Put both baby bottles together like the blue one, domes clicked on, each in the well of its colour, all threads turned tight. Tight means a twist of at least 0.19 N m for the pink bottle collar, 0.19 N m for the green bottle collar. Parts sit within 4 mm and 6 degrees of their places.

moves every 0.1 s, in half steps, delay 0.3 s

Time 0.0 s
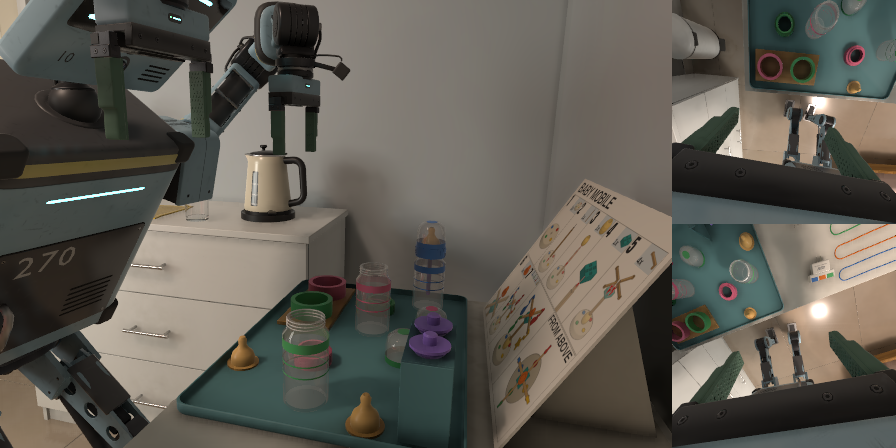C513 R453508376501600500459500409110e403480324 L482517465501600500458500409110e455469537

hold
B500502501
B501506505
B502512510
B502517515
B502523519
B503527522
B504530525
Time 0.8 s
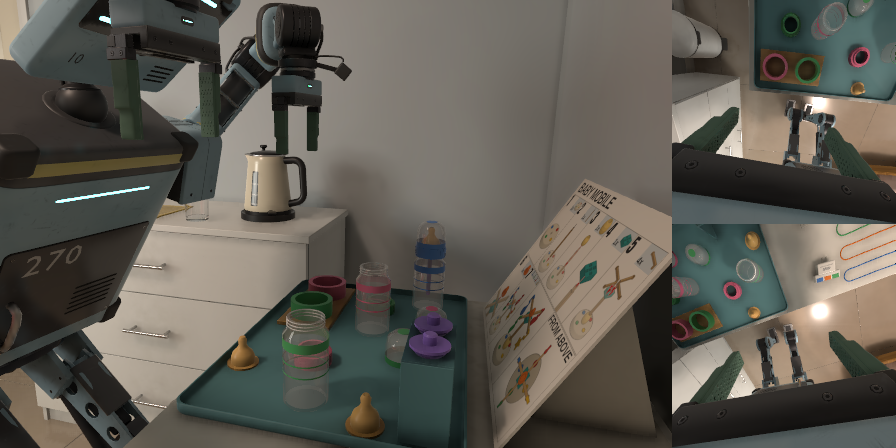C513 R457508382501600500461501408110e409480328 L484517472501600500461500408110e455469543

B504533527
B503535528
B503535529
B504534529
B504533528
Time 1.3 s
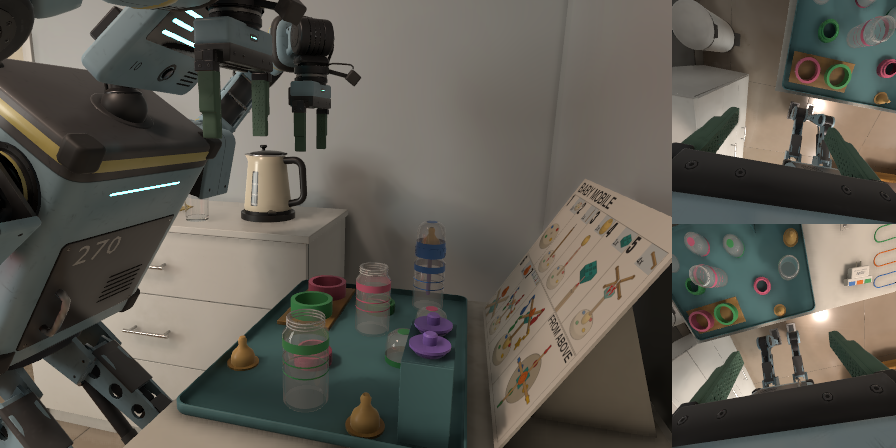C513 R471508406501600500470501405110e428480348 L489517498500600500470500405110e453469566

B503531525
B503527522
B503523519
B502518516
B501513511
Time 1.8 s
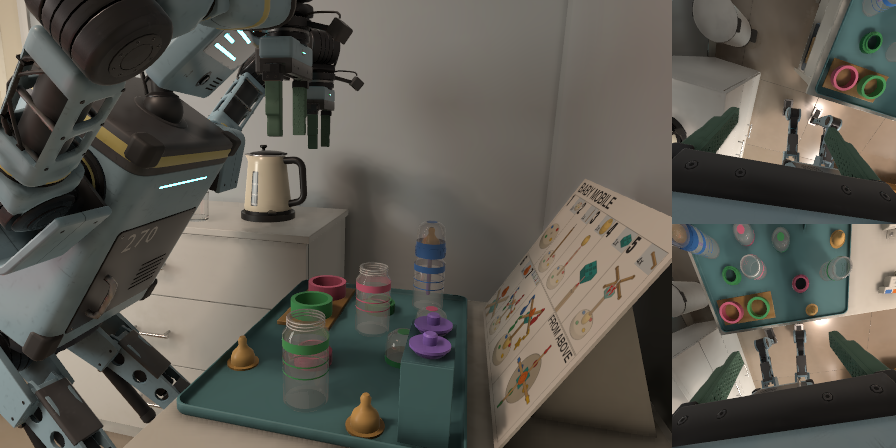C513 R483508433501600500480500402110e446480370 L492517526501600500479500402110e449469589

B501507506
hold
hold
R528522491500504500500
R554546488500506500500
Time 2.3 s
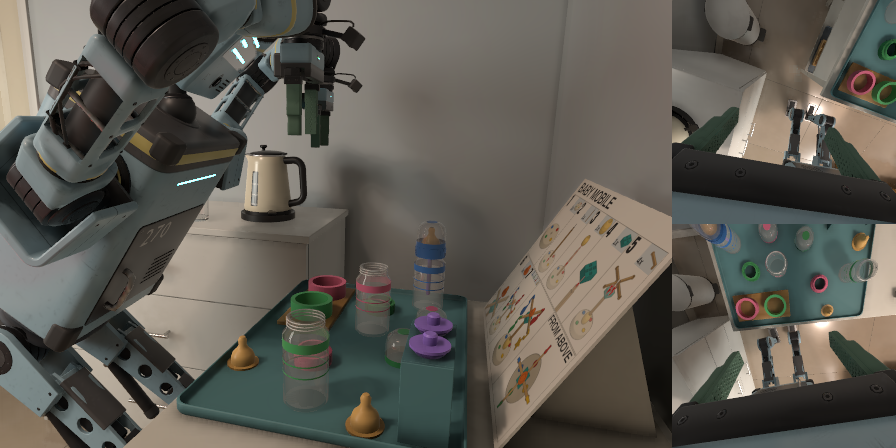C513 R487508442501600500484500401110e452480378 L492517535501600500483500401110e447469597

R568576487500508500500
R569598484500510500500e528546493
R566610484500510500500e526548495
R562612484500510500470e528552496
R558612487500510500500e527554499
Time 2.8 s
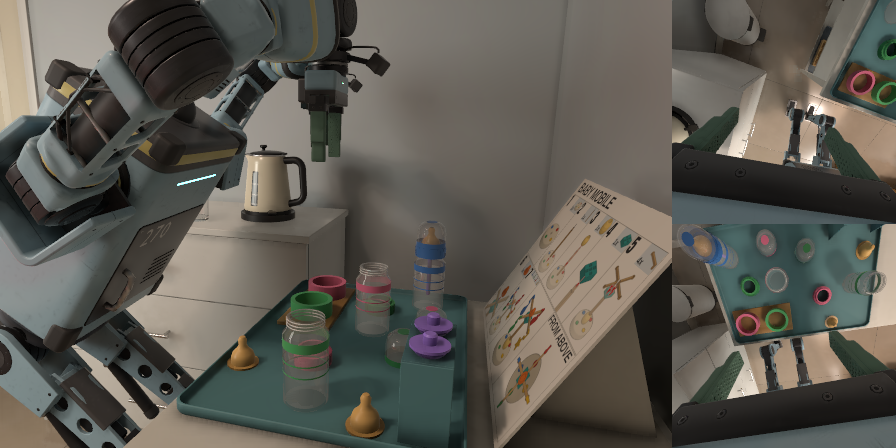C513 R500523438500600500478500403110e458489377 L492517535501600500483500401110e447469597

R554608488500510500500e524550501
R544588488500508500500
R532560492499506498500
R516530498499504498500
R504508499
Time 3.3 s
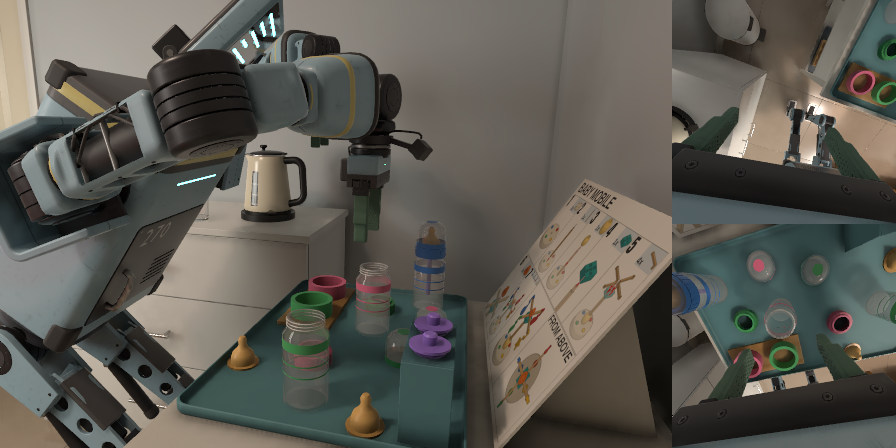C513 R516552435499600500469500405080e465502377 L492517535501600500483500401110e447469597

hold
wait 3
R500498503
hold
hold
hold
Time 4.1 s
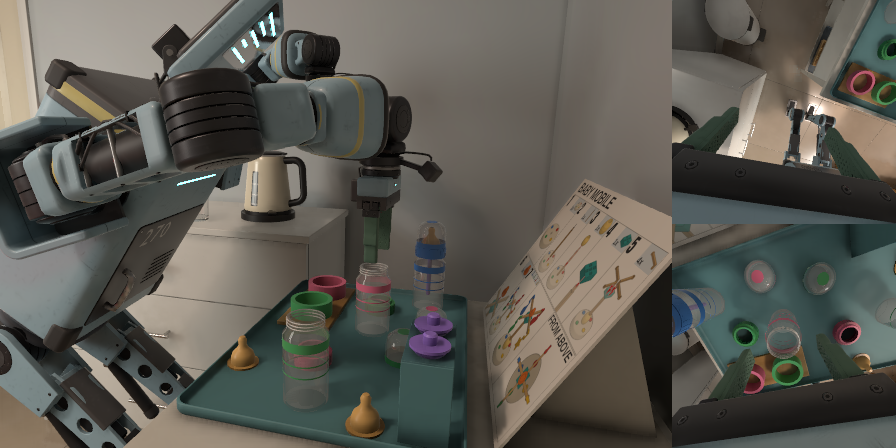C513 R518556434500600500467500406080e466504377 L492517535501600500483500401110e447469597

R497526502
R494554502
R496570501
R498572501
R500560500
R500542500
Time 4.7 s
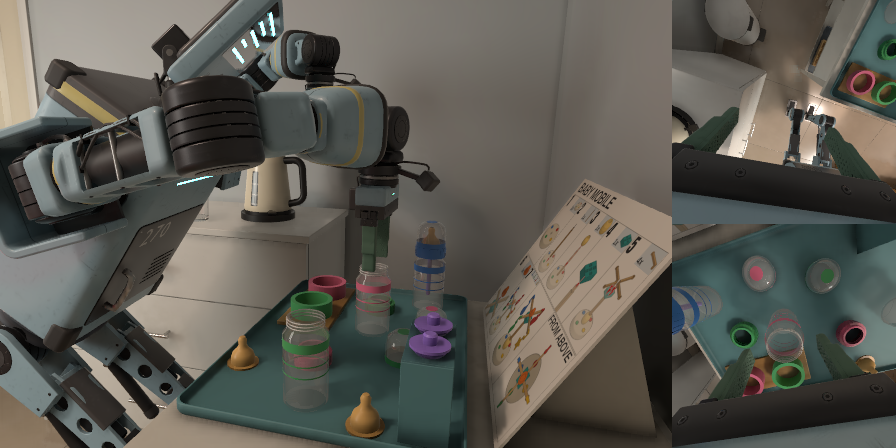C513 R517563435500600500467500406080e467509377 L492517535501600500483500401110e447469597

R500522500
hold
hold
R500498500500500500473
hold
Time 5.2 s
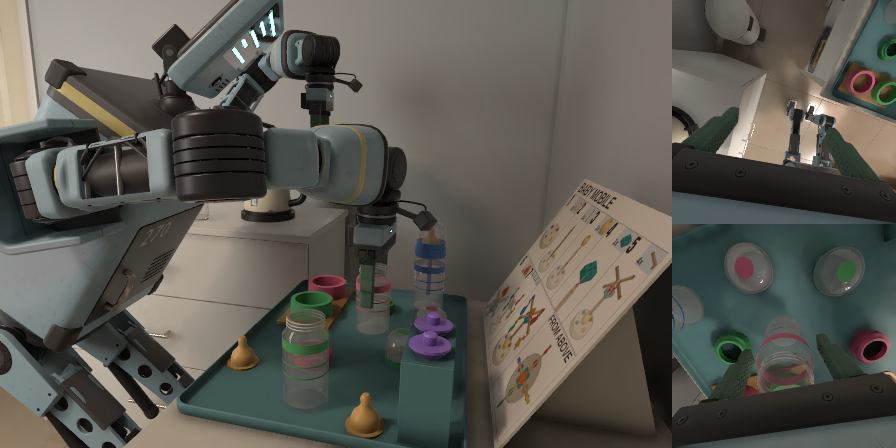C513 R517575435500600500467500406080e468514376 L492517535501600500483500401110e447469597

hold
hold
hold
R500500500500500500495
hold
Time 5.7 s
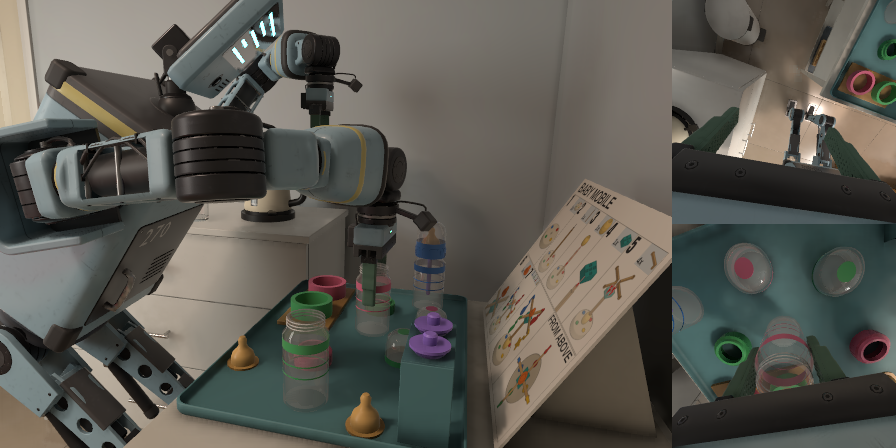C513 R517575435500600500467500406057e468514376 L492517535501600500483500401110e447469597

hold
R496474508e497480502
R489448519e499464511
R478438546
R464444574
R455456592
R451472600
R451488600
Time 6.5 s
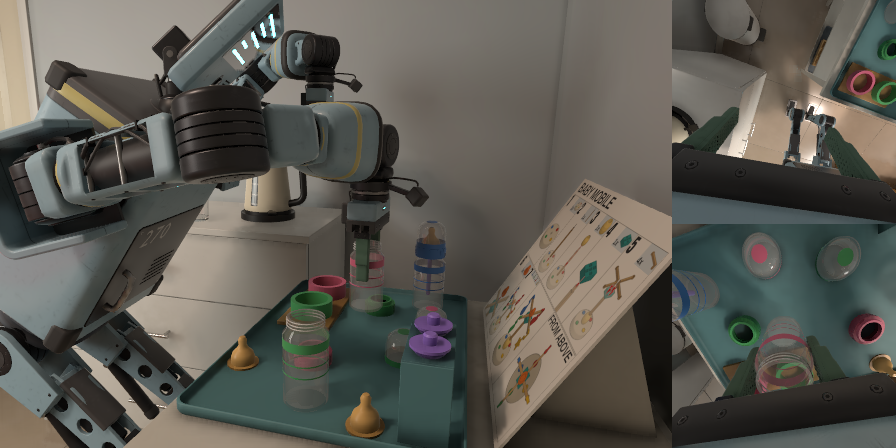C513 R512563445500600500467500406057e469506381 L492517535501600500483500401110e447469597

R452500594e518484562
R463510573
R477516549
R489512524
hold
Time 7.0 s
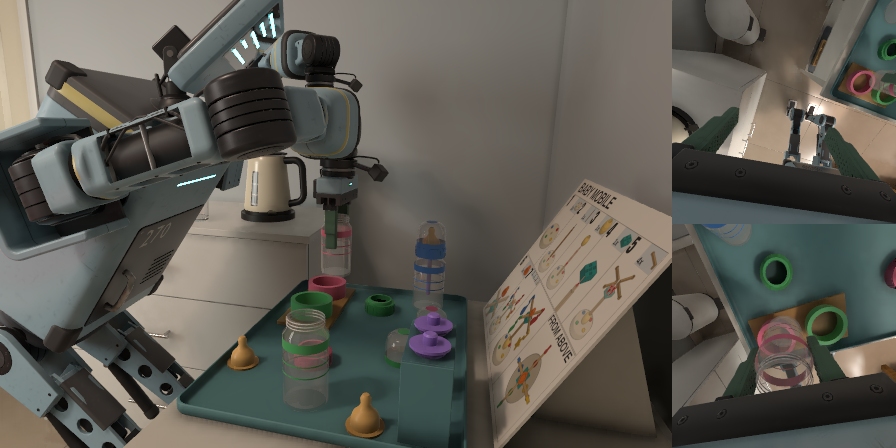C513 R500561470500600500467500406057e474502397 L492517535501600500483500401110e447469597

hold
hold
hold
R497508500
R494516499
R497520500
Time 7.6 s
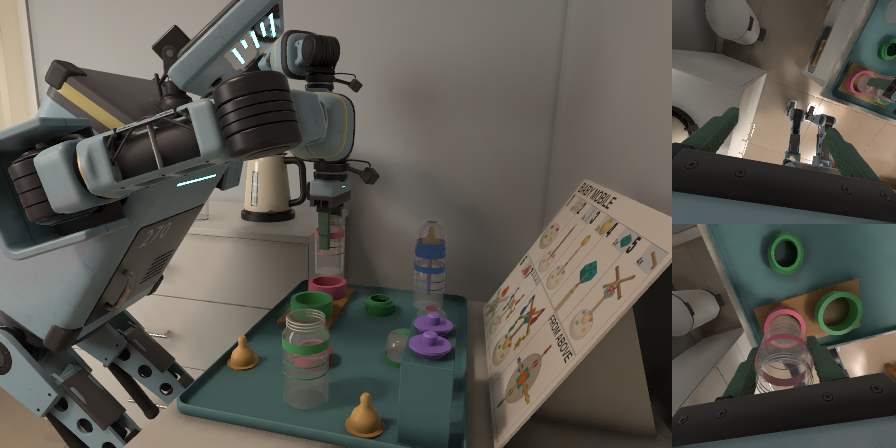C513 R498562473500600500467500406057e475503399 L492517535501600500483500401110e447469597

R500522500
R500528500
R500532500
R500532500
R498526501
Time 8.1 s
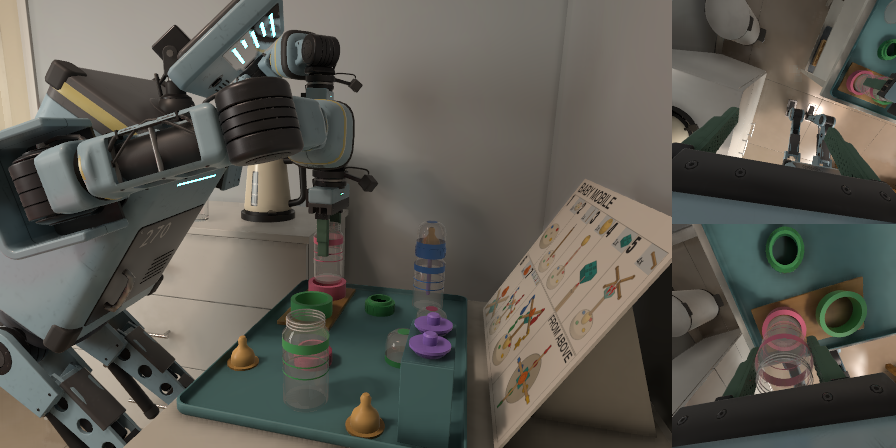C513 R498567473500600500467500406057e476506399 L492517535501600500483500401110e447469597

R498516501
hold
hold
R500502500500500500523
hold
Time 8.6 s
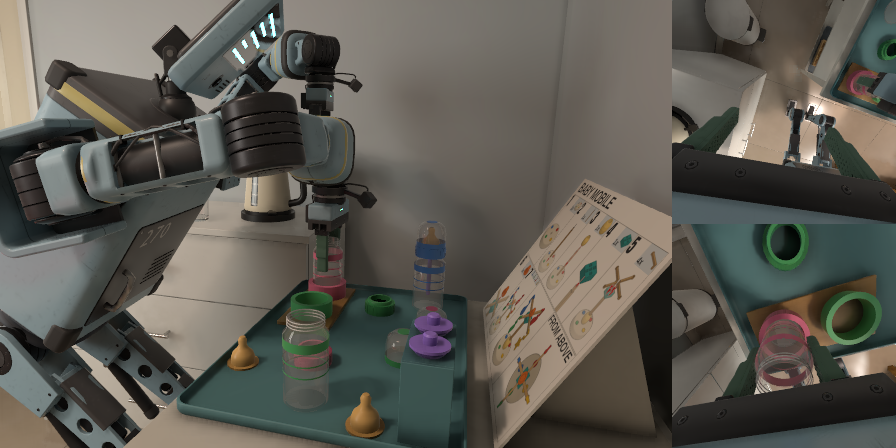C513 R498573473500600500467500406057e476508399 L492517535501600500483500401110e447469597

hold
hold
hold
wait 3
R502482499
R502450499
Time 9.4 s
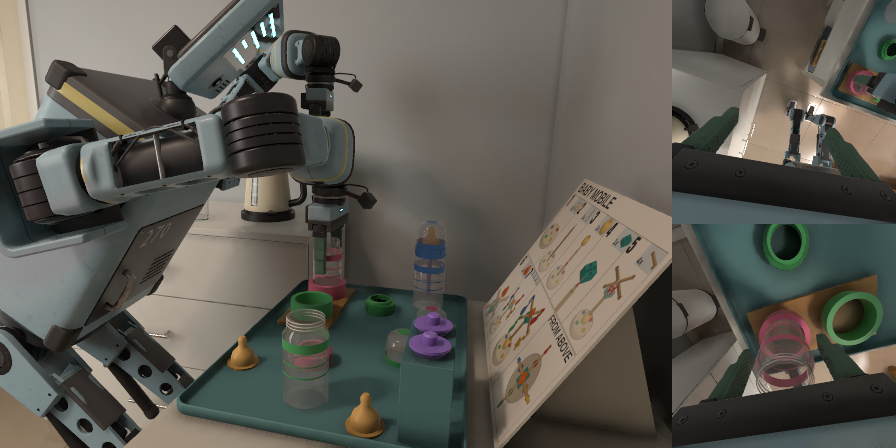C513 R498574473500600500467500406080e476509399 L492517535501600500483500401110e447469597

R500428497500502500500e488458497
R499424496500504500500
R499432473500504500500
R495444435500506500500
R493458401500506500500
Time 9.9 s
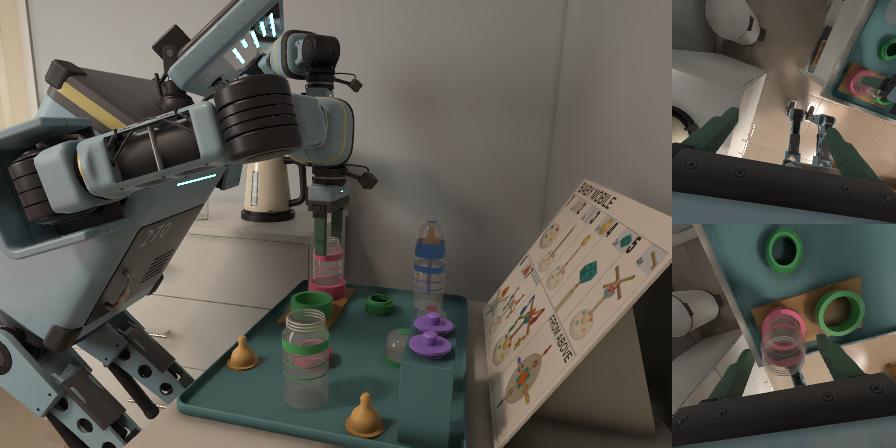C513 R498560472500600500466500406080e474501399 L492517535501600500483500401110e447469597

R490474381501506502500e448494396
R490486371501506502500e440502395
R490494368498506501500e434512397
R490500368498506501500e430520405
R491504369500506500500e426526413
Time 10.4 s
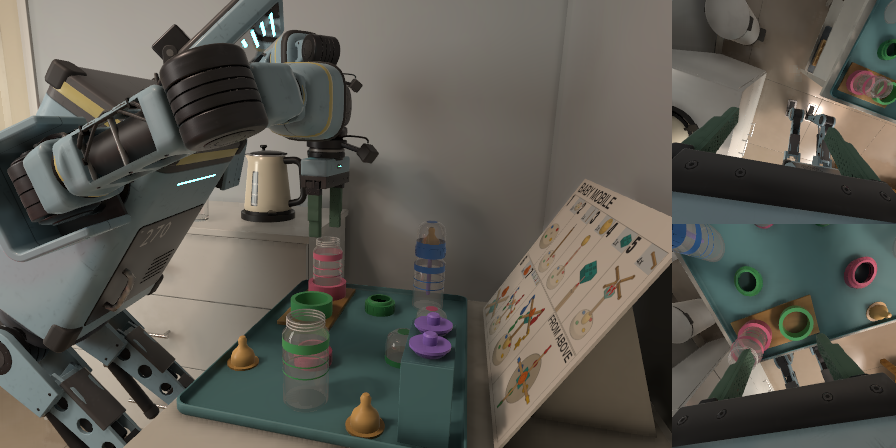C513 R496550445500600501461501408080e462498375 L492517535501600500483500401110e447469597

R490508368500506500500e422530421
R491512369498506501500e423530431
R490516371498506501500e422532439
R491520375500506500500e426530451
R493520391500506500500
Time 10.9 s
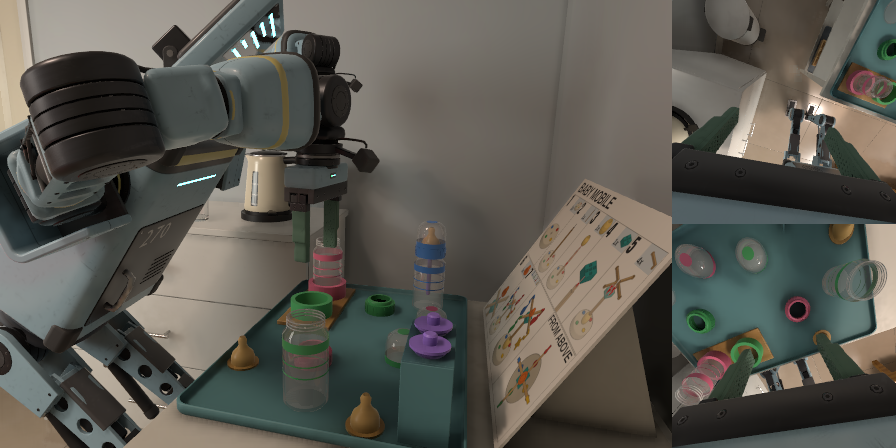C513 R493551409500600501455501410080e441506352 L492517535501600500483500401110e447469597

R495518420497506500500
R497512454
R499506483
R500500497500500500500
hold
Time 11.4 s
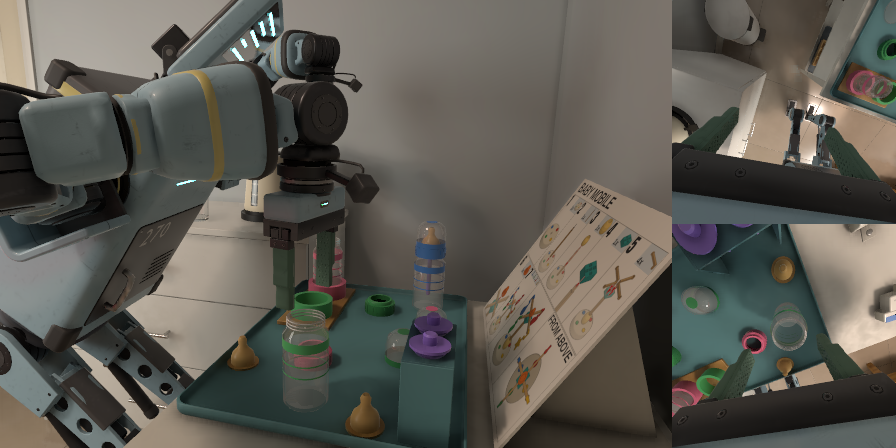C513 R491556384500600500451500413080e426513343 L492517535501600500483500401110e447469597

hold
R503526498
R505554496
R503570498
R502572499
R500562500
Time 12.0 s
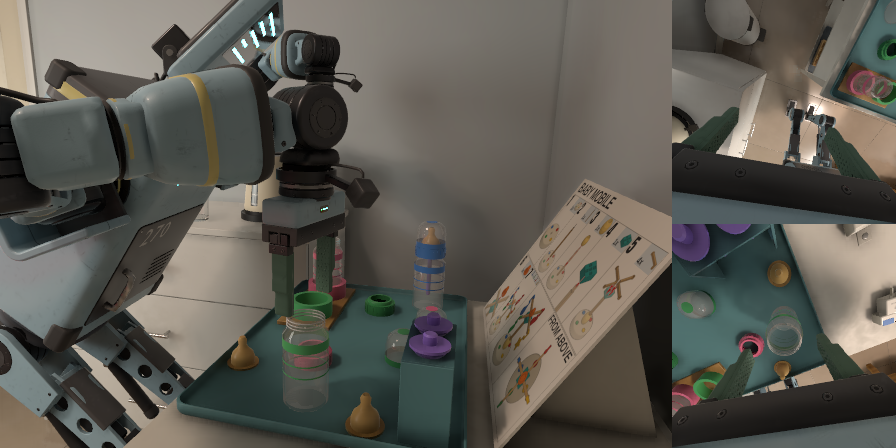C513 R491560383500600500451500413080e426515342 L492517535501600500483500401110e447469597

R498542501
R500522500
hold
R500500500
R500498500500500500473e498492501
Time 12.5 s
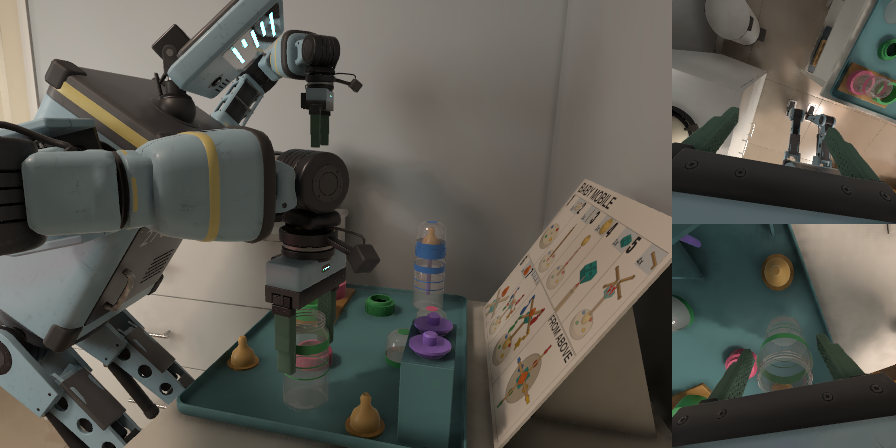C513 R491576383500600500451500413080e426520342 L492517535501600500483500401110e447469597

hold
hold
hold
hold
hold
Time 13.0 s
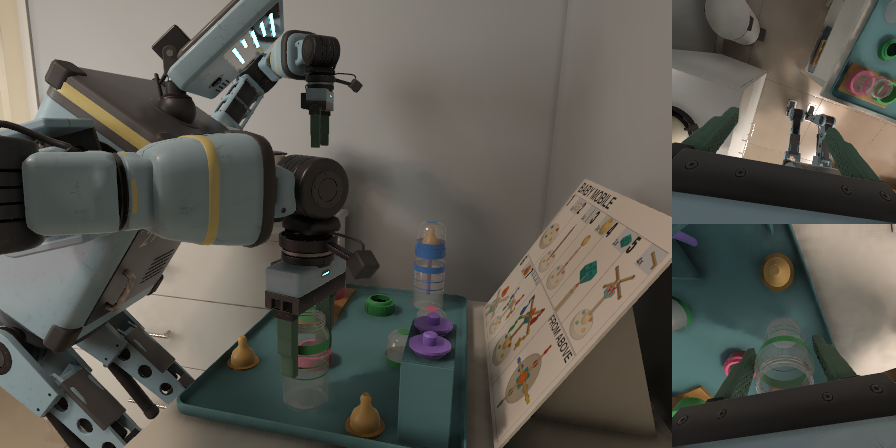C513 R491576383500600500451500413057e426519342 L492517535501600500483500401110e447469597

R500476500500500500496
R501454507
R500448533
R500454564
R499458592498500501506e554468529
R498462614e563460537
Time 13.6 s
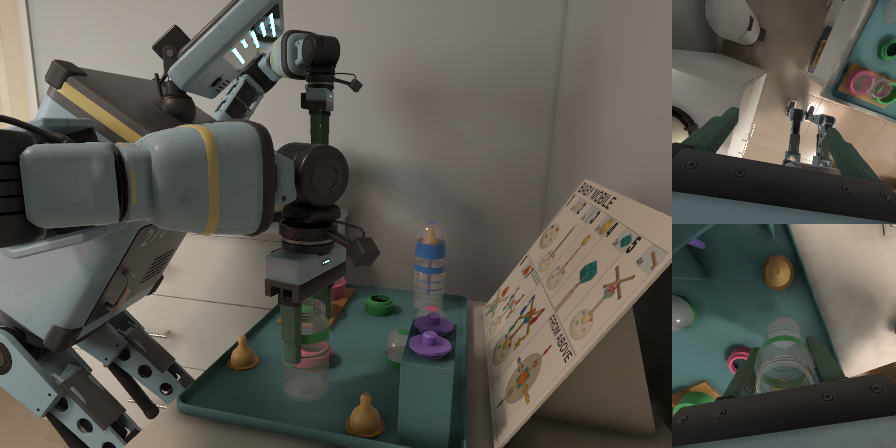C513 R491569384500600500451500413057e427517343 L492517535501600500483500401110e447469597

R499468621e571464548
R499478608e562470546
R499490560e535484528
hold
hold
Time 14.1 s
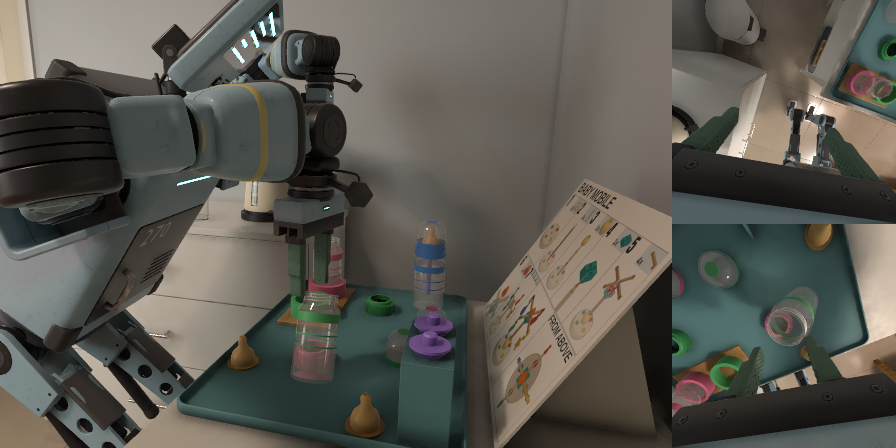C513 R491559412500600499451499413053e444507354 L492517535501600500483500401110e447469597

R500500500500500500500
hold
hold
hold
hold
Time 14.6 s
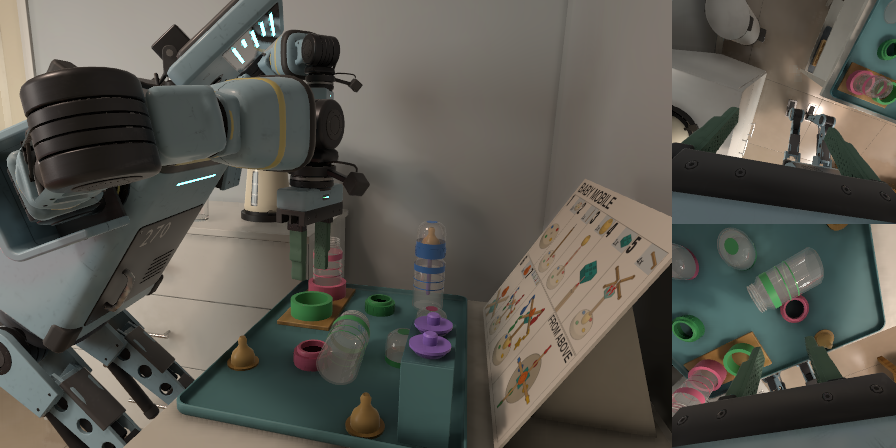C513 R491558417500600499451499413053e445507355 L492517535501600500483500401110e447469597

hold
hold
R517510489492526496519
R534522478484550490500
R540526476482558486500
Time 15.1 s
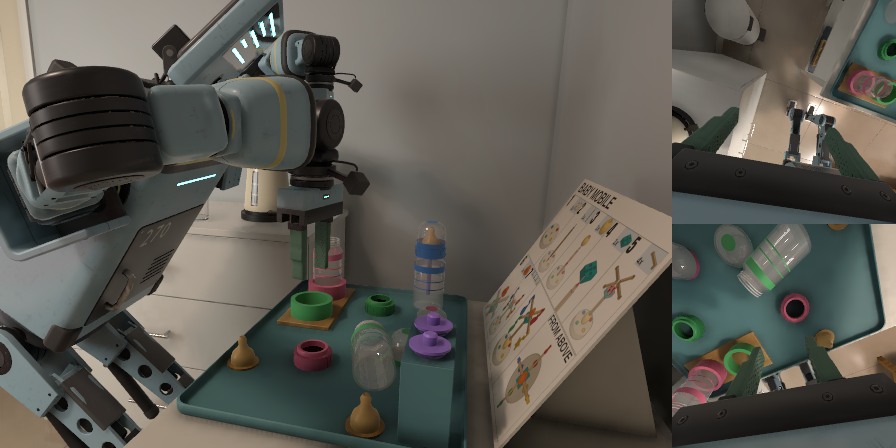C513 R491558417500600499451499413053e445507355 L492517535501600500483500401110e447469597

R540526476483560485500
R540524476485560481500e516490518
R540524476484558480500e518490519
R538522477484558477500
R538522477486558476500
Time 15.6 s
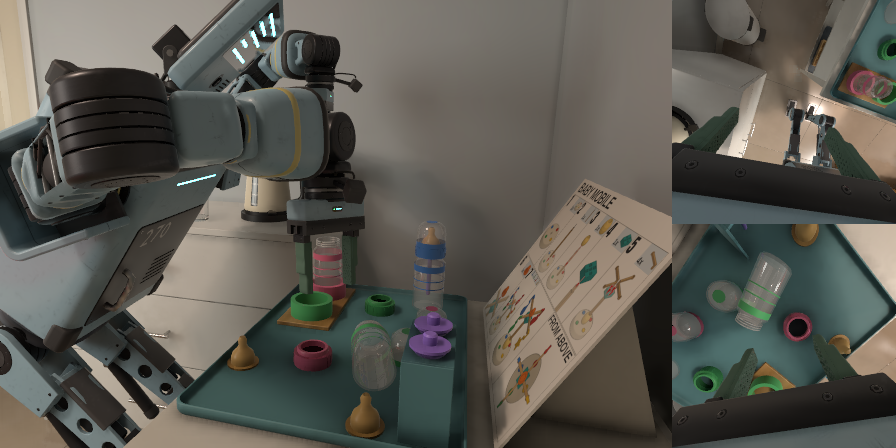C513 R500564411506599485416497445072e450506359 L492517535501600500483500401110e447469597

R538522477489554476500
R532520480491546476500
R519512488493528485500
hold
hold
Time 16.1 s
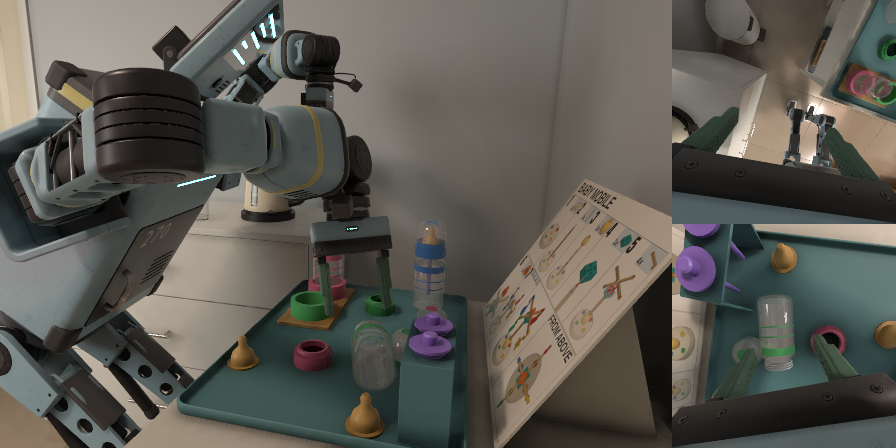C513 R511571405514593467401513495072e456507364 L492517535501600500483500401110e447469597

hold
hold
hold
R500500497
hold
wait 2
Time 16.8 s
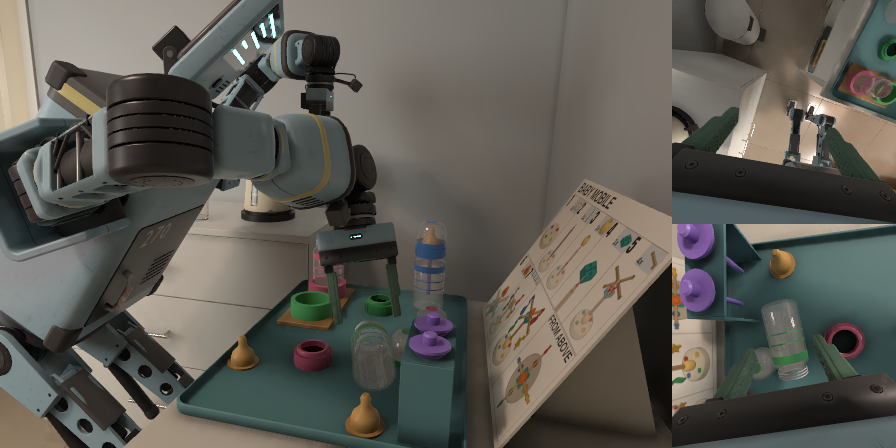C513 R512572404515592464402517503072e456507364 L492517535501600500483500401110e447469597

R500520497504500499500
R502538493507500499500
R504546486
R506542485
R506540488
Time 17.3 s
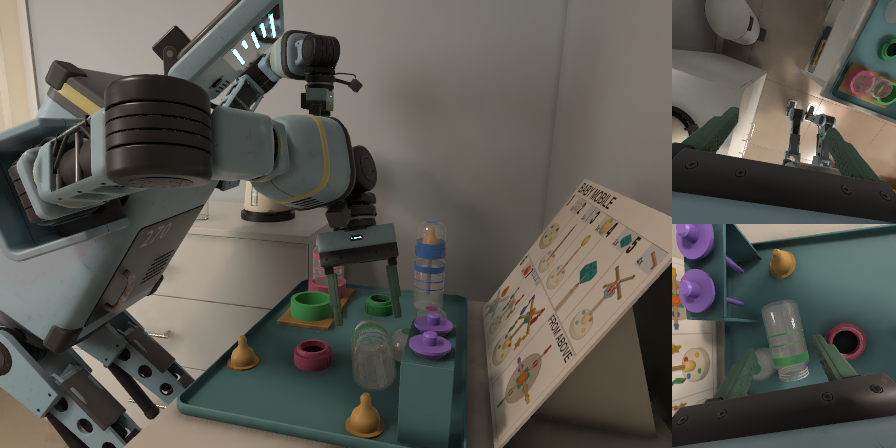C513 R512574403515593466402517503072e456510363 L492517535501600500483500401110e447469597

R506534488
R504520492e499502498
hold
hold
R500500503500498500480
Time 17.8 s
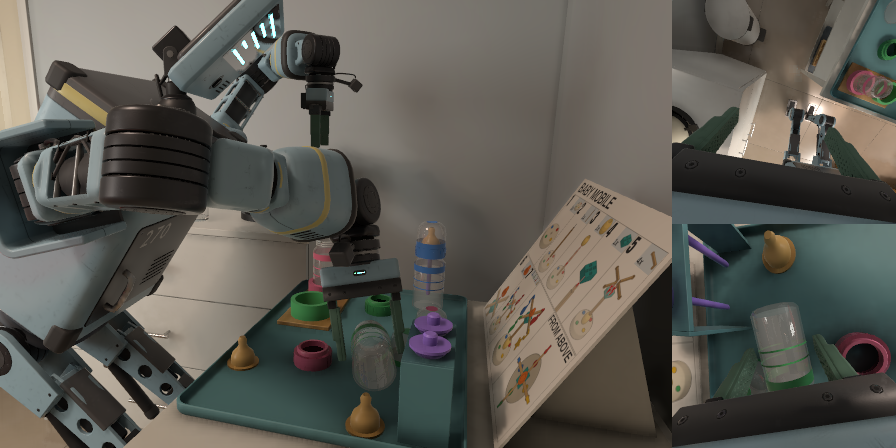C513 R514585399515593467402517504072e456514362 L492517535501600500483500401110e447470597

R500502500
R500502500500500500500
R500500500
hold
hold
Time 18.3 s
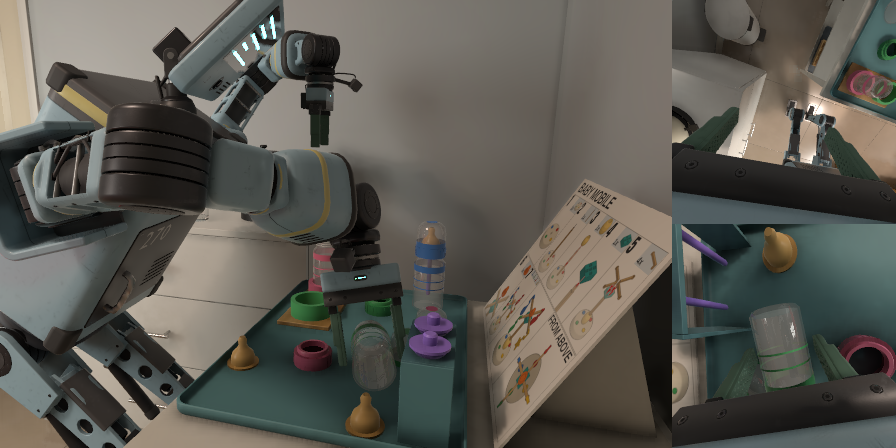C513 R514585399516593467402517503072e456514362 L492517535501600500483500401110e447470597

hold
hold
R500500500500500500494
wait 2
R500470500
R498442504503500500500
R492440519513500500500
R485454532527498502500
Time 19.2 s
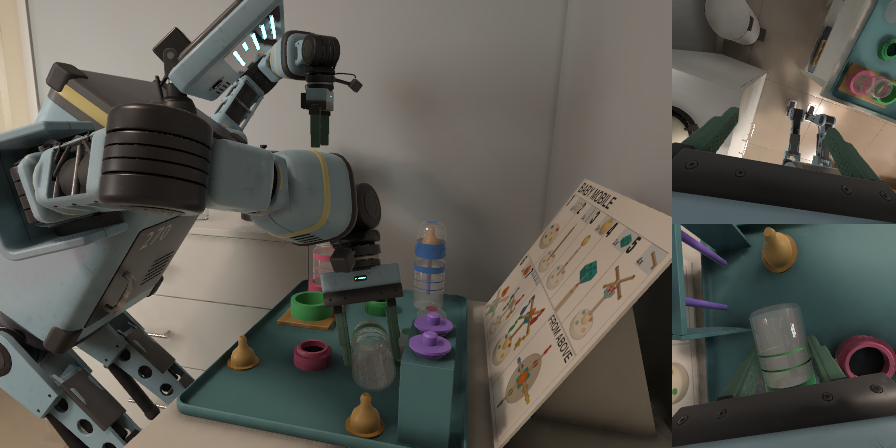C513 R514585399515593467402517503057e456513362 L492517535501600500483500401110e447470597

R478470550542498502500
R472484565555498502500
R469490570562496504500e459526461
R469490573564496503500e459528464
R469486573564498503500
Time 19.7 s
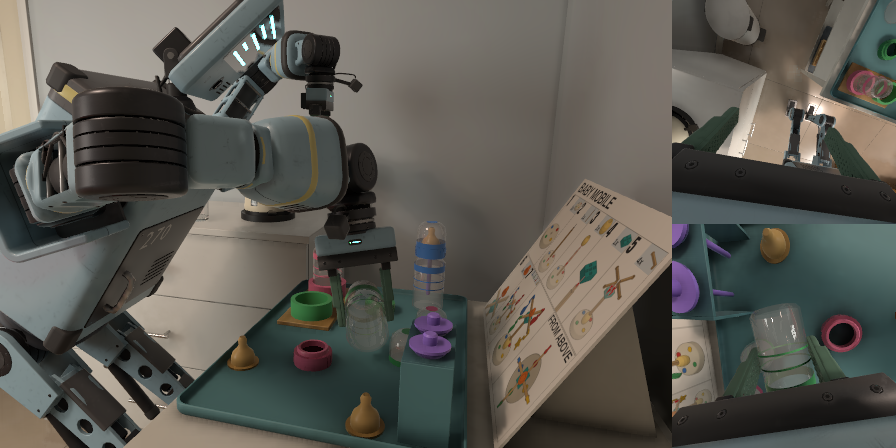C513 R510572408515598491401516506057e449513356 L492517535501600500483500401110e447470597

R467486574564498503500
R469484573562496502500
R467484572562496502500
R466482570564496503500
R468480569564496503500 L500500500
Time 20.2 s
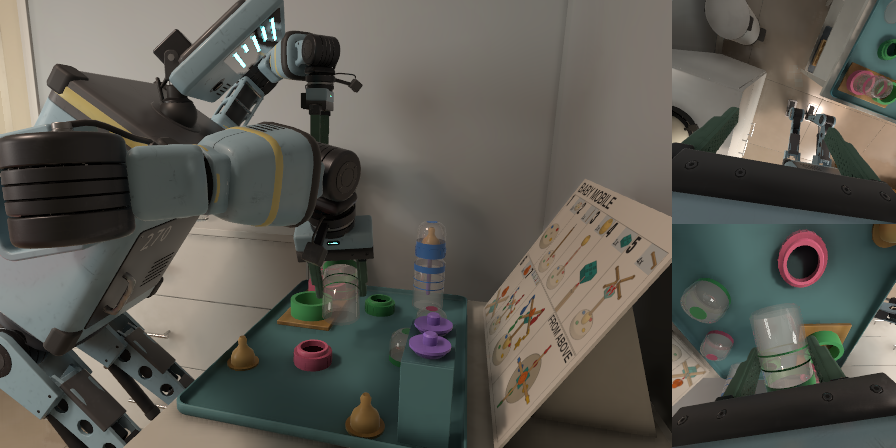C513 R501568428512587548401509510057e439523347 L492517535501600500483500401110e447470597

R470482562564496503500e479554493
R474490554560498501500
R481508538538500500500
R487522523517500502500
R494516512
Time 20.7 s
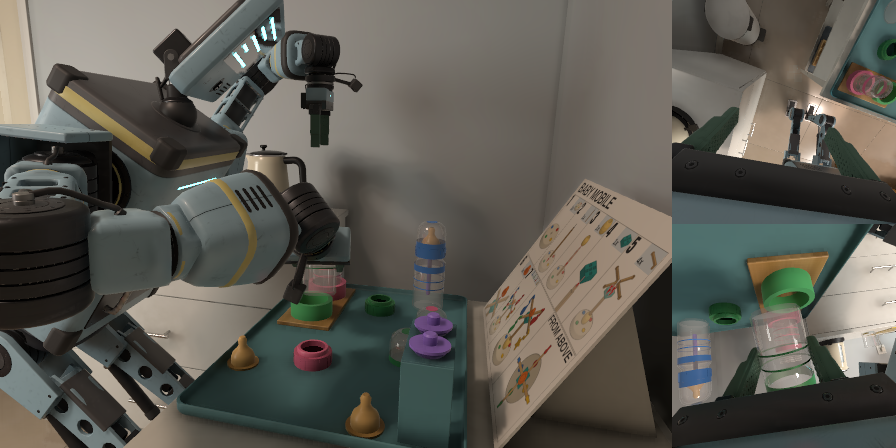C513 R493563446508546589400501508057e432537344 L492517535501600500483500401110e447470597

hold
R500502500
hold
hold
R500506500
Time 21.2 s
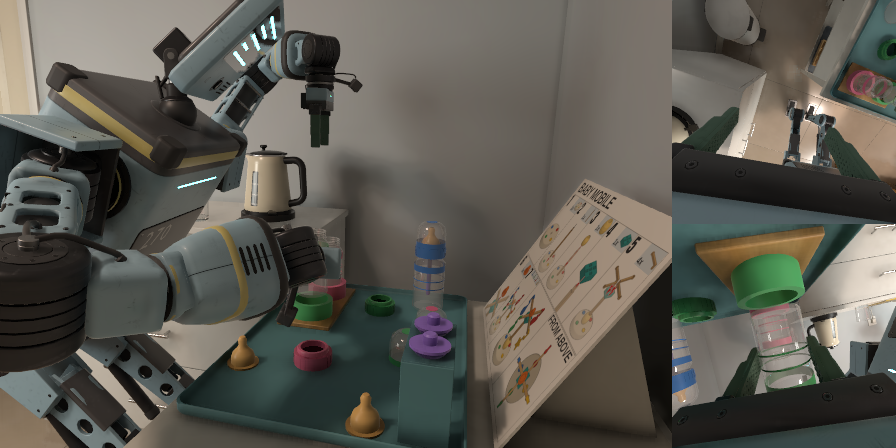C513 R491566451508534594400500508057e432542345 L492517535501600500483500401110e447470597

R502510499
R502514499502500499500
R500518500
R498526501
R498532501
R500530500
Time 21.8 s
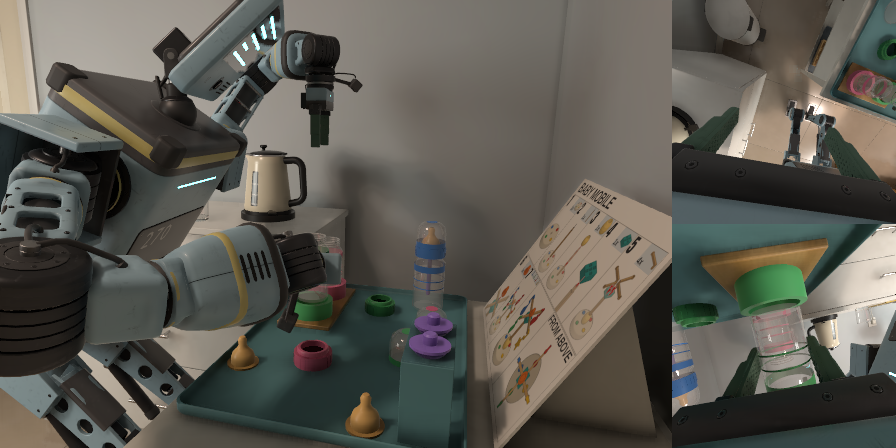C513 R491569451508533594400500508057e432544345 L492517535501600500483500401110e447470597

R500524500
R500514500
hold
R500504500498500501500
hold
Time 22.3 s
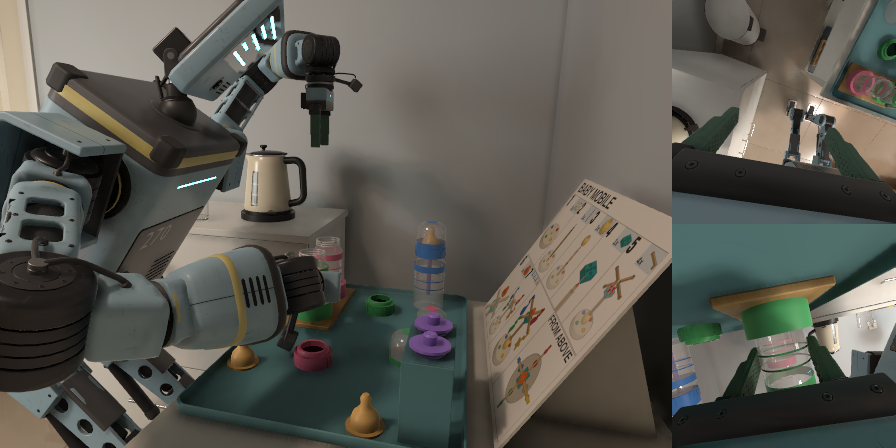C513 R491576451508533594400500508057e431547346 L492517535501600500483500401110e447470597

R500504500498500501519
R500502500
R500494497
R500468487
R499448476
R497444474
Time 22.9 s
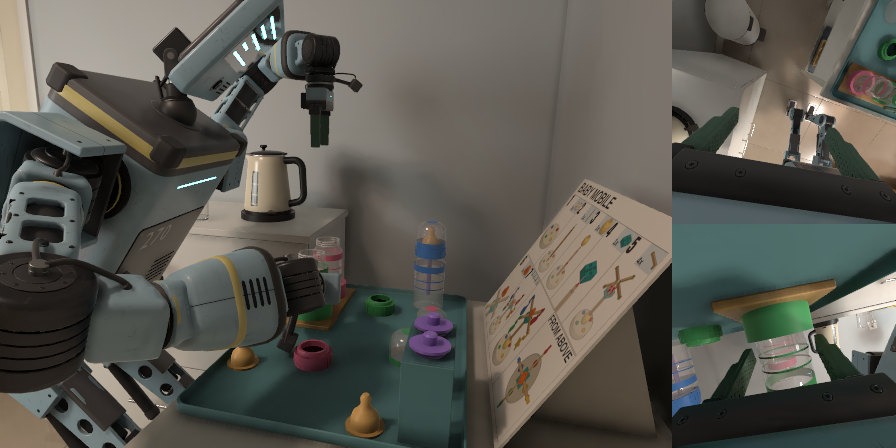C513 R491576451508534594400500508076e431547346 L492517535501600500483500401110e447470597

R497450477497500500500
R502456480486500501500
R510462480471498502500e514444499
R526468459460498504500
R545474431454500503500
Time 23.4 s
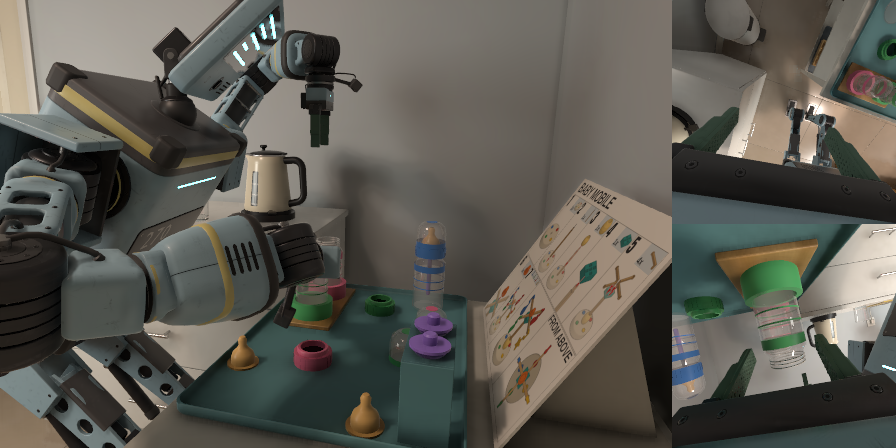C513 R491562444508538592400500508076e428539343 L492517535501600500483500401110e447470597

R561480409451500503500
R569482397450500504460
R571486393450500504500e543448525
R570490391448500502500
R571492390448500502500
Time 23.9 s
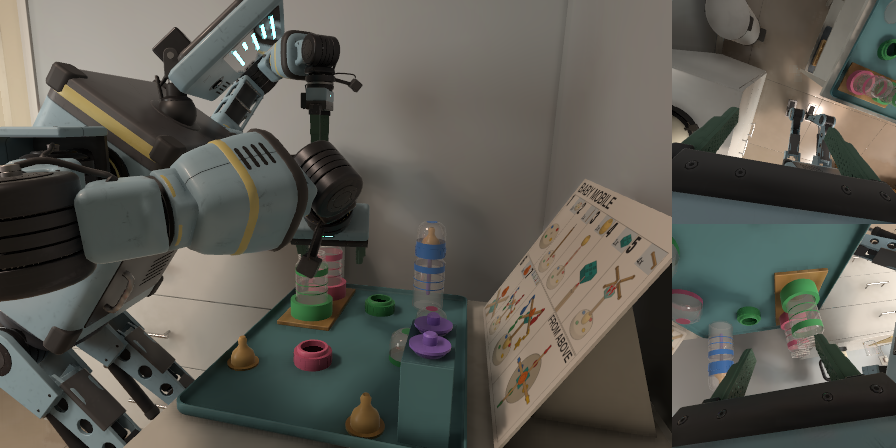C513 R503555424506573568400500508068e436525346 L492517535501600500483500401110e447470597

R571496390450500504500
R571500390448498502500
R566506397448498502500
R551510416454500503500
R535512442463500501500
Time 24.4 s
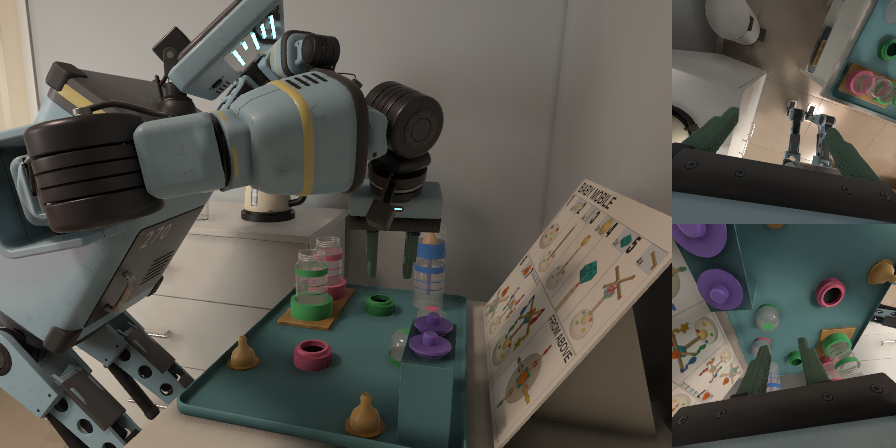C513 R522553394503596527400500509036e449514355 L492517535501600500483500401110e447470597

R518510471478498502500
hold
hold
R500502500
hold
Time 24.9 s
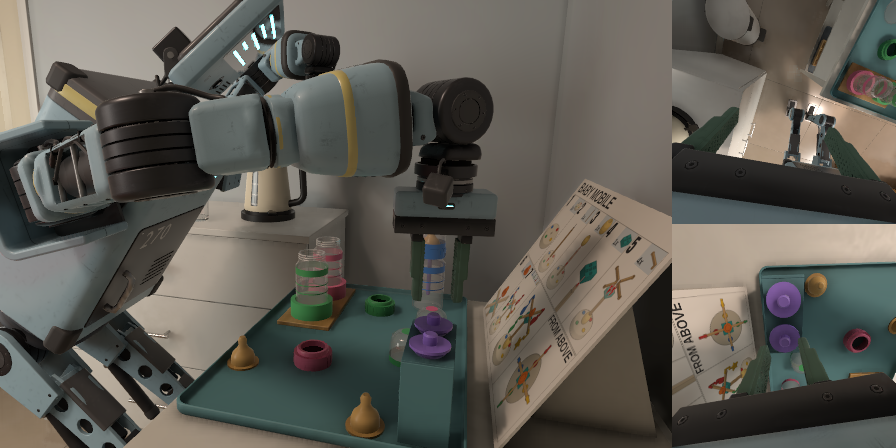C513 R530555381500600501400500508036e456511363 L492517535501600500483500401110e447470597

hold
R501502502
Re500490503
hold
R500500500499500498500
hold
R500500500
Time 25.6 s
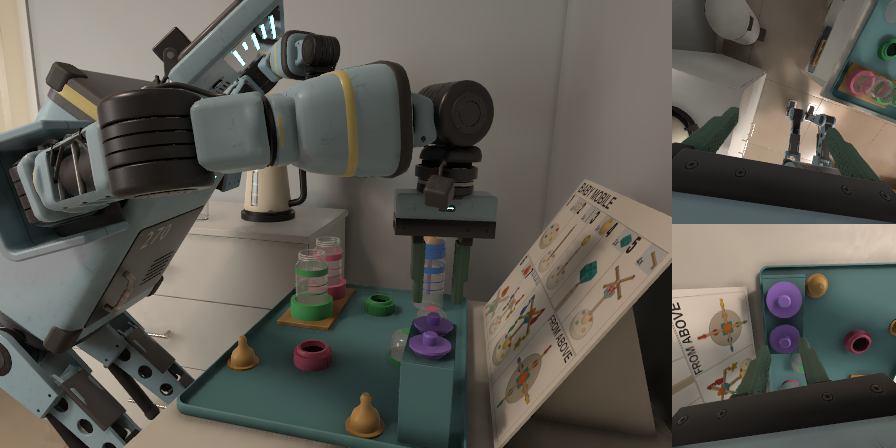C513 R530555381500600501400500508036e456510363 L492517535501600500483500401110e447470597

R498510501
R498526501
R498536501
R498532501
R498520501
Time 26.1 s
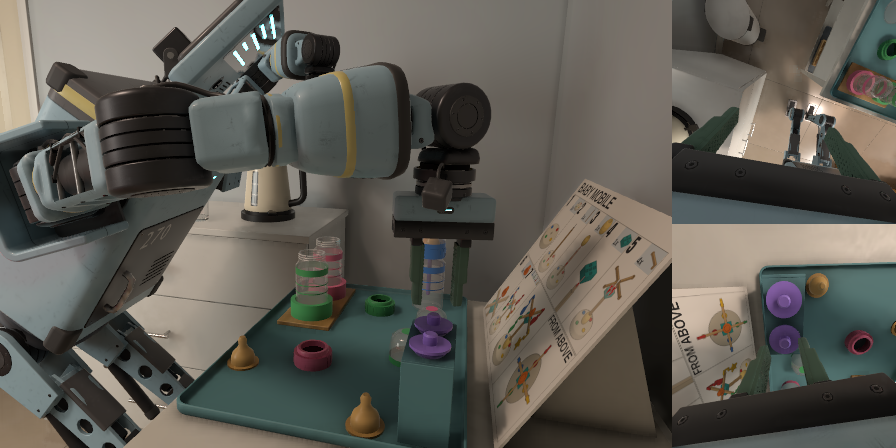C513 R530558381500600500400500508036e455511362 L492517535501600500483500401110e447470597

R500510500
hold
R500500500
R500500500500500500476
hold
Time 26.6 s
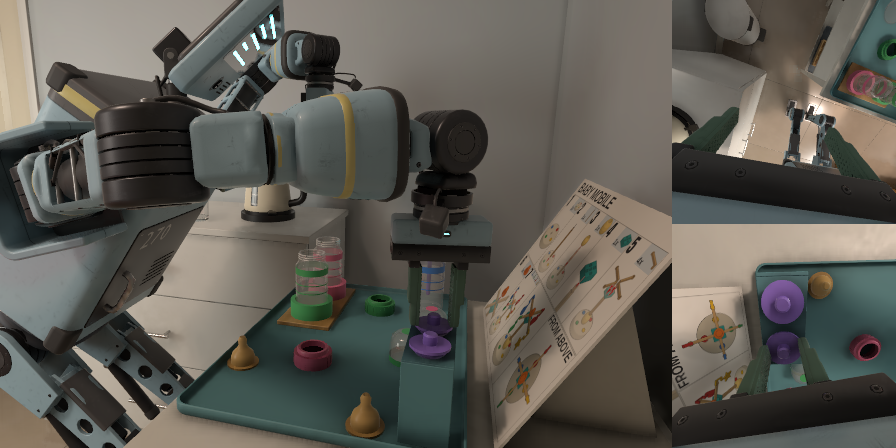C513 R530563381500600500400500508036e455513361 L492517535501600500483500401110e447470597

hold
hold
hold
R500500500500500500496
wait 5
R500498500
hold
hold
hold
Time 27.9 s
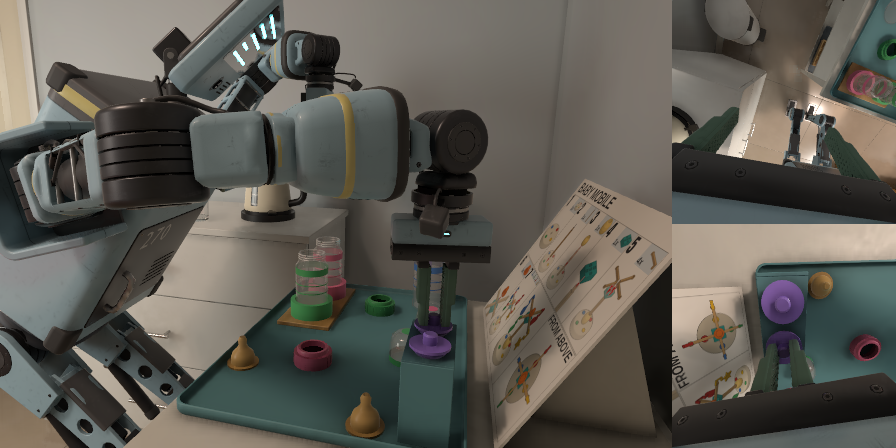C513 R530563381500600500400500508015e455513361 L492517535501600500483500401110e447470597

R500472500
R502442499
R500412500
R500400503
R494416512
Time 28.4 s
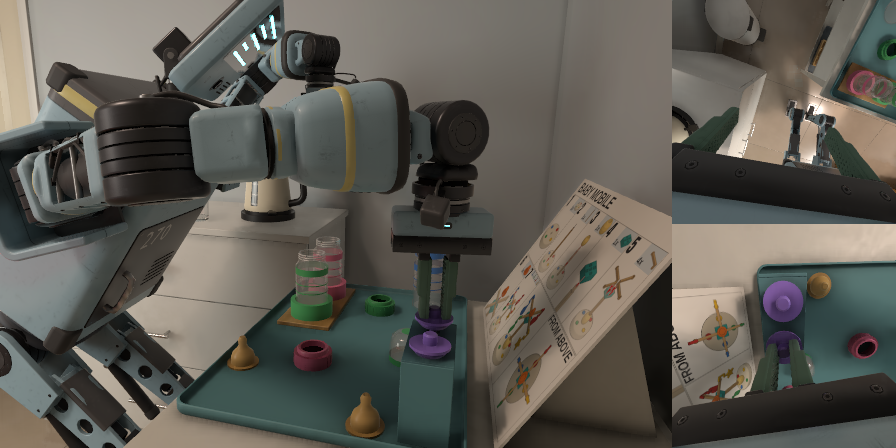C513 R530556381501600500400501508015e455510362 L492517535501600500483500401110e447470597

R489442529
R480462562
R468472592
R460478611e501474514
R458482617
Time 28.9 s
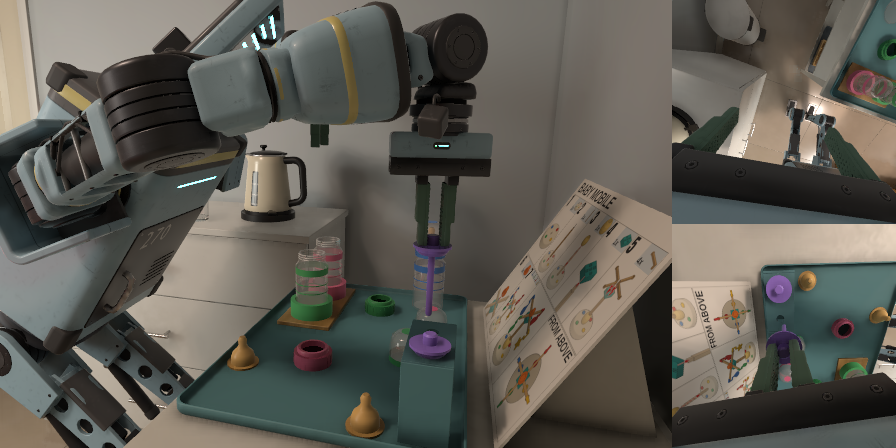C513 R527537388501600500400501508015e456502366 L492517535501600500483500401110e447470597

R458486617
R458488617
R458490617
R459492619e522474551
R459492619
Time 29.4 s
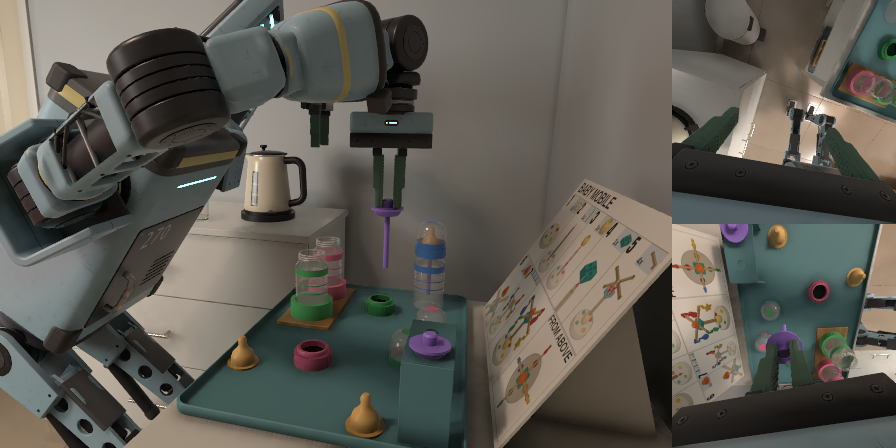C513 R516532420501600500400501508015e458496372 L492517535501600500483500401110e447470597

R458494617
R458498617
R459500616e520476574
R462504607
R468512589
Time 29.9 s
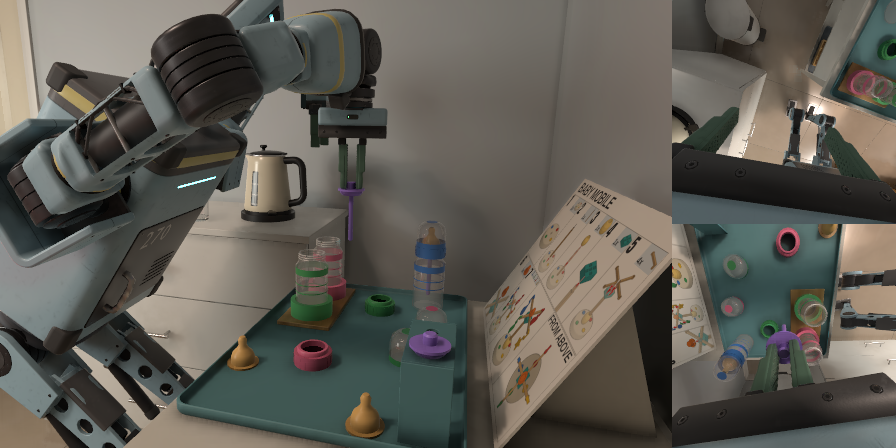C513 R505530453500600500400500508015e465490388 L492517535501600500483500401110e447470597

R481534556
R492558522
R498580504
R500588500
R500568500
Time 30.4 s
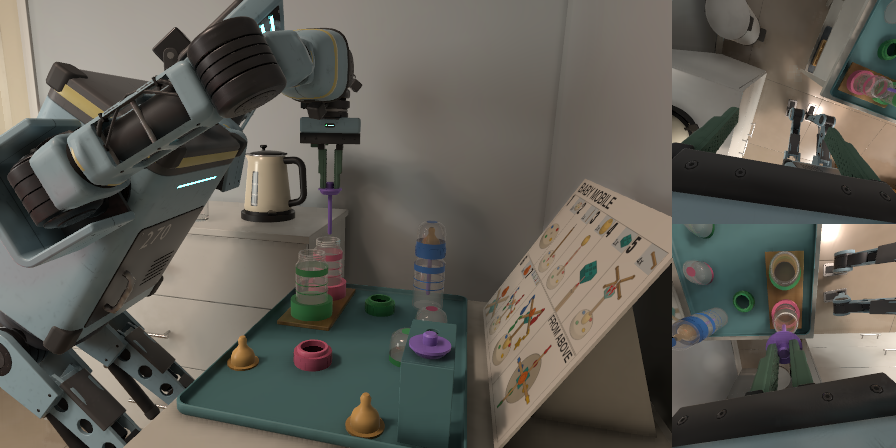C513 R498538473500600500400500508015e469490401 L492517535501600500483500401110e447470597

R500538500
R499516498
hold
R502500499
hold
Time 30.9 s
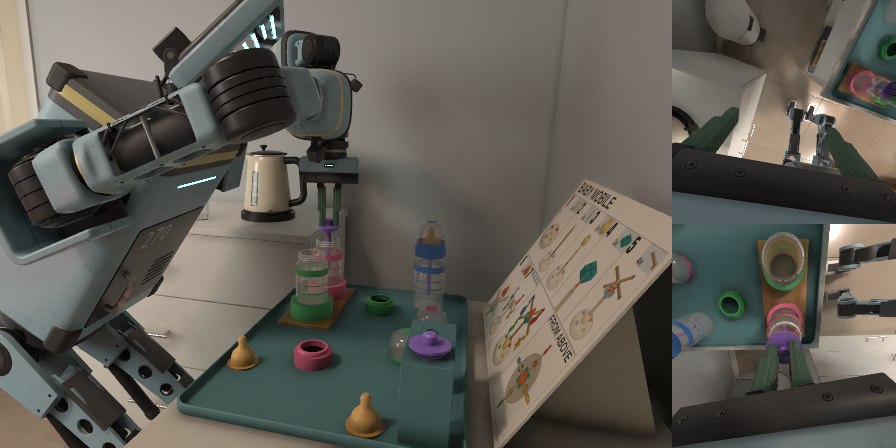C513 R497552473500600500400500508015e472497399 L492517535501600500483500401110e447470597

R500502500
R498508501e498496501
R498514504
R500516503
R500518500
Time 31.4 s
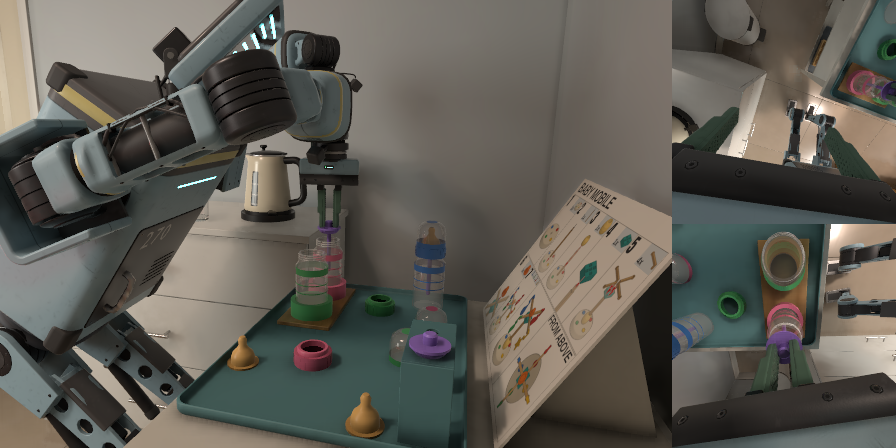C513 R498553473500600501400500508015e472497399 L492517535501600500483500401110e447470597

R500520500
R500524500
R500528500
R500534500
R500532500
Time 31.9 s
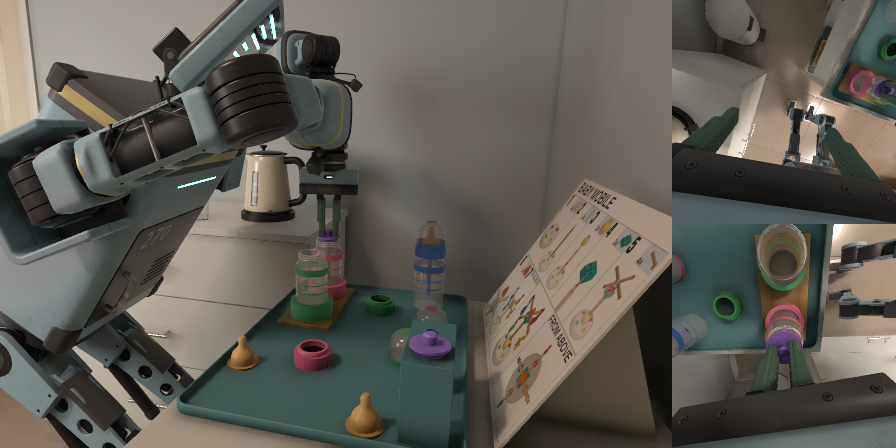C513 R497558473500600501400500508015e473499400 L492517535501600500483500401110e447470597

hold
R502532499
hold
R502530499
R502516499
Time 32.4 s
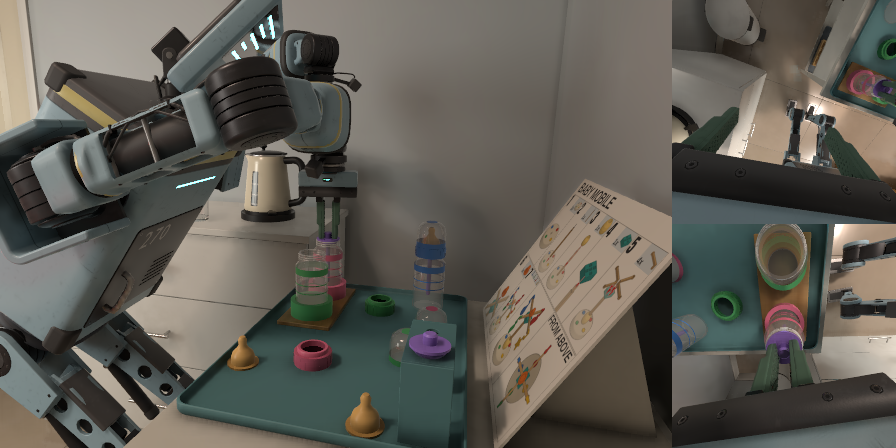C513 R497559473501600501400501508015e473499399 L491517535501600500483500401110e447470597

R500500500498500501523
R500498500
R500498500
hold
R499496498
R499480496
R494464487500498500500
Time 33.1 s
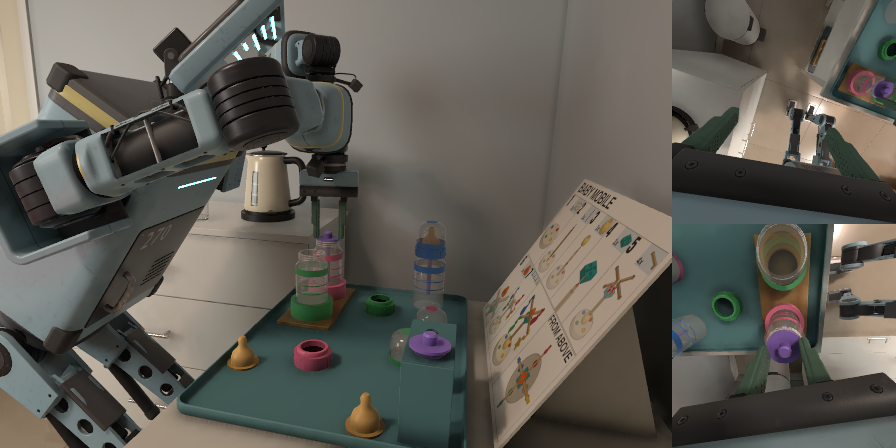C513 R497558473500600500400500508038e473499400 L492517535501600500483500401110e447470597

R481466459500488500500
R466478428501476502500e469490425
R457490404501466502500
R451502393498460501518
R450512392498456501500
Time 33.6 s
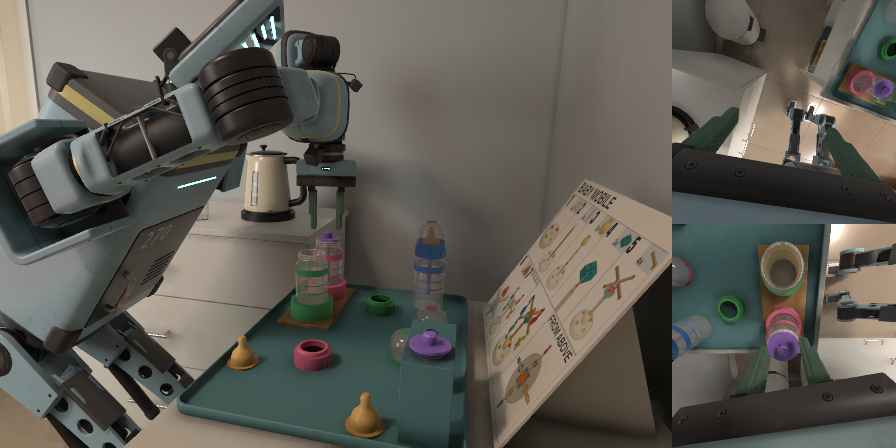C513 R494552467500600500400500502038e469496390 L492517535501600500483500401110e447470597

R450518392500456503500e437530397
R450524392501456502500e426532403
R451530393501458502500
R452540398498458501500
R456550402498456501500
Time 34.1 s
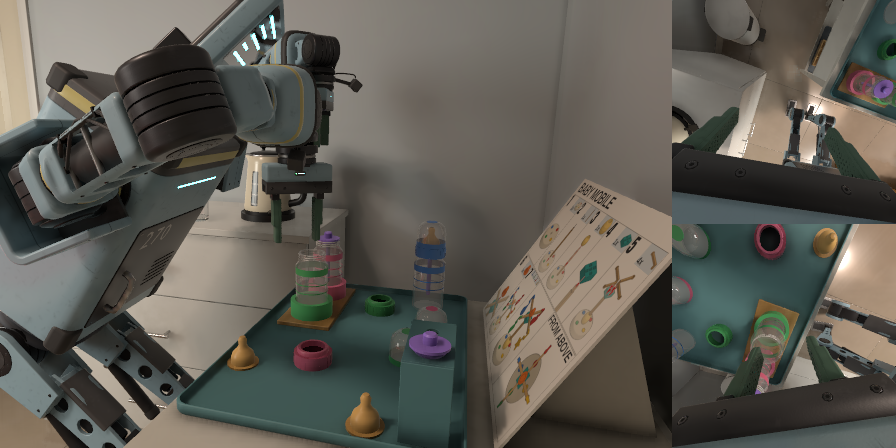C513 R481554438500600500407500464056e452503362 L492517535501600500483500401110e447470597

R460560414498456501500
R467564429500458500500
R478552453501464502500e447530475
R489536476498470501500
R497518492500482500500
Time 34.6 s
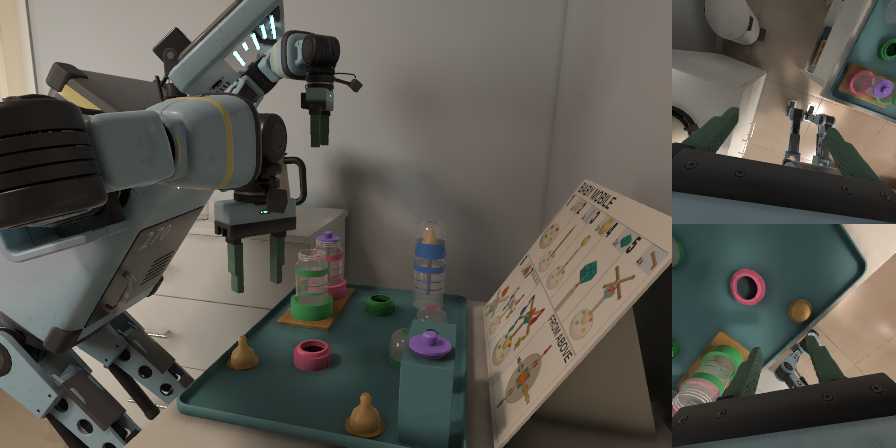C513 R469567411500600500429500429056e429518343 L492517535501600500483500401110e447470597

R499506498500494500500
hold
hold
R502520499
R503542498
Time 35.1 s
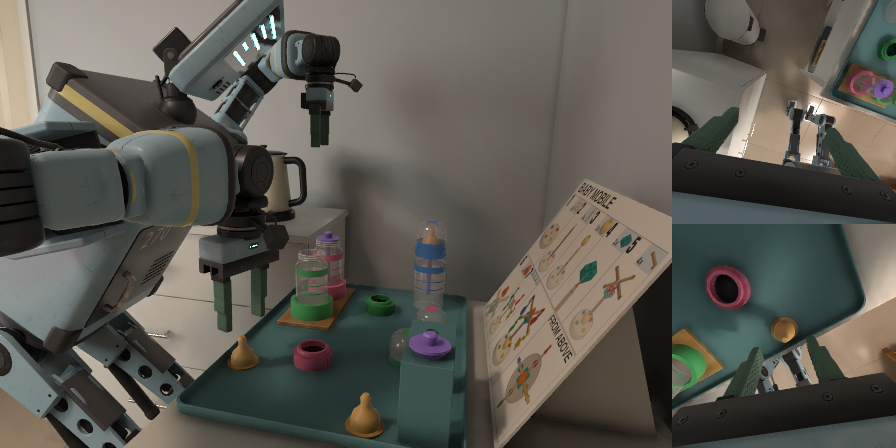C513 R467574406500600500443500418056e425520342 L492517535501600500483500401110e447470597

R500554497
R502554499
R500544500
R500532500
R500516500
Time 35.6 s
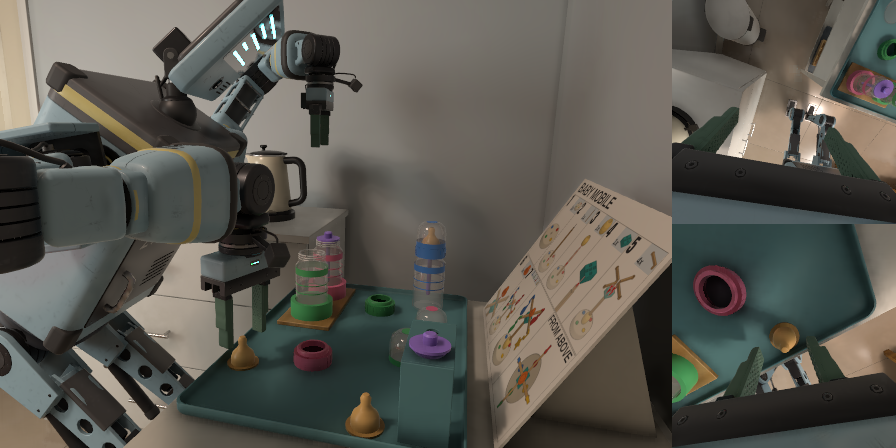C513 R467583406500600500443500418056e425525341 L492517535501600500483500401110e447470597

hold
hold
R500500500500500500475
hold
hold
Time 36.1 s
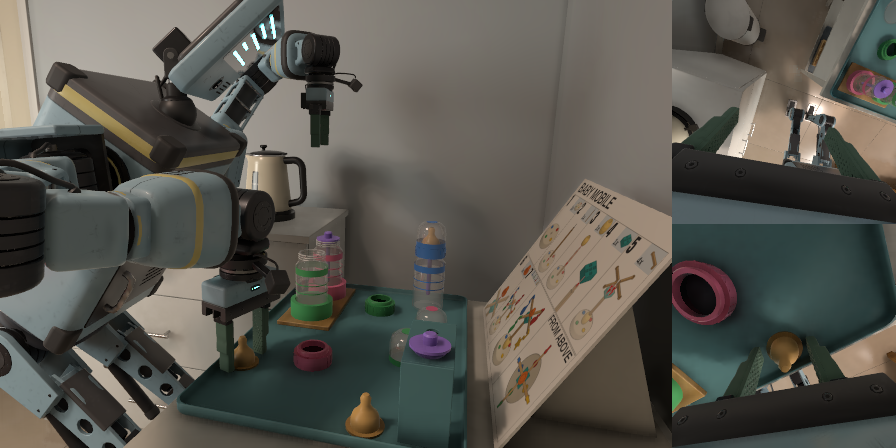C513 R467589406500600500443500418056e426527341 L492517535501600500483500401110e447470597

hold
hold
hold
R502466506e504482502
R506430513e516464508
R515408532e535456518
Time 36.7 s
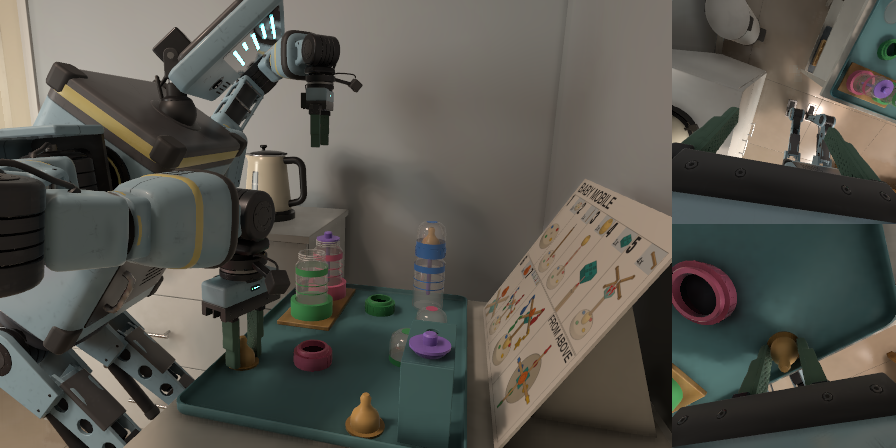C513 R467589406500600500443500418033e426527341 L492517535501600500483500401110e447470597

R523404548e555450531
R531408565
R536420578
R541434590
R543446596e582452578
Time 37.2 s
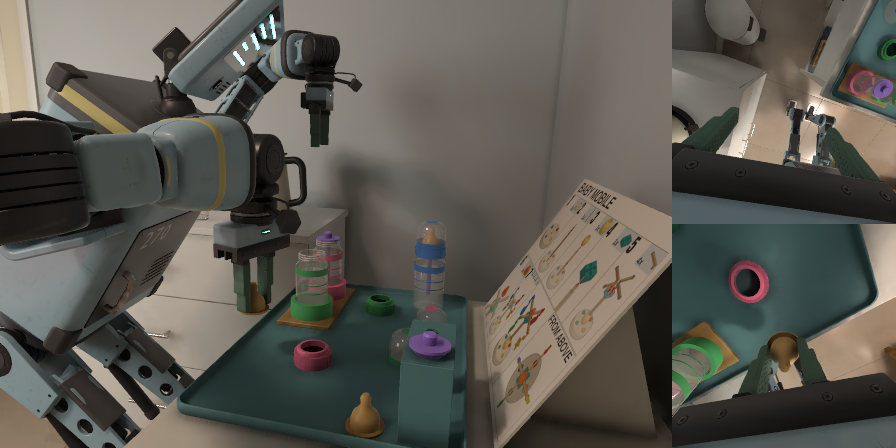C513 R472566416500600500443500418033e437514348 L492517535501600500483500401110e447470597

R545456599500500500500e577454587
R546466604e572462594
R549476607
R549482607
R546492604
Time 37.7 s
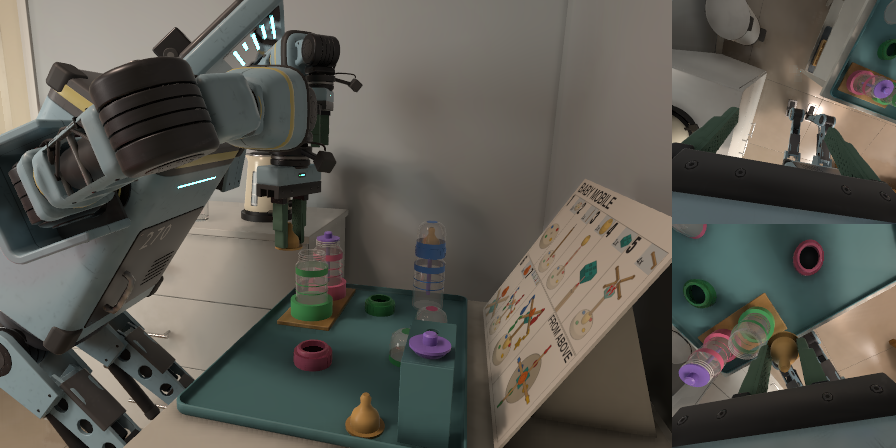C513 R484551443499600500443500418033e459502370 L492517535501600500483500401110e447470597

R544500598500500497500e540490599
R535506577
R524510550
R512508521
R504504505
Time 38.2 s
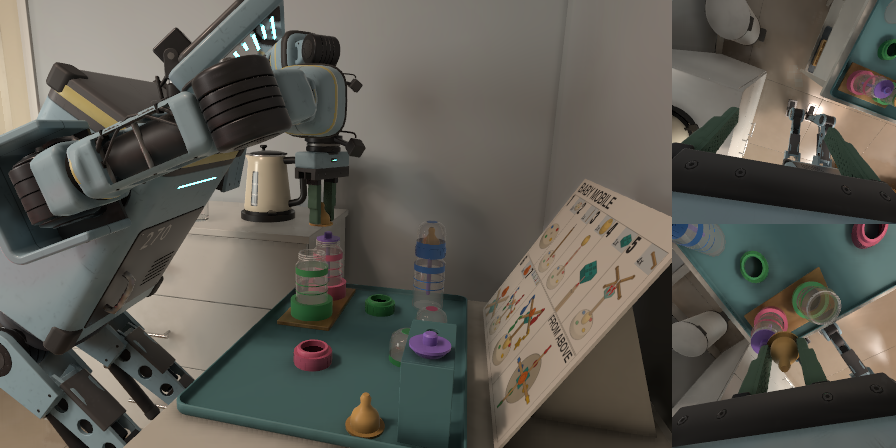C513 R496549470500600500443499418033e472499397 L492517535501600500483500401110e447470597

hold
hold
R503508500
R504516499
R502522499
R500524500
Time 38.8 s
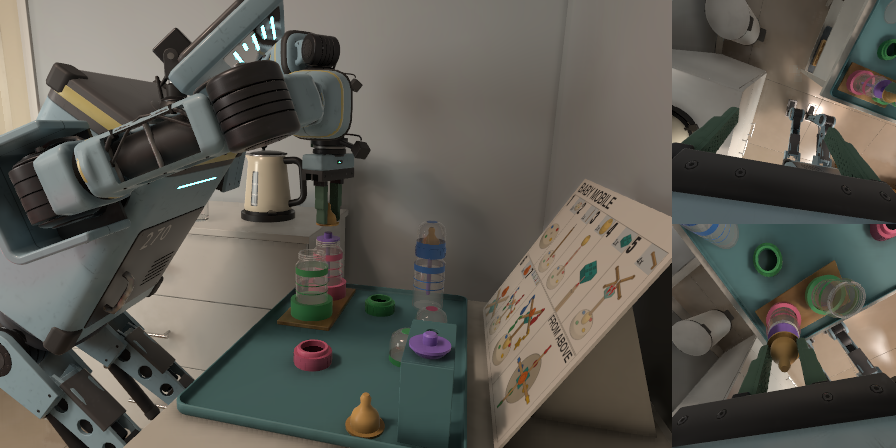C513 R497550473500600500443500418033e474500399 L492517535501600500483500401110e447470597

R500524500
R500520500
R500512500
R500504500
hold
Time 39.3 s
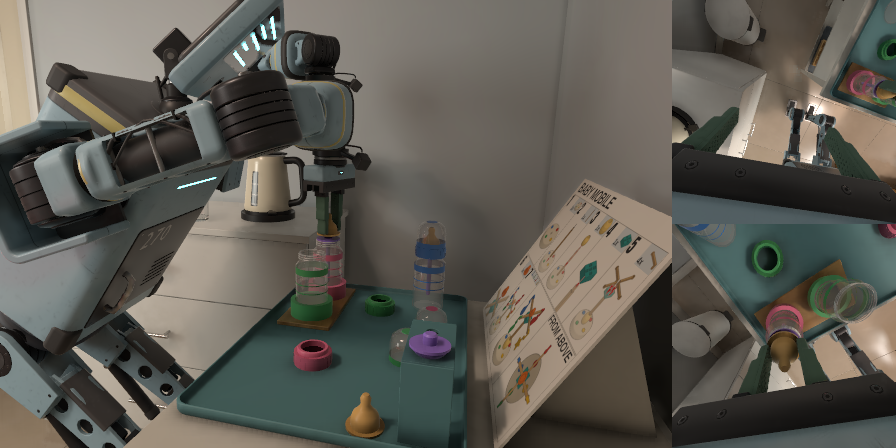C513 R498557473500600500443500418033e475503399 L492517535501600500483500401110e447470597

hold
R500502500500500500523
hold
hold
hold
hold
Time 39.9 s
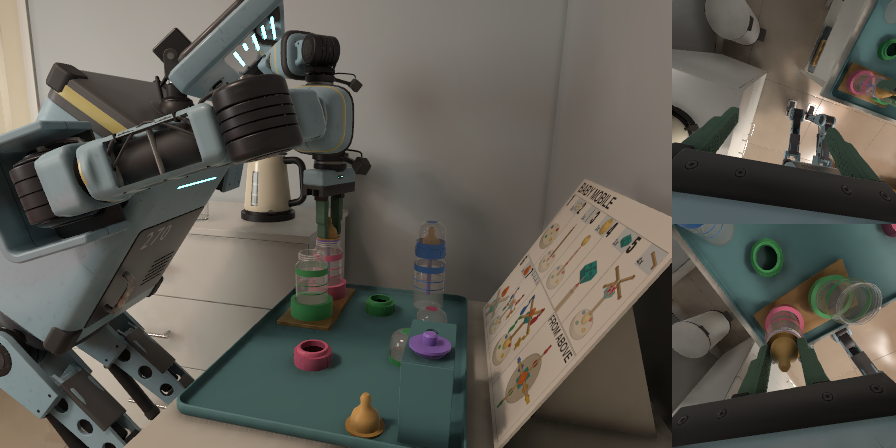C513 R498558473500600500443500418049e475504399 L492517535501600500483500401110e447470597

hold
R500482500
R500452500
R500432500500498500500
R500428497500494500500e487464503
R499442473498490501522e484472482
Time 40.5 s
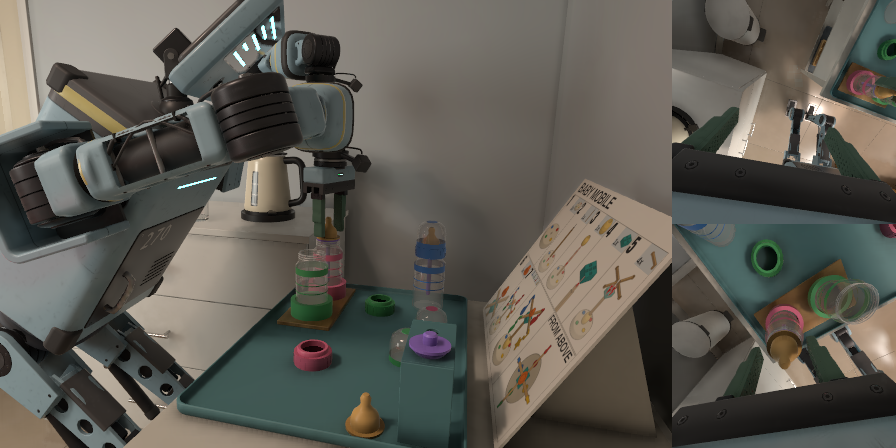C513 R498553473500600500443500418056e474501399 L492517535501600500483500401110e447470597

R496466437498486501500e479490448
R494492405500484500500e472506415
R491510385500484500500
R490524378501486502500
R491536379501486502500
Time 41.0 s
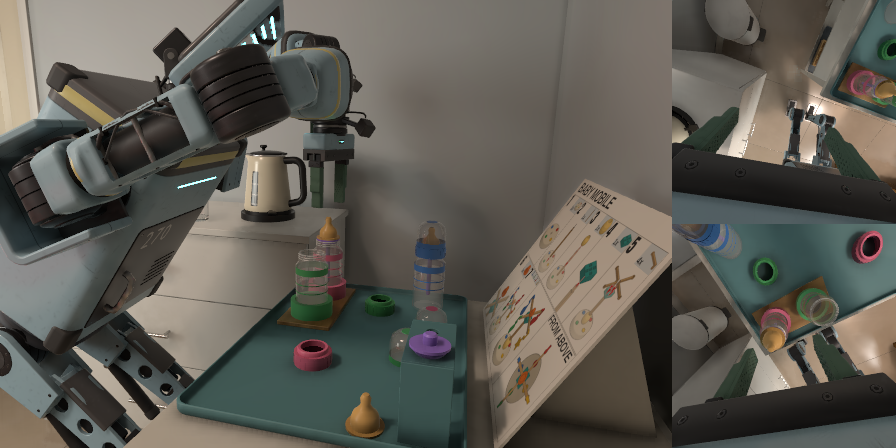C513 R497541460500600500452500412078e469497389 L492517535501600500483500401110e447470597

R491548382498484501500e446544405
R490560388498484501500e443542418
R492572397500484500500e441548425
R493584407500484500500
R494590421500486500500
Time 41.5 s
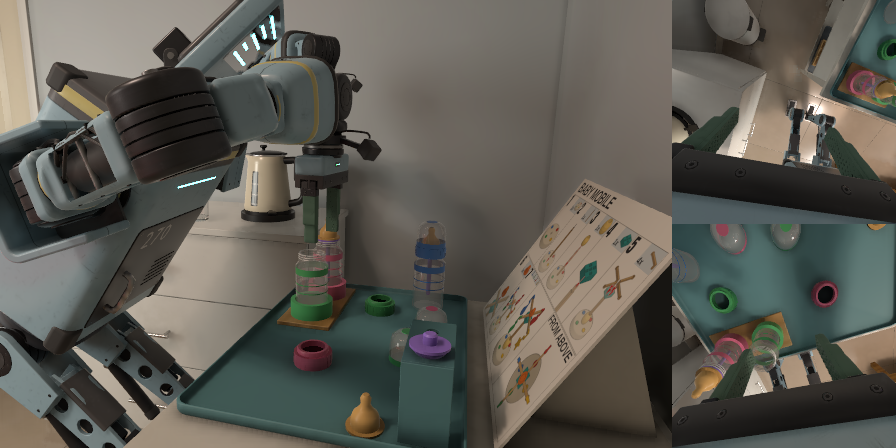C513 R494552428500600500466500406078e455508362 L492517535501600500483500401110e447470597

R496592440500486500500
R497576461498486501500
R498552478498488501500
R499526493500492500500
R499510498
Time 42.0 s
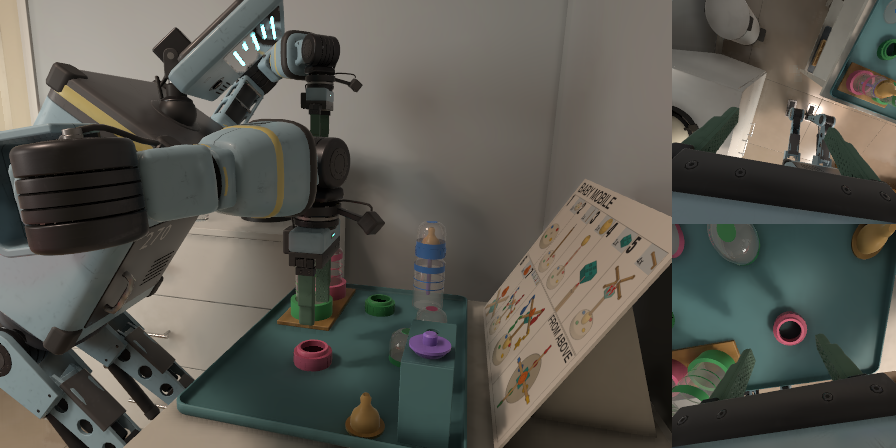C513 R493575408500600500479500402078e443522350 L492517535501600500483500401110e447470597

hold
hold
hold
R501524502500490500500e500500500
R500548503499482498500e504514502
R501550502499486498500e502518499
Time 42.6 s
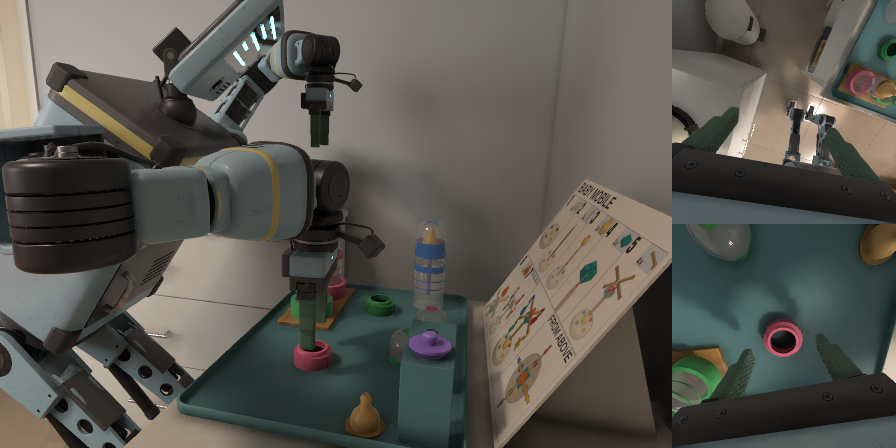C513 R493579407500600500483500402078e442524349 L492517535501600500483500401110e447470597

R500538500
R500516500
hold
R500500500
R502500499500500500473
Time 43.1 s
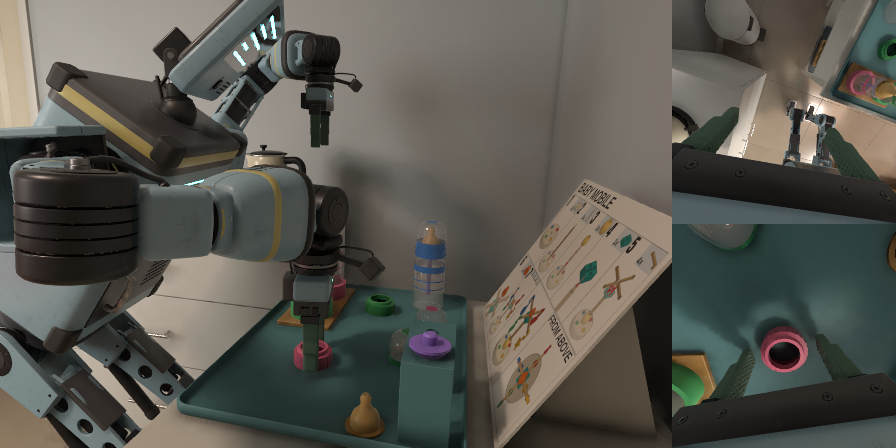C513 R493589407500600499492499400078e443527350 L492517535501600500483500401110e447470597

hold
hold
hold
hold
hold
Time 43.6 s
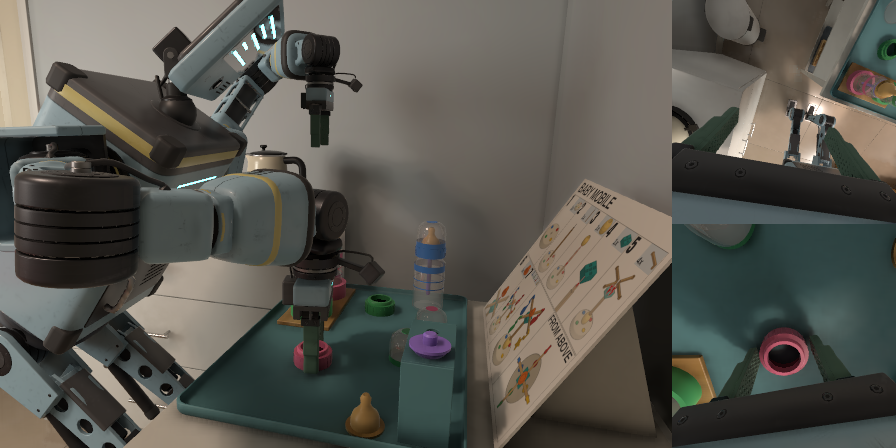C513 R493589407500600499492500400054e442527349 L492517535501600500483500401110e447470597

R500466500500500500496
R500432503
R501412517500490500500
R503406533501480502500
R506406559501474502500e540450535 Le499500498
R506412585500468500500e555444553
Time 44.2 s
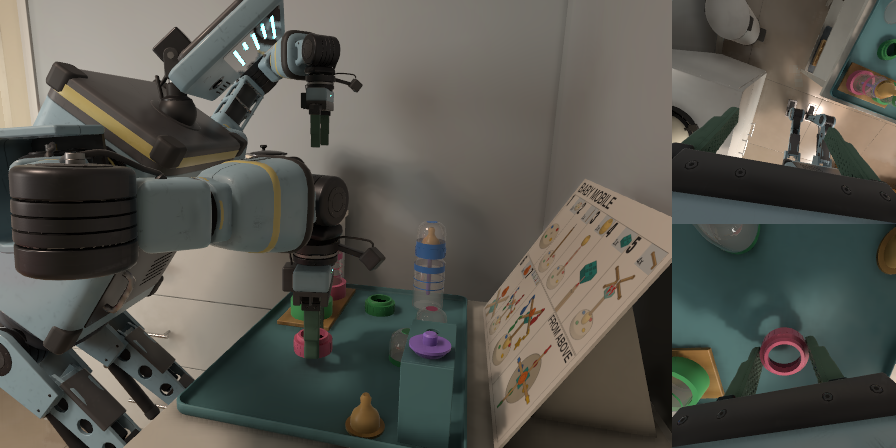C513 R493579408500600500493500400055e443522350 L492517535501600500483500401110e447470597

R508420603500466500500
R510430612500466500500
R508442616500468500500
R507452619500468500500e560462595
R510458622500468500500e555464605
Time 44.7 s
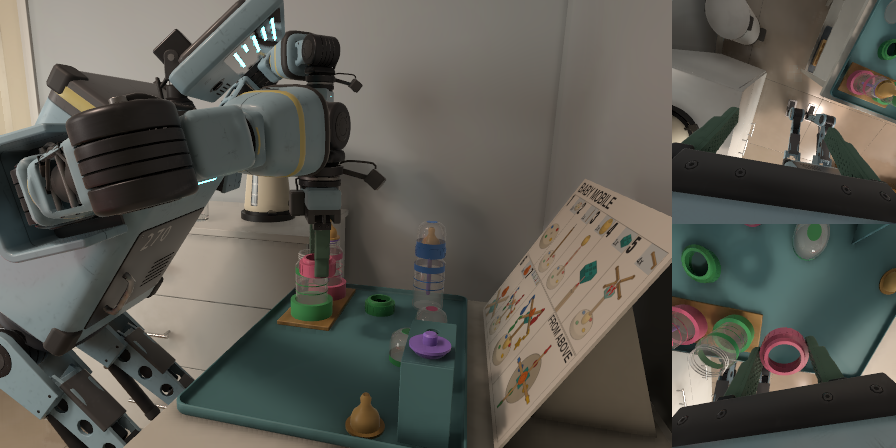C513 R494555429500600500521500402055e458509365 L492517535501600500483500401110e447470596

R510464622502466499500e547472608
R507478612502466499500e537484598
R506492595502468499500e528496585
R505522558500468500500e520512551
R502552522500468500500
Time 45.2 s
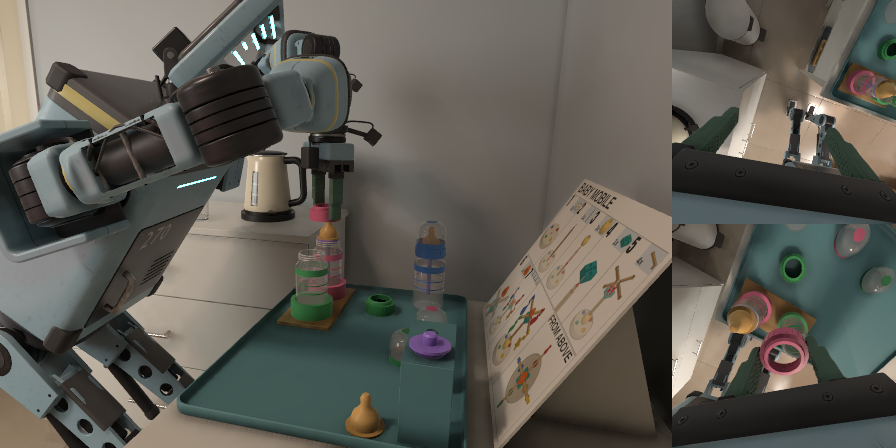C513 R497543462500600499551500414055e472501393 L492517535501600500483500401110e447469597

R500556503503470500500
R499546498501476502500
R502526499500488500500
R500510500
hold
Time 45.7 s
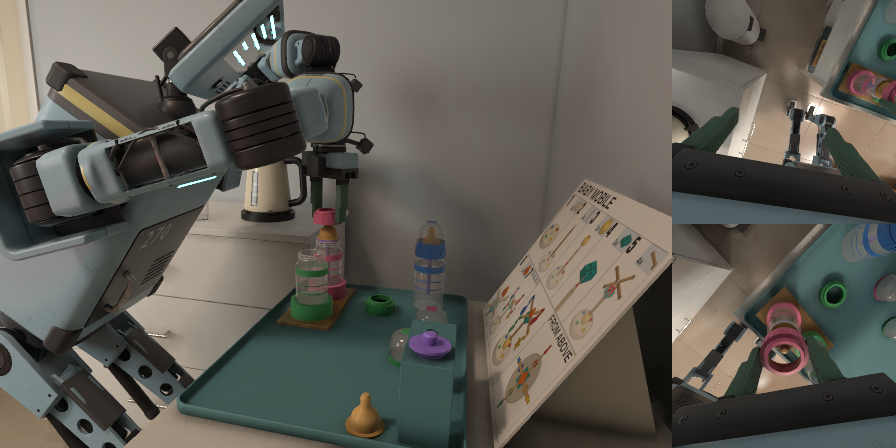C513 R497552473500600500574500432055e476508399 L492517535501600500483500401110e447469597

R499500498500500500500
R500500500
R501506502
R502514503500500500492
R502516503
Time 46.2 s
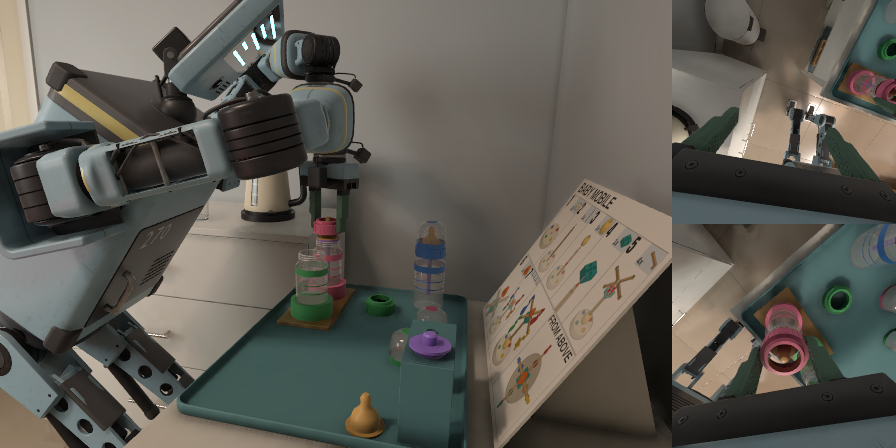C513 R497554473500600500576500435055e476508399 L492517535501600500483500401110e447469597

R501514502
R500516500
R499520498500506500500
R502514499500534500500
R500510500500566500500e498492501
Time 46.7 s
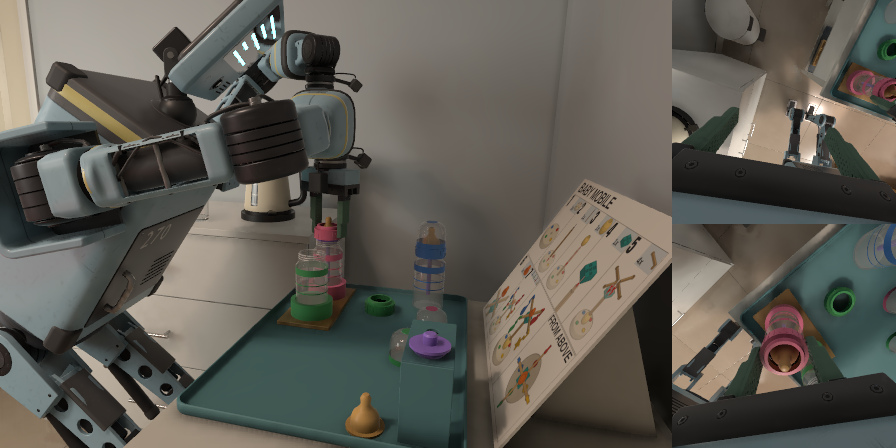C513 R498558473500600500576500435054e477511399 L492517535501600500483500401110e447469597

R500510500500590500500e496486498
R500510500500602500500e496486498
R502510499500606500500e496486498
R500510500500608500500
R500510500499610498500
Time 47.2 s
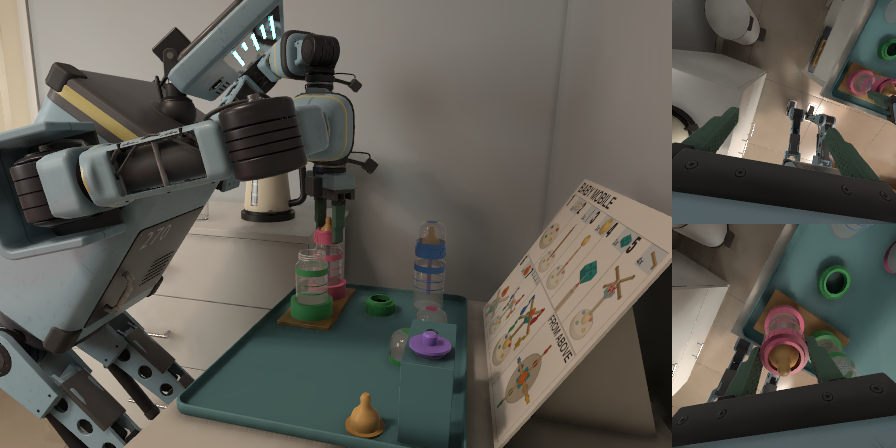C513 R498559473500600500532500405054e476508399 L492517535501600500483500401110e447470597

R500510500499610498500
R500510500500608497500e493480498
R503510500500608497500e493478501
R503510500499610498500e494482502
R503510500499610498500e494480505
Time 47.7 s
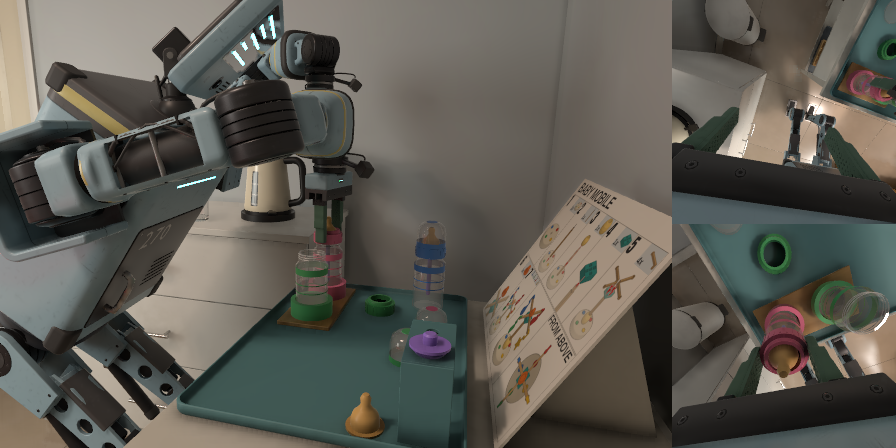C513 R498559473500600500436500423054e475503400 L492517535501600500483500401110e447470597

R503510500499608498500e494480505
R503510500498608497500e493478508
R503510500498610497500e491476505
R504510499498610497500e491476507
R504510499498608497500e490474510
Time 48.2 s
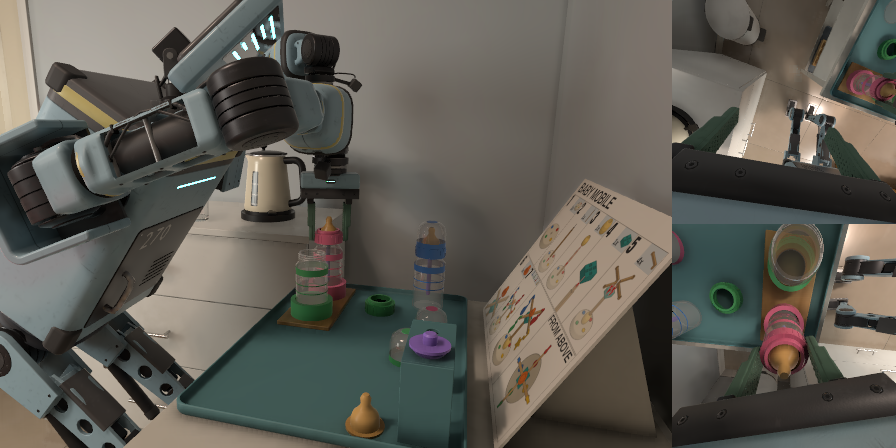C513 R497559473499600500401499513054e473497401 L492517535501600500483500401110e447470597

R504510499498608497500e490472513
R504510499498610497500e488470514
R504510499498610497500e488472514
R504510499498608497500e487472516
R505510496498608497500e486470518
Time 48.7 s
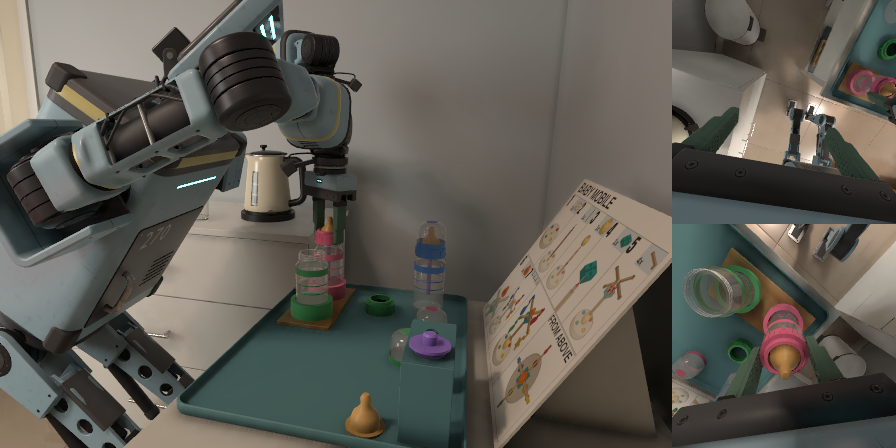C513 R497560473499600501460499592054e470490403 L492517535501600500483500401110e447470597

R505510496499610498500e485468520
R503510498497610500500
R503510498497608500500
R503510498497606500500
R503510498499598498500e496494508
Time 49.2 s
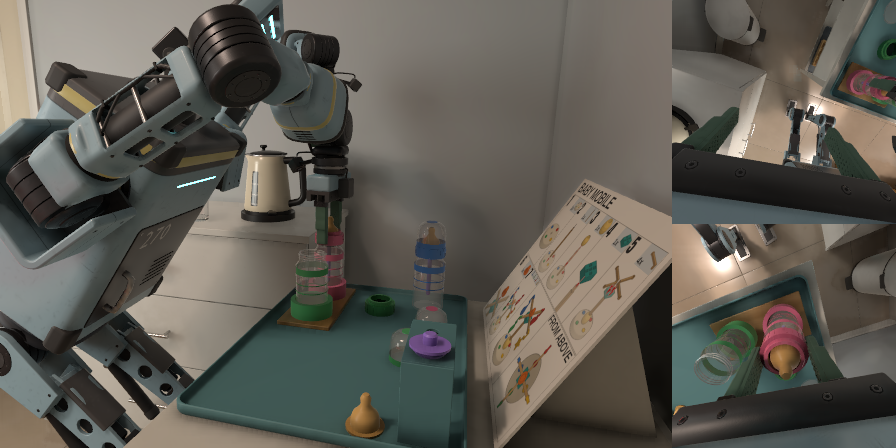C513 R497560473500600501557499582054e466481407 L492517535501600500483500401110e447469597

R503510498499582498500e513520490
R503510498499550498500e514522489
hold
hold
hold
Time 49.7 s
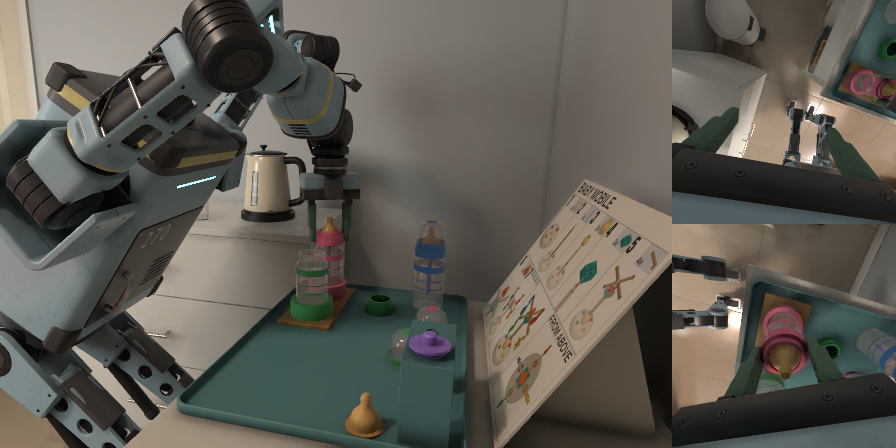C513 R498560474500600500599500510054e465481408 L492517535501600500483500401110e447470597

R502504496
R500500497500500500513
R502498499
hold
hold
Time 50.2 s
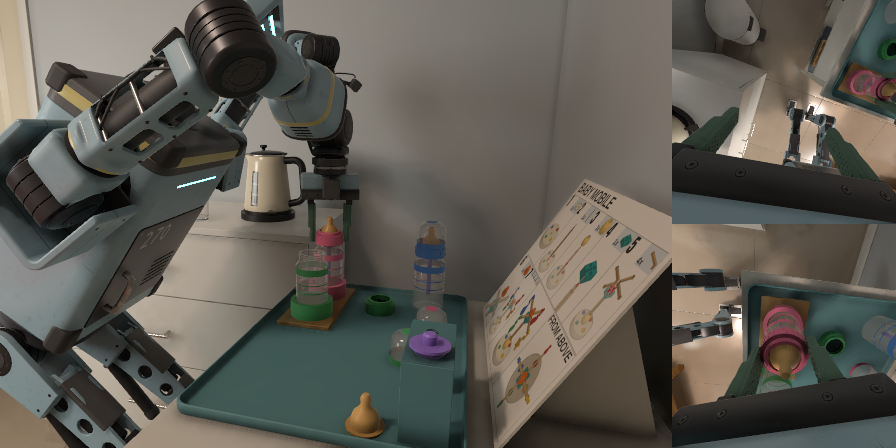C513 R498560473500600501600500507063e465481407 L492517535501600500483500401110e447470597

R500500500499494498500
R500500500498464501500e514526486
R498500501498430501500
R502502499500406500500
R500500500501392502500
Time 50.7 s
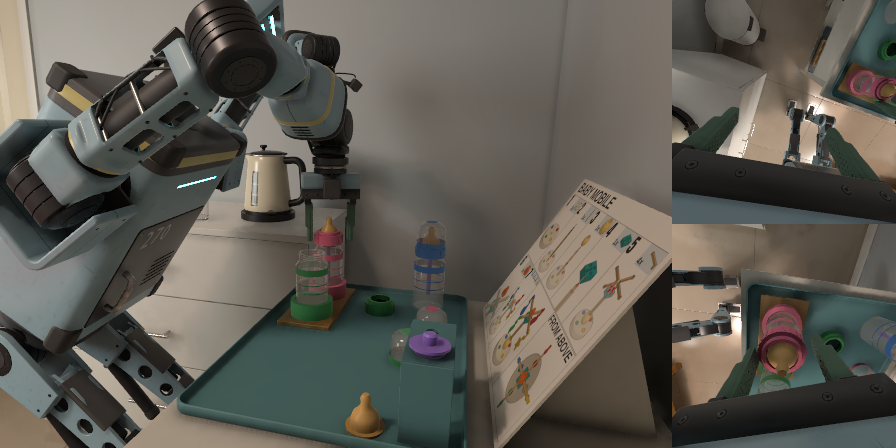C513 R498560473500600500598500518067e467483406 L492517535501600500483500401110e447470597

R498502501501386502500
R500502500500386500500
R500500500500386500500
R500500500501384502500
R500500500501384502500
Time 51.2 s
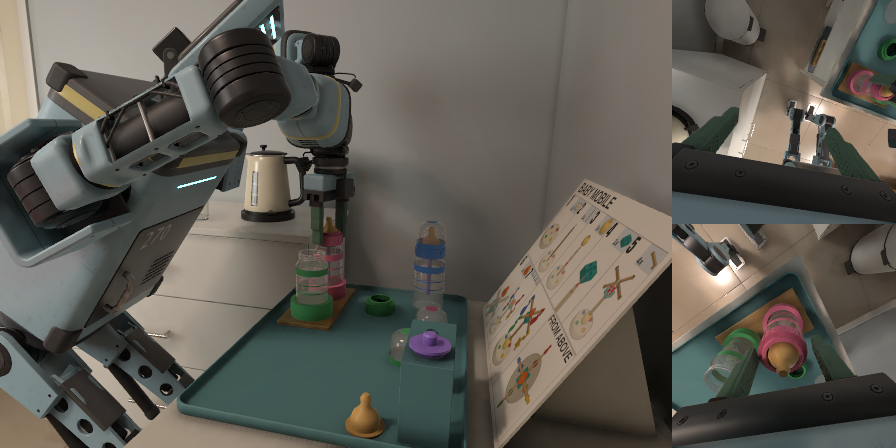C513 R498560473500600500538500593067e471493402 L492517535501600500483500401110e447470597

R500500500500386500500e508520497
R500502500500386500500
R498502501500386500500
R498500501498386501500
R500500500498386501500
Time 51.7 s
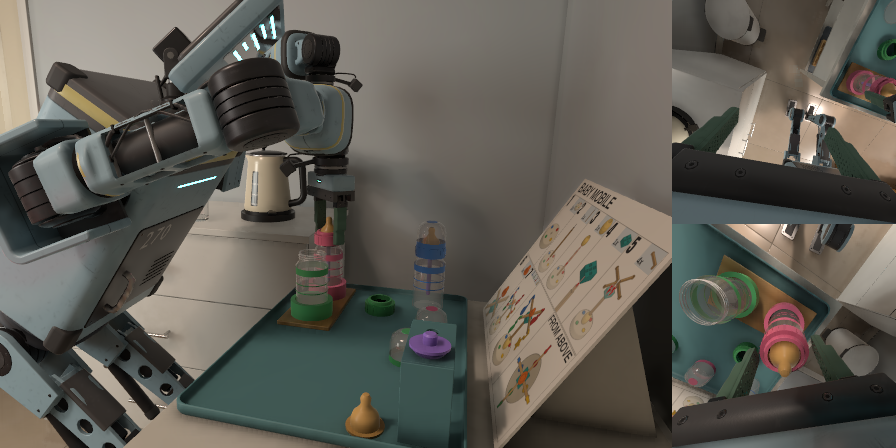C513 R498560473500600500435500576067e474500400 L492517535501600500483500401110e447469597

R500500500501386502500e506518501
R500500500501386502500e502510496
R500500500501390502500e500504497
R500500500501392502500
R500500500500392500500
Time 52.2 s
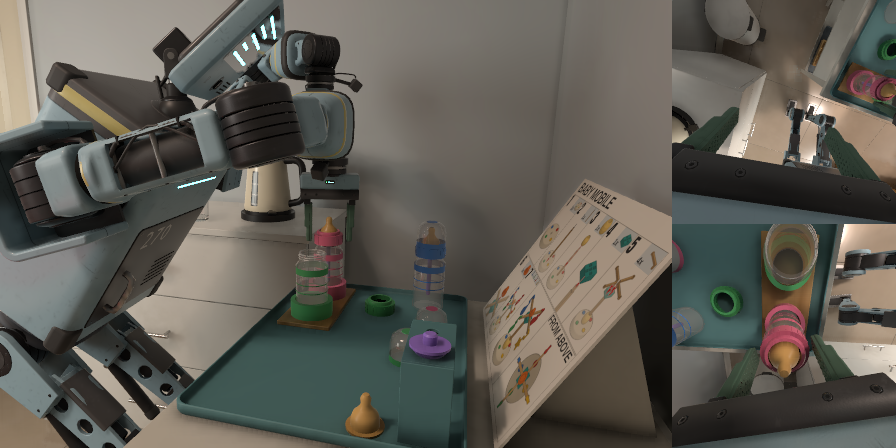C513 R498560473500600500402500479067e476506399 L492517535501600500483500401110e447470597

R500500500500388500500
R498502501500386503500e504514502
R500502500498386501500
R500500500500386500500
R500500500501386502500
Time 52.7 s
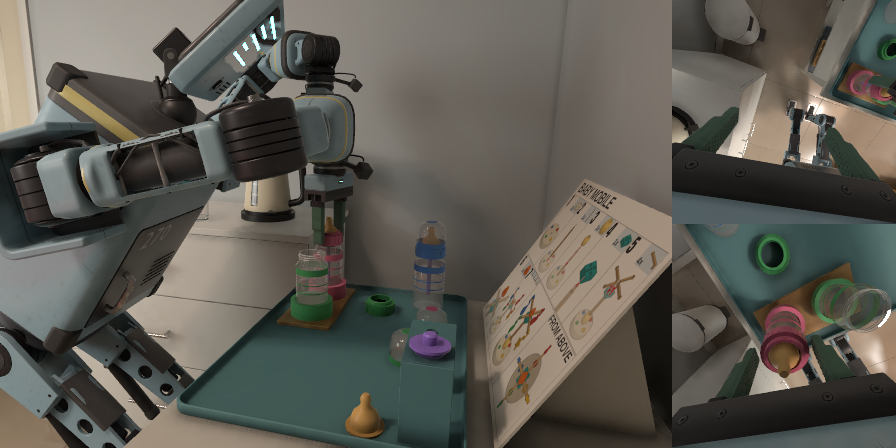C513 R498560473500600500470500405067e477510399 L492517535501600500483500401110e447470597

R500500500501394502500
R500500500500408500480e501506502
R500500500500442500500
R500500500500478500500
hold
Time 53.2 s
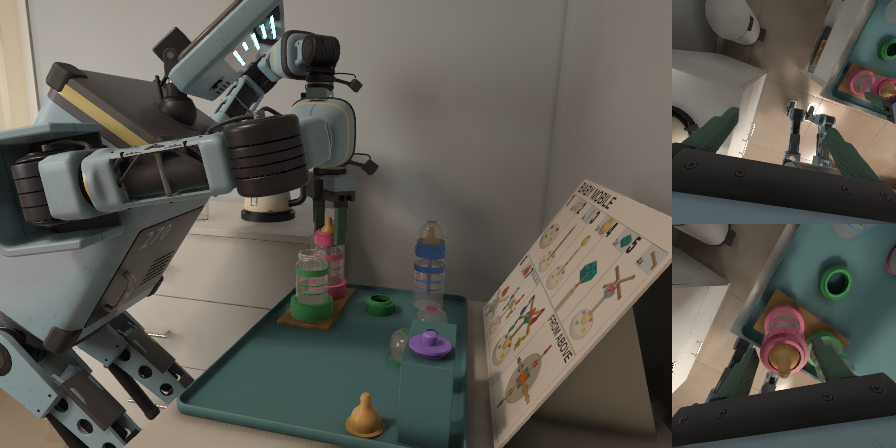C513 R498560473500600500564500424063e478514399 L492517535501600500483500401110e447470597

R500500500500502500500
R500504500500528500500
R500510500500562500490
R500512500500588500500
R500512500500602500500
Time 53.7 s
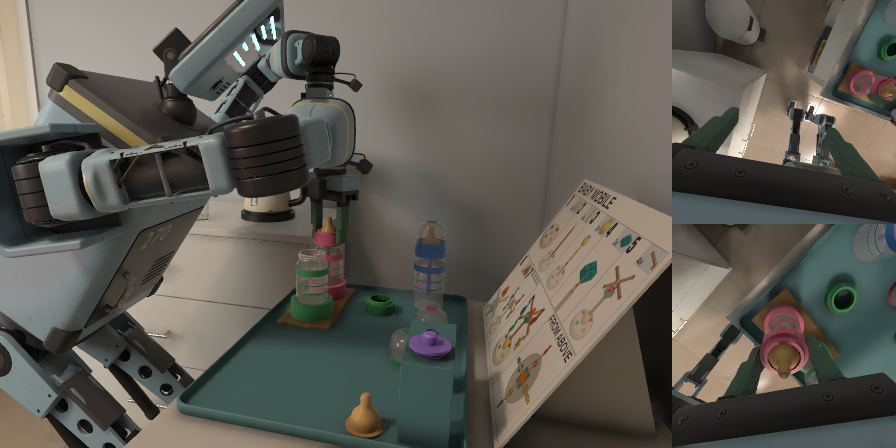C513 R498560473500600500566500425055e478514399 L492517535501600500483500401110e447470597

R500512500500608500500e497486500
R500512500500610500500e497486500
R500512500500612500500e497488500
R500512500499610498500e496486498
R500512500499610498500
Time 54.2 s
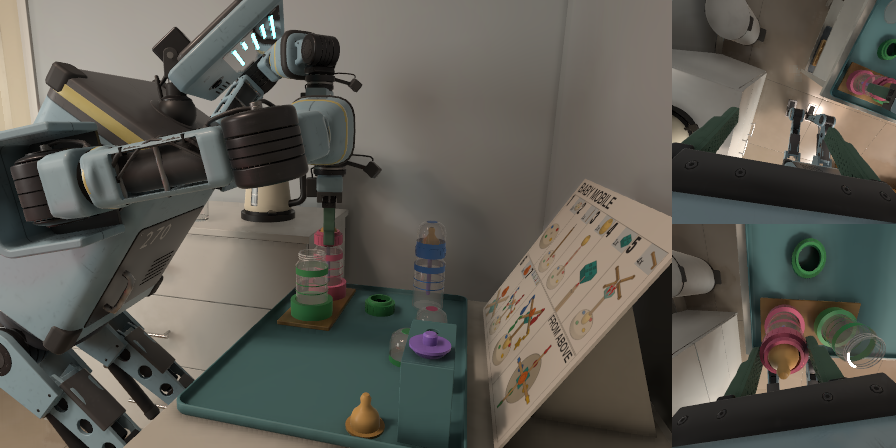C513 R498560473500600500479500402055e477511399 L492517535501600500483500401110e447469597

R501512502499610498500
R501512502500610500500
R501512502499610498500e496484501
R503512500499610498500e494478502
R503512500499610498500
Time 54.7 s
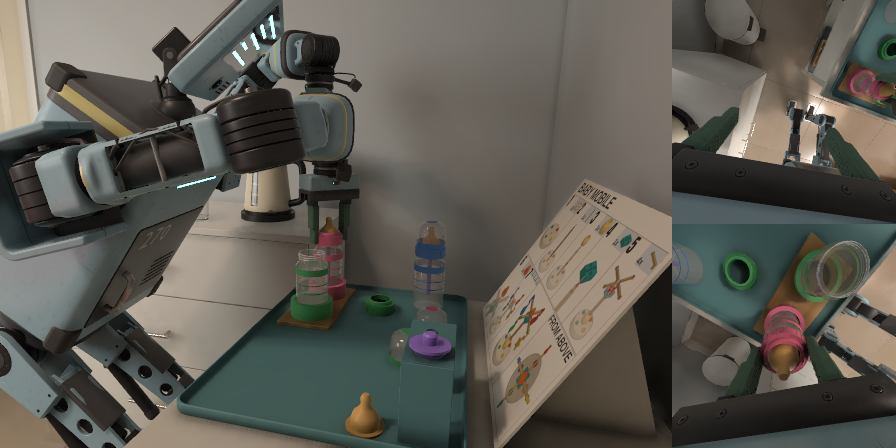C513 R498560473500600500405500468055e476507399 L492517535501600500483500401110e447470597

R503512500499612498500
R503512500499612498500
R503514500499610498500
R503516500498610497500e492476506
R503518500498610497500e492474509
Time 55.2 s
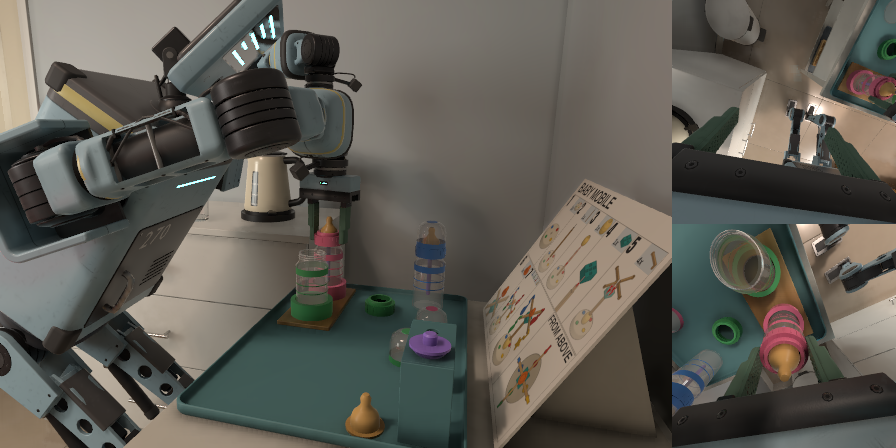C513 R497560473499600500424499565055e474501400 L492517535501600500483500401110e447469597

R503520498499610498500e493480508
R503520498497610500500e494480512
R503522498497610500500e493480511
R502524499497610500500e493480513
R502524499498610501500e493480513
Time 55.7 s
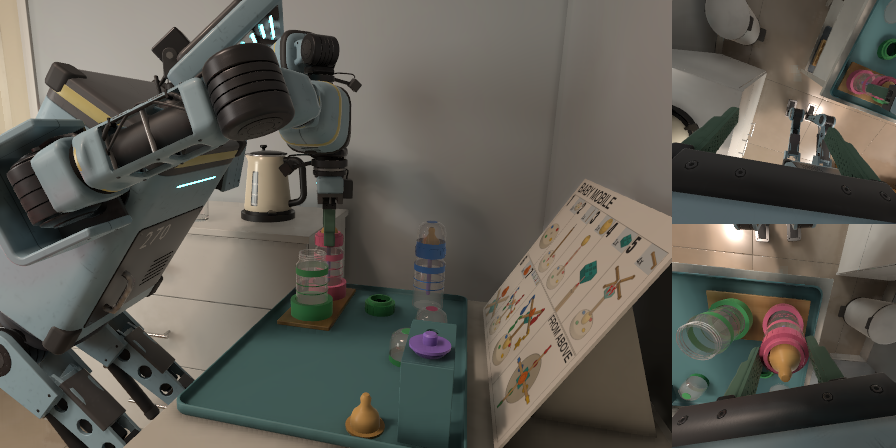C513 R498561473500600501517499599055e472494401 L492517535501600500483500401110e447470597

R502524499500610500500
R503524498500610500500
R505524496500604500500
R503522498498592501500
R503524498498560501500
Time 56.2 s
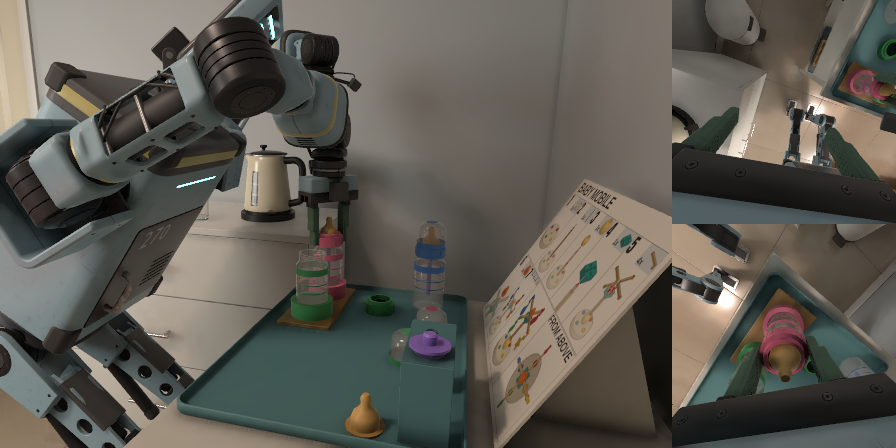C513 R497561474501600500593499538055e468486405 L492517535501600500483500401110e447470597

R505524496500526500500
hold
hold
hold
R505510496
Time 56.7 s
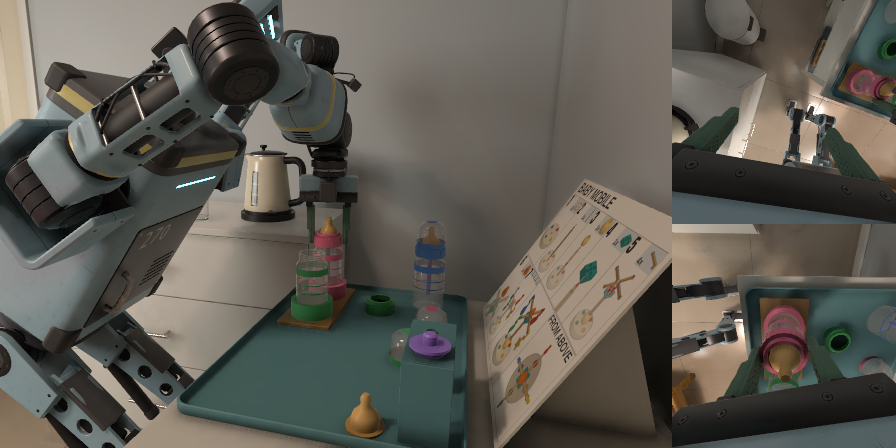C513 R497561474500600501600500495055e467483406 L491517535501600500483500401110e447470597

R505500496497502500523
R503498498
hold
hold
R500494500
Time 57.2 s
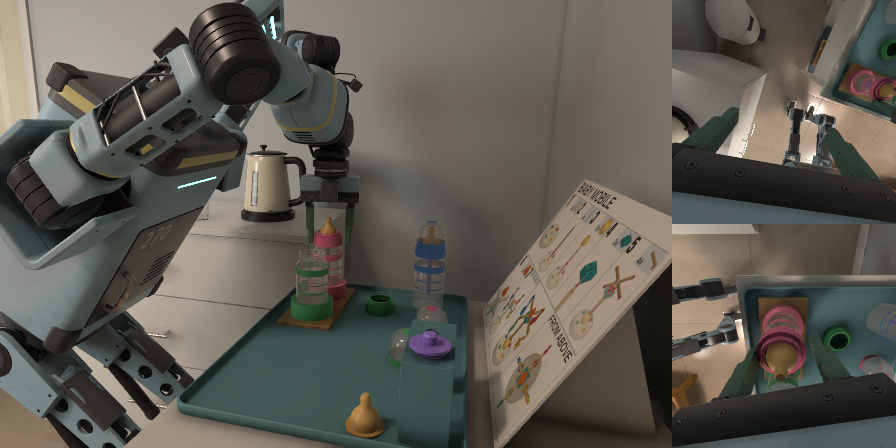C513 R498561473500600500600500494077e467483406 L492517535501600500483500401110e447470597

R500470500
R503444498
R511428491500496500500
R524430479500494500500
R546452458500492500500e499508473
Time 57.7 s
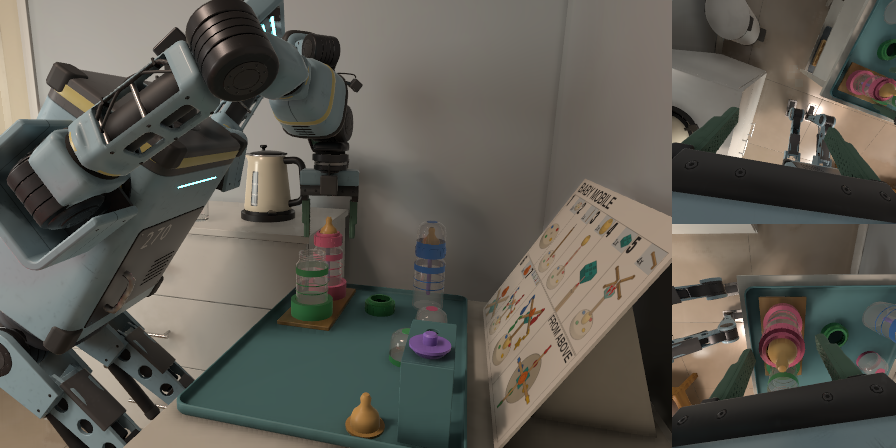C513 R498554473500600500600500494078e465481406 L492517535501600500483500401110e447470597

R564480439500490500500e514534463
R577510429500488500500
R580532424500490500500
R579546425500490500500
R577554429500488500500
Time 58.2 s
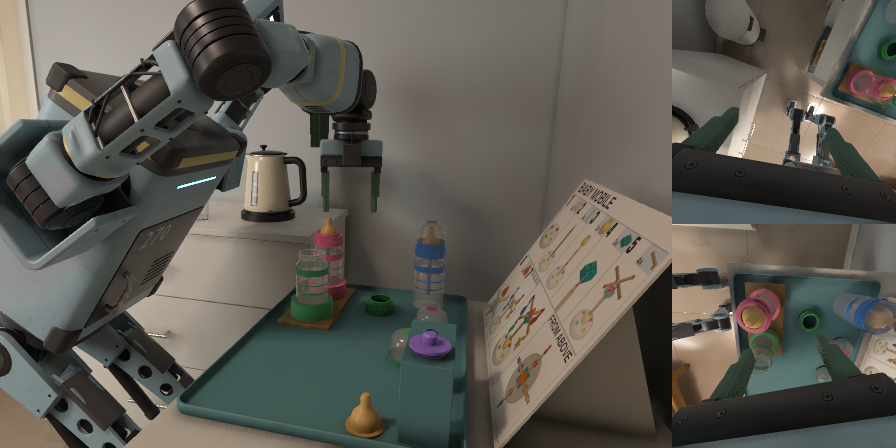C513 R512545460500600500600500502078e466485398 L492517535501600500483500401110e447470597

R575562431500488500500
R572568433499490498500
R566570438499490498500
R556568445499490498500
R541556462499490498500
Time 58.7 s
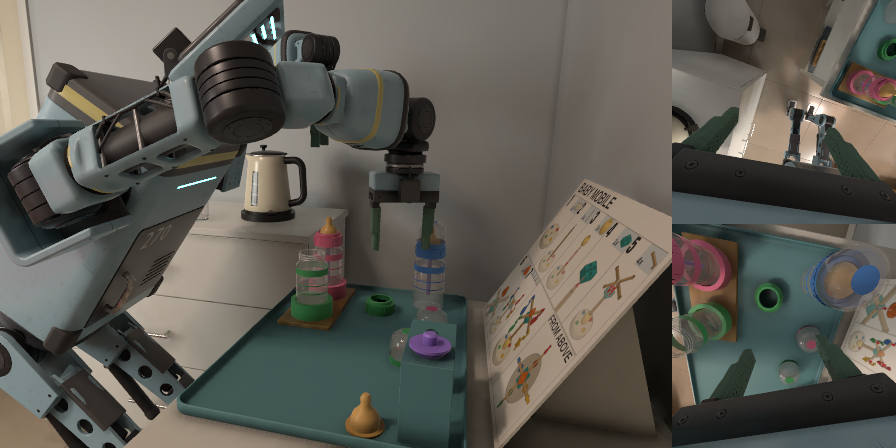C513 R533560440500600500599500513078e471499394 L492517535501600500483500401110e447470597

R525540477499492498500
R511520491
R503506498
hold
R500498500500500500500
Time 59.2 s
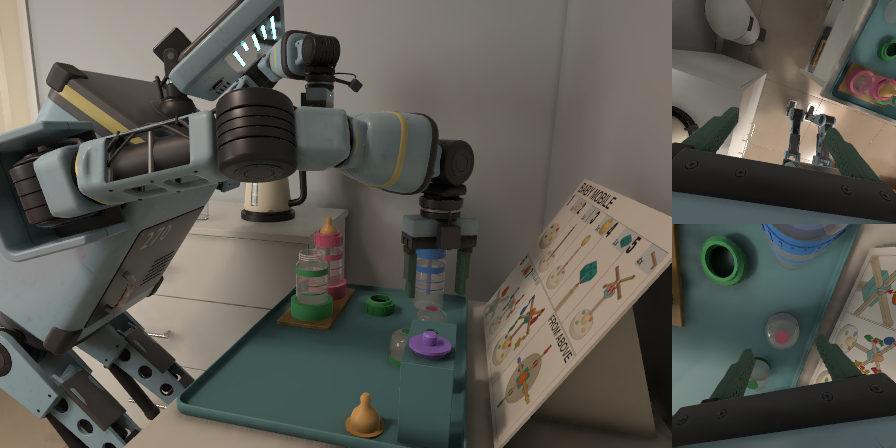C513 R542573431500600500598500520078e475509394 L492517535501600500483500401110e447470597

hold
R500504503
R495522507
R493542511
R495556507
R498562504
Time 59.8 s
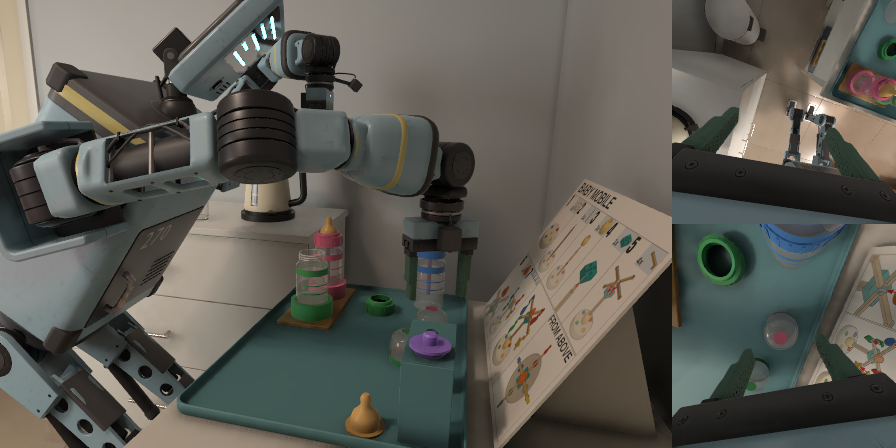C513 R542575432500600500598500520078e475510394 L492517535501600500483500401110e447470597

R498550501
R500534500
R500518500
hold
hold
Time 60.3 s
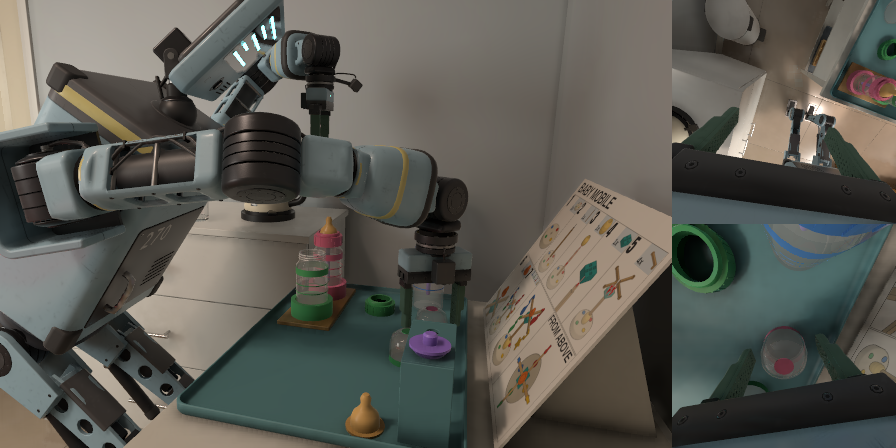C513 R541588433500600500598500520078e477516394 L492517535501600500483500401110e447470597

R500500500500500500472
hold
hold
hold
hold
hold
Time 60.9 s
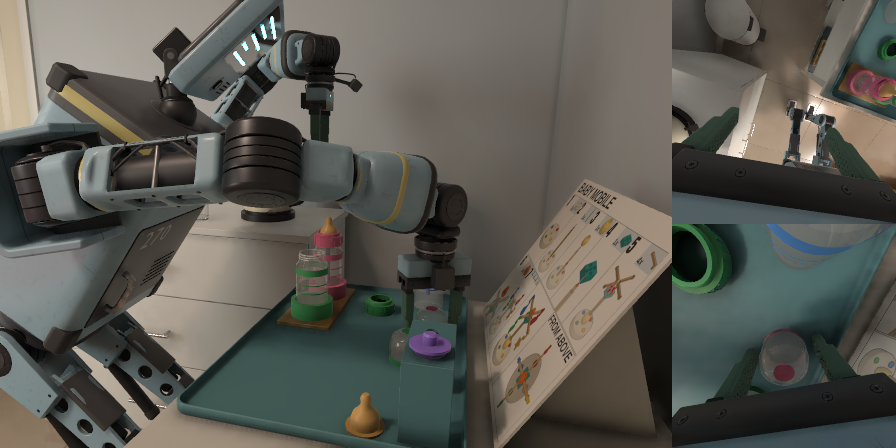C513 R541589433500600500598500520056e477517394 L492517535501600500483500401110e447470597

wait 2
R498468501500494500500e496476501 Le502500499
R494434505500486500500
R481410518500482500500
R465402533501480502500
R450400547501480502500
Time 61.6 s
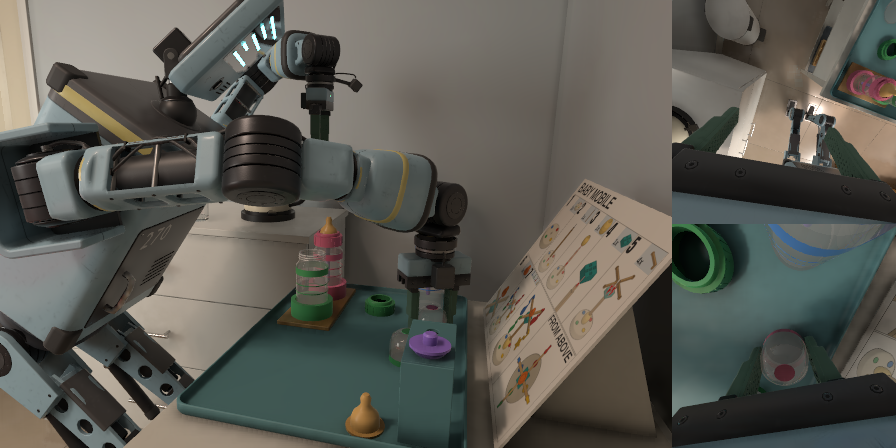C513 R541584433500600500597500523052e476512394 L492517535501600500483500401110e447470597

R438410557500480500500
R430420566500478500500
R423428571501478502500
R420436573501480502500
R417444576498480501500e485454527
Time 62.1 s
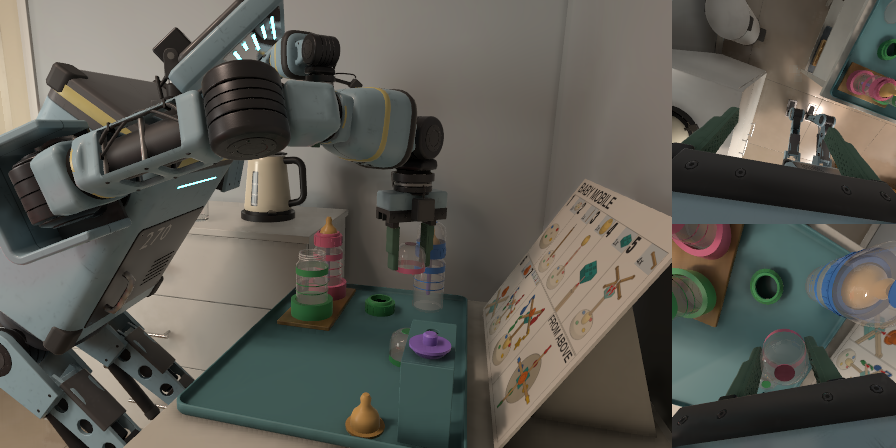C513 R528559445501600500591499541052e470497393 L492517535501600500483500401110e447470597

R417454578498478501500e491468527
R418464577501478502500e500486526
R435484559501482502500e505496522
R455498540501486502500
R479504522501492502500
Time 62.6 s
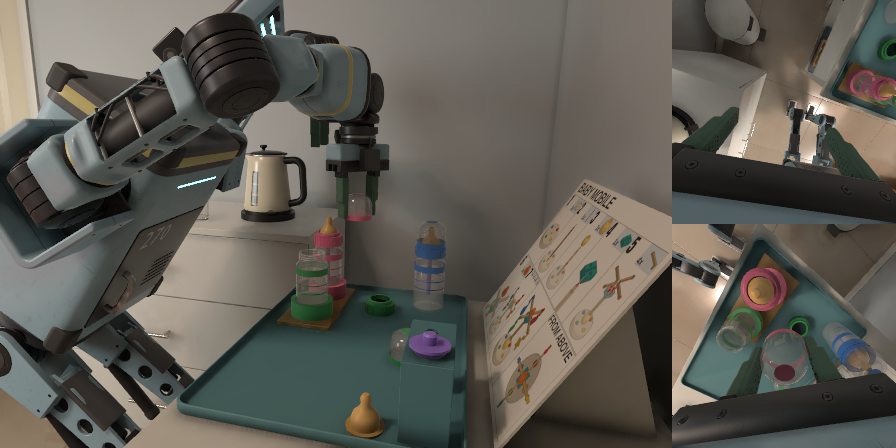C513 R506543465501600499581500559052e467487399 L492517535501600500483500401110e447470597

R495502507
hold
hold
R497508502
R495518504500500500493
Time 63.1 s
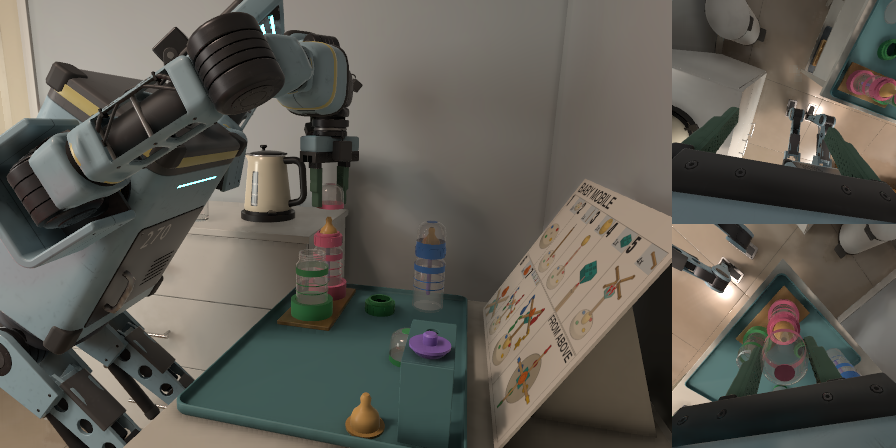C513 R498542473500600500575500566052e468487402 L492517535501600500483500401110e447470597

R497532502
R500544500
R500546500
R500540500
R500532500
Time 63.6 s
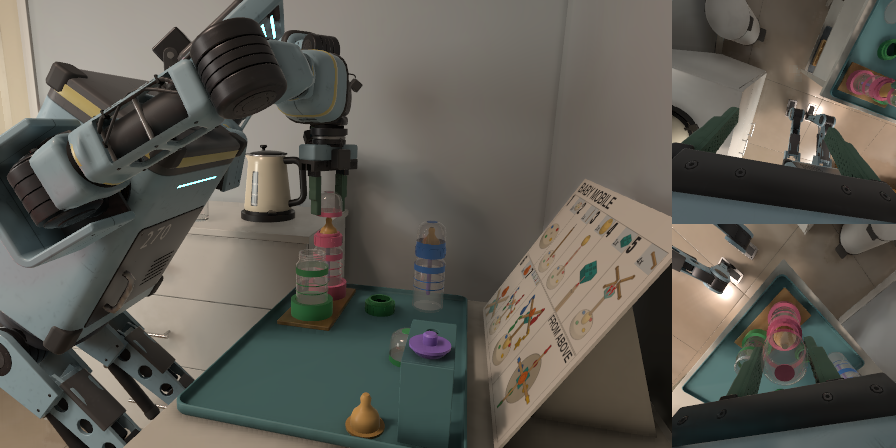C513 R497549474500600500575500566051e469489402 L492517535501600500483500401110e447470597

R500530500
R500528500500500500504
R499534498
R499534498
R499528498
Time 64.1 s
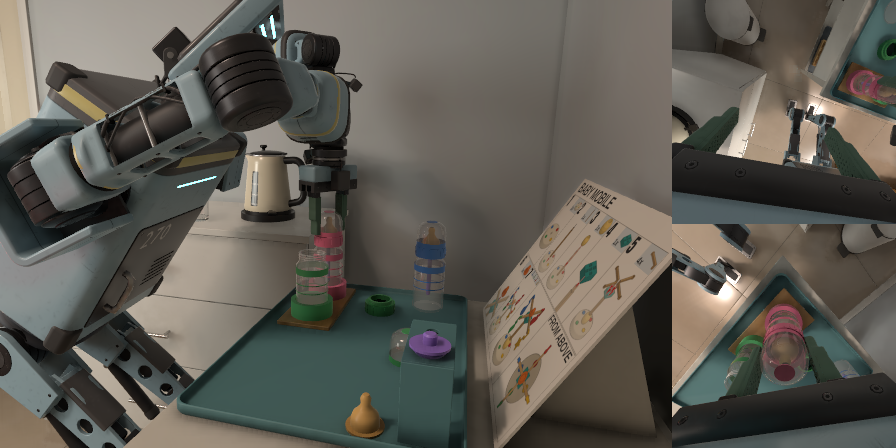C513 R497556474501600500575499566052e471493401 L492517535501600500483500401110e447469597

R499506498500498503490
R500488500
R500486500
R500490500
hold
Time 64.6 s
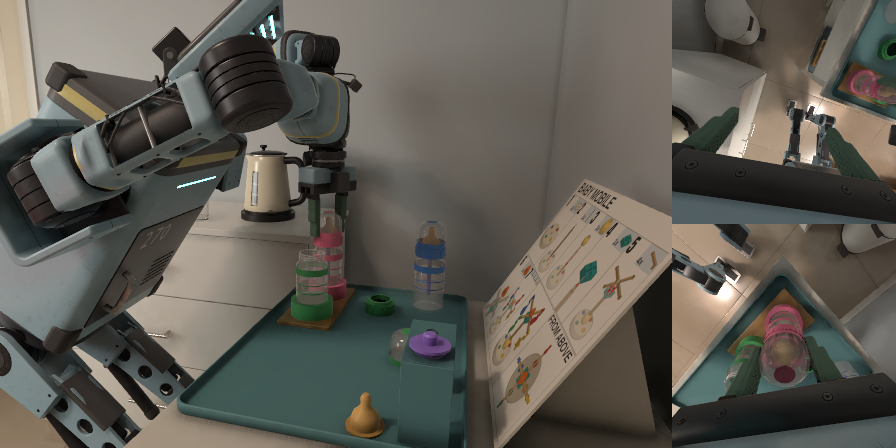C513 R497556474500600500575500566053e471493401 L492517535500600500483500401110e447470597

hold
R500498500
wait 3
R502506499
R502512499500500500522
hold
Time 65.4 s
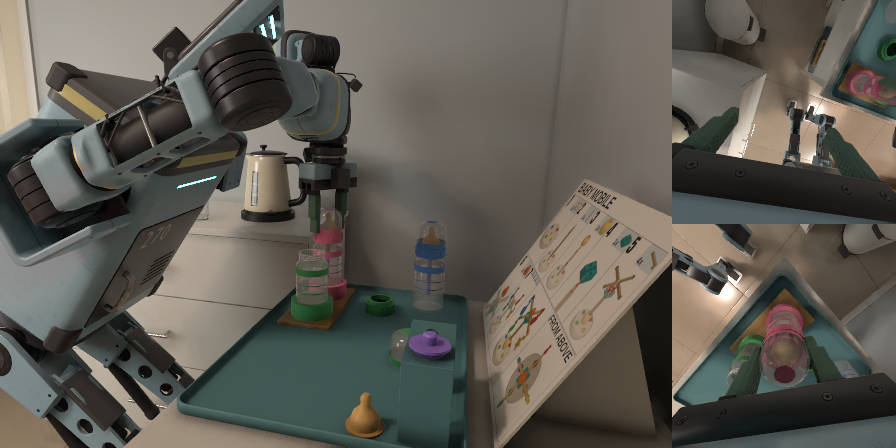C513 R497555474500600500575500566053e471492401 L492517535501600500483500401110e447470597

R500504500
hold
R500496500
R500470500
R500444500
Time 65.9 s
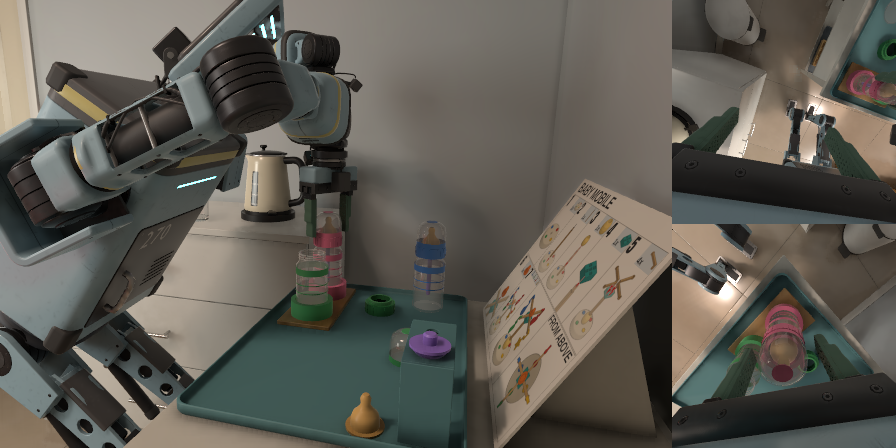C513 R497557474500600500575500566075e471493401 L492517535501600500483500401110e447470597

R500430497
R503432490500500500461
R511452463
R521478430
R527496402e476506427
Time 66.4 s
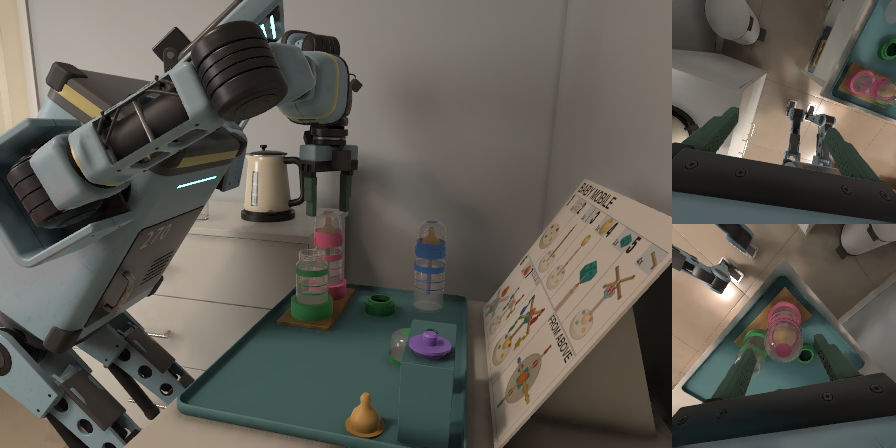C513 R497543473500600500575500566072e468488401 L492517535501600500483500401110e447470597

R532504386e472512420
R533508380e471520421
R531512381e470524427
R532516383
R532516383
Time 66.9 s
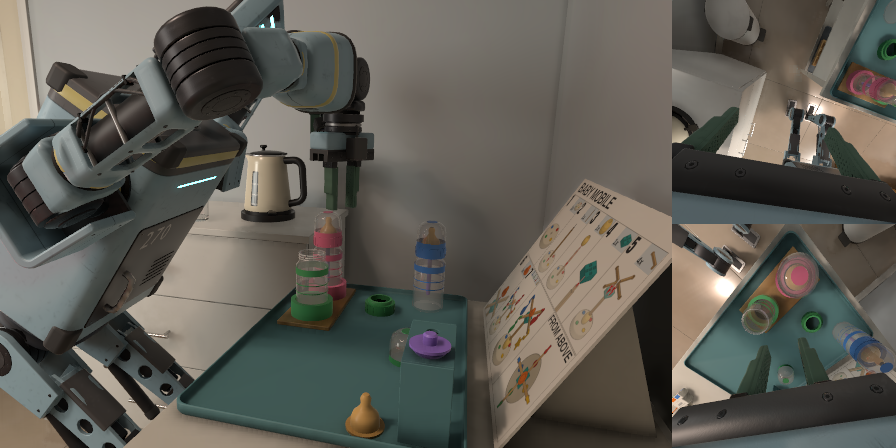C513 R505540446500600500575500566036e462490382 L492517535501600500483500401110e447470597

R534518382
R535518383
R534520384
R531520384e476520466
R532522383e482518474
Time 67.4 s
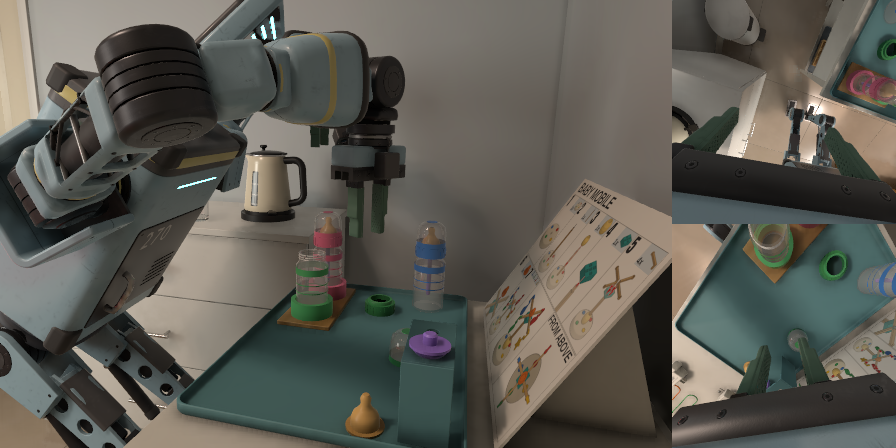C513 R514545413500600500575500566036e454498366 L492517535501600500483500401110e447470597

R534522384e488524479
R532526388e493522485
R529524395
R522520419
R515516448
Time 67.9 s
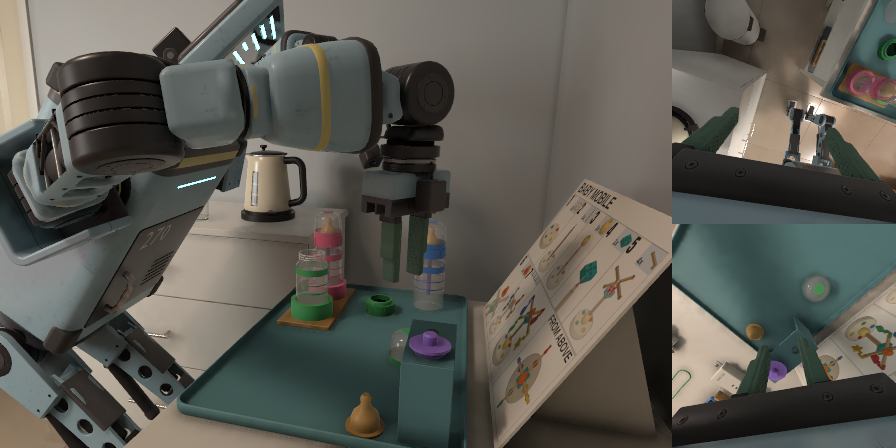C513 R522551381500600500575500566036e449505359 L492517535501600500483500401110e447470597

R509508475
hold
hold
hold
hold
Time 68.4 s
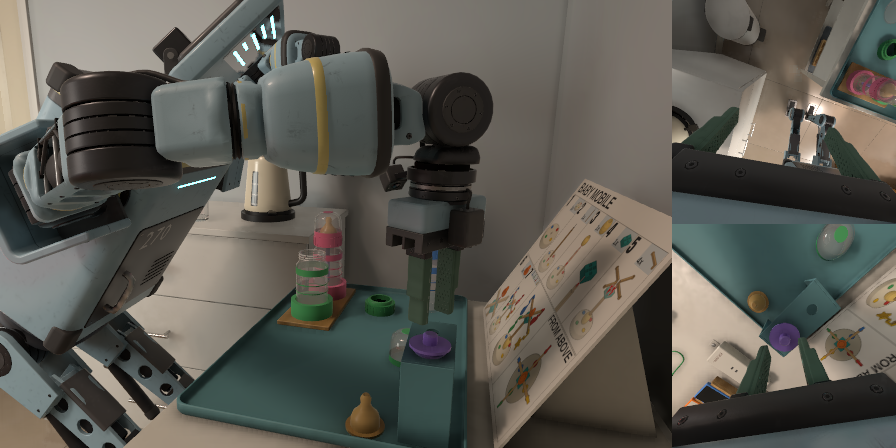C513 R526555368500600500575500566036e450507358 L492517535501600500483500401110e447470597

hold
R500518503
R500536503
R500540500
R500530500
R500514500
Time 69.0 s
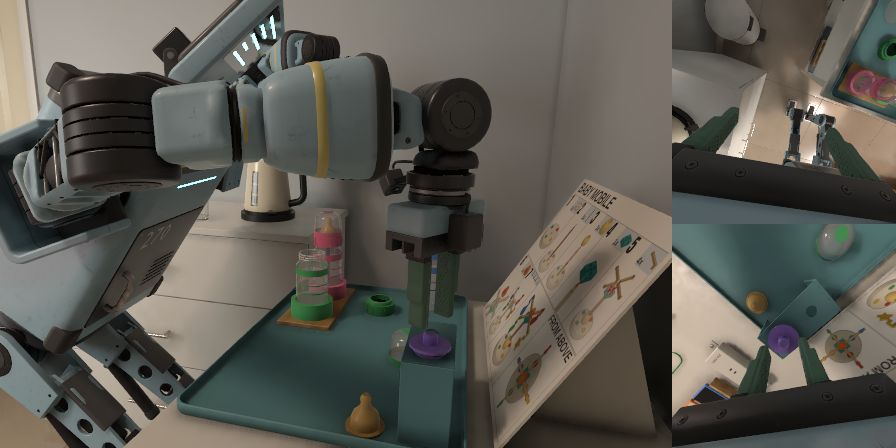C513 R526559369500600500575500566036e450509358 L492517535501600500483500401110e447470597

R500504500
R500500500
R500500500500500500476
hold
hold
hold
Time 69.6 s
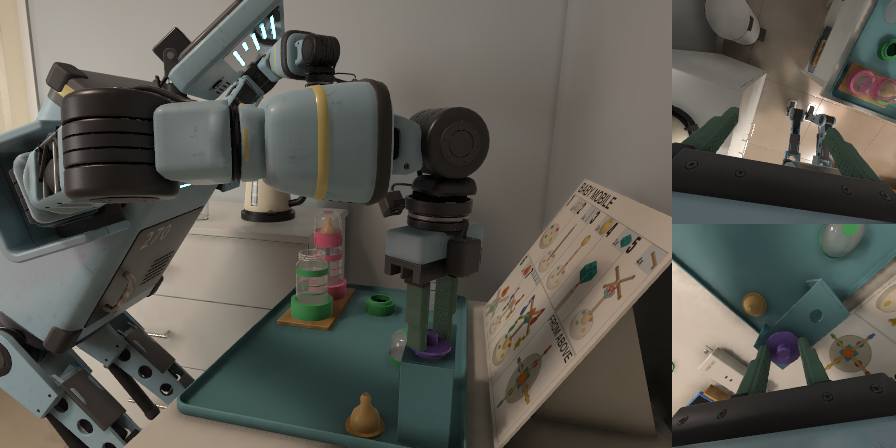C513 R526563369500600500575500566036e450511357 L492517535501600500483500401110e447470597

hold
hold
R500472500500500500496
R500442500
R500412500
R500400503
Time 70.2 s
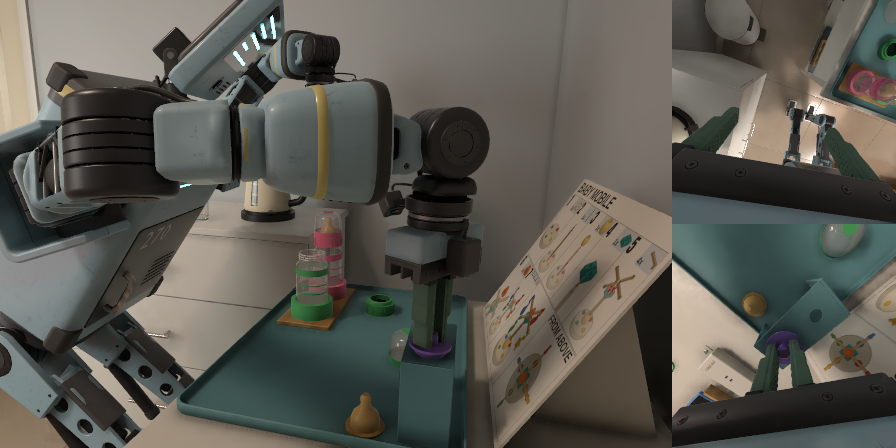C513 R526560369500600500575500566015e450510357 L492517535501600500483500401110e447470597

R496414511500496500500
R487440526500494500500e496466511
R475460555500492500500
R463470588500492500500
R453476606501492502500
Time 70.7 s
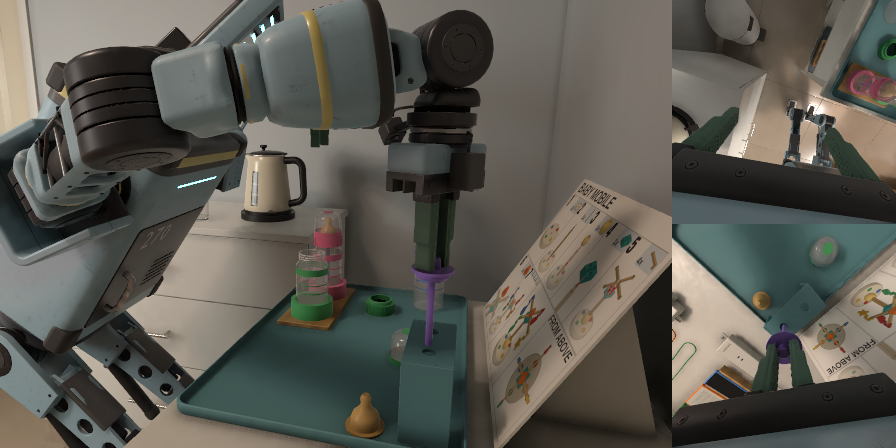C513 R525538371500600500573500568015e450501361 L492517535501600500483500401110e447470597

R448480612501492502500
R447484613501490502500
R450486614501490502500e501472517
R448490615501492502500e509472524
R448492615501492502500e515478529
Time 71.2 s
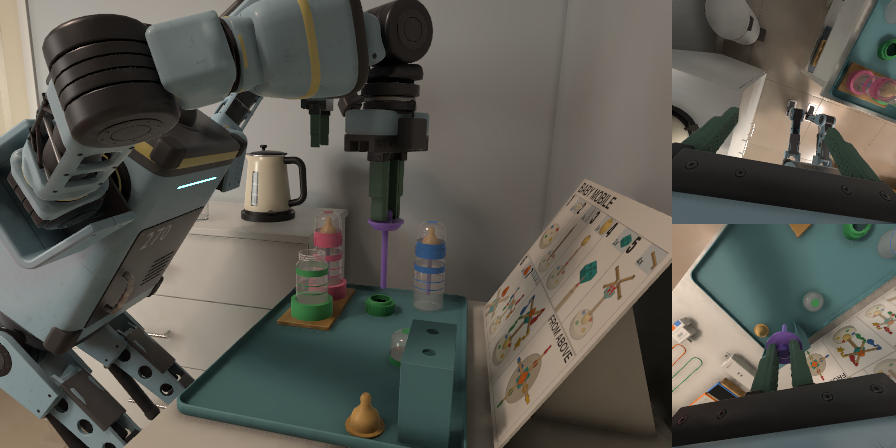C513 R512532399500600499567500574015e447495362 L492517535501600500483500401110e447470597

R448496615503490500500e518476536
R449498616503490500500
R450500614500490500500e530482548
R453504606500492500500e538498549
R464510580501492502500
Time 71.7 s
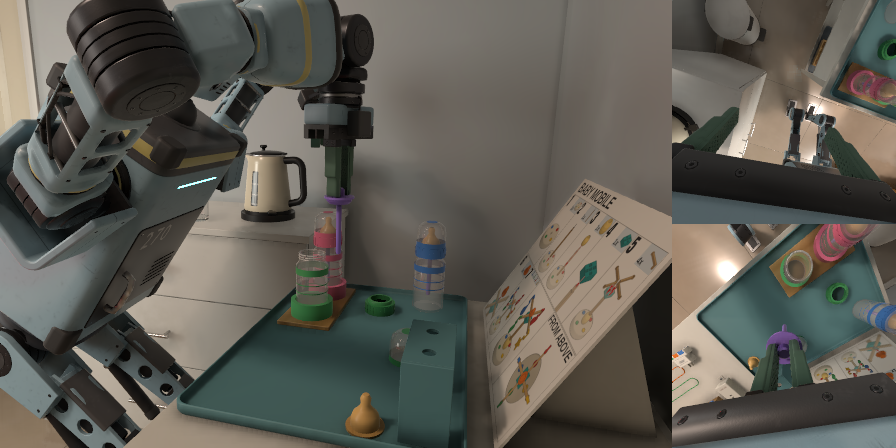C513 R498530431500600500561500580015e451488371 L492517535501600500483500401110e447470597

R475510553501494502500
R488506527
hold
hold
R502500499500498500500
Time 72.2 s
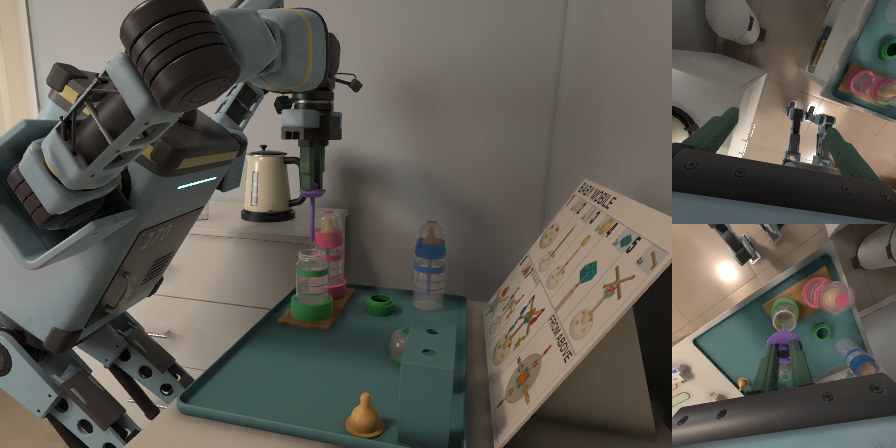C513 R490531450500600500556500583015e458487380 L492517535501600500483500401110e447470597

hold
hold
R502508496
R504518492
R502536493
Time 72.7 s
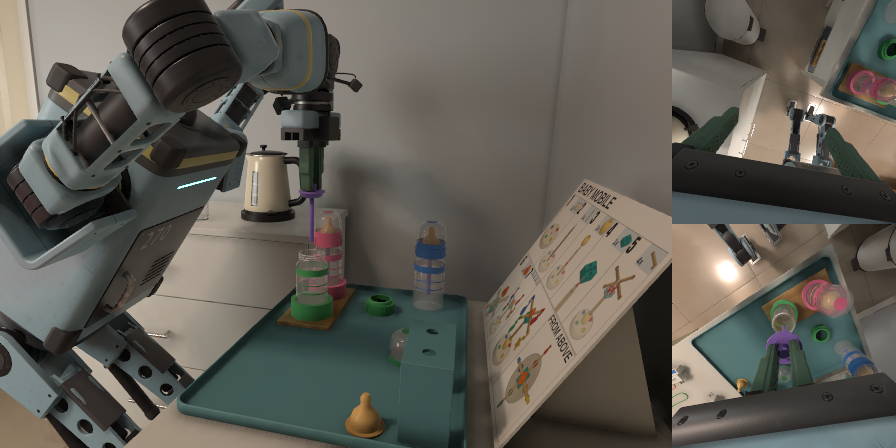C513 R490532450500600500555500584015e458487380 L492517535501600500483500401110e447470597

R502550499
R500556500
R500556500
R500556500
R500552500
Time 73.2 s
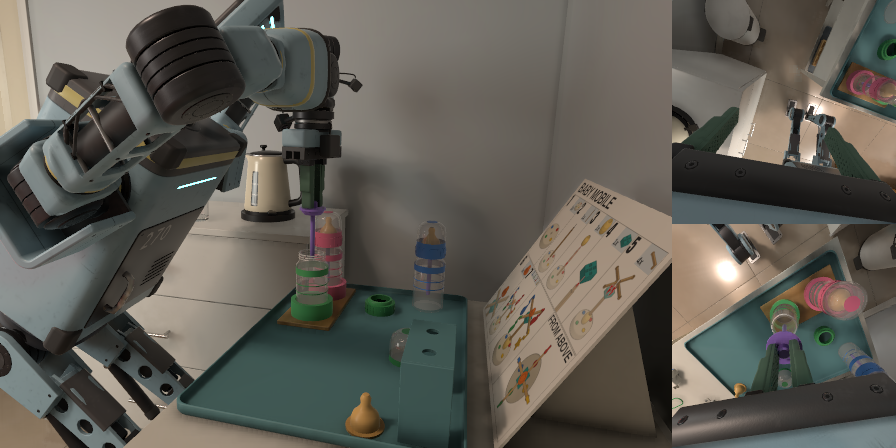C513 R490542449500600500555500583015e460492378 L492517535501600500483500401110e447470597

R500532500
R499510498
hold
hold
R501508502
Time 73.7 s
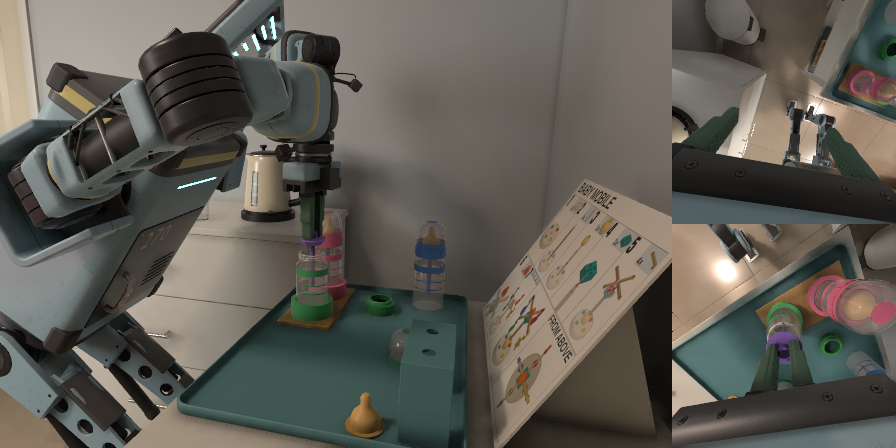C513 R490552449500600500555500584015e462496377 L492517535501600500483500401110e447470597

R501516502
R500518500
R500516500
R500520500
R500526500
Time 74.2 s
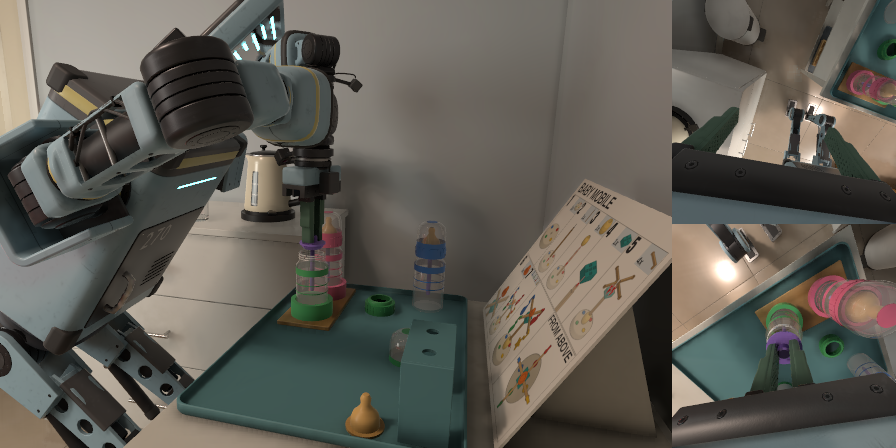C513 R490555449500600500555500584015e462498377 L492517535501600500483500401110e447470597

R500528500
R500534500e504510499
R500532500e504506502
hold
hold
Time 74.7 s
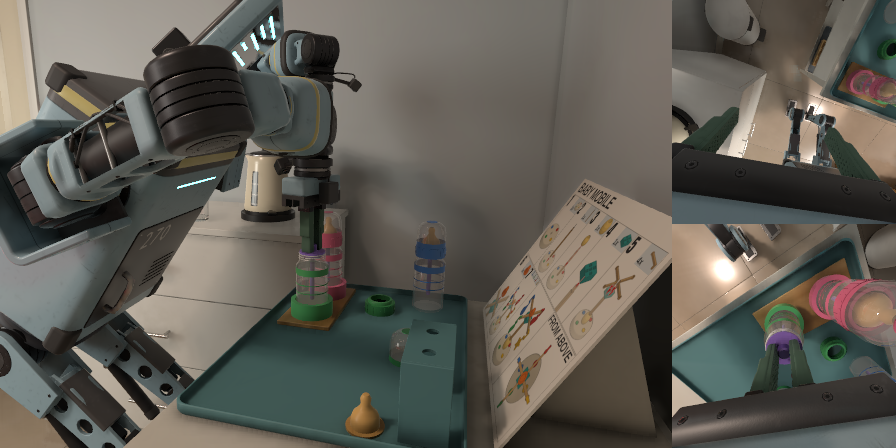C513 R490559449501600500555499583015e463499377 L491517535501600500483500401110e447470597

hold
R500516500
R500500500500500503523
R500498500
hold
hold
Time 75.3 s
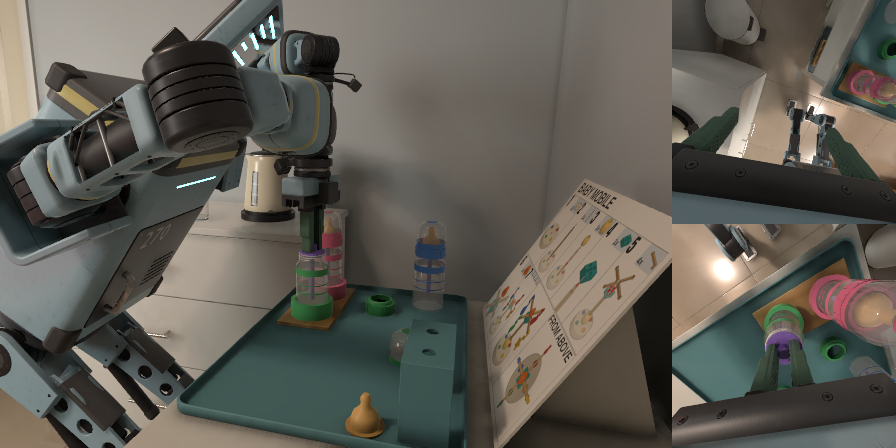C513 R490558449500600500555500583021e463498377 L492517535501600500483500401110e447470597

R499496498500498500500
R502478496500490500500
R504460486500478500500
R509462457502470499500
R515476425500466500500
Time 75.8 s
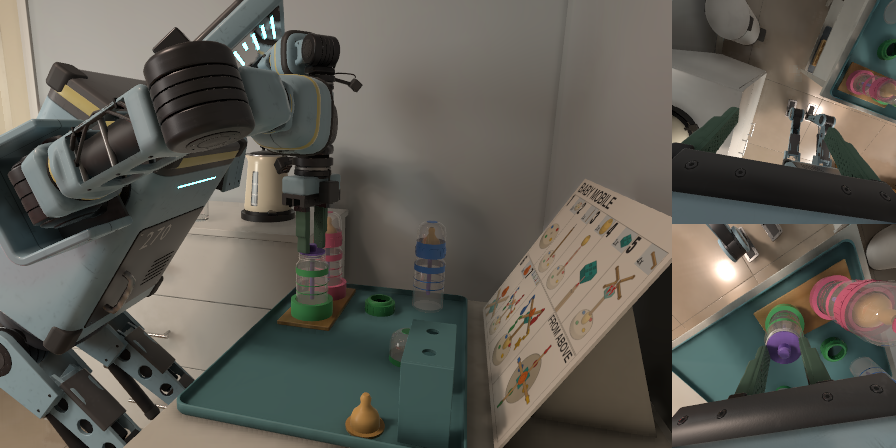C513 R490556449500600500552500585038e462498377 L492517535501600500483500401110e447470597

R520496400500464500500
R523516387501462502510
R522528383501462502500e448538434
R524534385500462500500e447532442
R523538387499462498500
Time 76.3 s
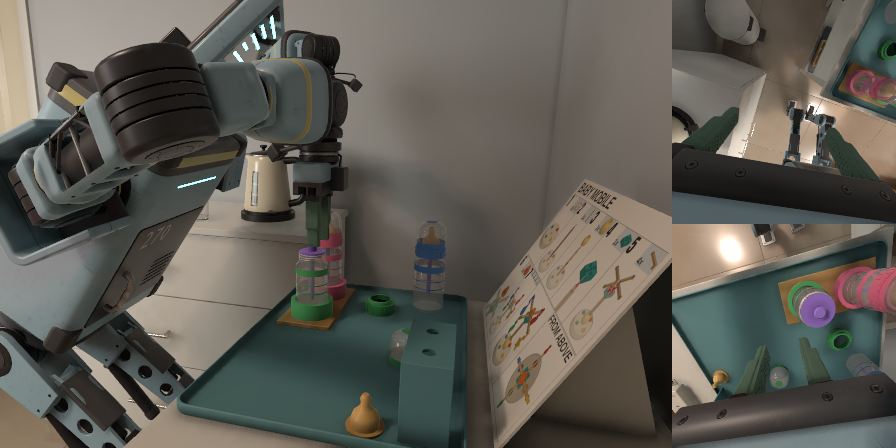C513 R495552427500600500523500597042e453503362 L492517535501600500483500401110e447470597

R523542387500464500500
R523546387500464500500
R523546390499462498500
R521546394499462498500
R520546400500462500500e475518484
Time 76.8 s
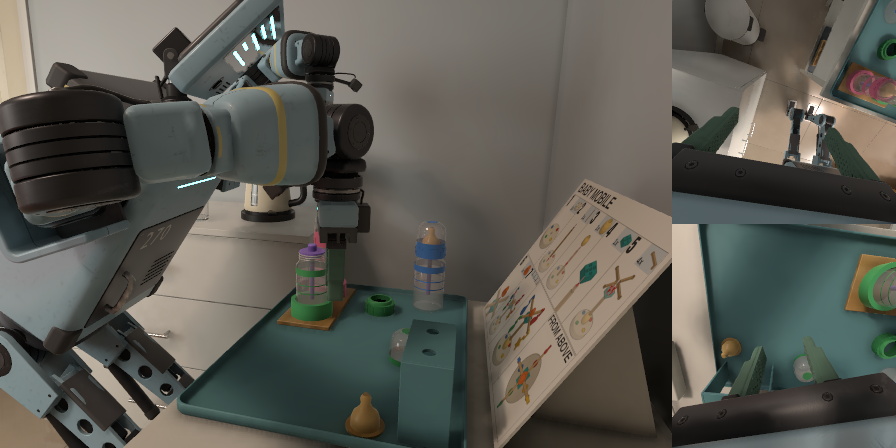C513 R501563396500600501488499599048e439514349 L492517535501600500483500401110e447470597

R516538424500466500500e484514490
R510524449499474498500e489512493
R506512475499484498500
hold
R500500500
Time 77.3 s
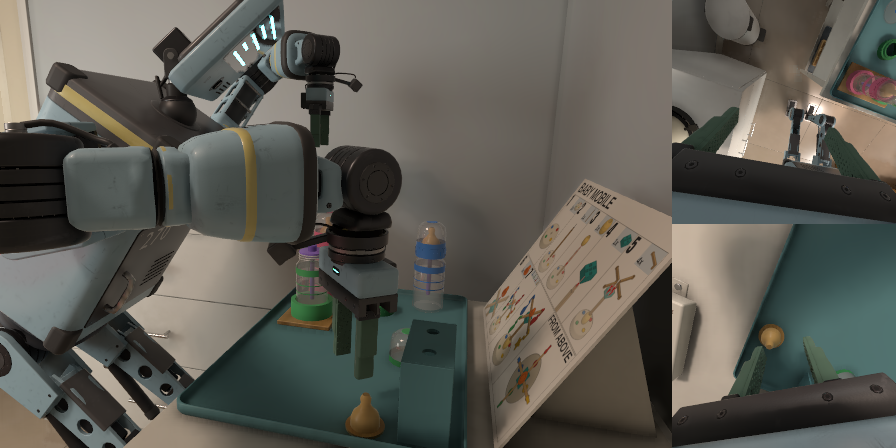C513 R505574372500600500457500590048e433520345 L492517535501600500483500401110e447470597

hold
R500502500502500499497
R506510498509494488500
R509518495514486476500
R511522494516484472500
R511522494517484474500
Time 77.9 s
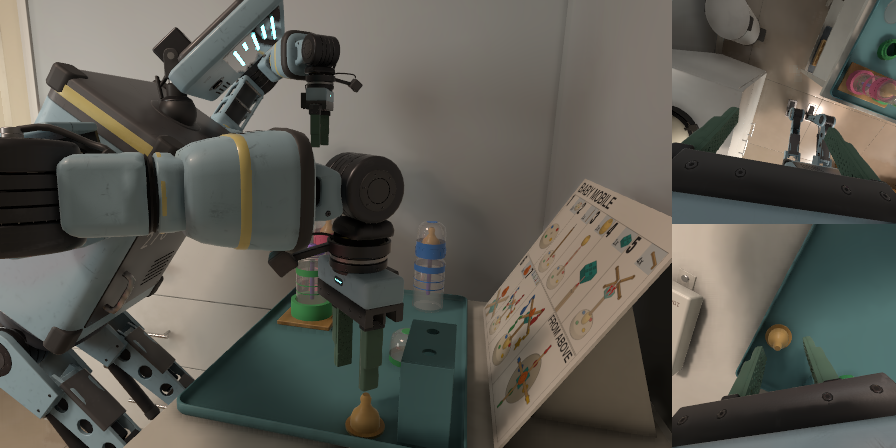C513 R506575371502600501454500589045e431521344 L492517535501600500483500401110e447470597

R508530497512488480500
R504538499507492487500
R503542500
R502538499502500499500
R500524500
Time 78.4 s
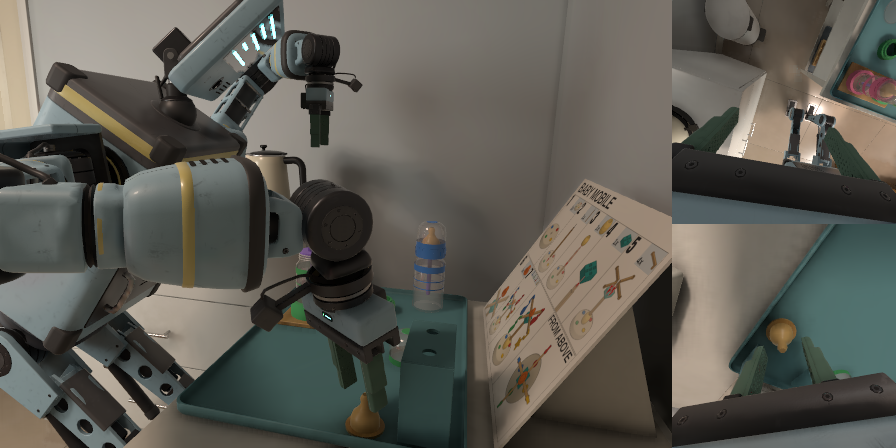C513 R508582370522596515443500582045e422526340 L492517535501600500483500401110e447470597

hold
hold
R499500498500500500486
hold
R500500500
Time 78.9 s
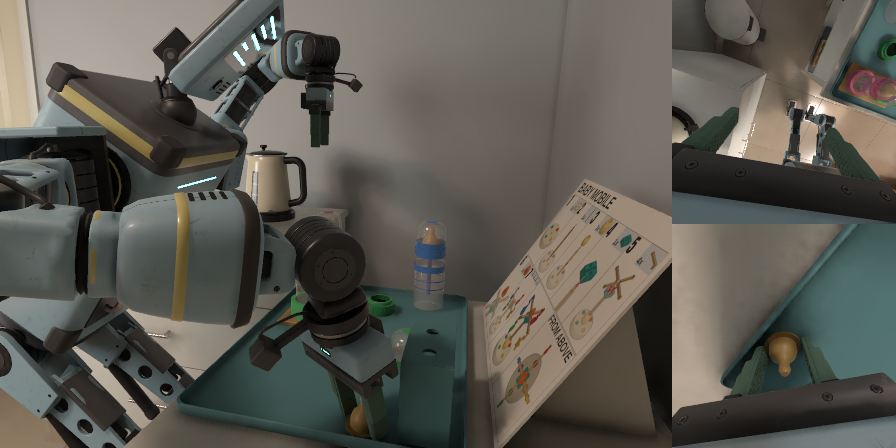C513 R509588370524596517442500582045e422528340 L492517535501600500483500401110e447470597

hold
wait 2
R500478503500488500500
R497454510500476500500
R493444536500470500500
R485444565500466500500e514478504
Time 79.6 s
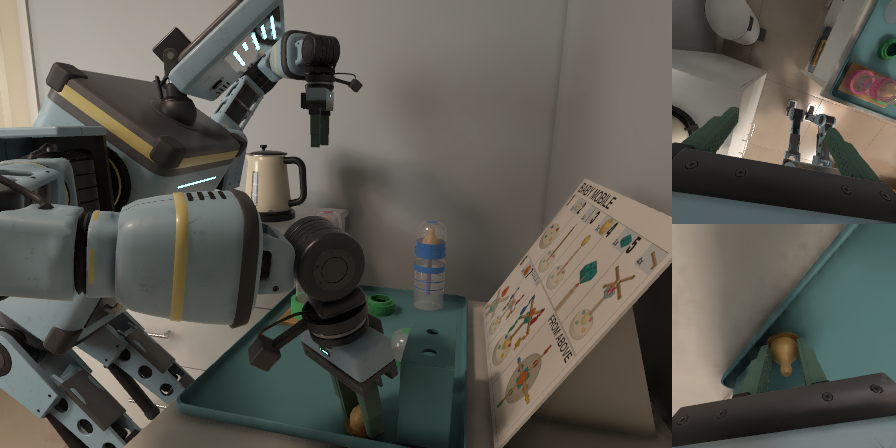C513 R509588370524596517441500581033e421528340 L492517535501600500483500401110e447470597

R481442589501464502500e518474506
R476440603501464502500e529476511
R474442609500462500500e535476516
R473444611500462500500e540474519
R474446612501464502500e547472524
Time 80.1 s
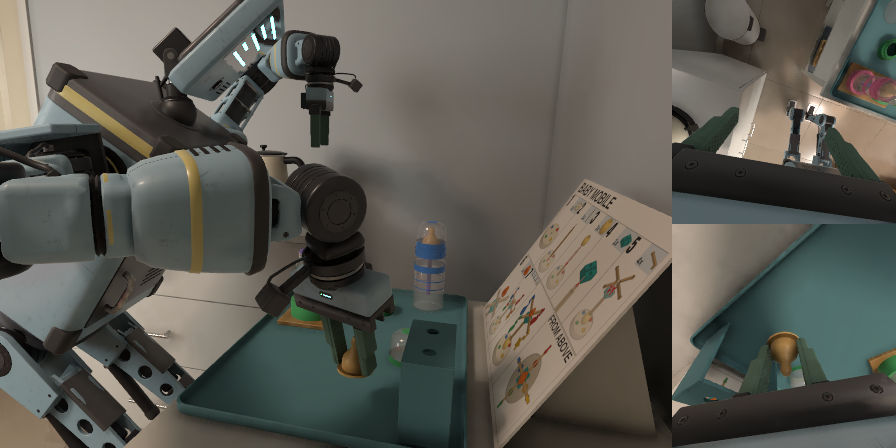C513 R505572386517596523420500559033e426522342 L492517535501600500483500401110e447470597

R474448612501464502500
R474450615501464502500
R474454615502464499500
R474462615502462499500e564468552
R474468609501464502500e563468557
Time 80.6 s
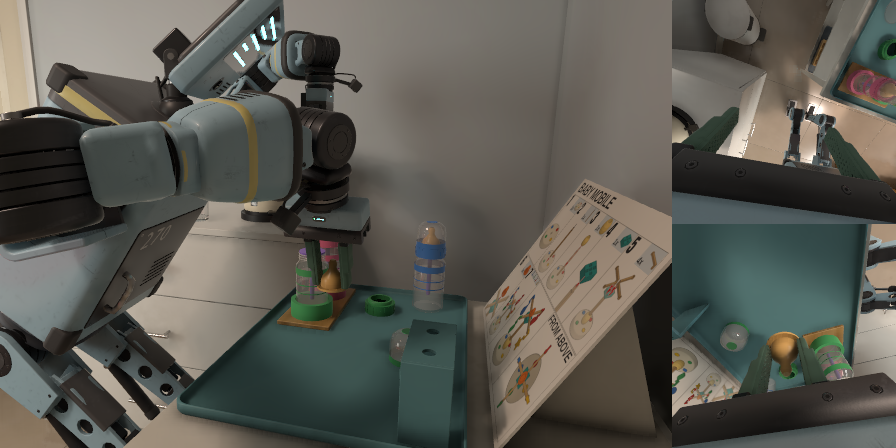C513 R498557416508596528404500528033e440514349 L492517535501600500483500401110e447470597

R480482587501468502500e551482549
R485498558501474502500e534494534
R492502529500486500500
R497502510502496499500
R500500500
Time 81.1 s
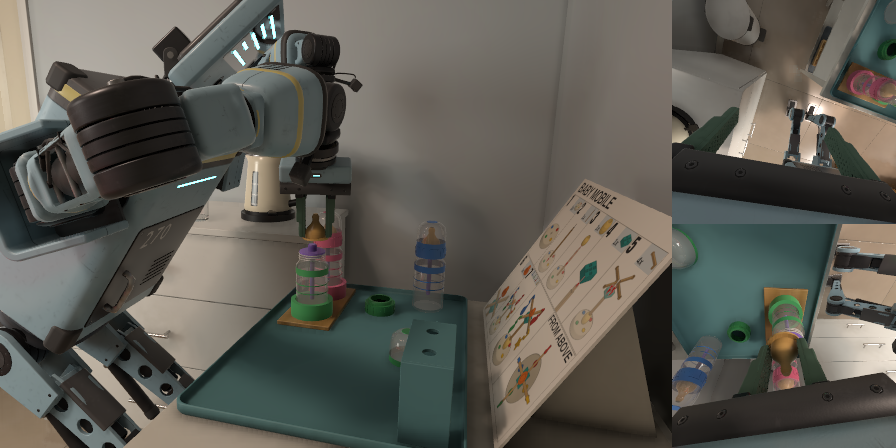C513 R491549444498596529400500495033e455508363 L492517535501600500483500401110e447470597

hold
hold
hold
R499508506
R501518512
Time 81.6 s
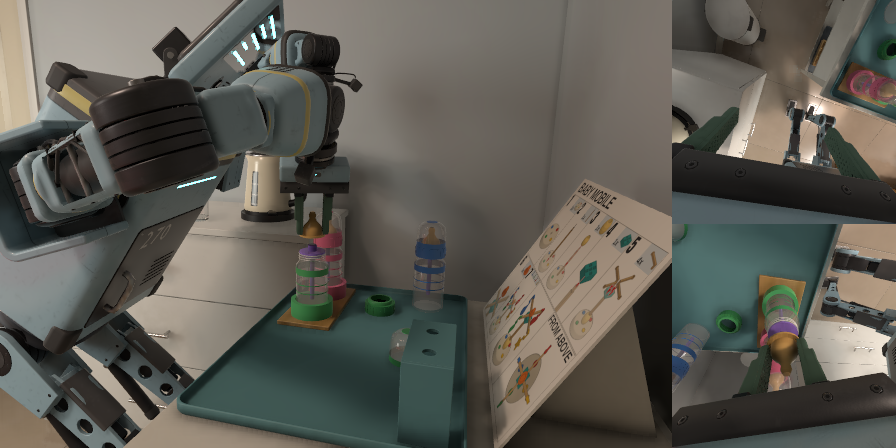C513 R491549447498596529400500491033e456508363 L492517535501600500483500401110e447470597

R500524510
R500526503
R499526498
R499522498
R500512500
hold
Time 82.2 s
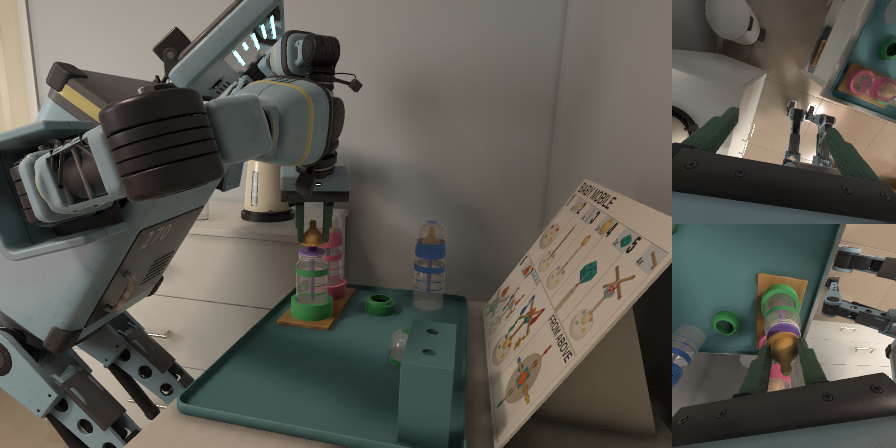C513 R491555448497596530400500491033e457511364 L492517535501600500483500401110e447470597

hold
R500502500498500501523
hold
hold
hold
hold
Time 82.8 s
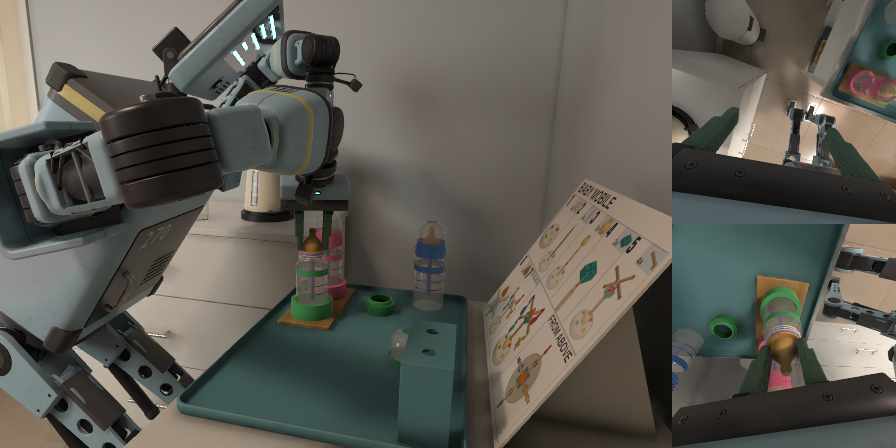C513 R491557448497596529400500491043e457512364 L492517535501600500483500401110e447470597

hold
R500484500
R500452500
R511422504499498498500
R525410509494496499500e512450534
R544432517490494500522e525454551
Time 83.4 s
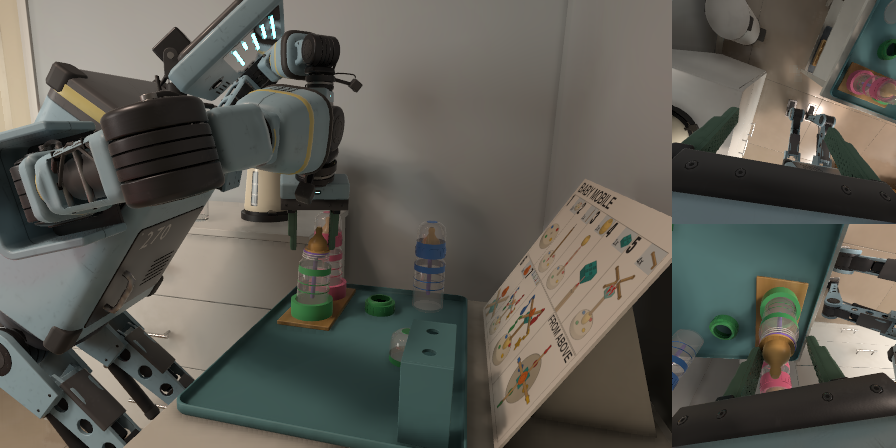C513 R491554448497596529400500491056e457510364 L492517535501600500483500401110e447470597

R564478523486492498500e538474564
R577528526486492498500
R579570526485492497500
R573598524486492496500
R559614520486490496500
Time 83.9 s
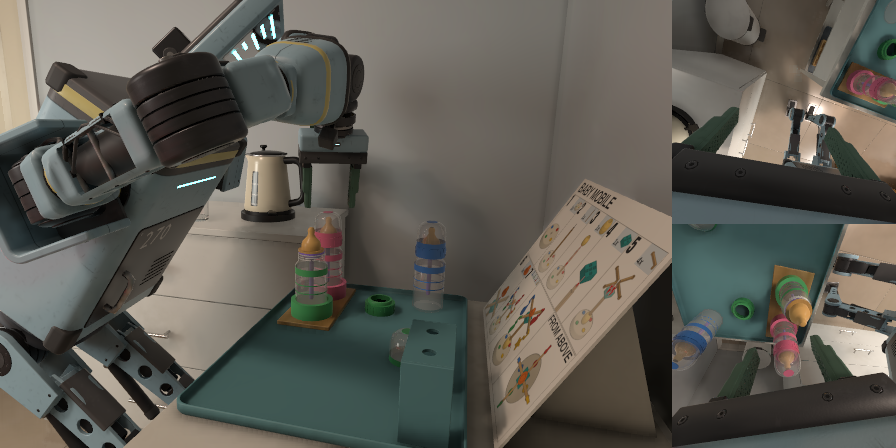C513 R502540452497598521401500486078e465502378 L492517535501600500483500401110e447470597

R544618514486490496500e531546542
R532612508486492496500e524540537
R521590504486492496500
R510560500489494496500
R504528499492496496500
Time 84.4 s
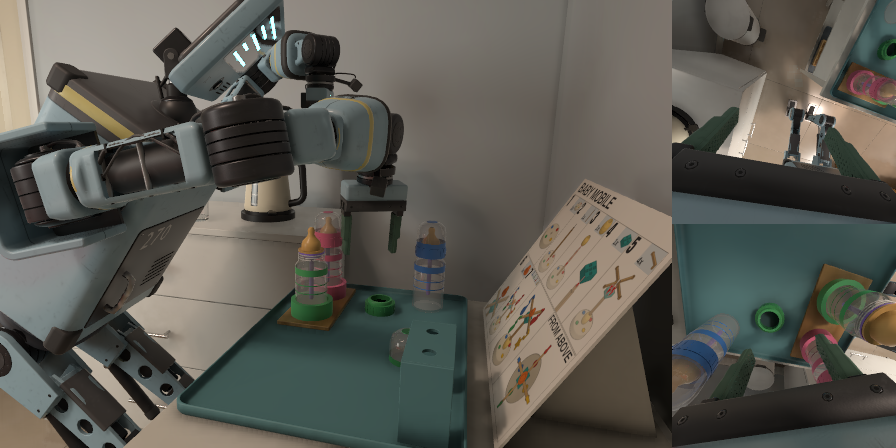C513 R518567458498600507403499478078e475513392 L492517535501600500483500401110e447470597

hold
R500502500
hold
hold
R506524495500490500500
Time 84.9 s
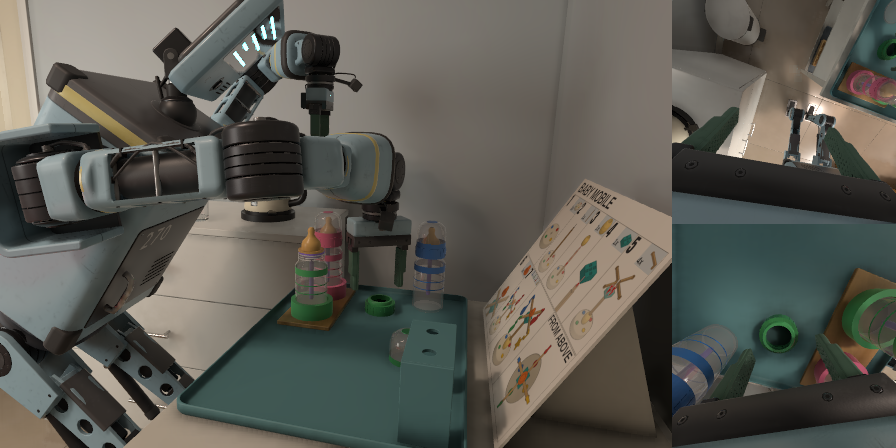C513 R521578458500600500403500474078e477516395 L492517535501600500483500401110e447470597

R513548490500482500500
R509552493501486502500
R503540498
R500522500
hold
hold
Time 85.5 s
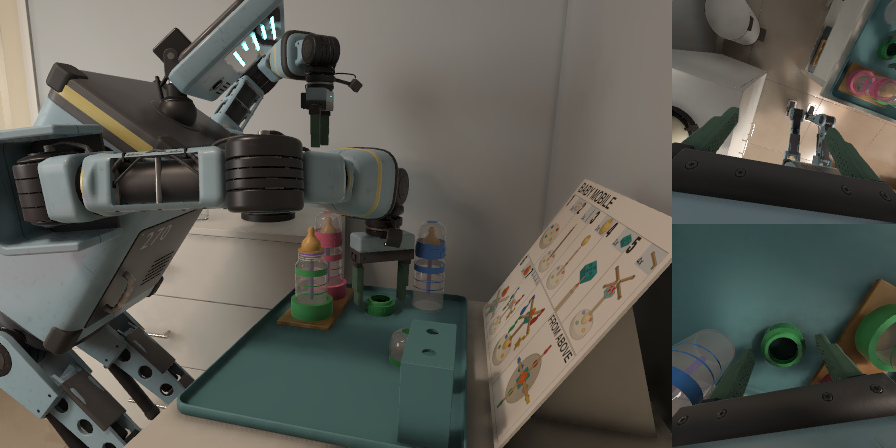C513 R522587456499600500406499465078e477522395 L492517535501600500483500401110e447470597

R500500500499500498473
hold
hold
hold
hold
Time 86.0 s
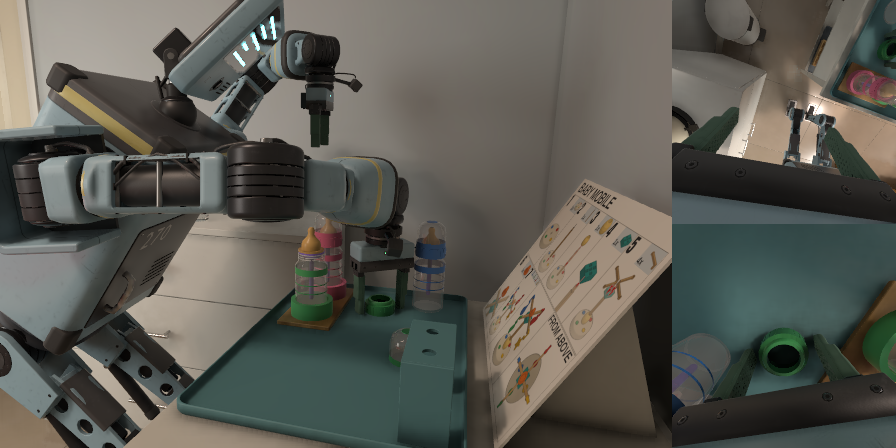C513 R522589456500600500406500465060e477523395 L492517535501600500483500401110e447470597

hold
R500470500500500500495
R500438500501496502500
R497408500501476502500
R490392497500452500500
R475386494500434500500e484442487
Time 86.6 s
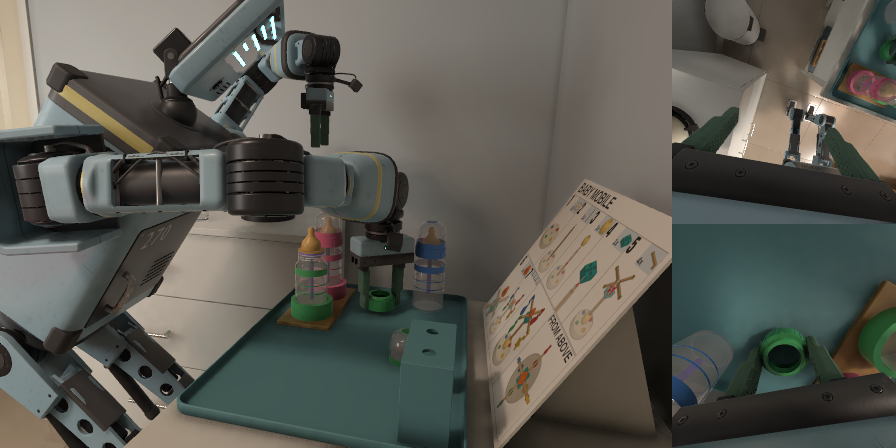C513 R522583456500600500407500464055e477519395 L492517535501600500483500401110e447470597

R461390493501424502500e480442480
R446398489501418502500
R429410485501418502500
R413430480500418503500
R404450479498418501500
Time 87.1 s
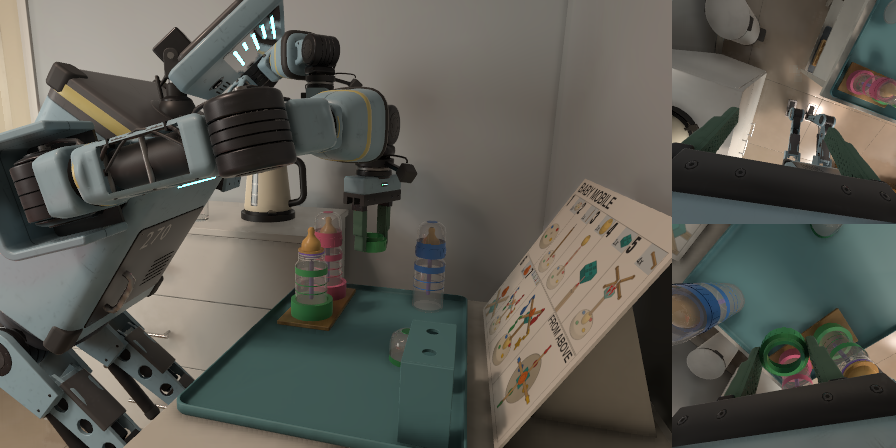C513 R514553455500600500445501416055e472505390 L492517535501600500483500401110e447470597

R417478482500418503500
R436506487500416503500e487514467
R464538493501416502500e498532478
R488558497501420502500e508544491
R500556500500428503500e509540495
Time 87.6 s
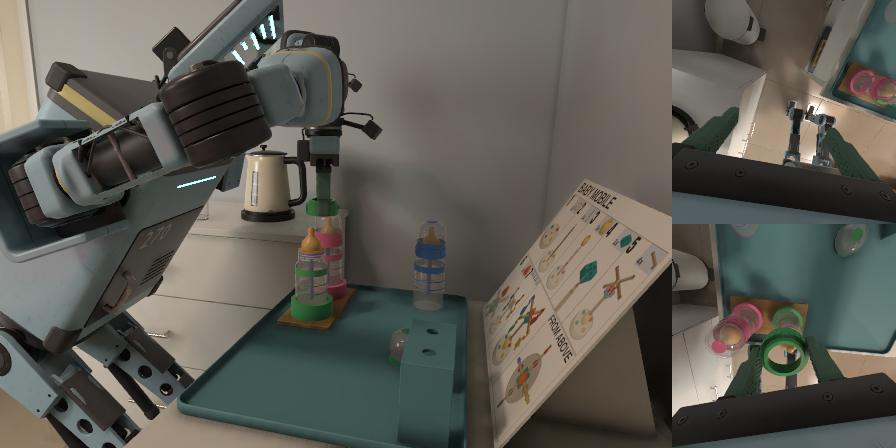C513 R492542450500600500521500402055e466503379 L492517535501600500483500401110e447470597

R500542500500442500500
R498522501500466500500
hold
hold
hold
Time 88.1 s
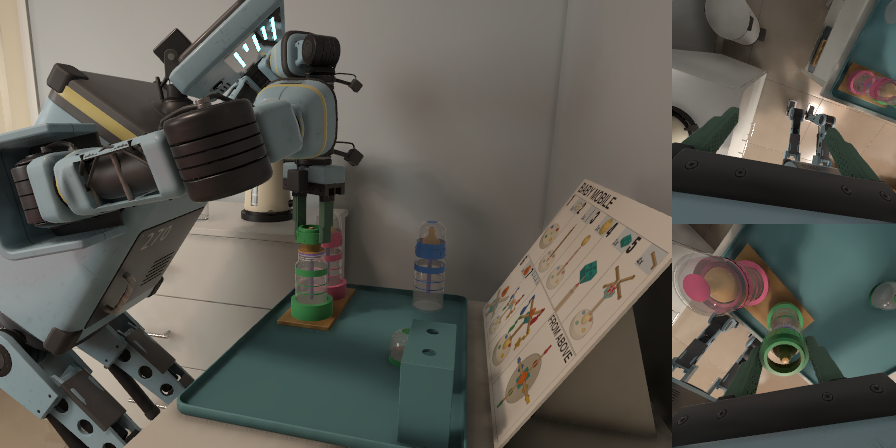C513 R490554449500600500572500430055e467512377 L492517535501600500483500401110e447470597

R502508499
R502516496500500500492
R500518497
R499516498
R500518500
R500520500500506500500
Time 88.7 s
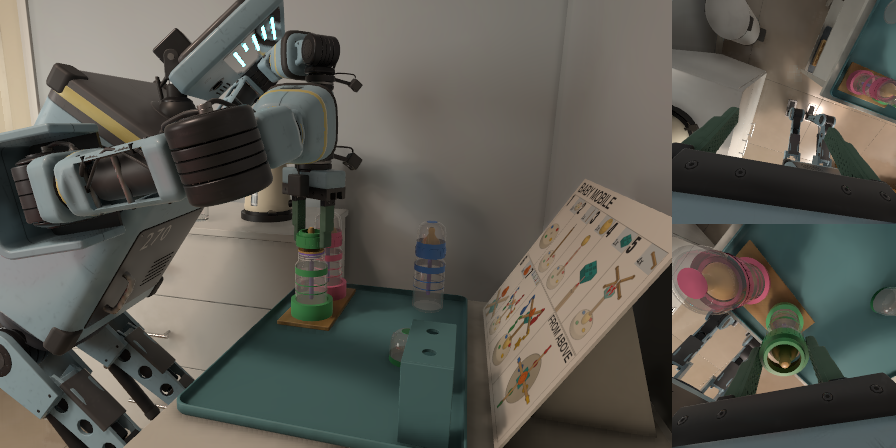C513 R490556449500600500572500431055e468514376 L492517535501600500483500401110e447470597

R500514500500534500500
R499510498500566500500
R500510500500590500500e497490500
R500510500500602500500e496486498
R500510500500606500500e495484497
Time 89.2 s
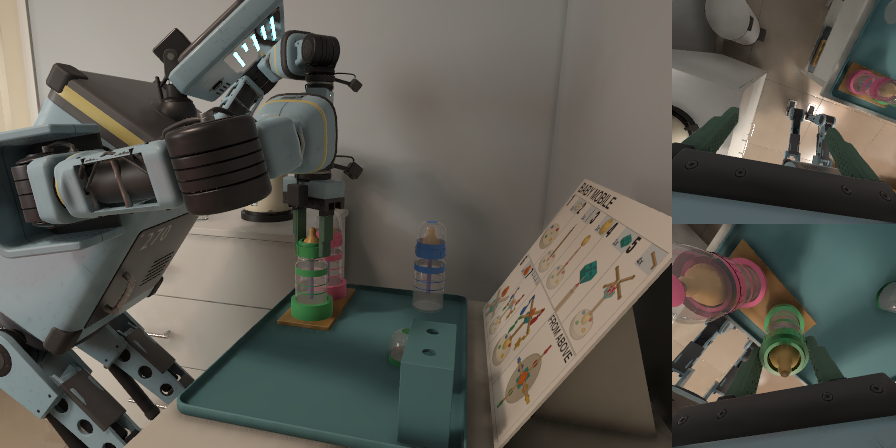C513 R490560449500600500559500419054e467515376 L492517535501600500483500401110e447470597

R502510499500608500500
R502510499500608500500
R500510500500608500500
R500510500500608500500e496484501
R500510500500610500500e494482499
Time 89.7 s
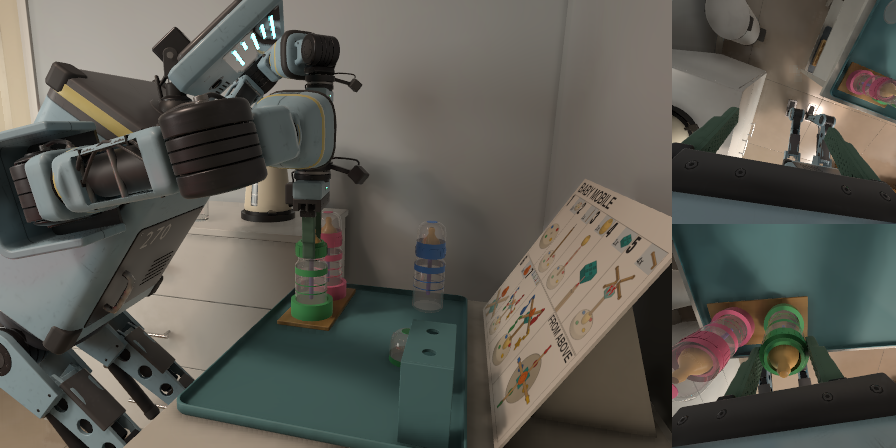C513 R490560449500600500467500406054e466510376 L492517535501600500483500401110e447470597

R502510499500610500500e494484499
R503510500500608500500e496484501
R503510500497608500500
R503510500497608500500
R502510499499608498500
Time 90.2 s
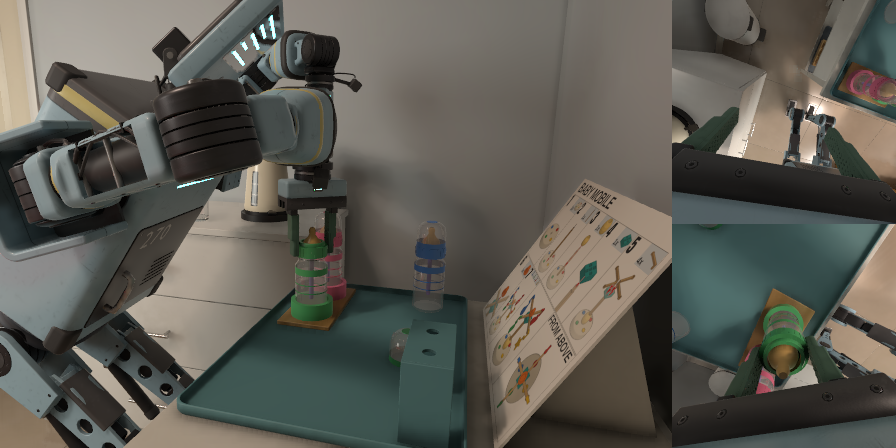C513 R490560449500600501402500478054e465505376 L492517535501600500483500401110e447470597

R502510499499608498500e494482502
R502510499499610498500e492476503
R502510499499610498500e494478505
R503510498497608500500e495480507
R503510498497608500500e495480507
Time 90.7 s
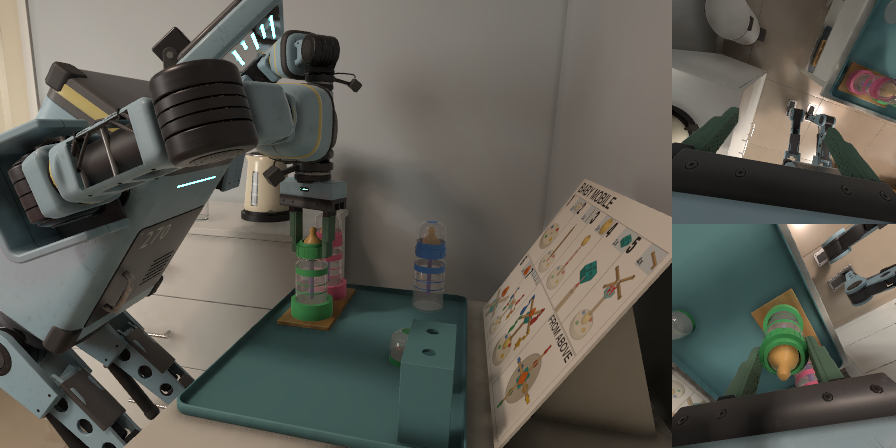C513 R490560449500600501430499571054e463500377 L492517535501600500483500401110e447470597

R503510498497608500500e493476508
R503510498497608500500
R503510498497610500500
R502510496497610500500
R500510497497608500500e491474512
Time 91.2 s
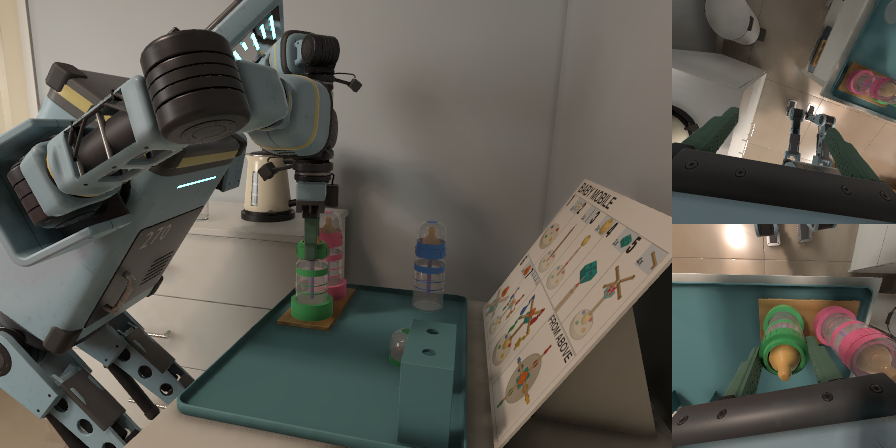C513 R490560449500600501523499597054e461494378 L492517535501600500483500401110e447470597

R500510497497606500500e494476515
R502510496498598501500e501498504
R502510496498582501500e503504500
R502510496498548501500
R500510497498518501500
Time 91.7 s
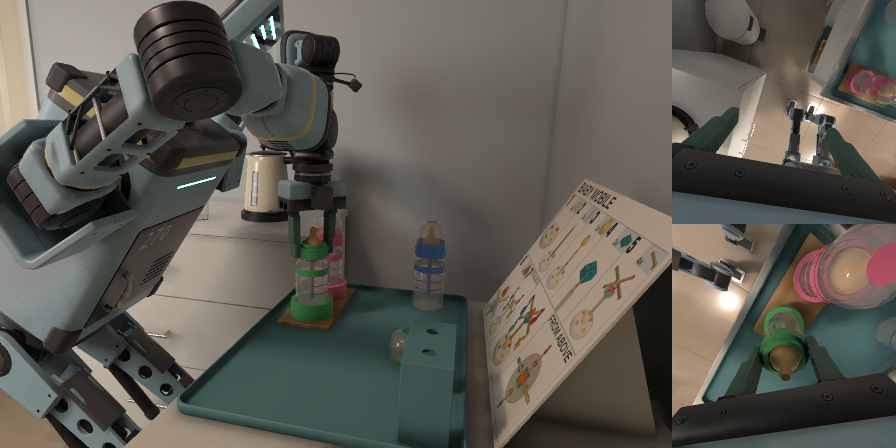C513 R490560449500600501594499533054e460489380 L492517535501600500483500401110e447470597

hold
hold
R500504497
R500500497498500501512
hold
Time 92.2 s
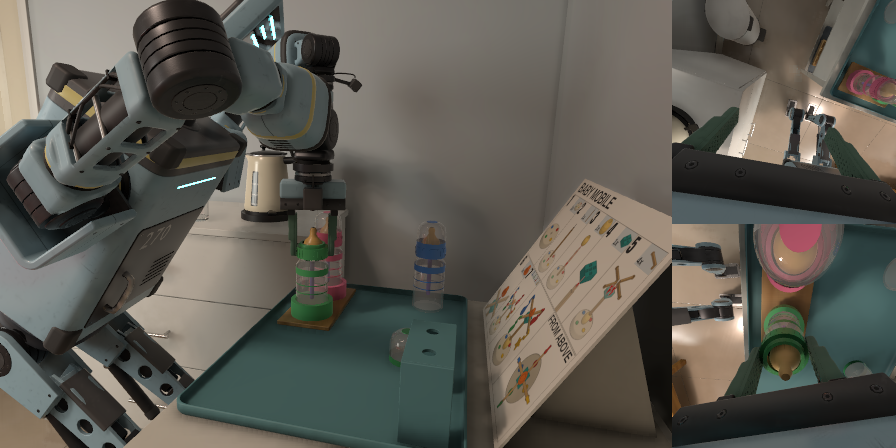C513 R490560449500600501600500503054e459489380 L492517535501600500483500401110e447470597

hold
hold
R500500500500494500500
R500500500500466500500
R500500500500434500500
R500500500500410500500
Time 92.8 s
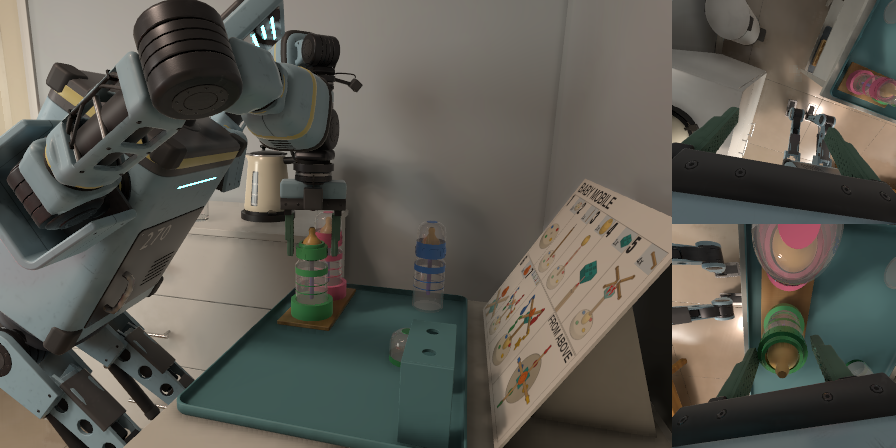C513 R490560449500600500600500504066e459489380 L492517535501600500483500401110e447470597

R500500500500398500500
R500500500501392502500e508524491
R500500500501392502500
R501500502502392499500
R498500501502392499500e506520495
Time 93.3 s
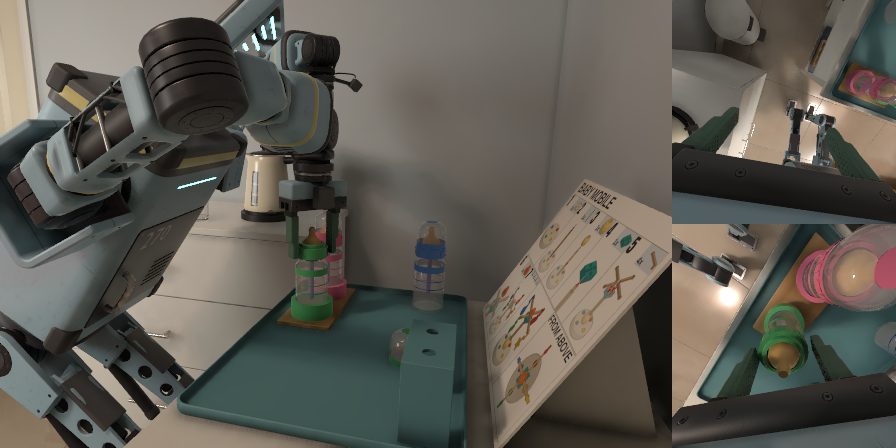C513 R490560449500600500571500570066e462495378 L492517535501600500483500401110e447470597

R500500500500392500500
R500500500501392502500
R500500500501392502500e506520498
R500500500500392500500
R500500500500392500500
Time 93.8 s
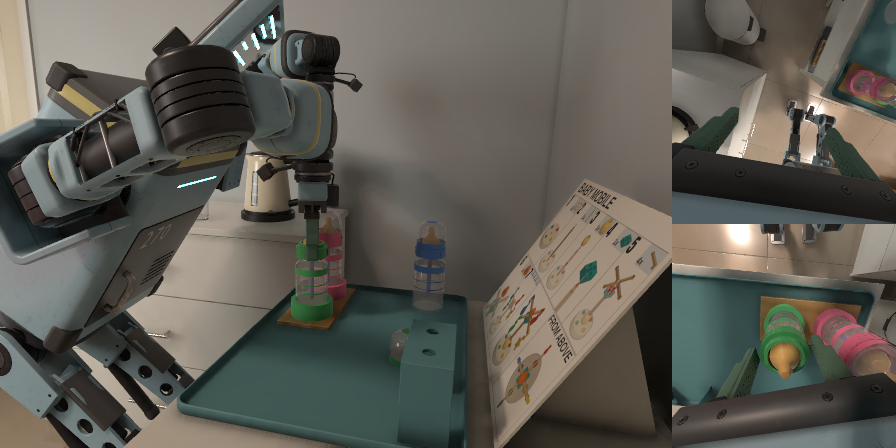C513 R490560449500600500476500597066e464502376 L492517535501600500483500401110e447469597

R500500500501392502500e506520498
R500500500501392502500
R500500500501392502500
R500502500500392500500e504516499
R501500502502392499500
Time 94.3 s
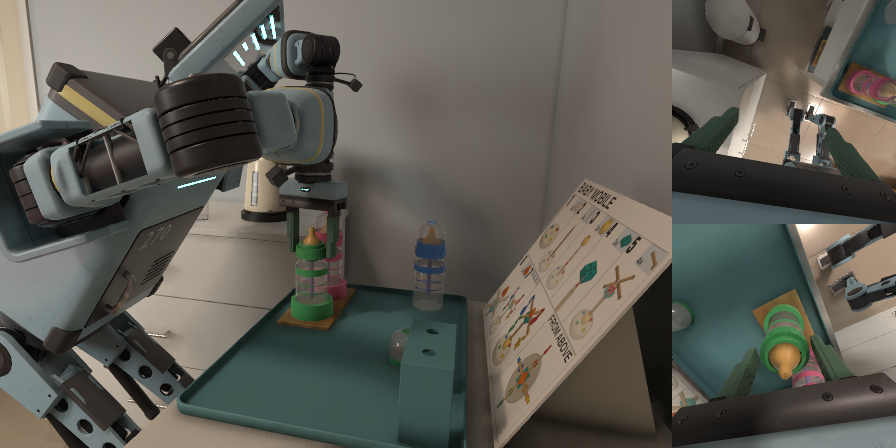C513 R491560449500600500405500530066e465507376 L492517535501600500483500401110e447469597

R498500501501392502500
R500500500501392502500e504514502
R500500500501392502500
R500498500500392500500
R500500500500392500500e504514502
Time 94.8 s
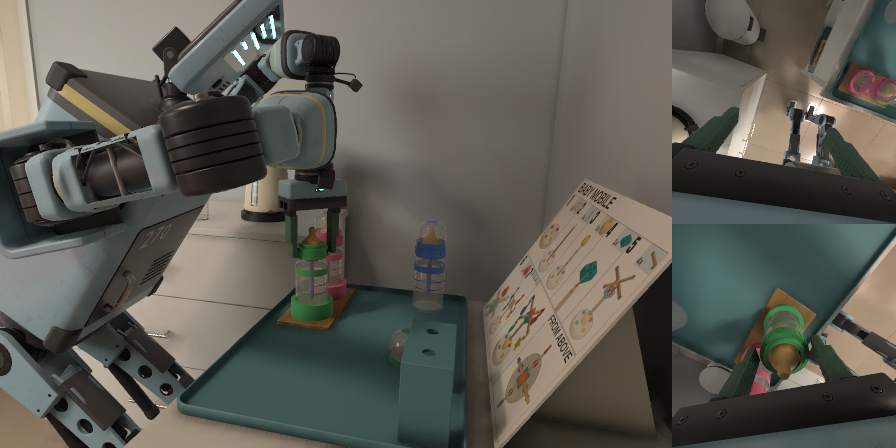C513 R490560449500600500425500434066e467512376 L492517535501600500483500401110e447470597

R500500500501392502500
R500500500501392502500
R500500500500394500500e502510499
R500500500500402500500
R498500501501418502480
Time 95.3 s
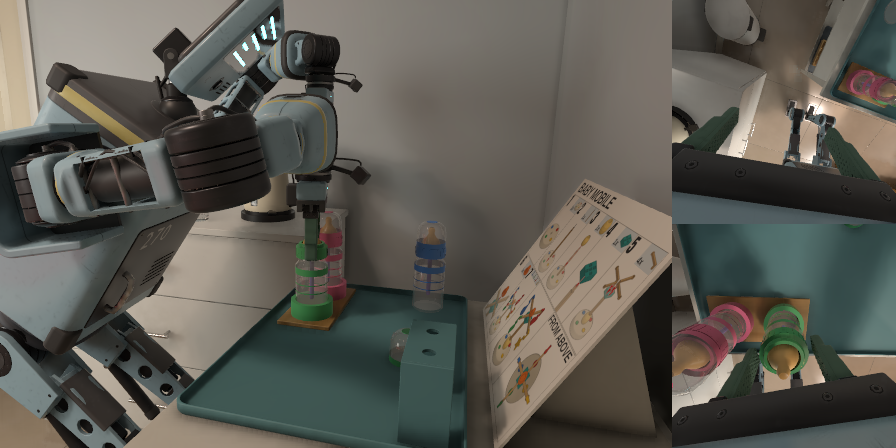C513 R491560449500600500517500402066e468517376 L492517535501600500483500401110e447470597

R498502501501452502500
hold
hold
R500502500500506500500
R500508500500534500500
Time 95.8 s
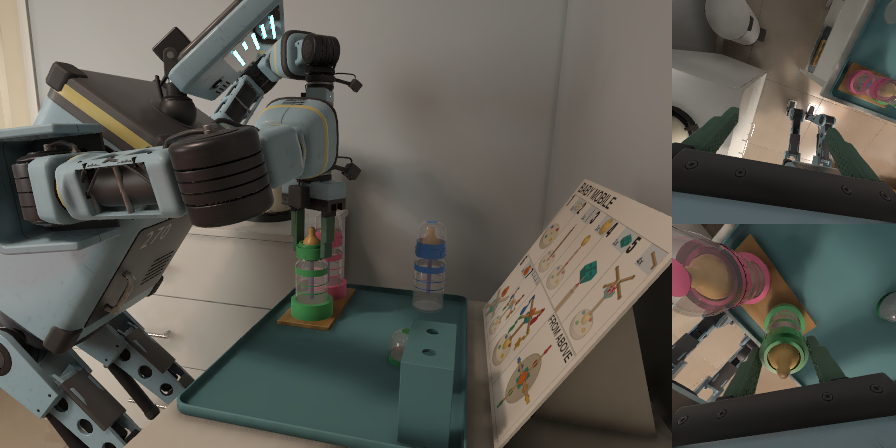C513 R490560449500600500576500435054e468518376 L492517535501600500483500401110e447470597

R500514500499568498490e498494497
R502514499499592498500e496490495
R502514499500604500500e496494495
R502514499499610498500e499492498
R502514499497612500500e497488500
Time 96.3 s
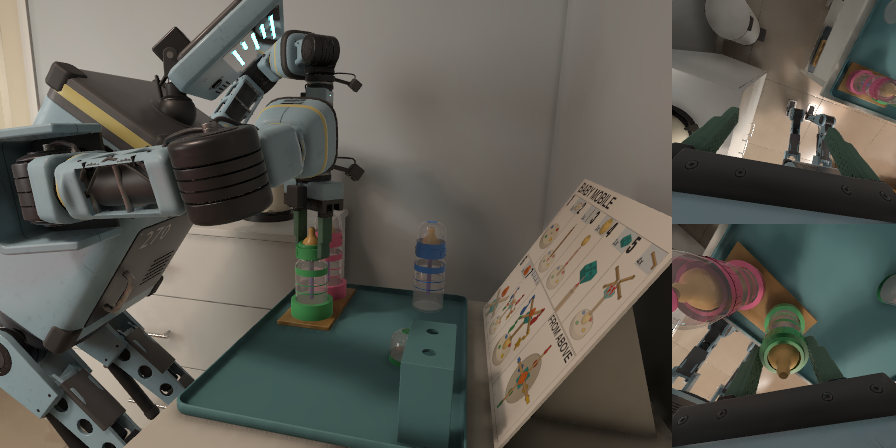C513 R490560449500600500550500413054e468517376 L492517535501600500483500401110e447470597

R502514499497612500500e498490501
R502514499497612500500e498490501
R500514497497612500500e498492501
R500514497497610500500e497488500
R500514497497610500500e496486498
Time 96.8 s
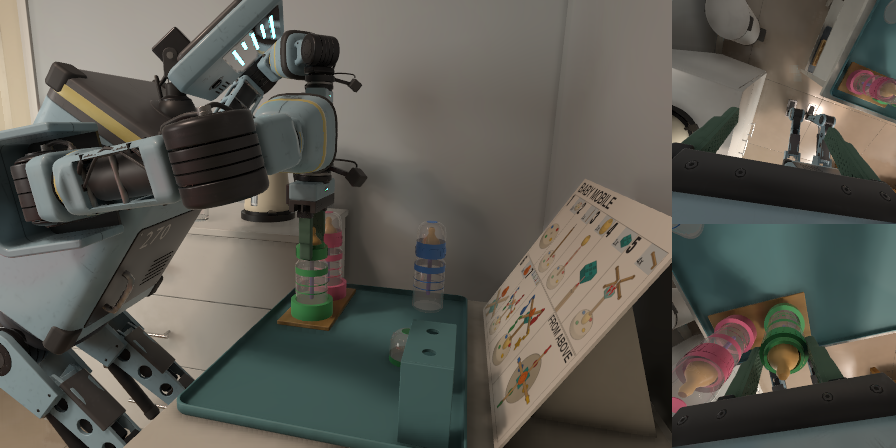C513 R490560449500600501452500412054e467513376 L492517535501600500483500401110e447470597

R500514497497612500500e497488500
R500514497498612501500e497492500
R502514499497612502500e499486506
R502516499497612502500e499486506
R499516498498610501500e498488504
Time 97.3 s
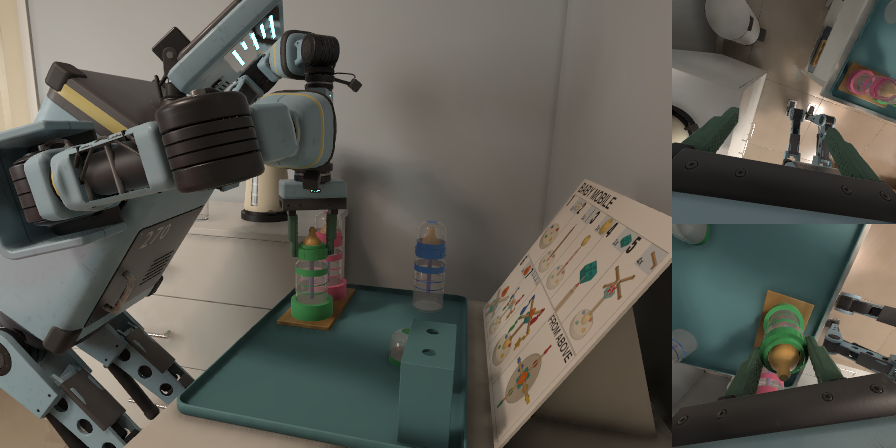C513 R490560449501600501400501497054e466509375 L492517535501600500483500401110e447470597

R500518497498612501500e498488504
R500520497498612501500e498488504
R502522499498612501500e499490506
R502526499500610503500e501492507
R502528499500610503500e501494504
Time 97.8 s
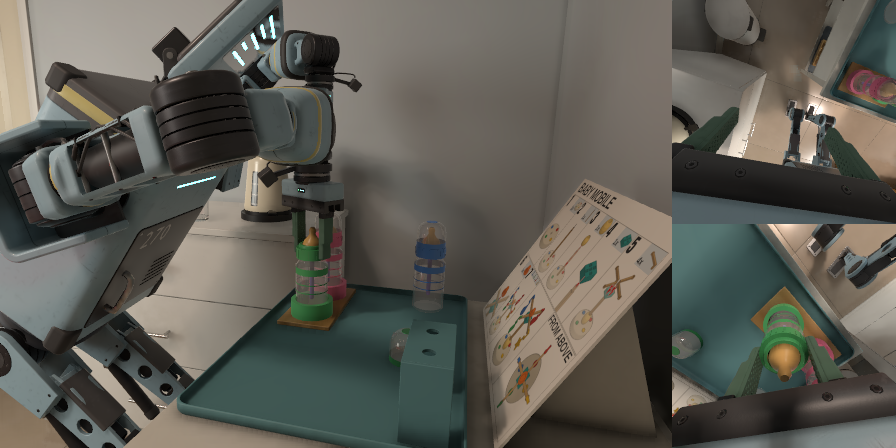C513 R490561449501600501447500585054e464503376 L492517535501600500483500401110e447470597

R500530497500612503500e500494503
R500530497500612503500e498490504
R503532498500612503500e499492506
R503532498501612502500e499492506
R502532496501610502500e498492504
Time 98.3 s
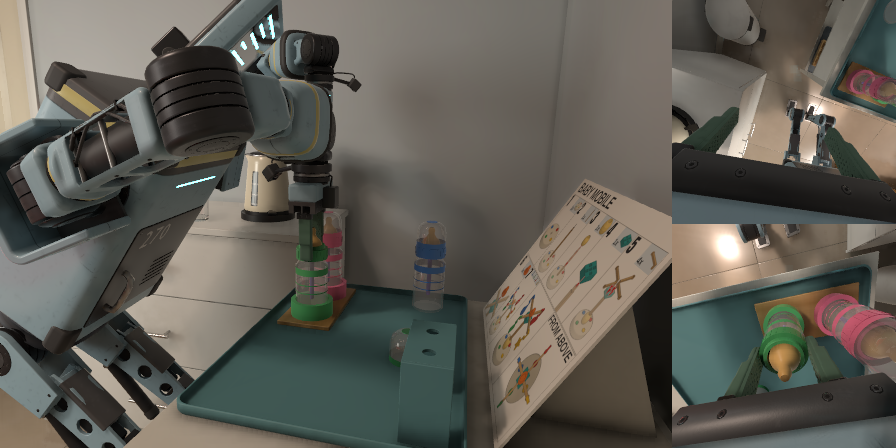C513 R490561449501600500545500589054e463498377 L491517535501600500483500401110e447470597

R500532497501602502500e499492506
R499532498501586502500
R499532498501554502500
hold
hold
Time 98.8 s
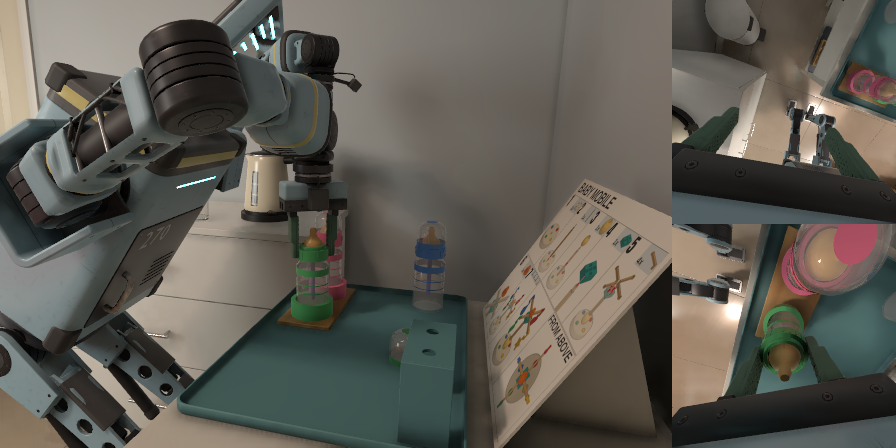C513 R490561449501600500599499514054e461492379 L492517535501600500483500401110e447470597

hold
R502516499
R502500499501504502524
R502498499
R500498500500502500500
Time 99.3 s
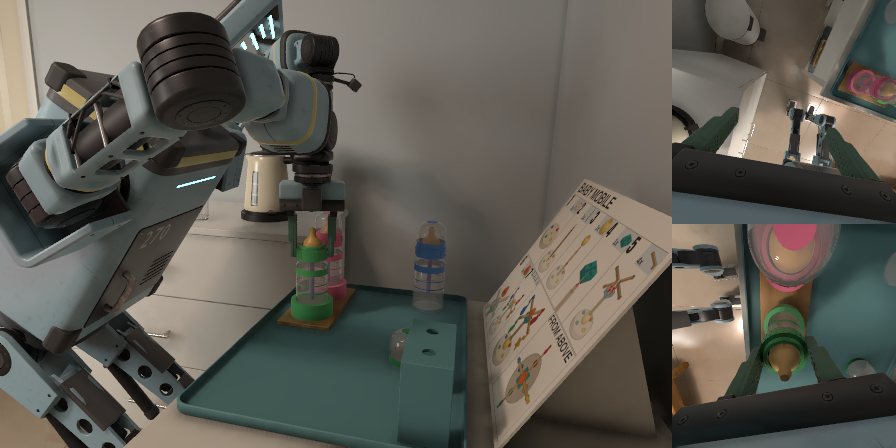C513 R490561449500600500600500499054e461492379 L492517535501600500483500401110e447470597

hold
R500494500
R502470499
R503444498
R513436487500496500500
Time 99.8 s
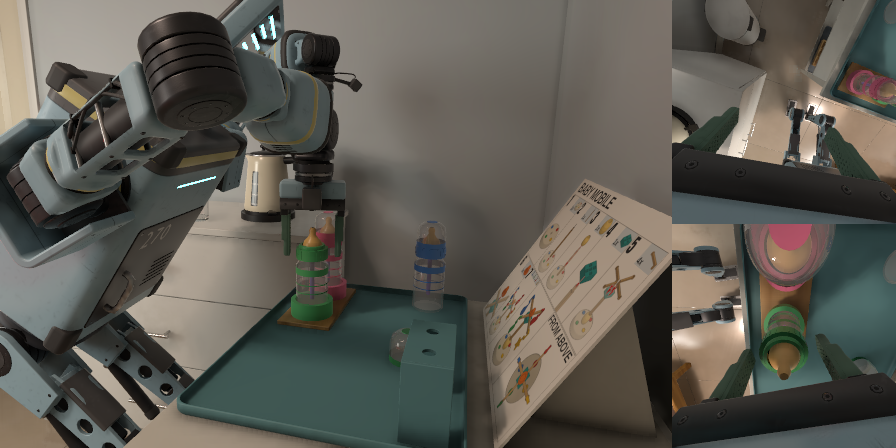C513 R490560449500600500600500498078e461492379 L492517535501600500483500401110e447470597

R529444469500492500497
R555468441500490500500
R576494419500488500500
R585520410500488500500e500532474
R584538413500488500500e505536481
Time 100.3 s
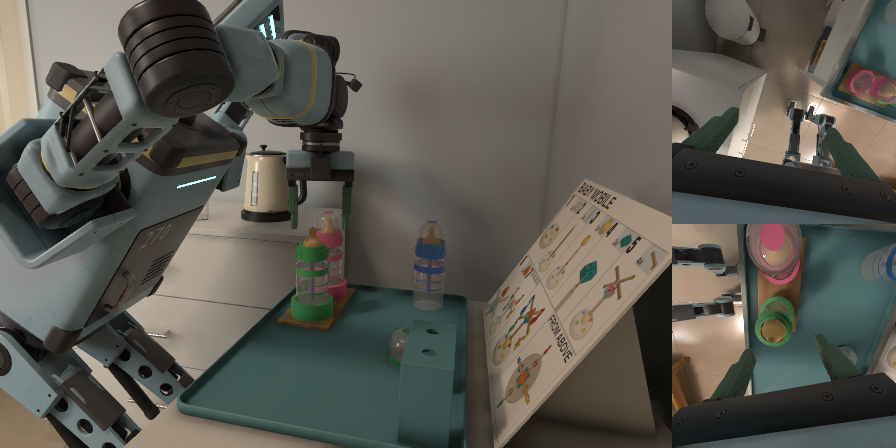C513 R497546442500600500600500503075e457489376 L492517535501600500483500401110e447470597

R581556416499488498500e510542484
R575570421499488498500
R564580432499486498500
R553586445499486498500
R536570464499488498500
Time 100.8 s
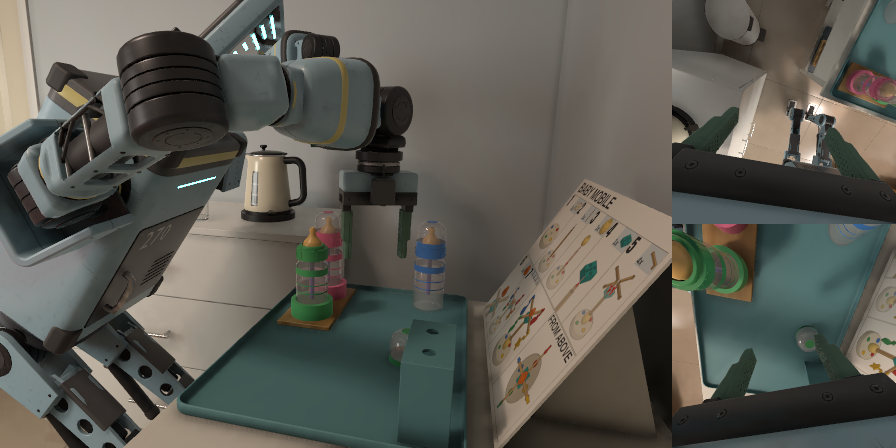C513 R519557418499600501599500515075e459500370 L492517535501600500483500401110e447469597

R518548484499492498500
R506524495
R502508499500498500500
hold
hold
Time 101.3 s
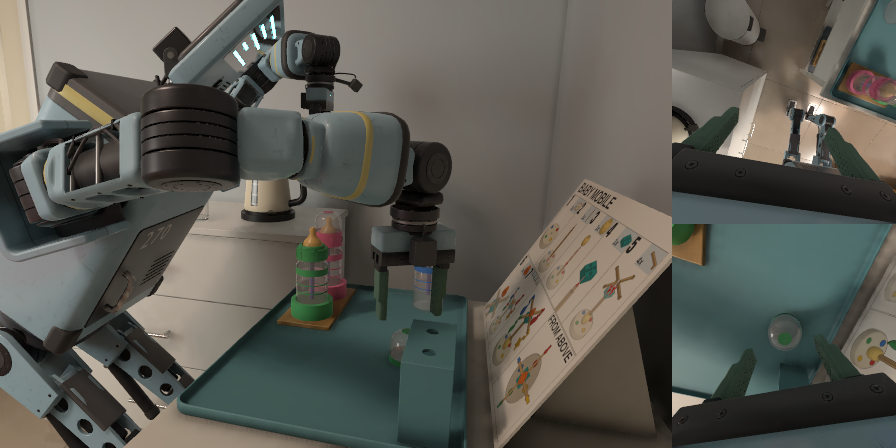C513 R528573409500600500597500523075e462510370 L492517535501600500483500401110e447470597

R499522506
R499544508
R499558506
R501558502
R501548502
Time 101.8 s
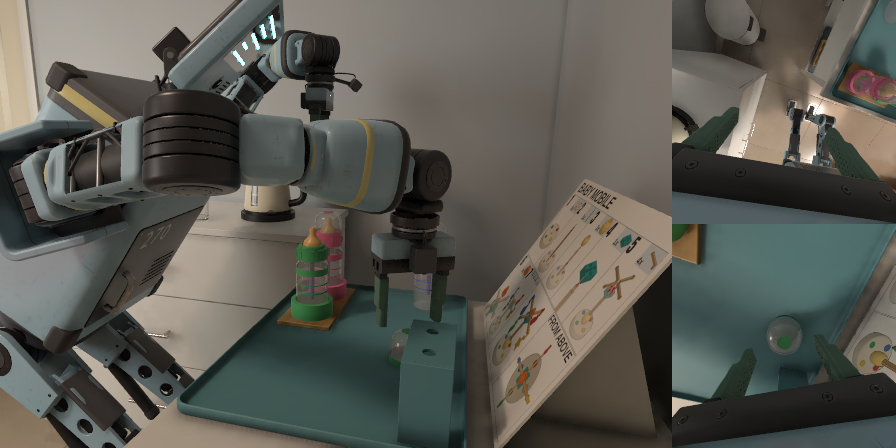C513 R528578410500600500597500524075e463512370 L492517535501600500483500401110e447470597

R500534500
R500516500
hold
hold
R500500500499500498475
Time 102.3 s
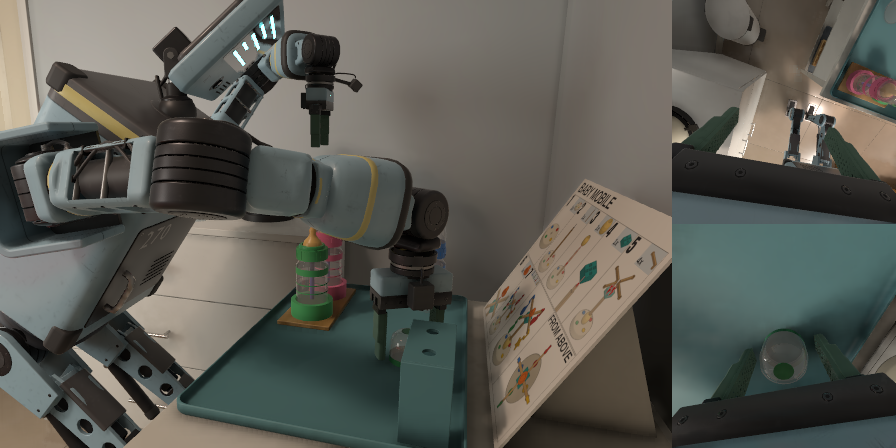C513 R528589411500600500597500524075e464517370 L492517535501600500483500401110e447470597

hold
hold
hold
hold
hold
R500500500500500500497
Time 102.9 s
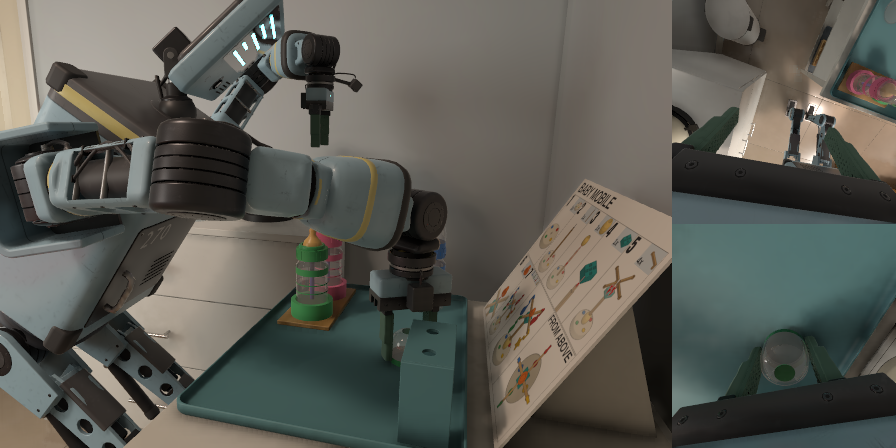C513 R528589411500600500597500524052e464517370 L492517535501600500483500401110e447470597

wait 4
R494474505501494502500e496480498 Le499500498
R487444513501488502500
R474420528500482500500
R461410541500480500500
R451408551500478500500
R446410558500478500500
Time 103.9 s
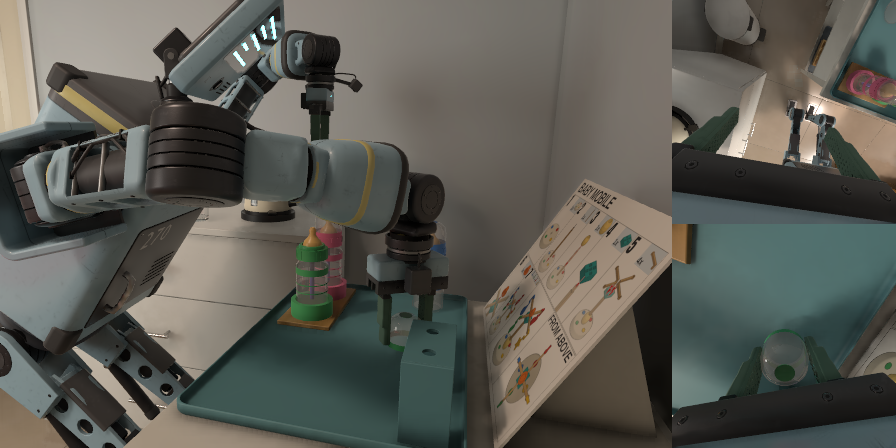C513 R525578414500600500595500532052e462511370 L492517535501600500483500401110e447470596

R443414560501480502500
R440418563501480502500e490450516
R438422567500478500500
R435428569500478500500
R432442572501480502500
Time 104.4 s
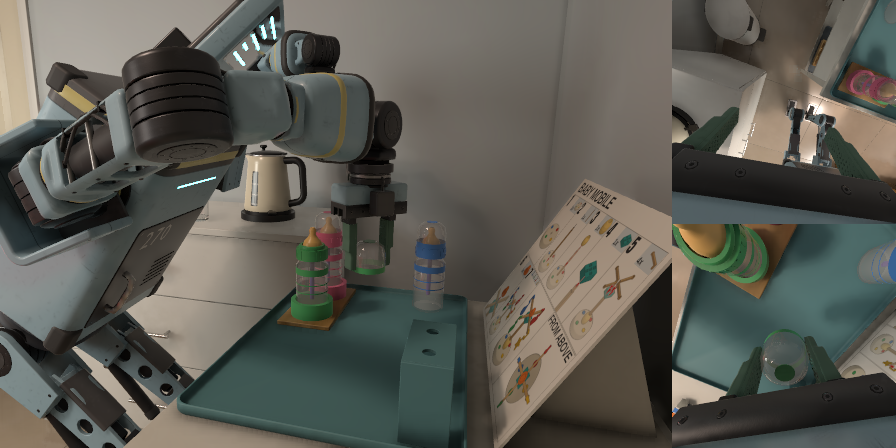C513 R510554429501600500586499550052e458498371 L492517535501600500483500401110e447470596

R435460569500480503500e511486527
R450486552500482503500e516502520
R470508534501484502500e514510512
R487512516
hold
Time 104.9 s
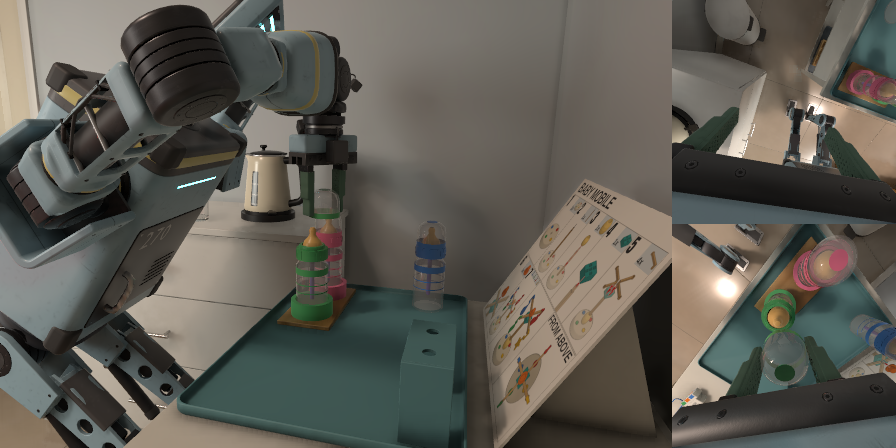C513 R493541447500600500575500566052e459491378 L492517535501600500483500401110e447469596

hold
hold
R497508500
R493518501500500500493
R494532499
R497544500
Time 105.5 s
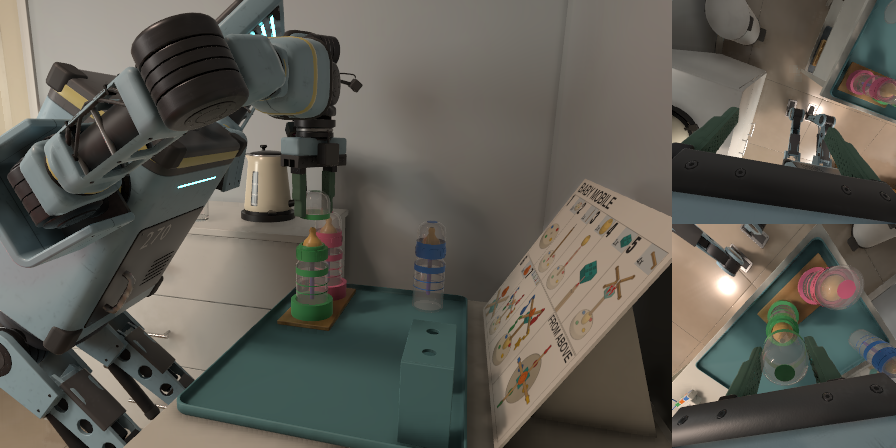C513 R491542449500600500572500569052e460492378 L492517535501600500483500401110e447469597

R500544500
R502538499
R500534500
R500530500
R500528500500500500504
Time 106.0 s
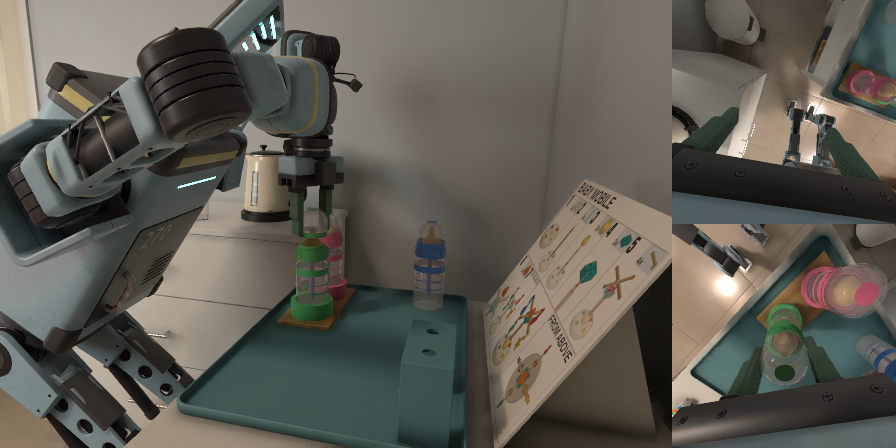C513 R490552449500600500572500569051e462497377 L492517535501600500483500401110e447469597

R499534498
R500534500
R500530500500498503490
R502508499
R499488498
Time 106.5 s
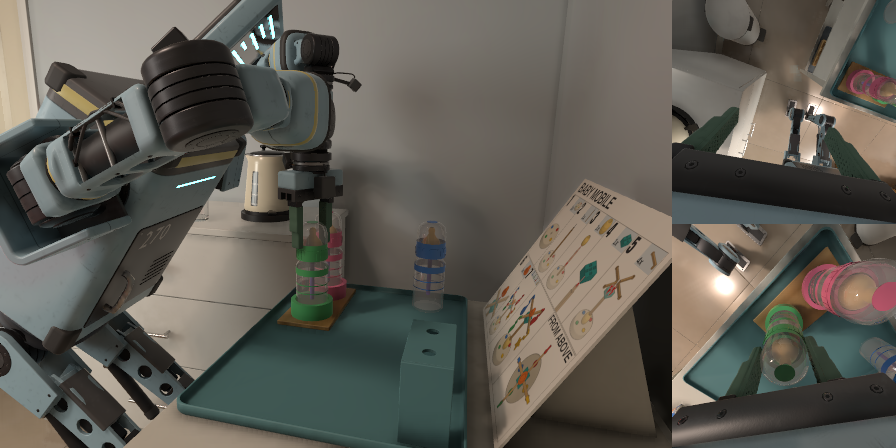C513 R490556449501600500572499569053e463499377 L491517535501600500483500401110e447469597

R499484498
R500488500
hold
hold
hold
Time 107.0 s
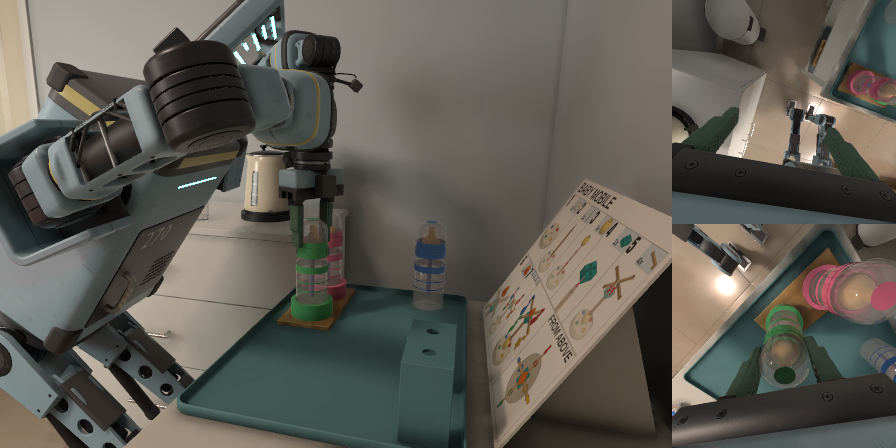C513 R490555449500600500572500570053e463498377 L492517535501600500483500401110e447469597

hold
R500506500
R500512500500502500522e500500500
R500510500e498496501
hold
hold
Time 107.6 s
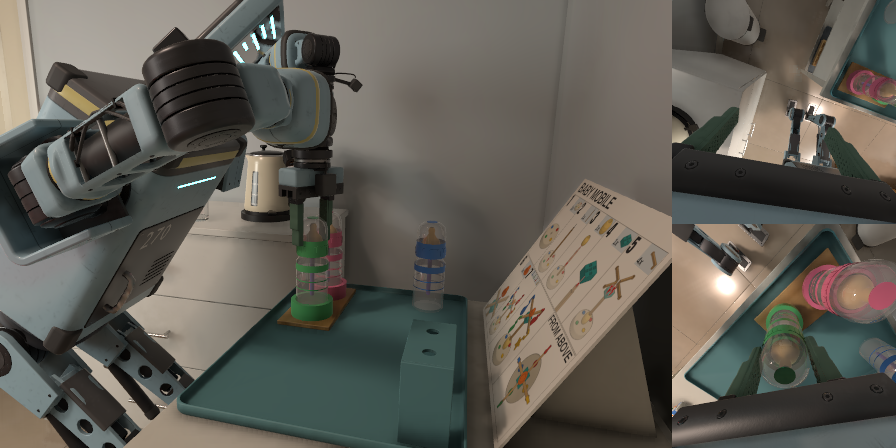C513 R490556449500600500572500569054e463498377 L492517535501600500483500401110e447469597

R500496500
R500476500
R502454499
R508434491
R515422483
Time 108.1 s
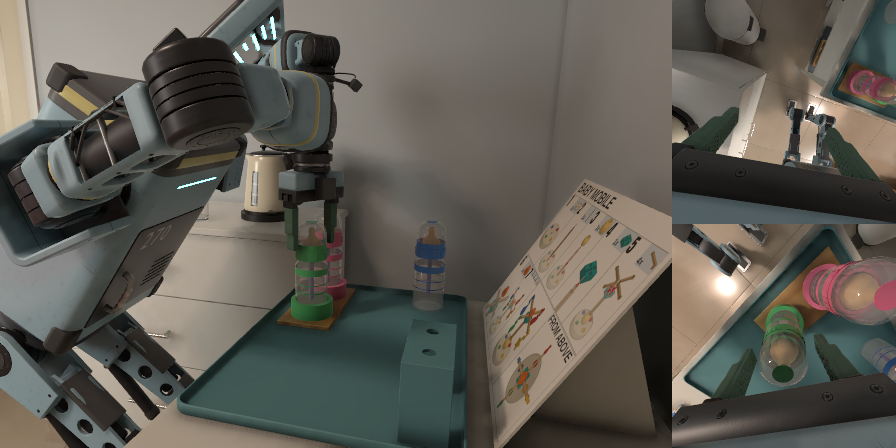C513 R490556449500600500572500569075e462497377 L492517535501600500483500401110e447470596

R520418474
R523424471
R522452473
R515480478
R510496487
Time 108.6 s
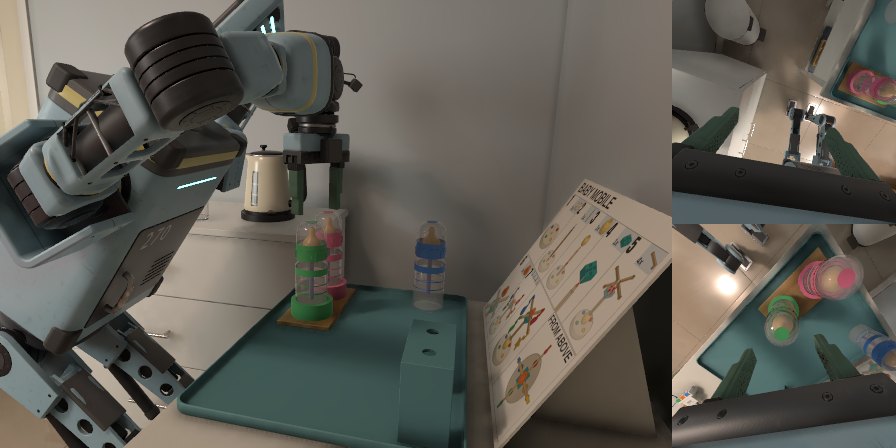C513 R493536445500600500572500569075e458490377 L492517535501600500483500401110e447470596

hold
hold
hold
hold
hold
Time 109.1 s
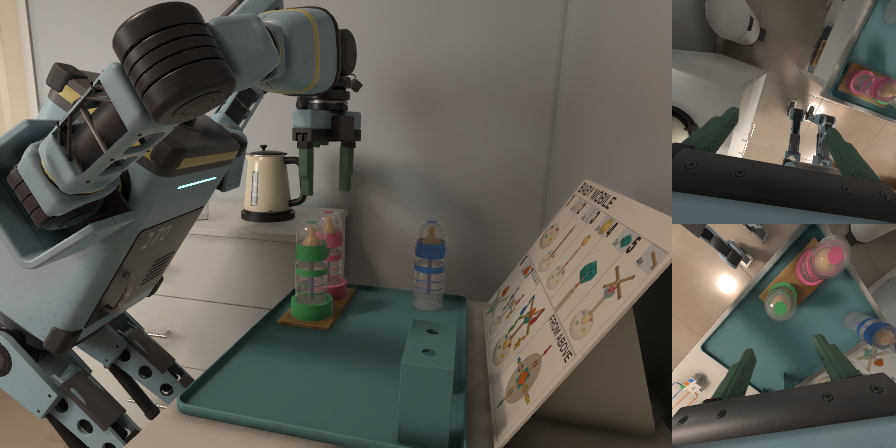C513 R496531441500600500572500569075e457490376 L492517535501600500483500401110e447470596

hold
hold
hold
hold
hold
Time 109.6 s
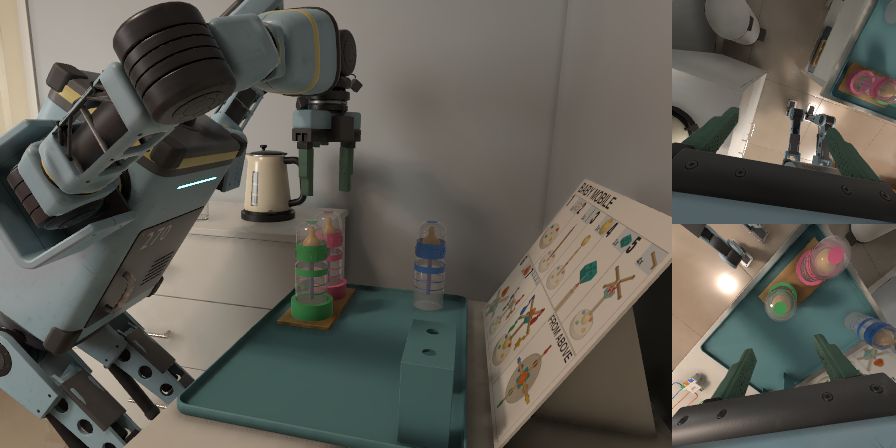C513 R496532441500600500572500569075e457490376 L492517535501600500483500401110e447470596

hold
hold
hold
hold
hold
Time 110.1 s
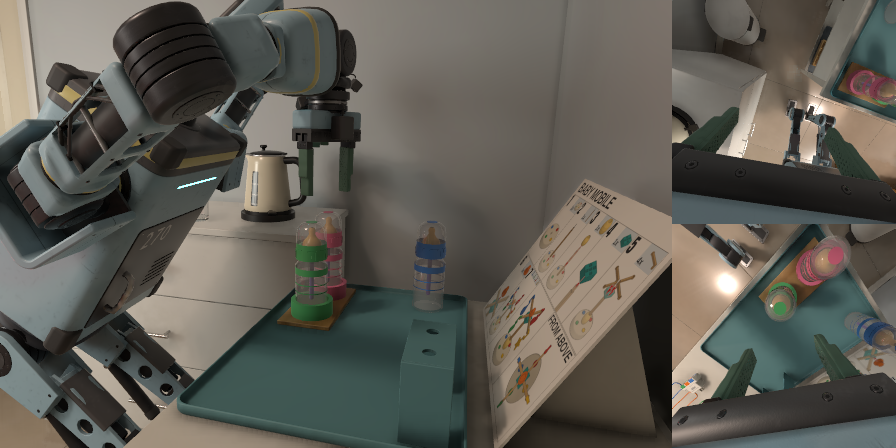C513 R496532441500600500572500569075e457490376 L492517535501600500483500401110e447470596

done
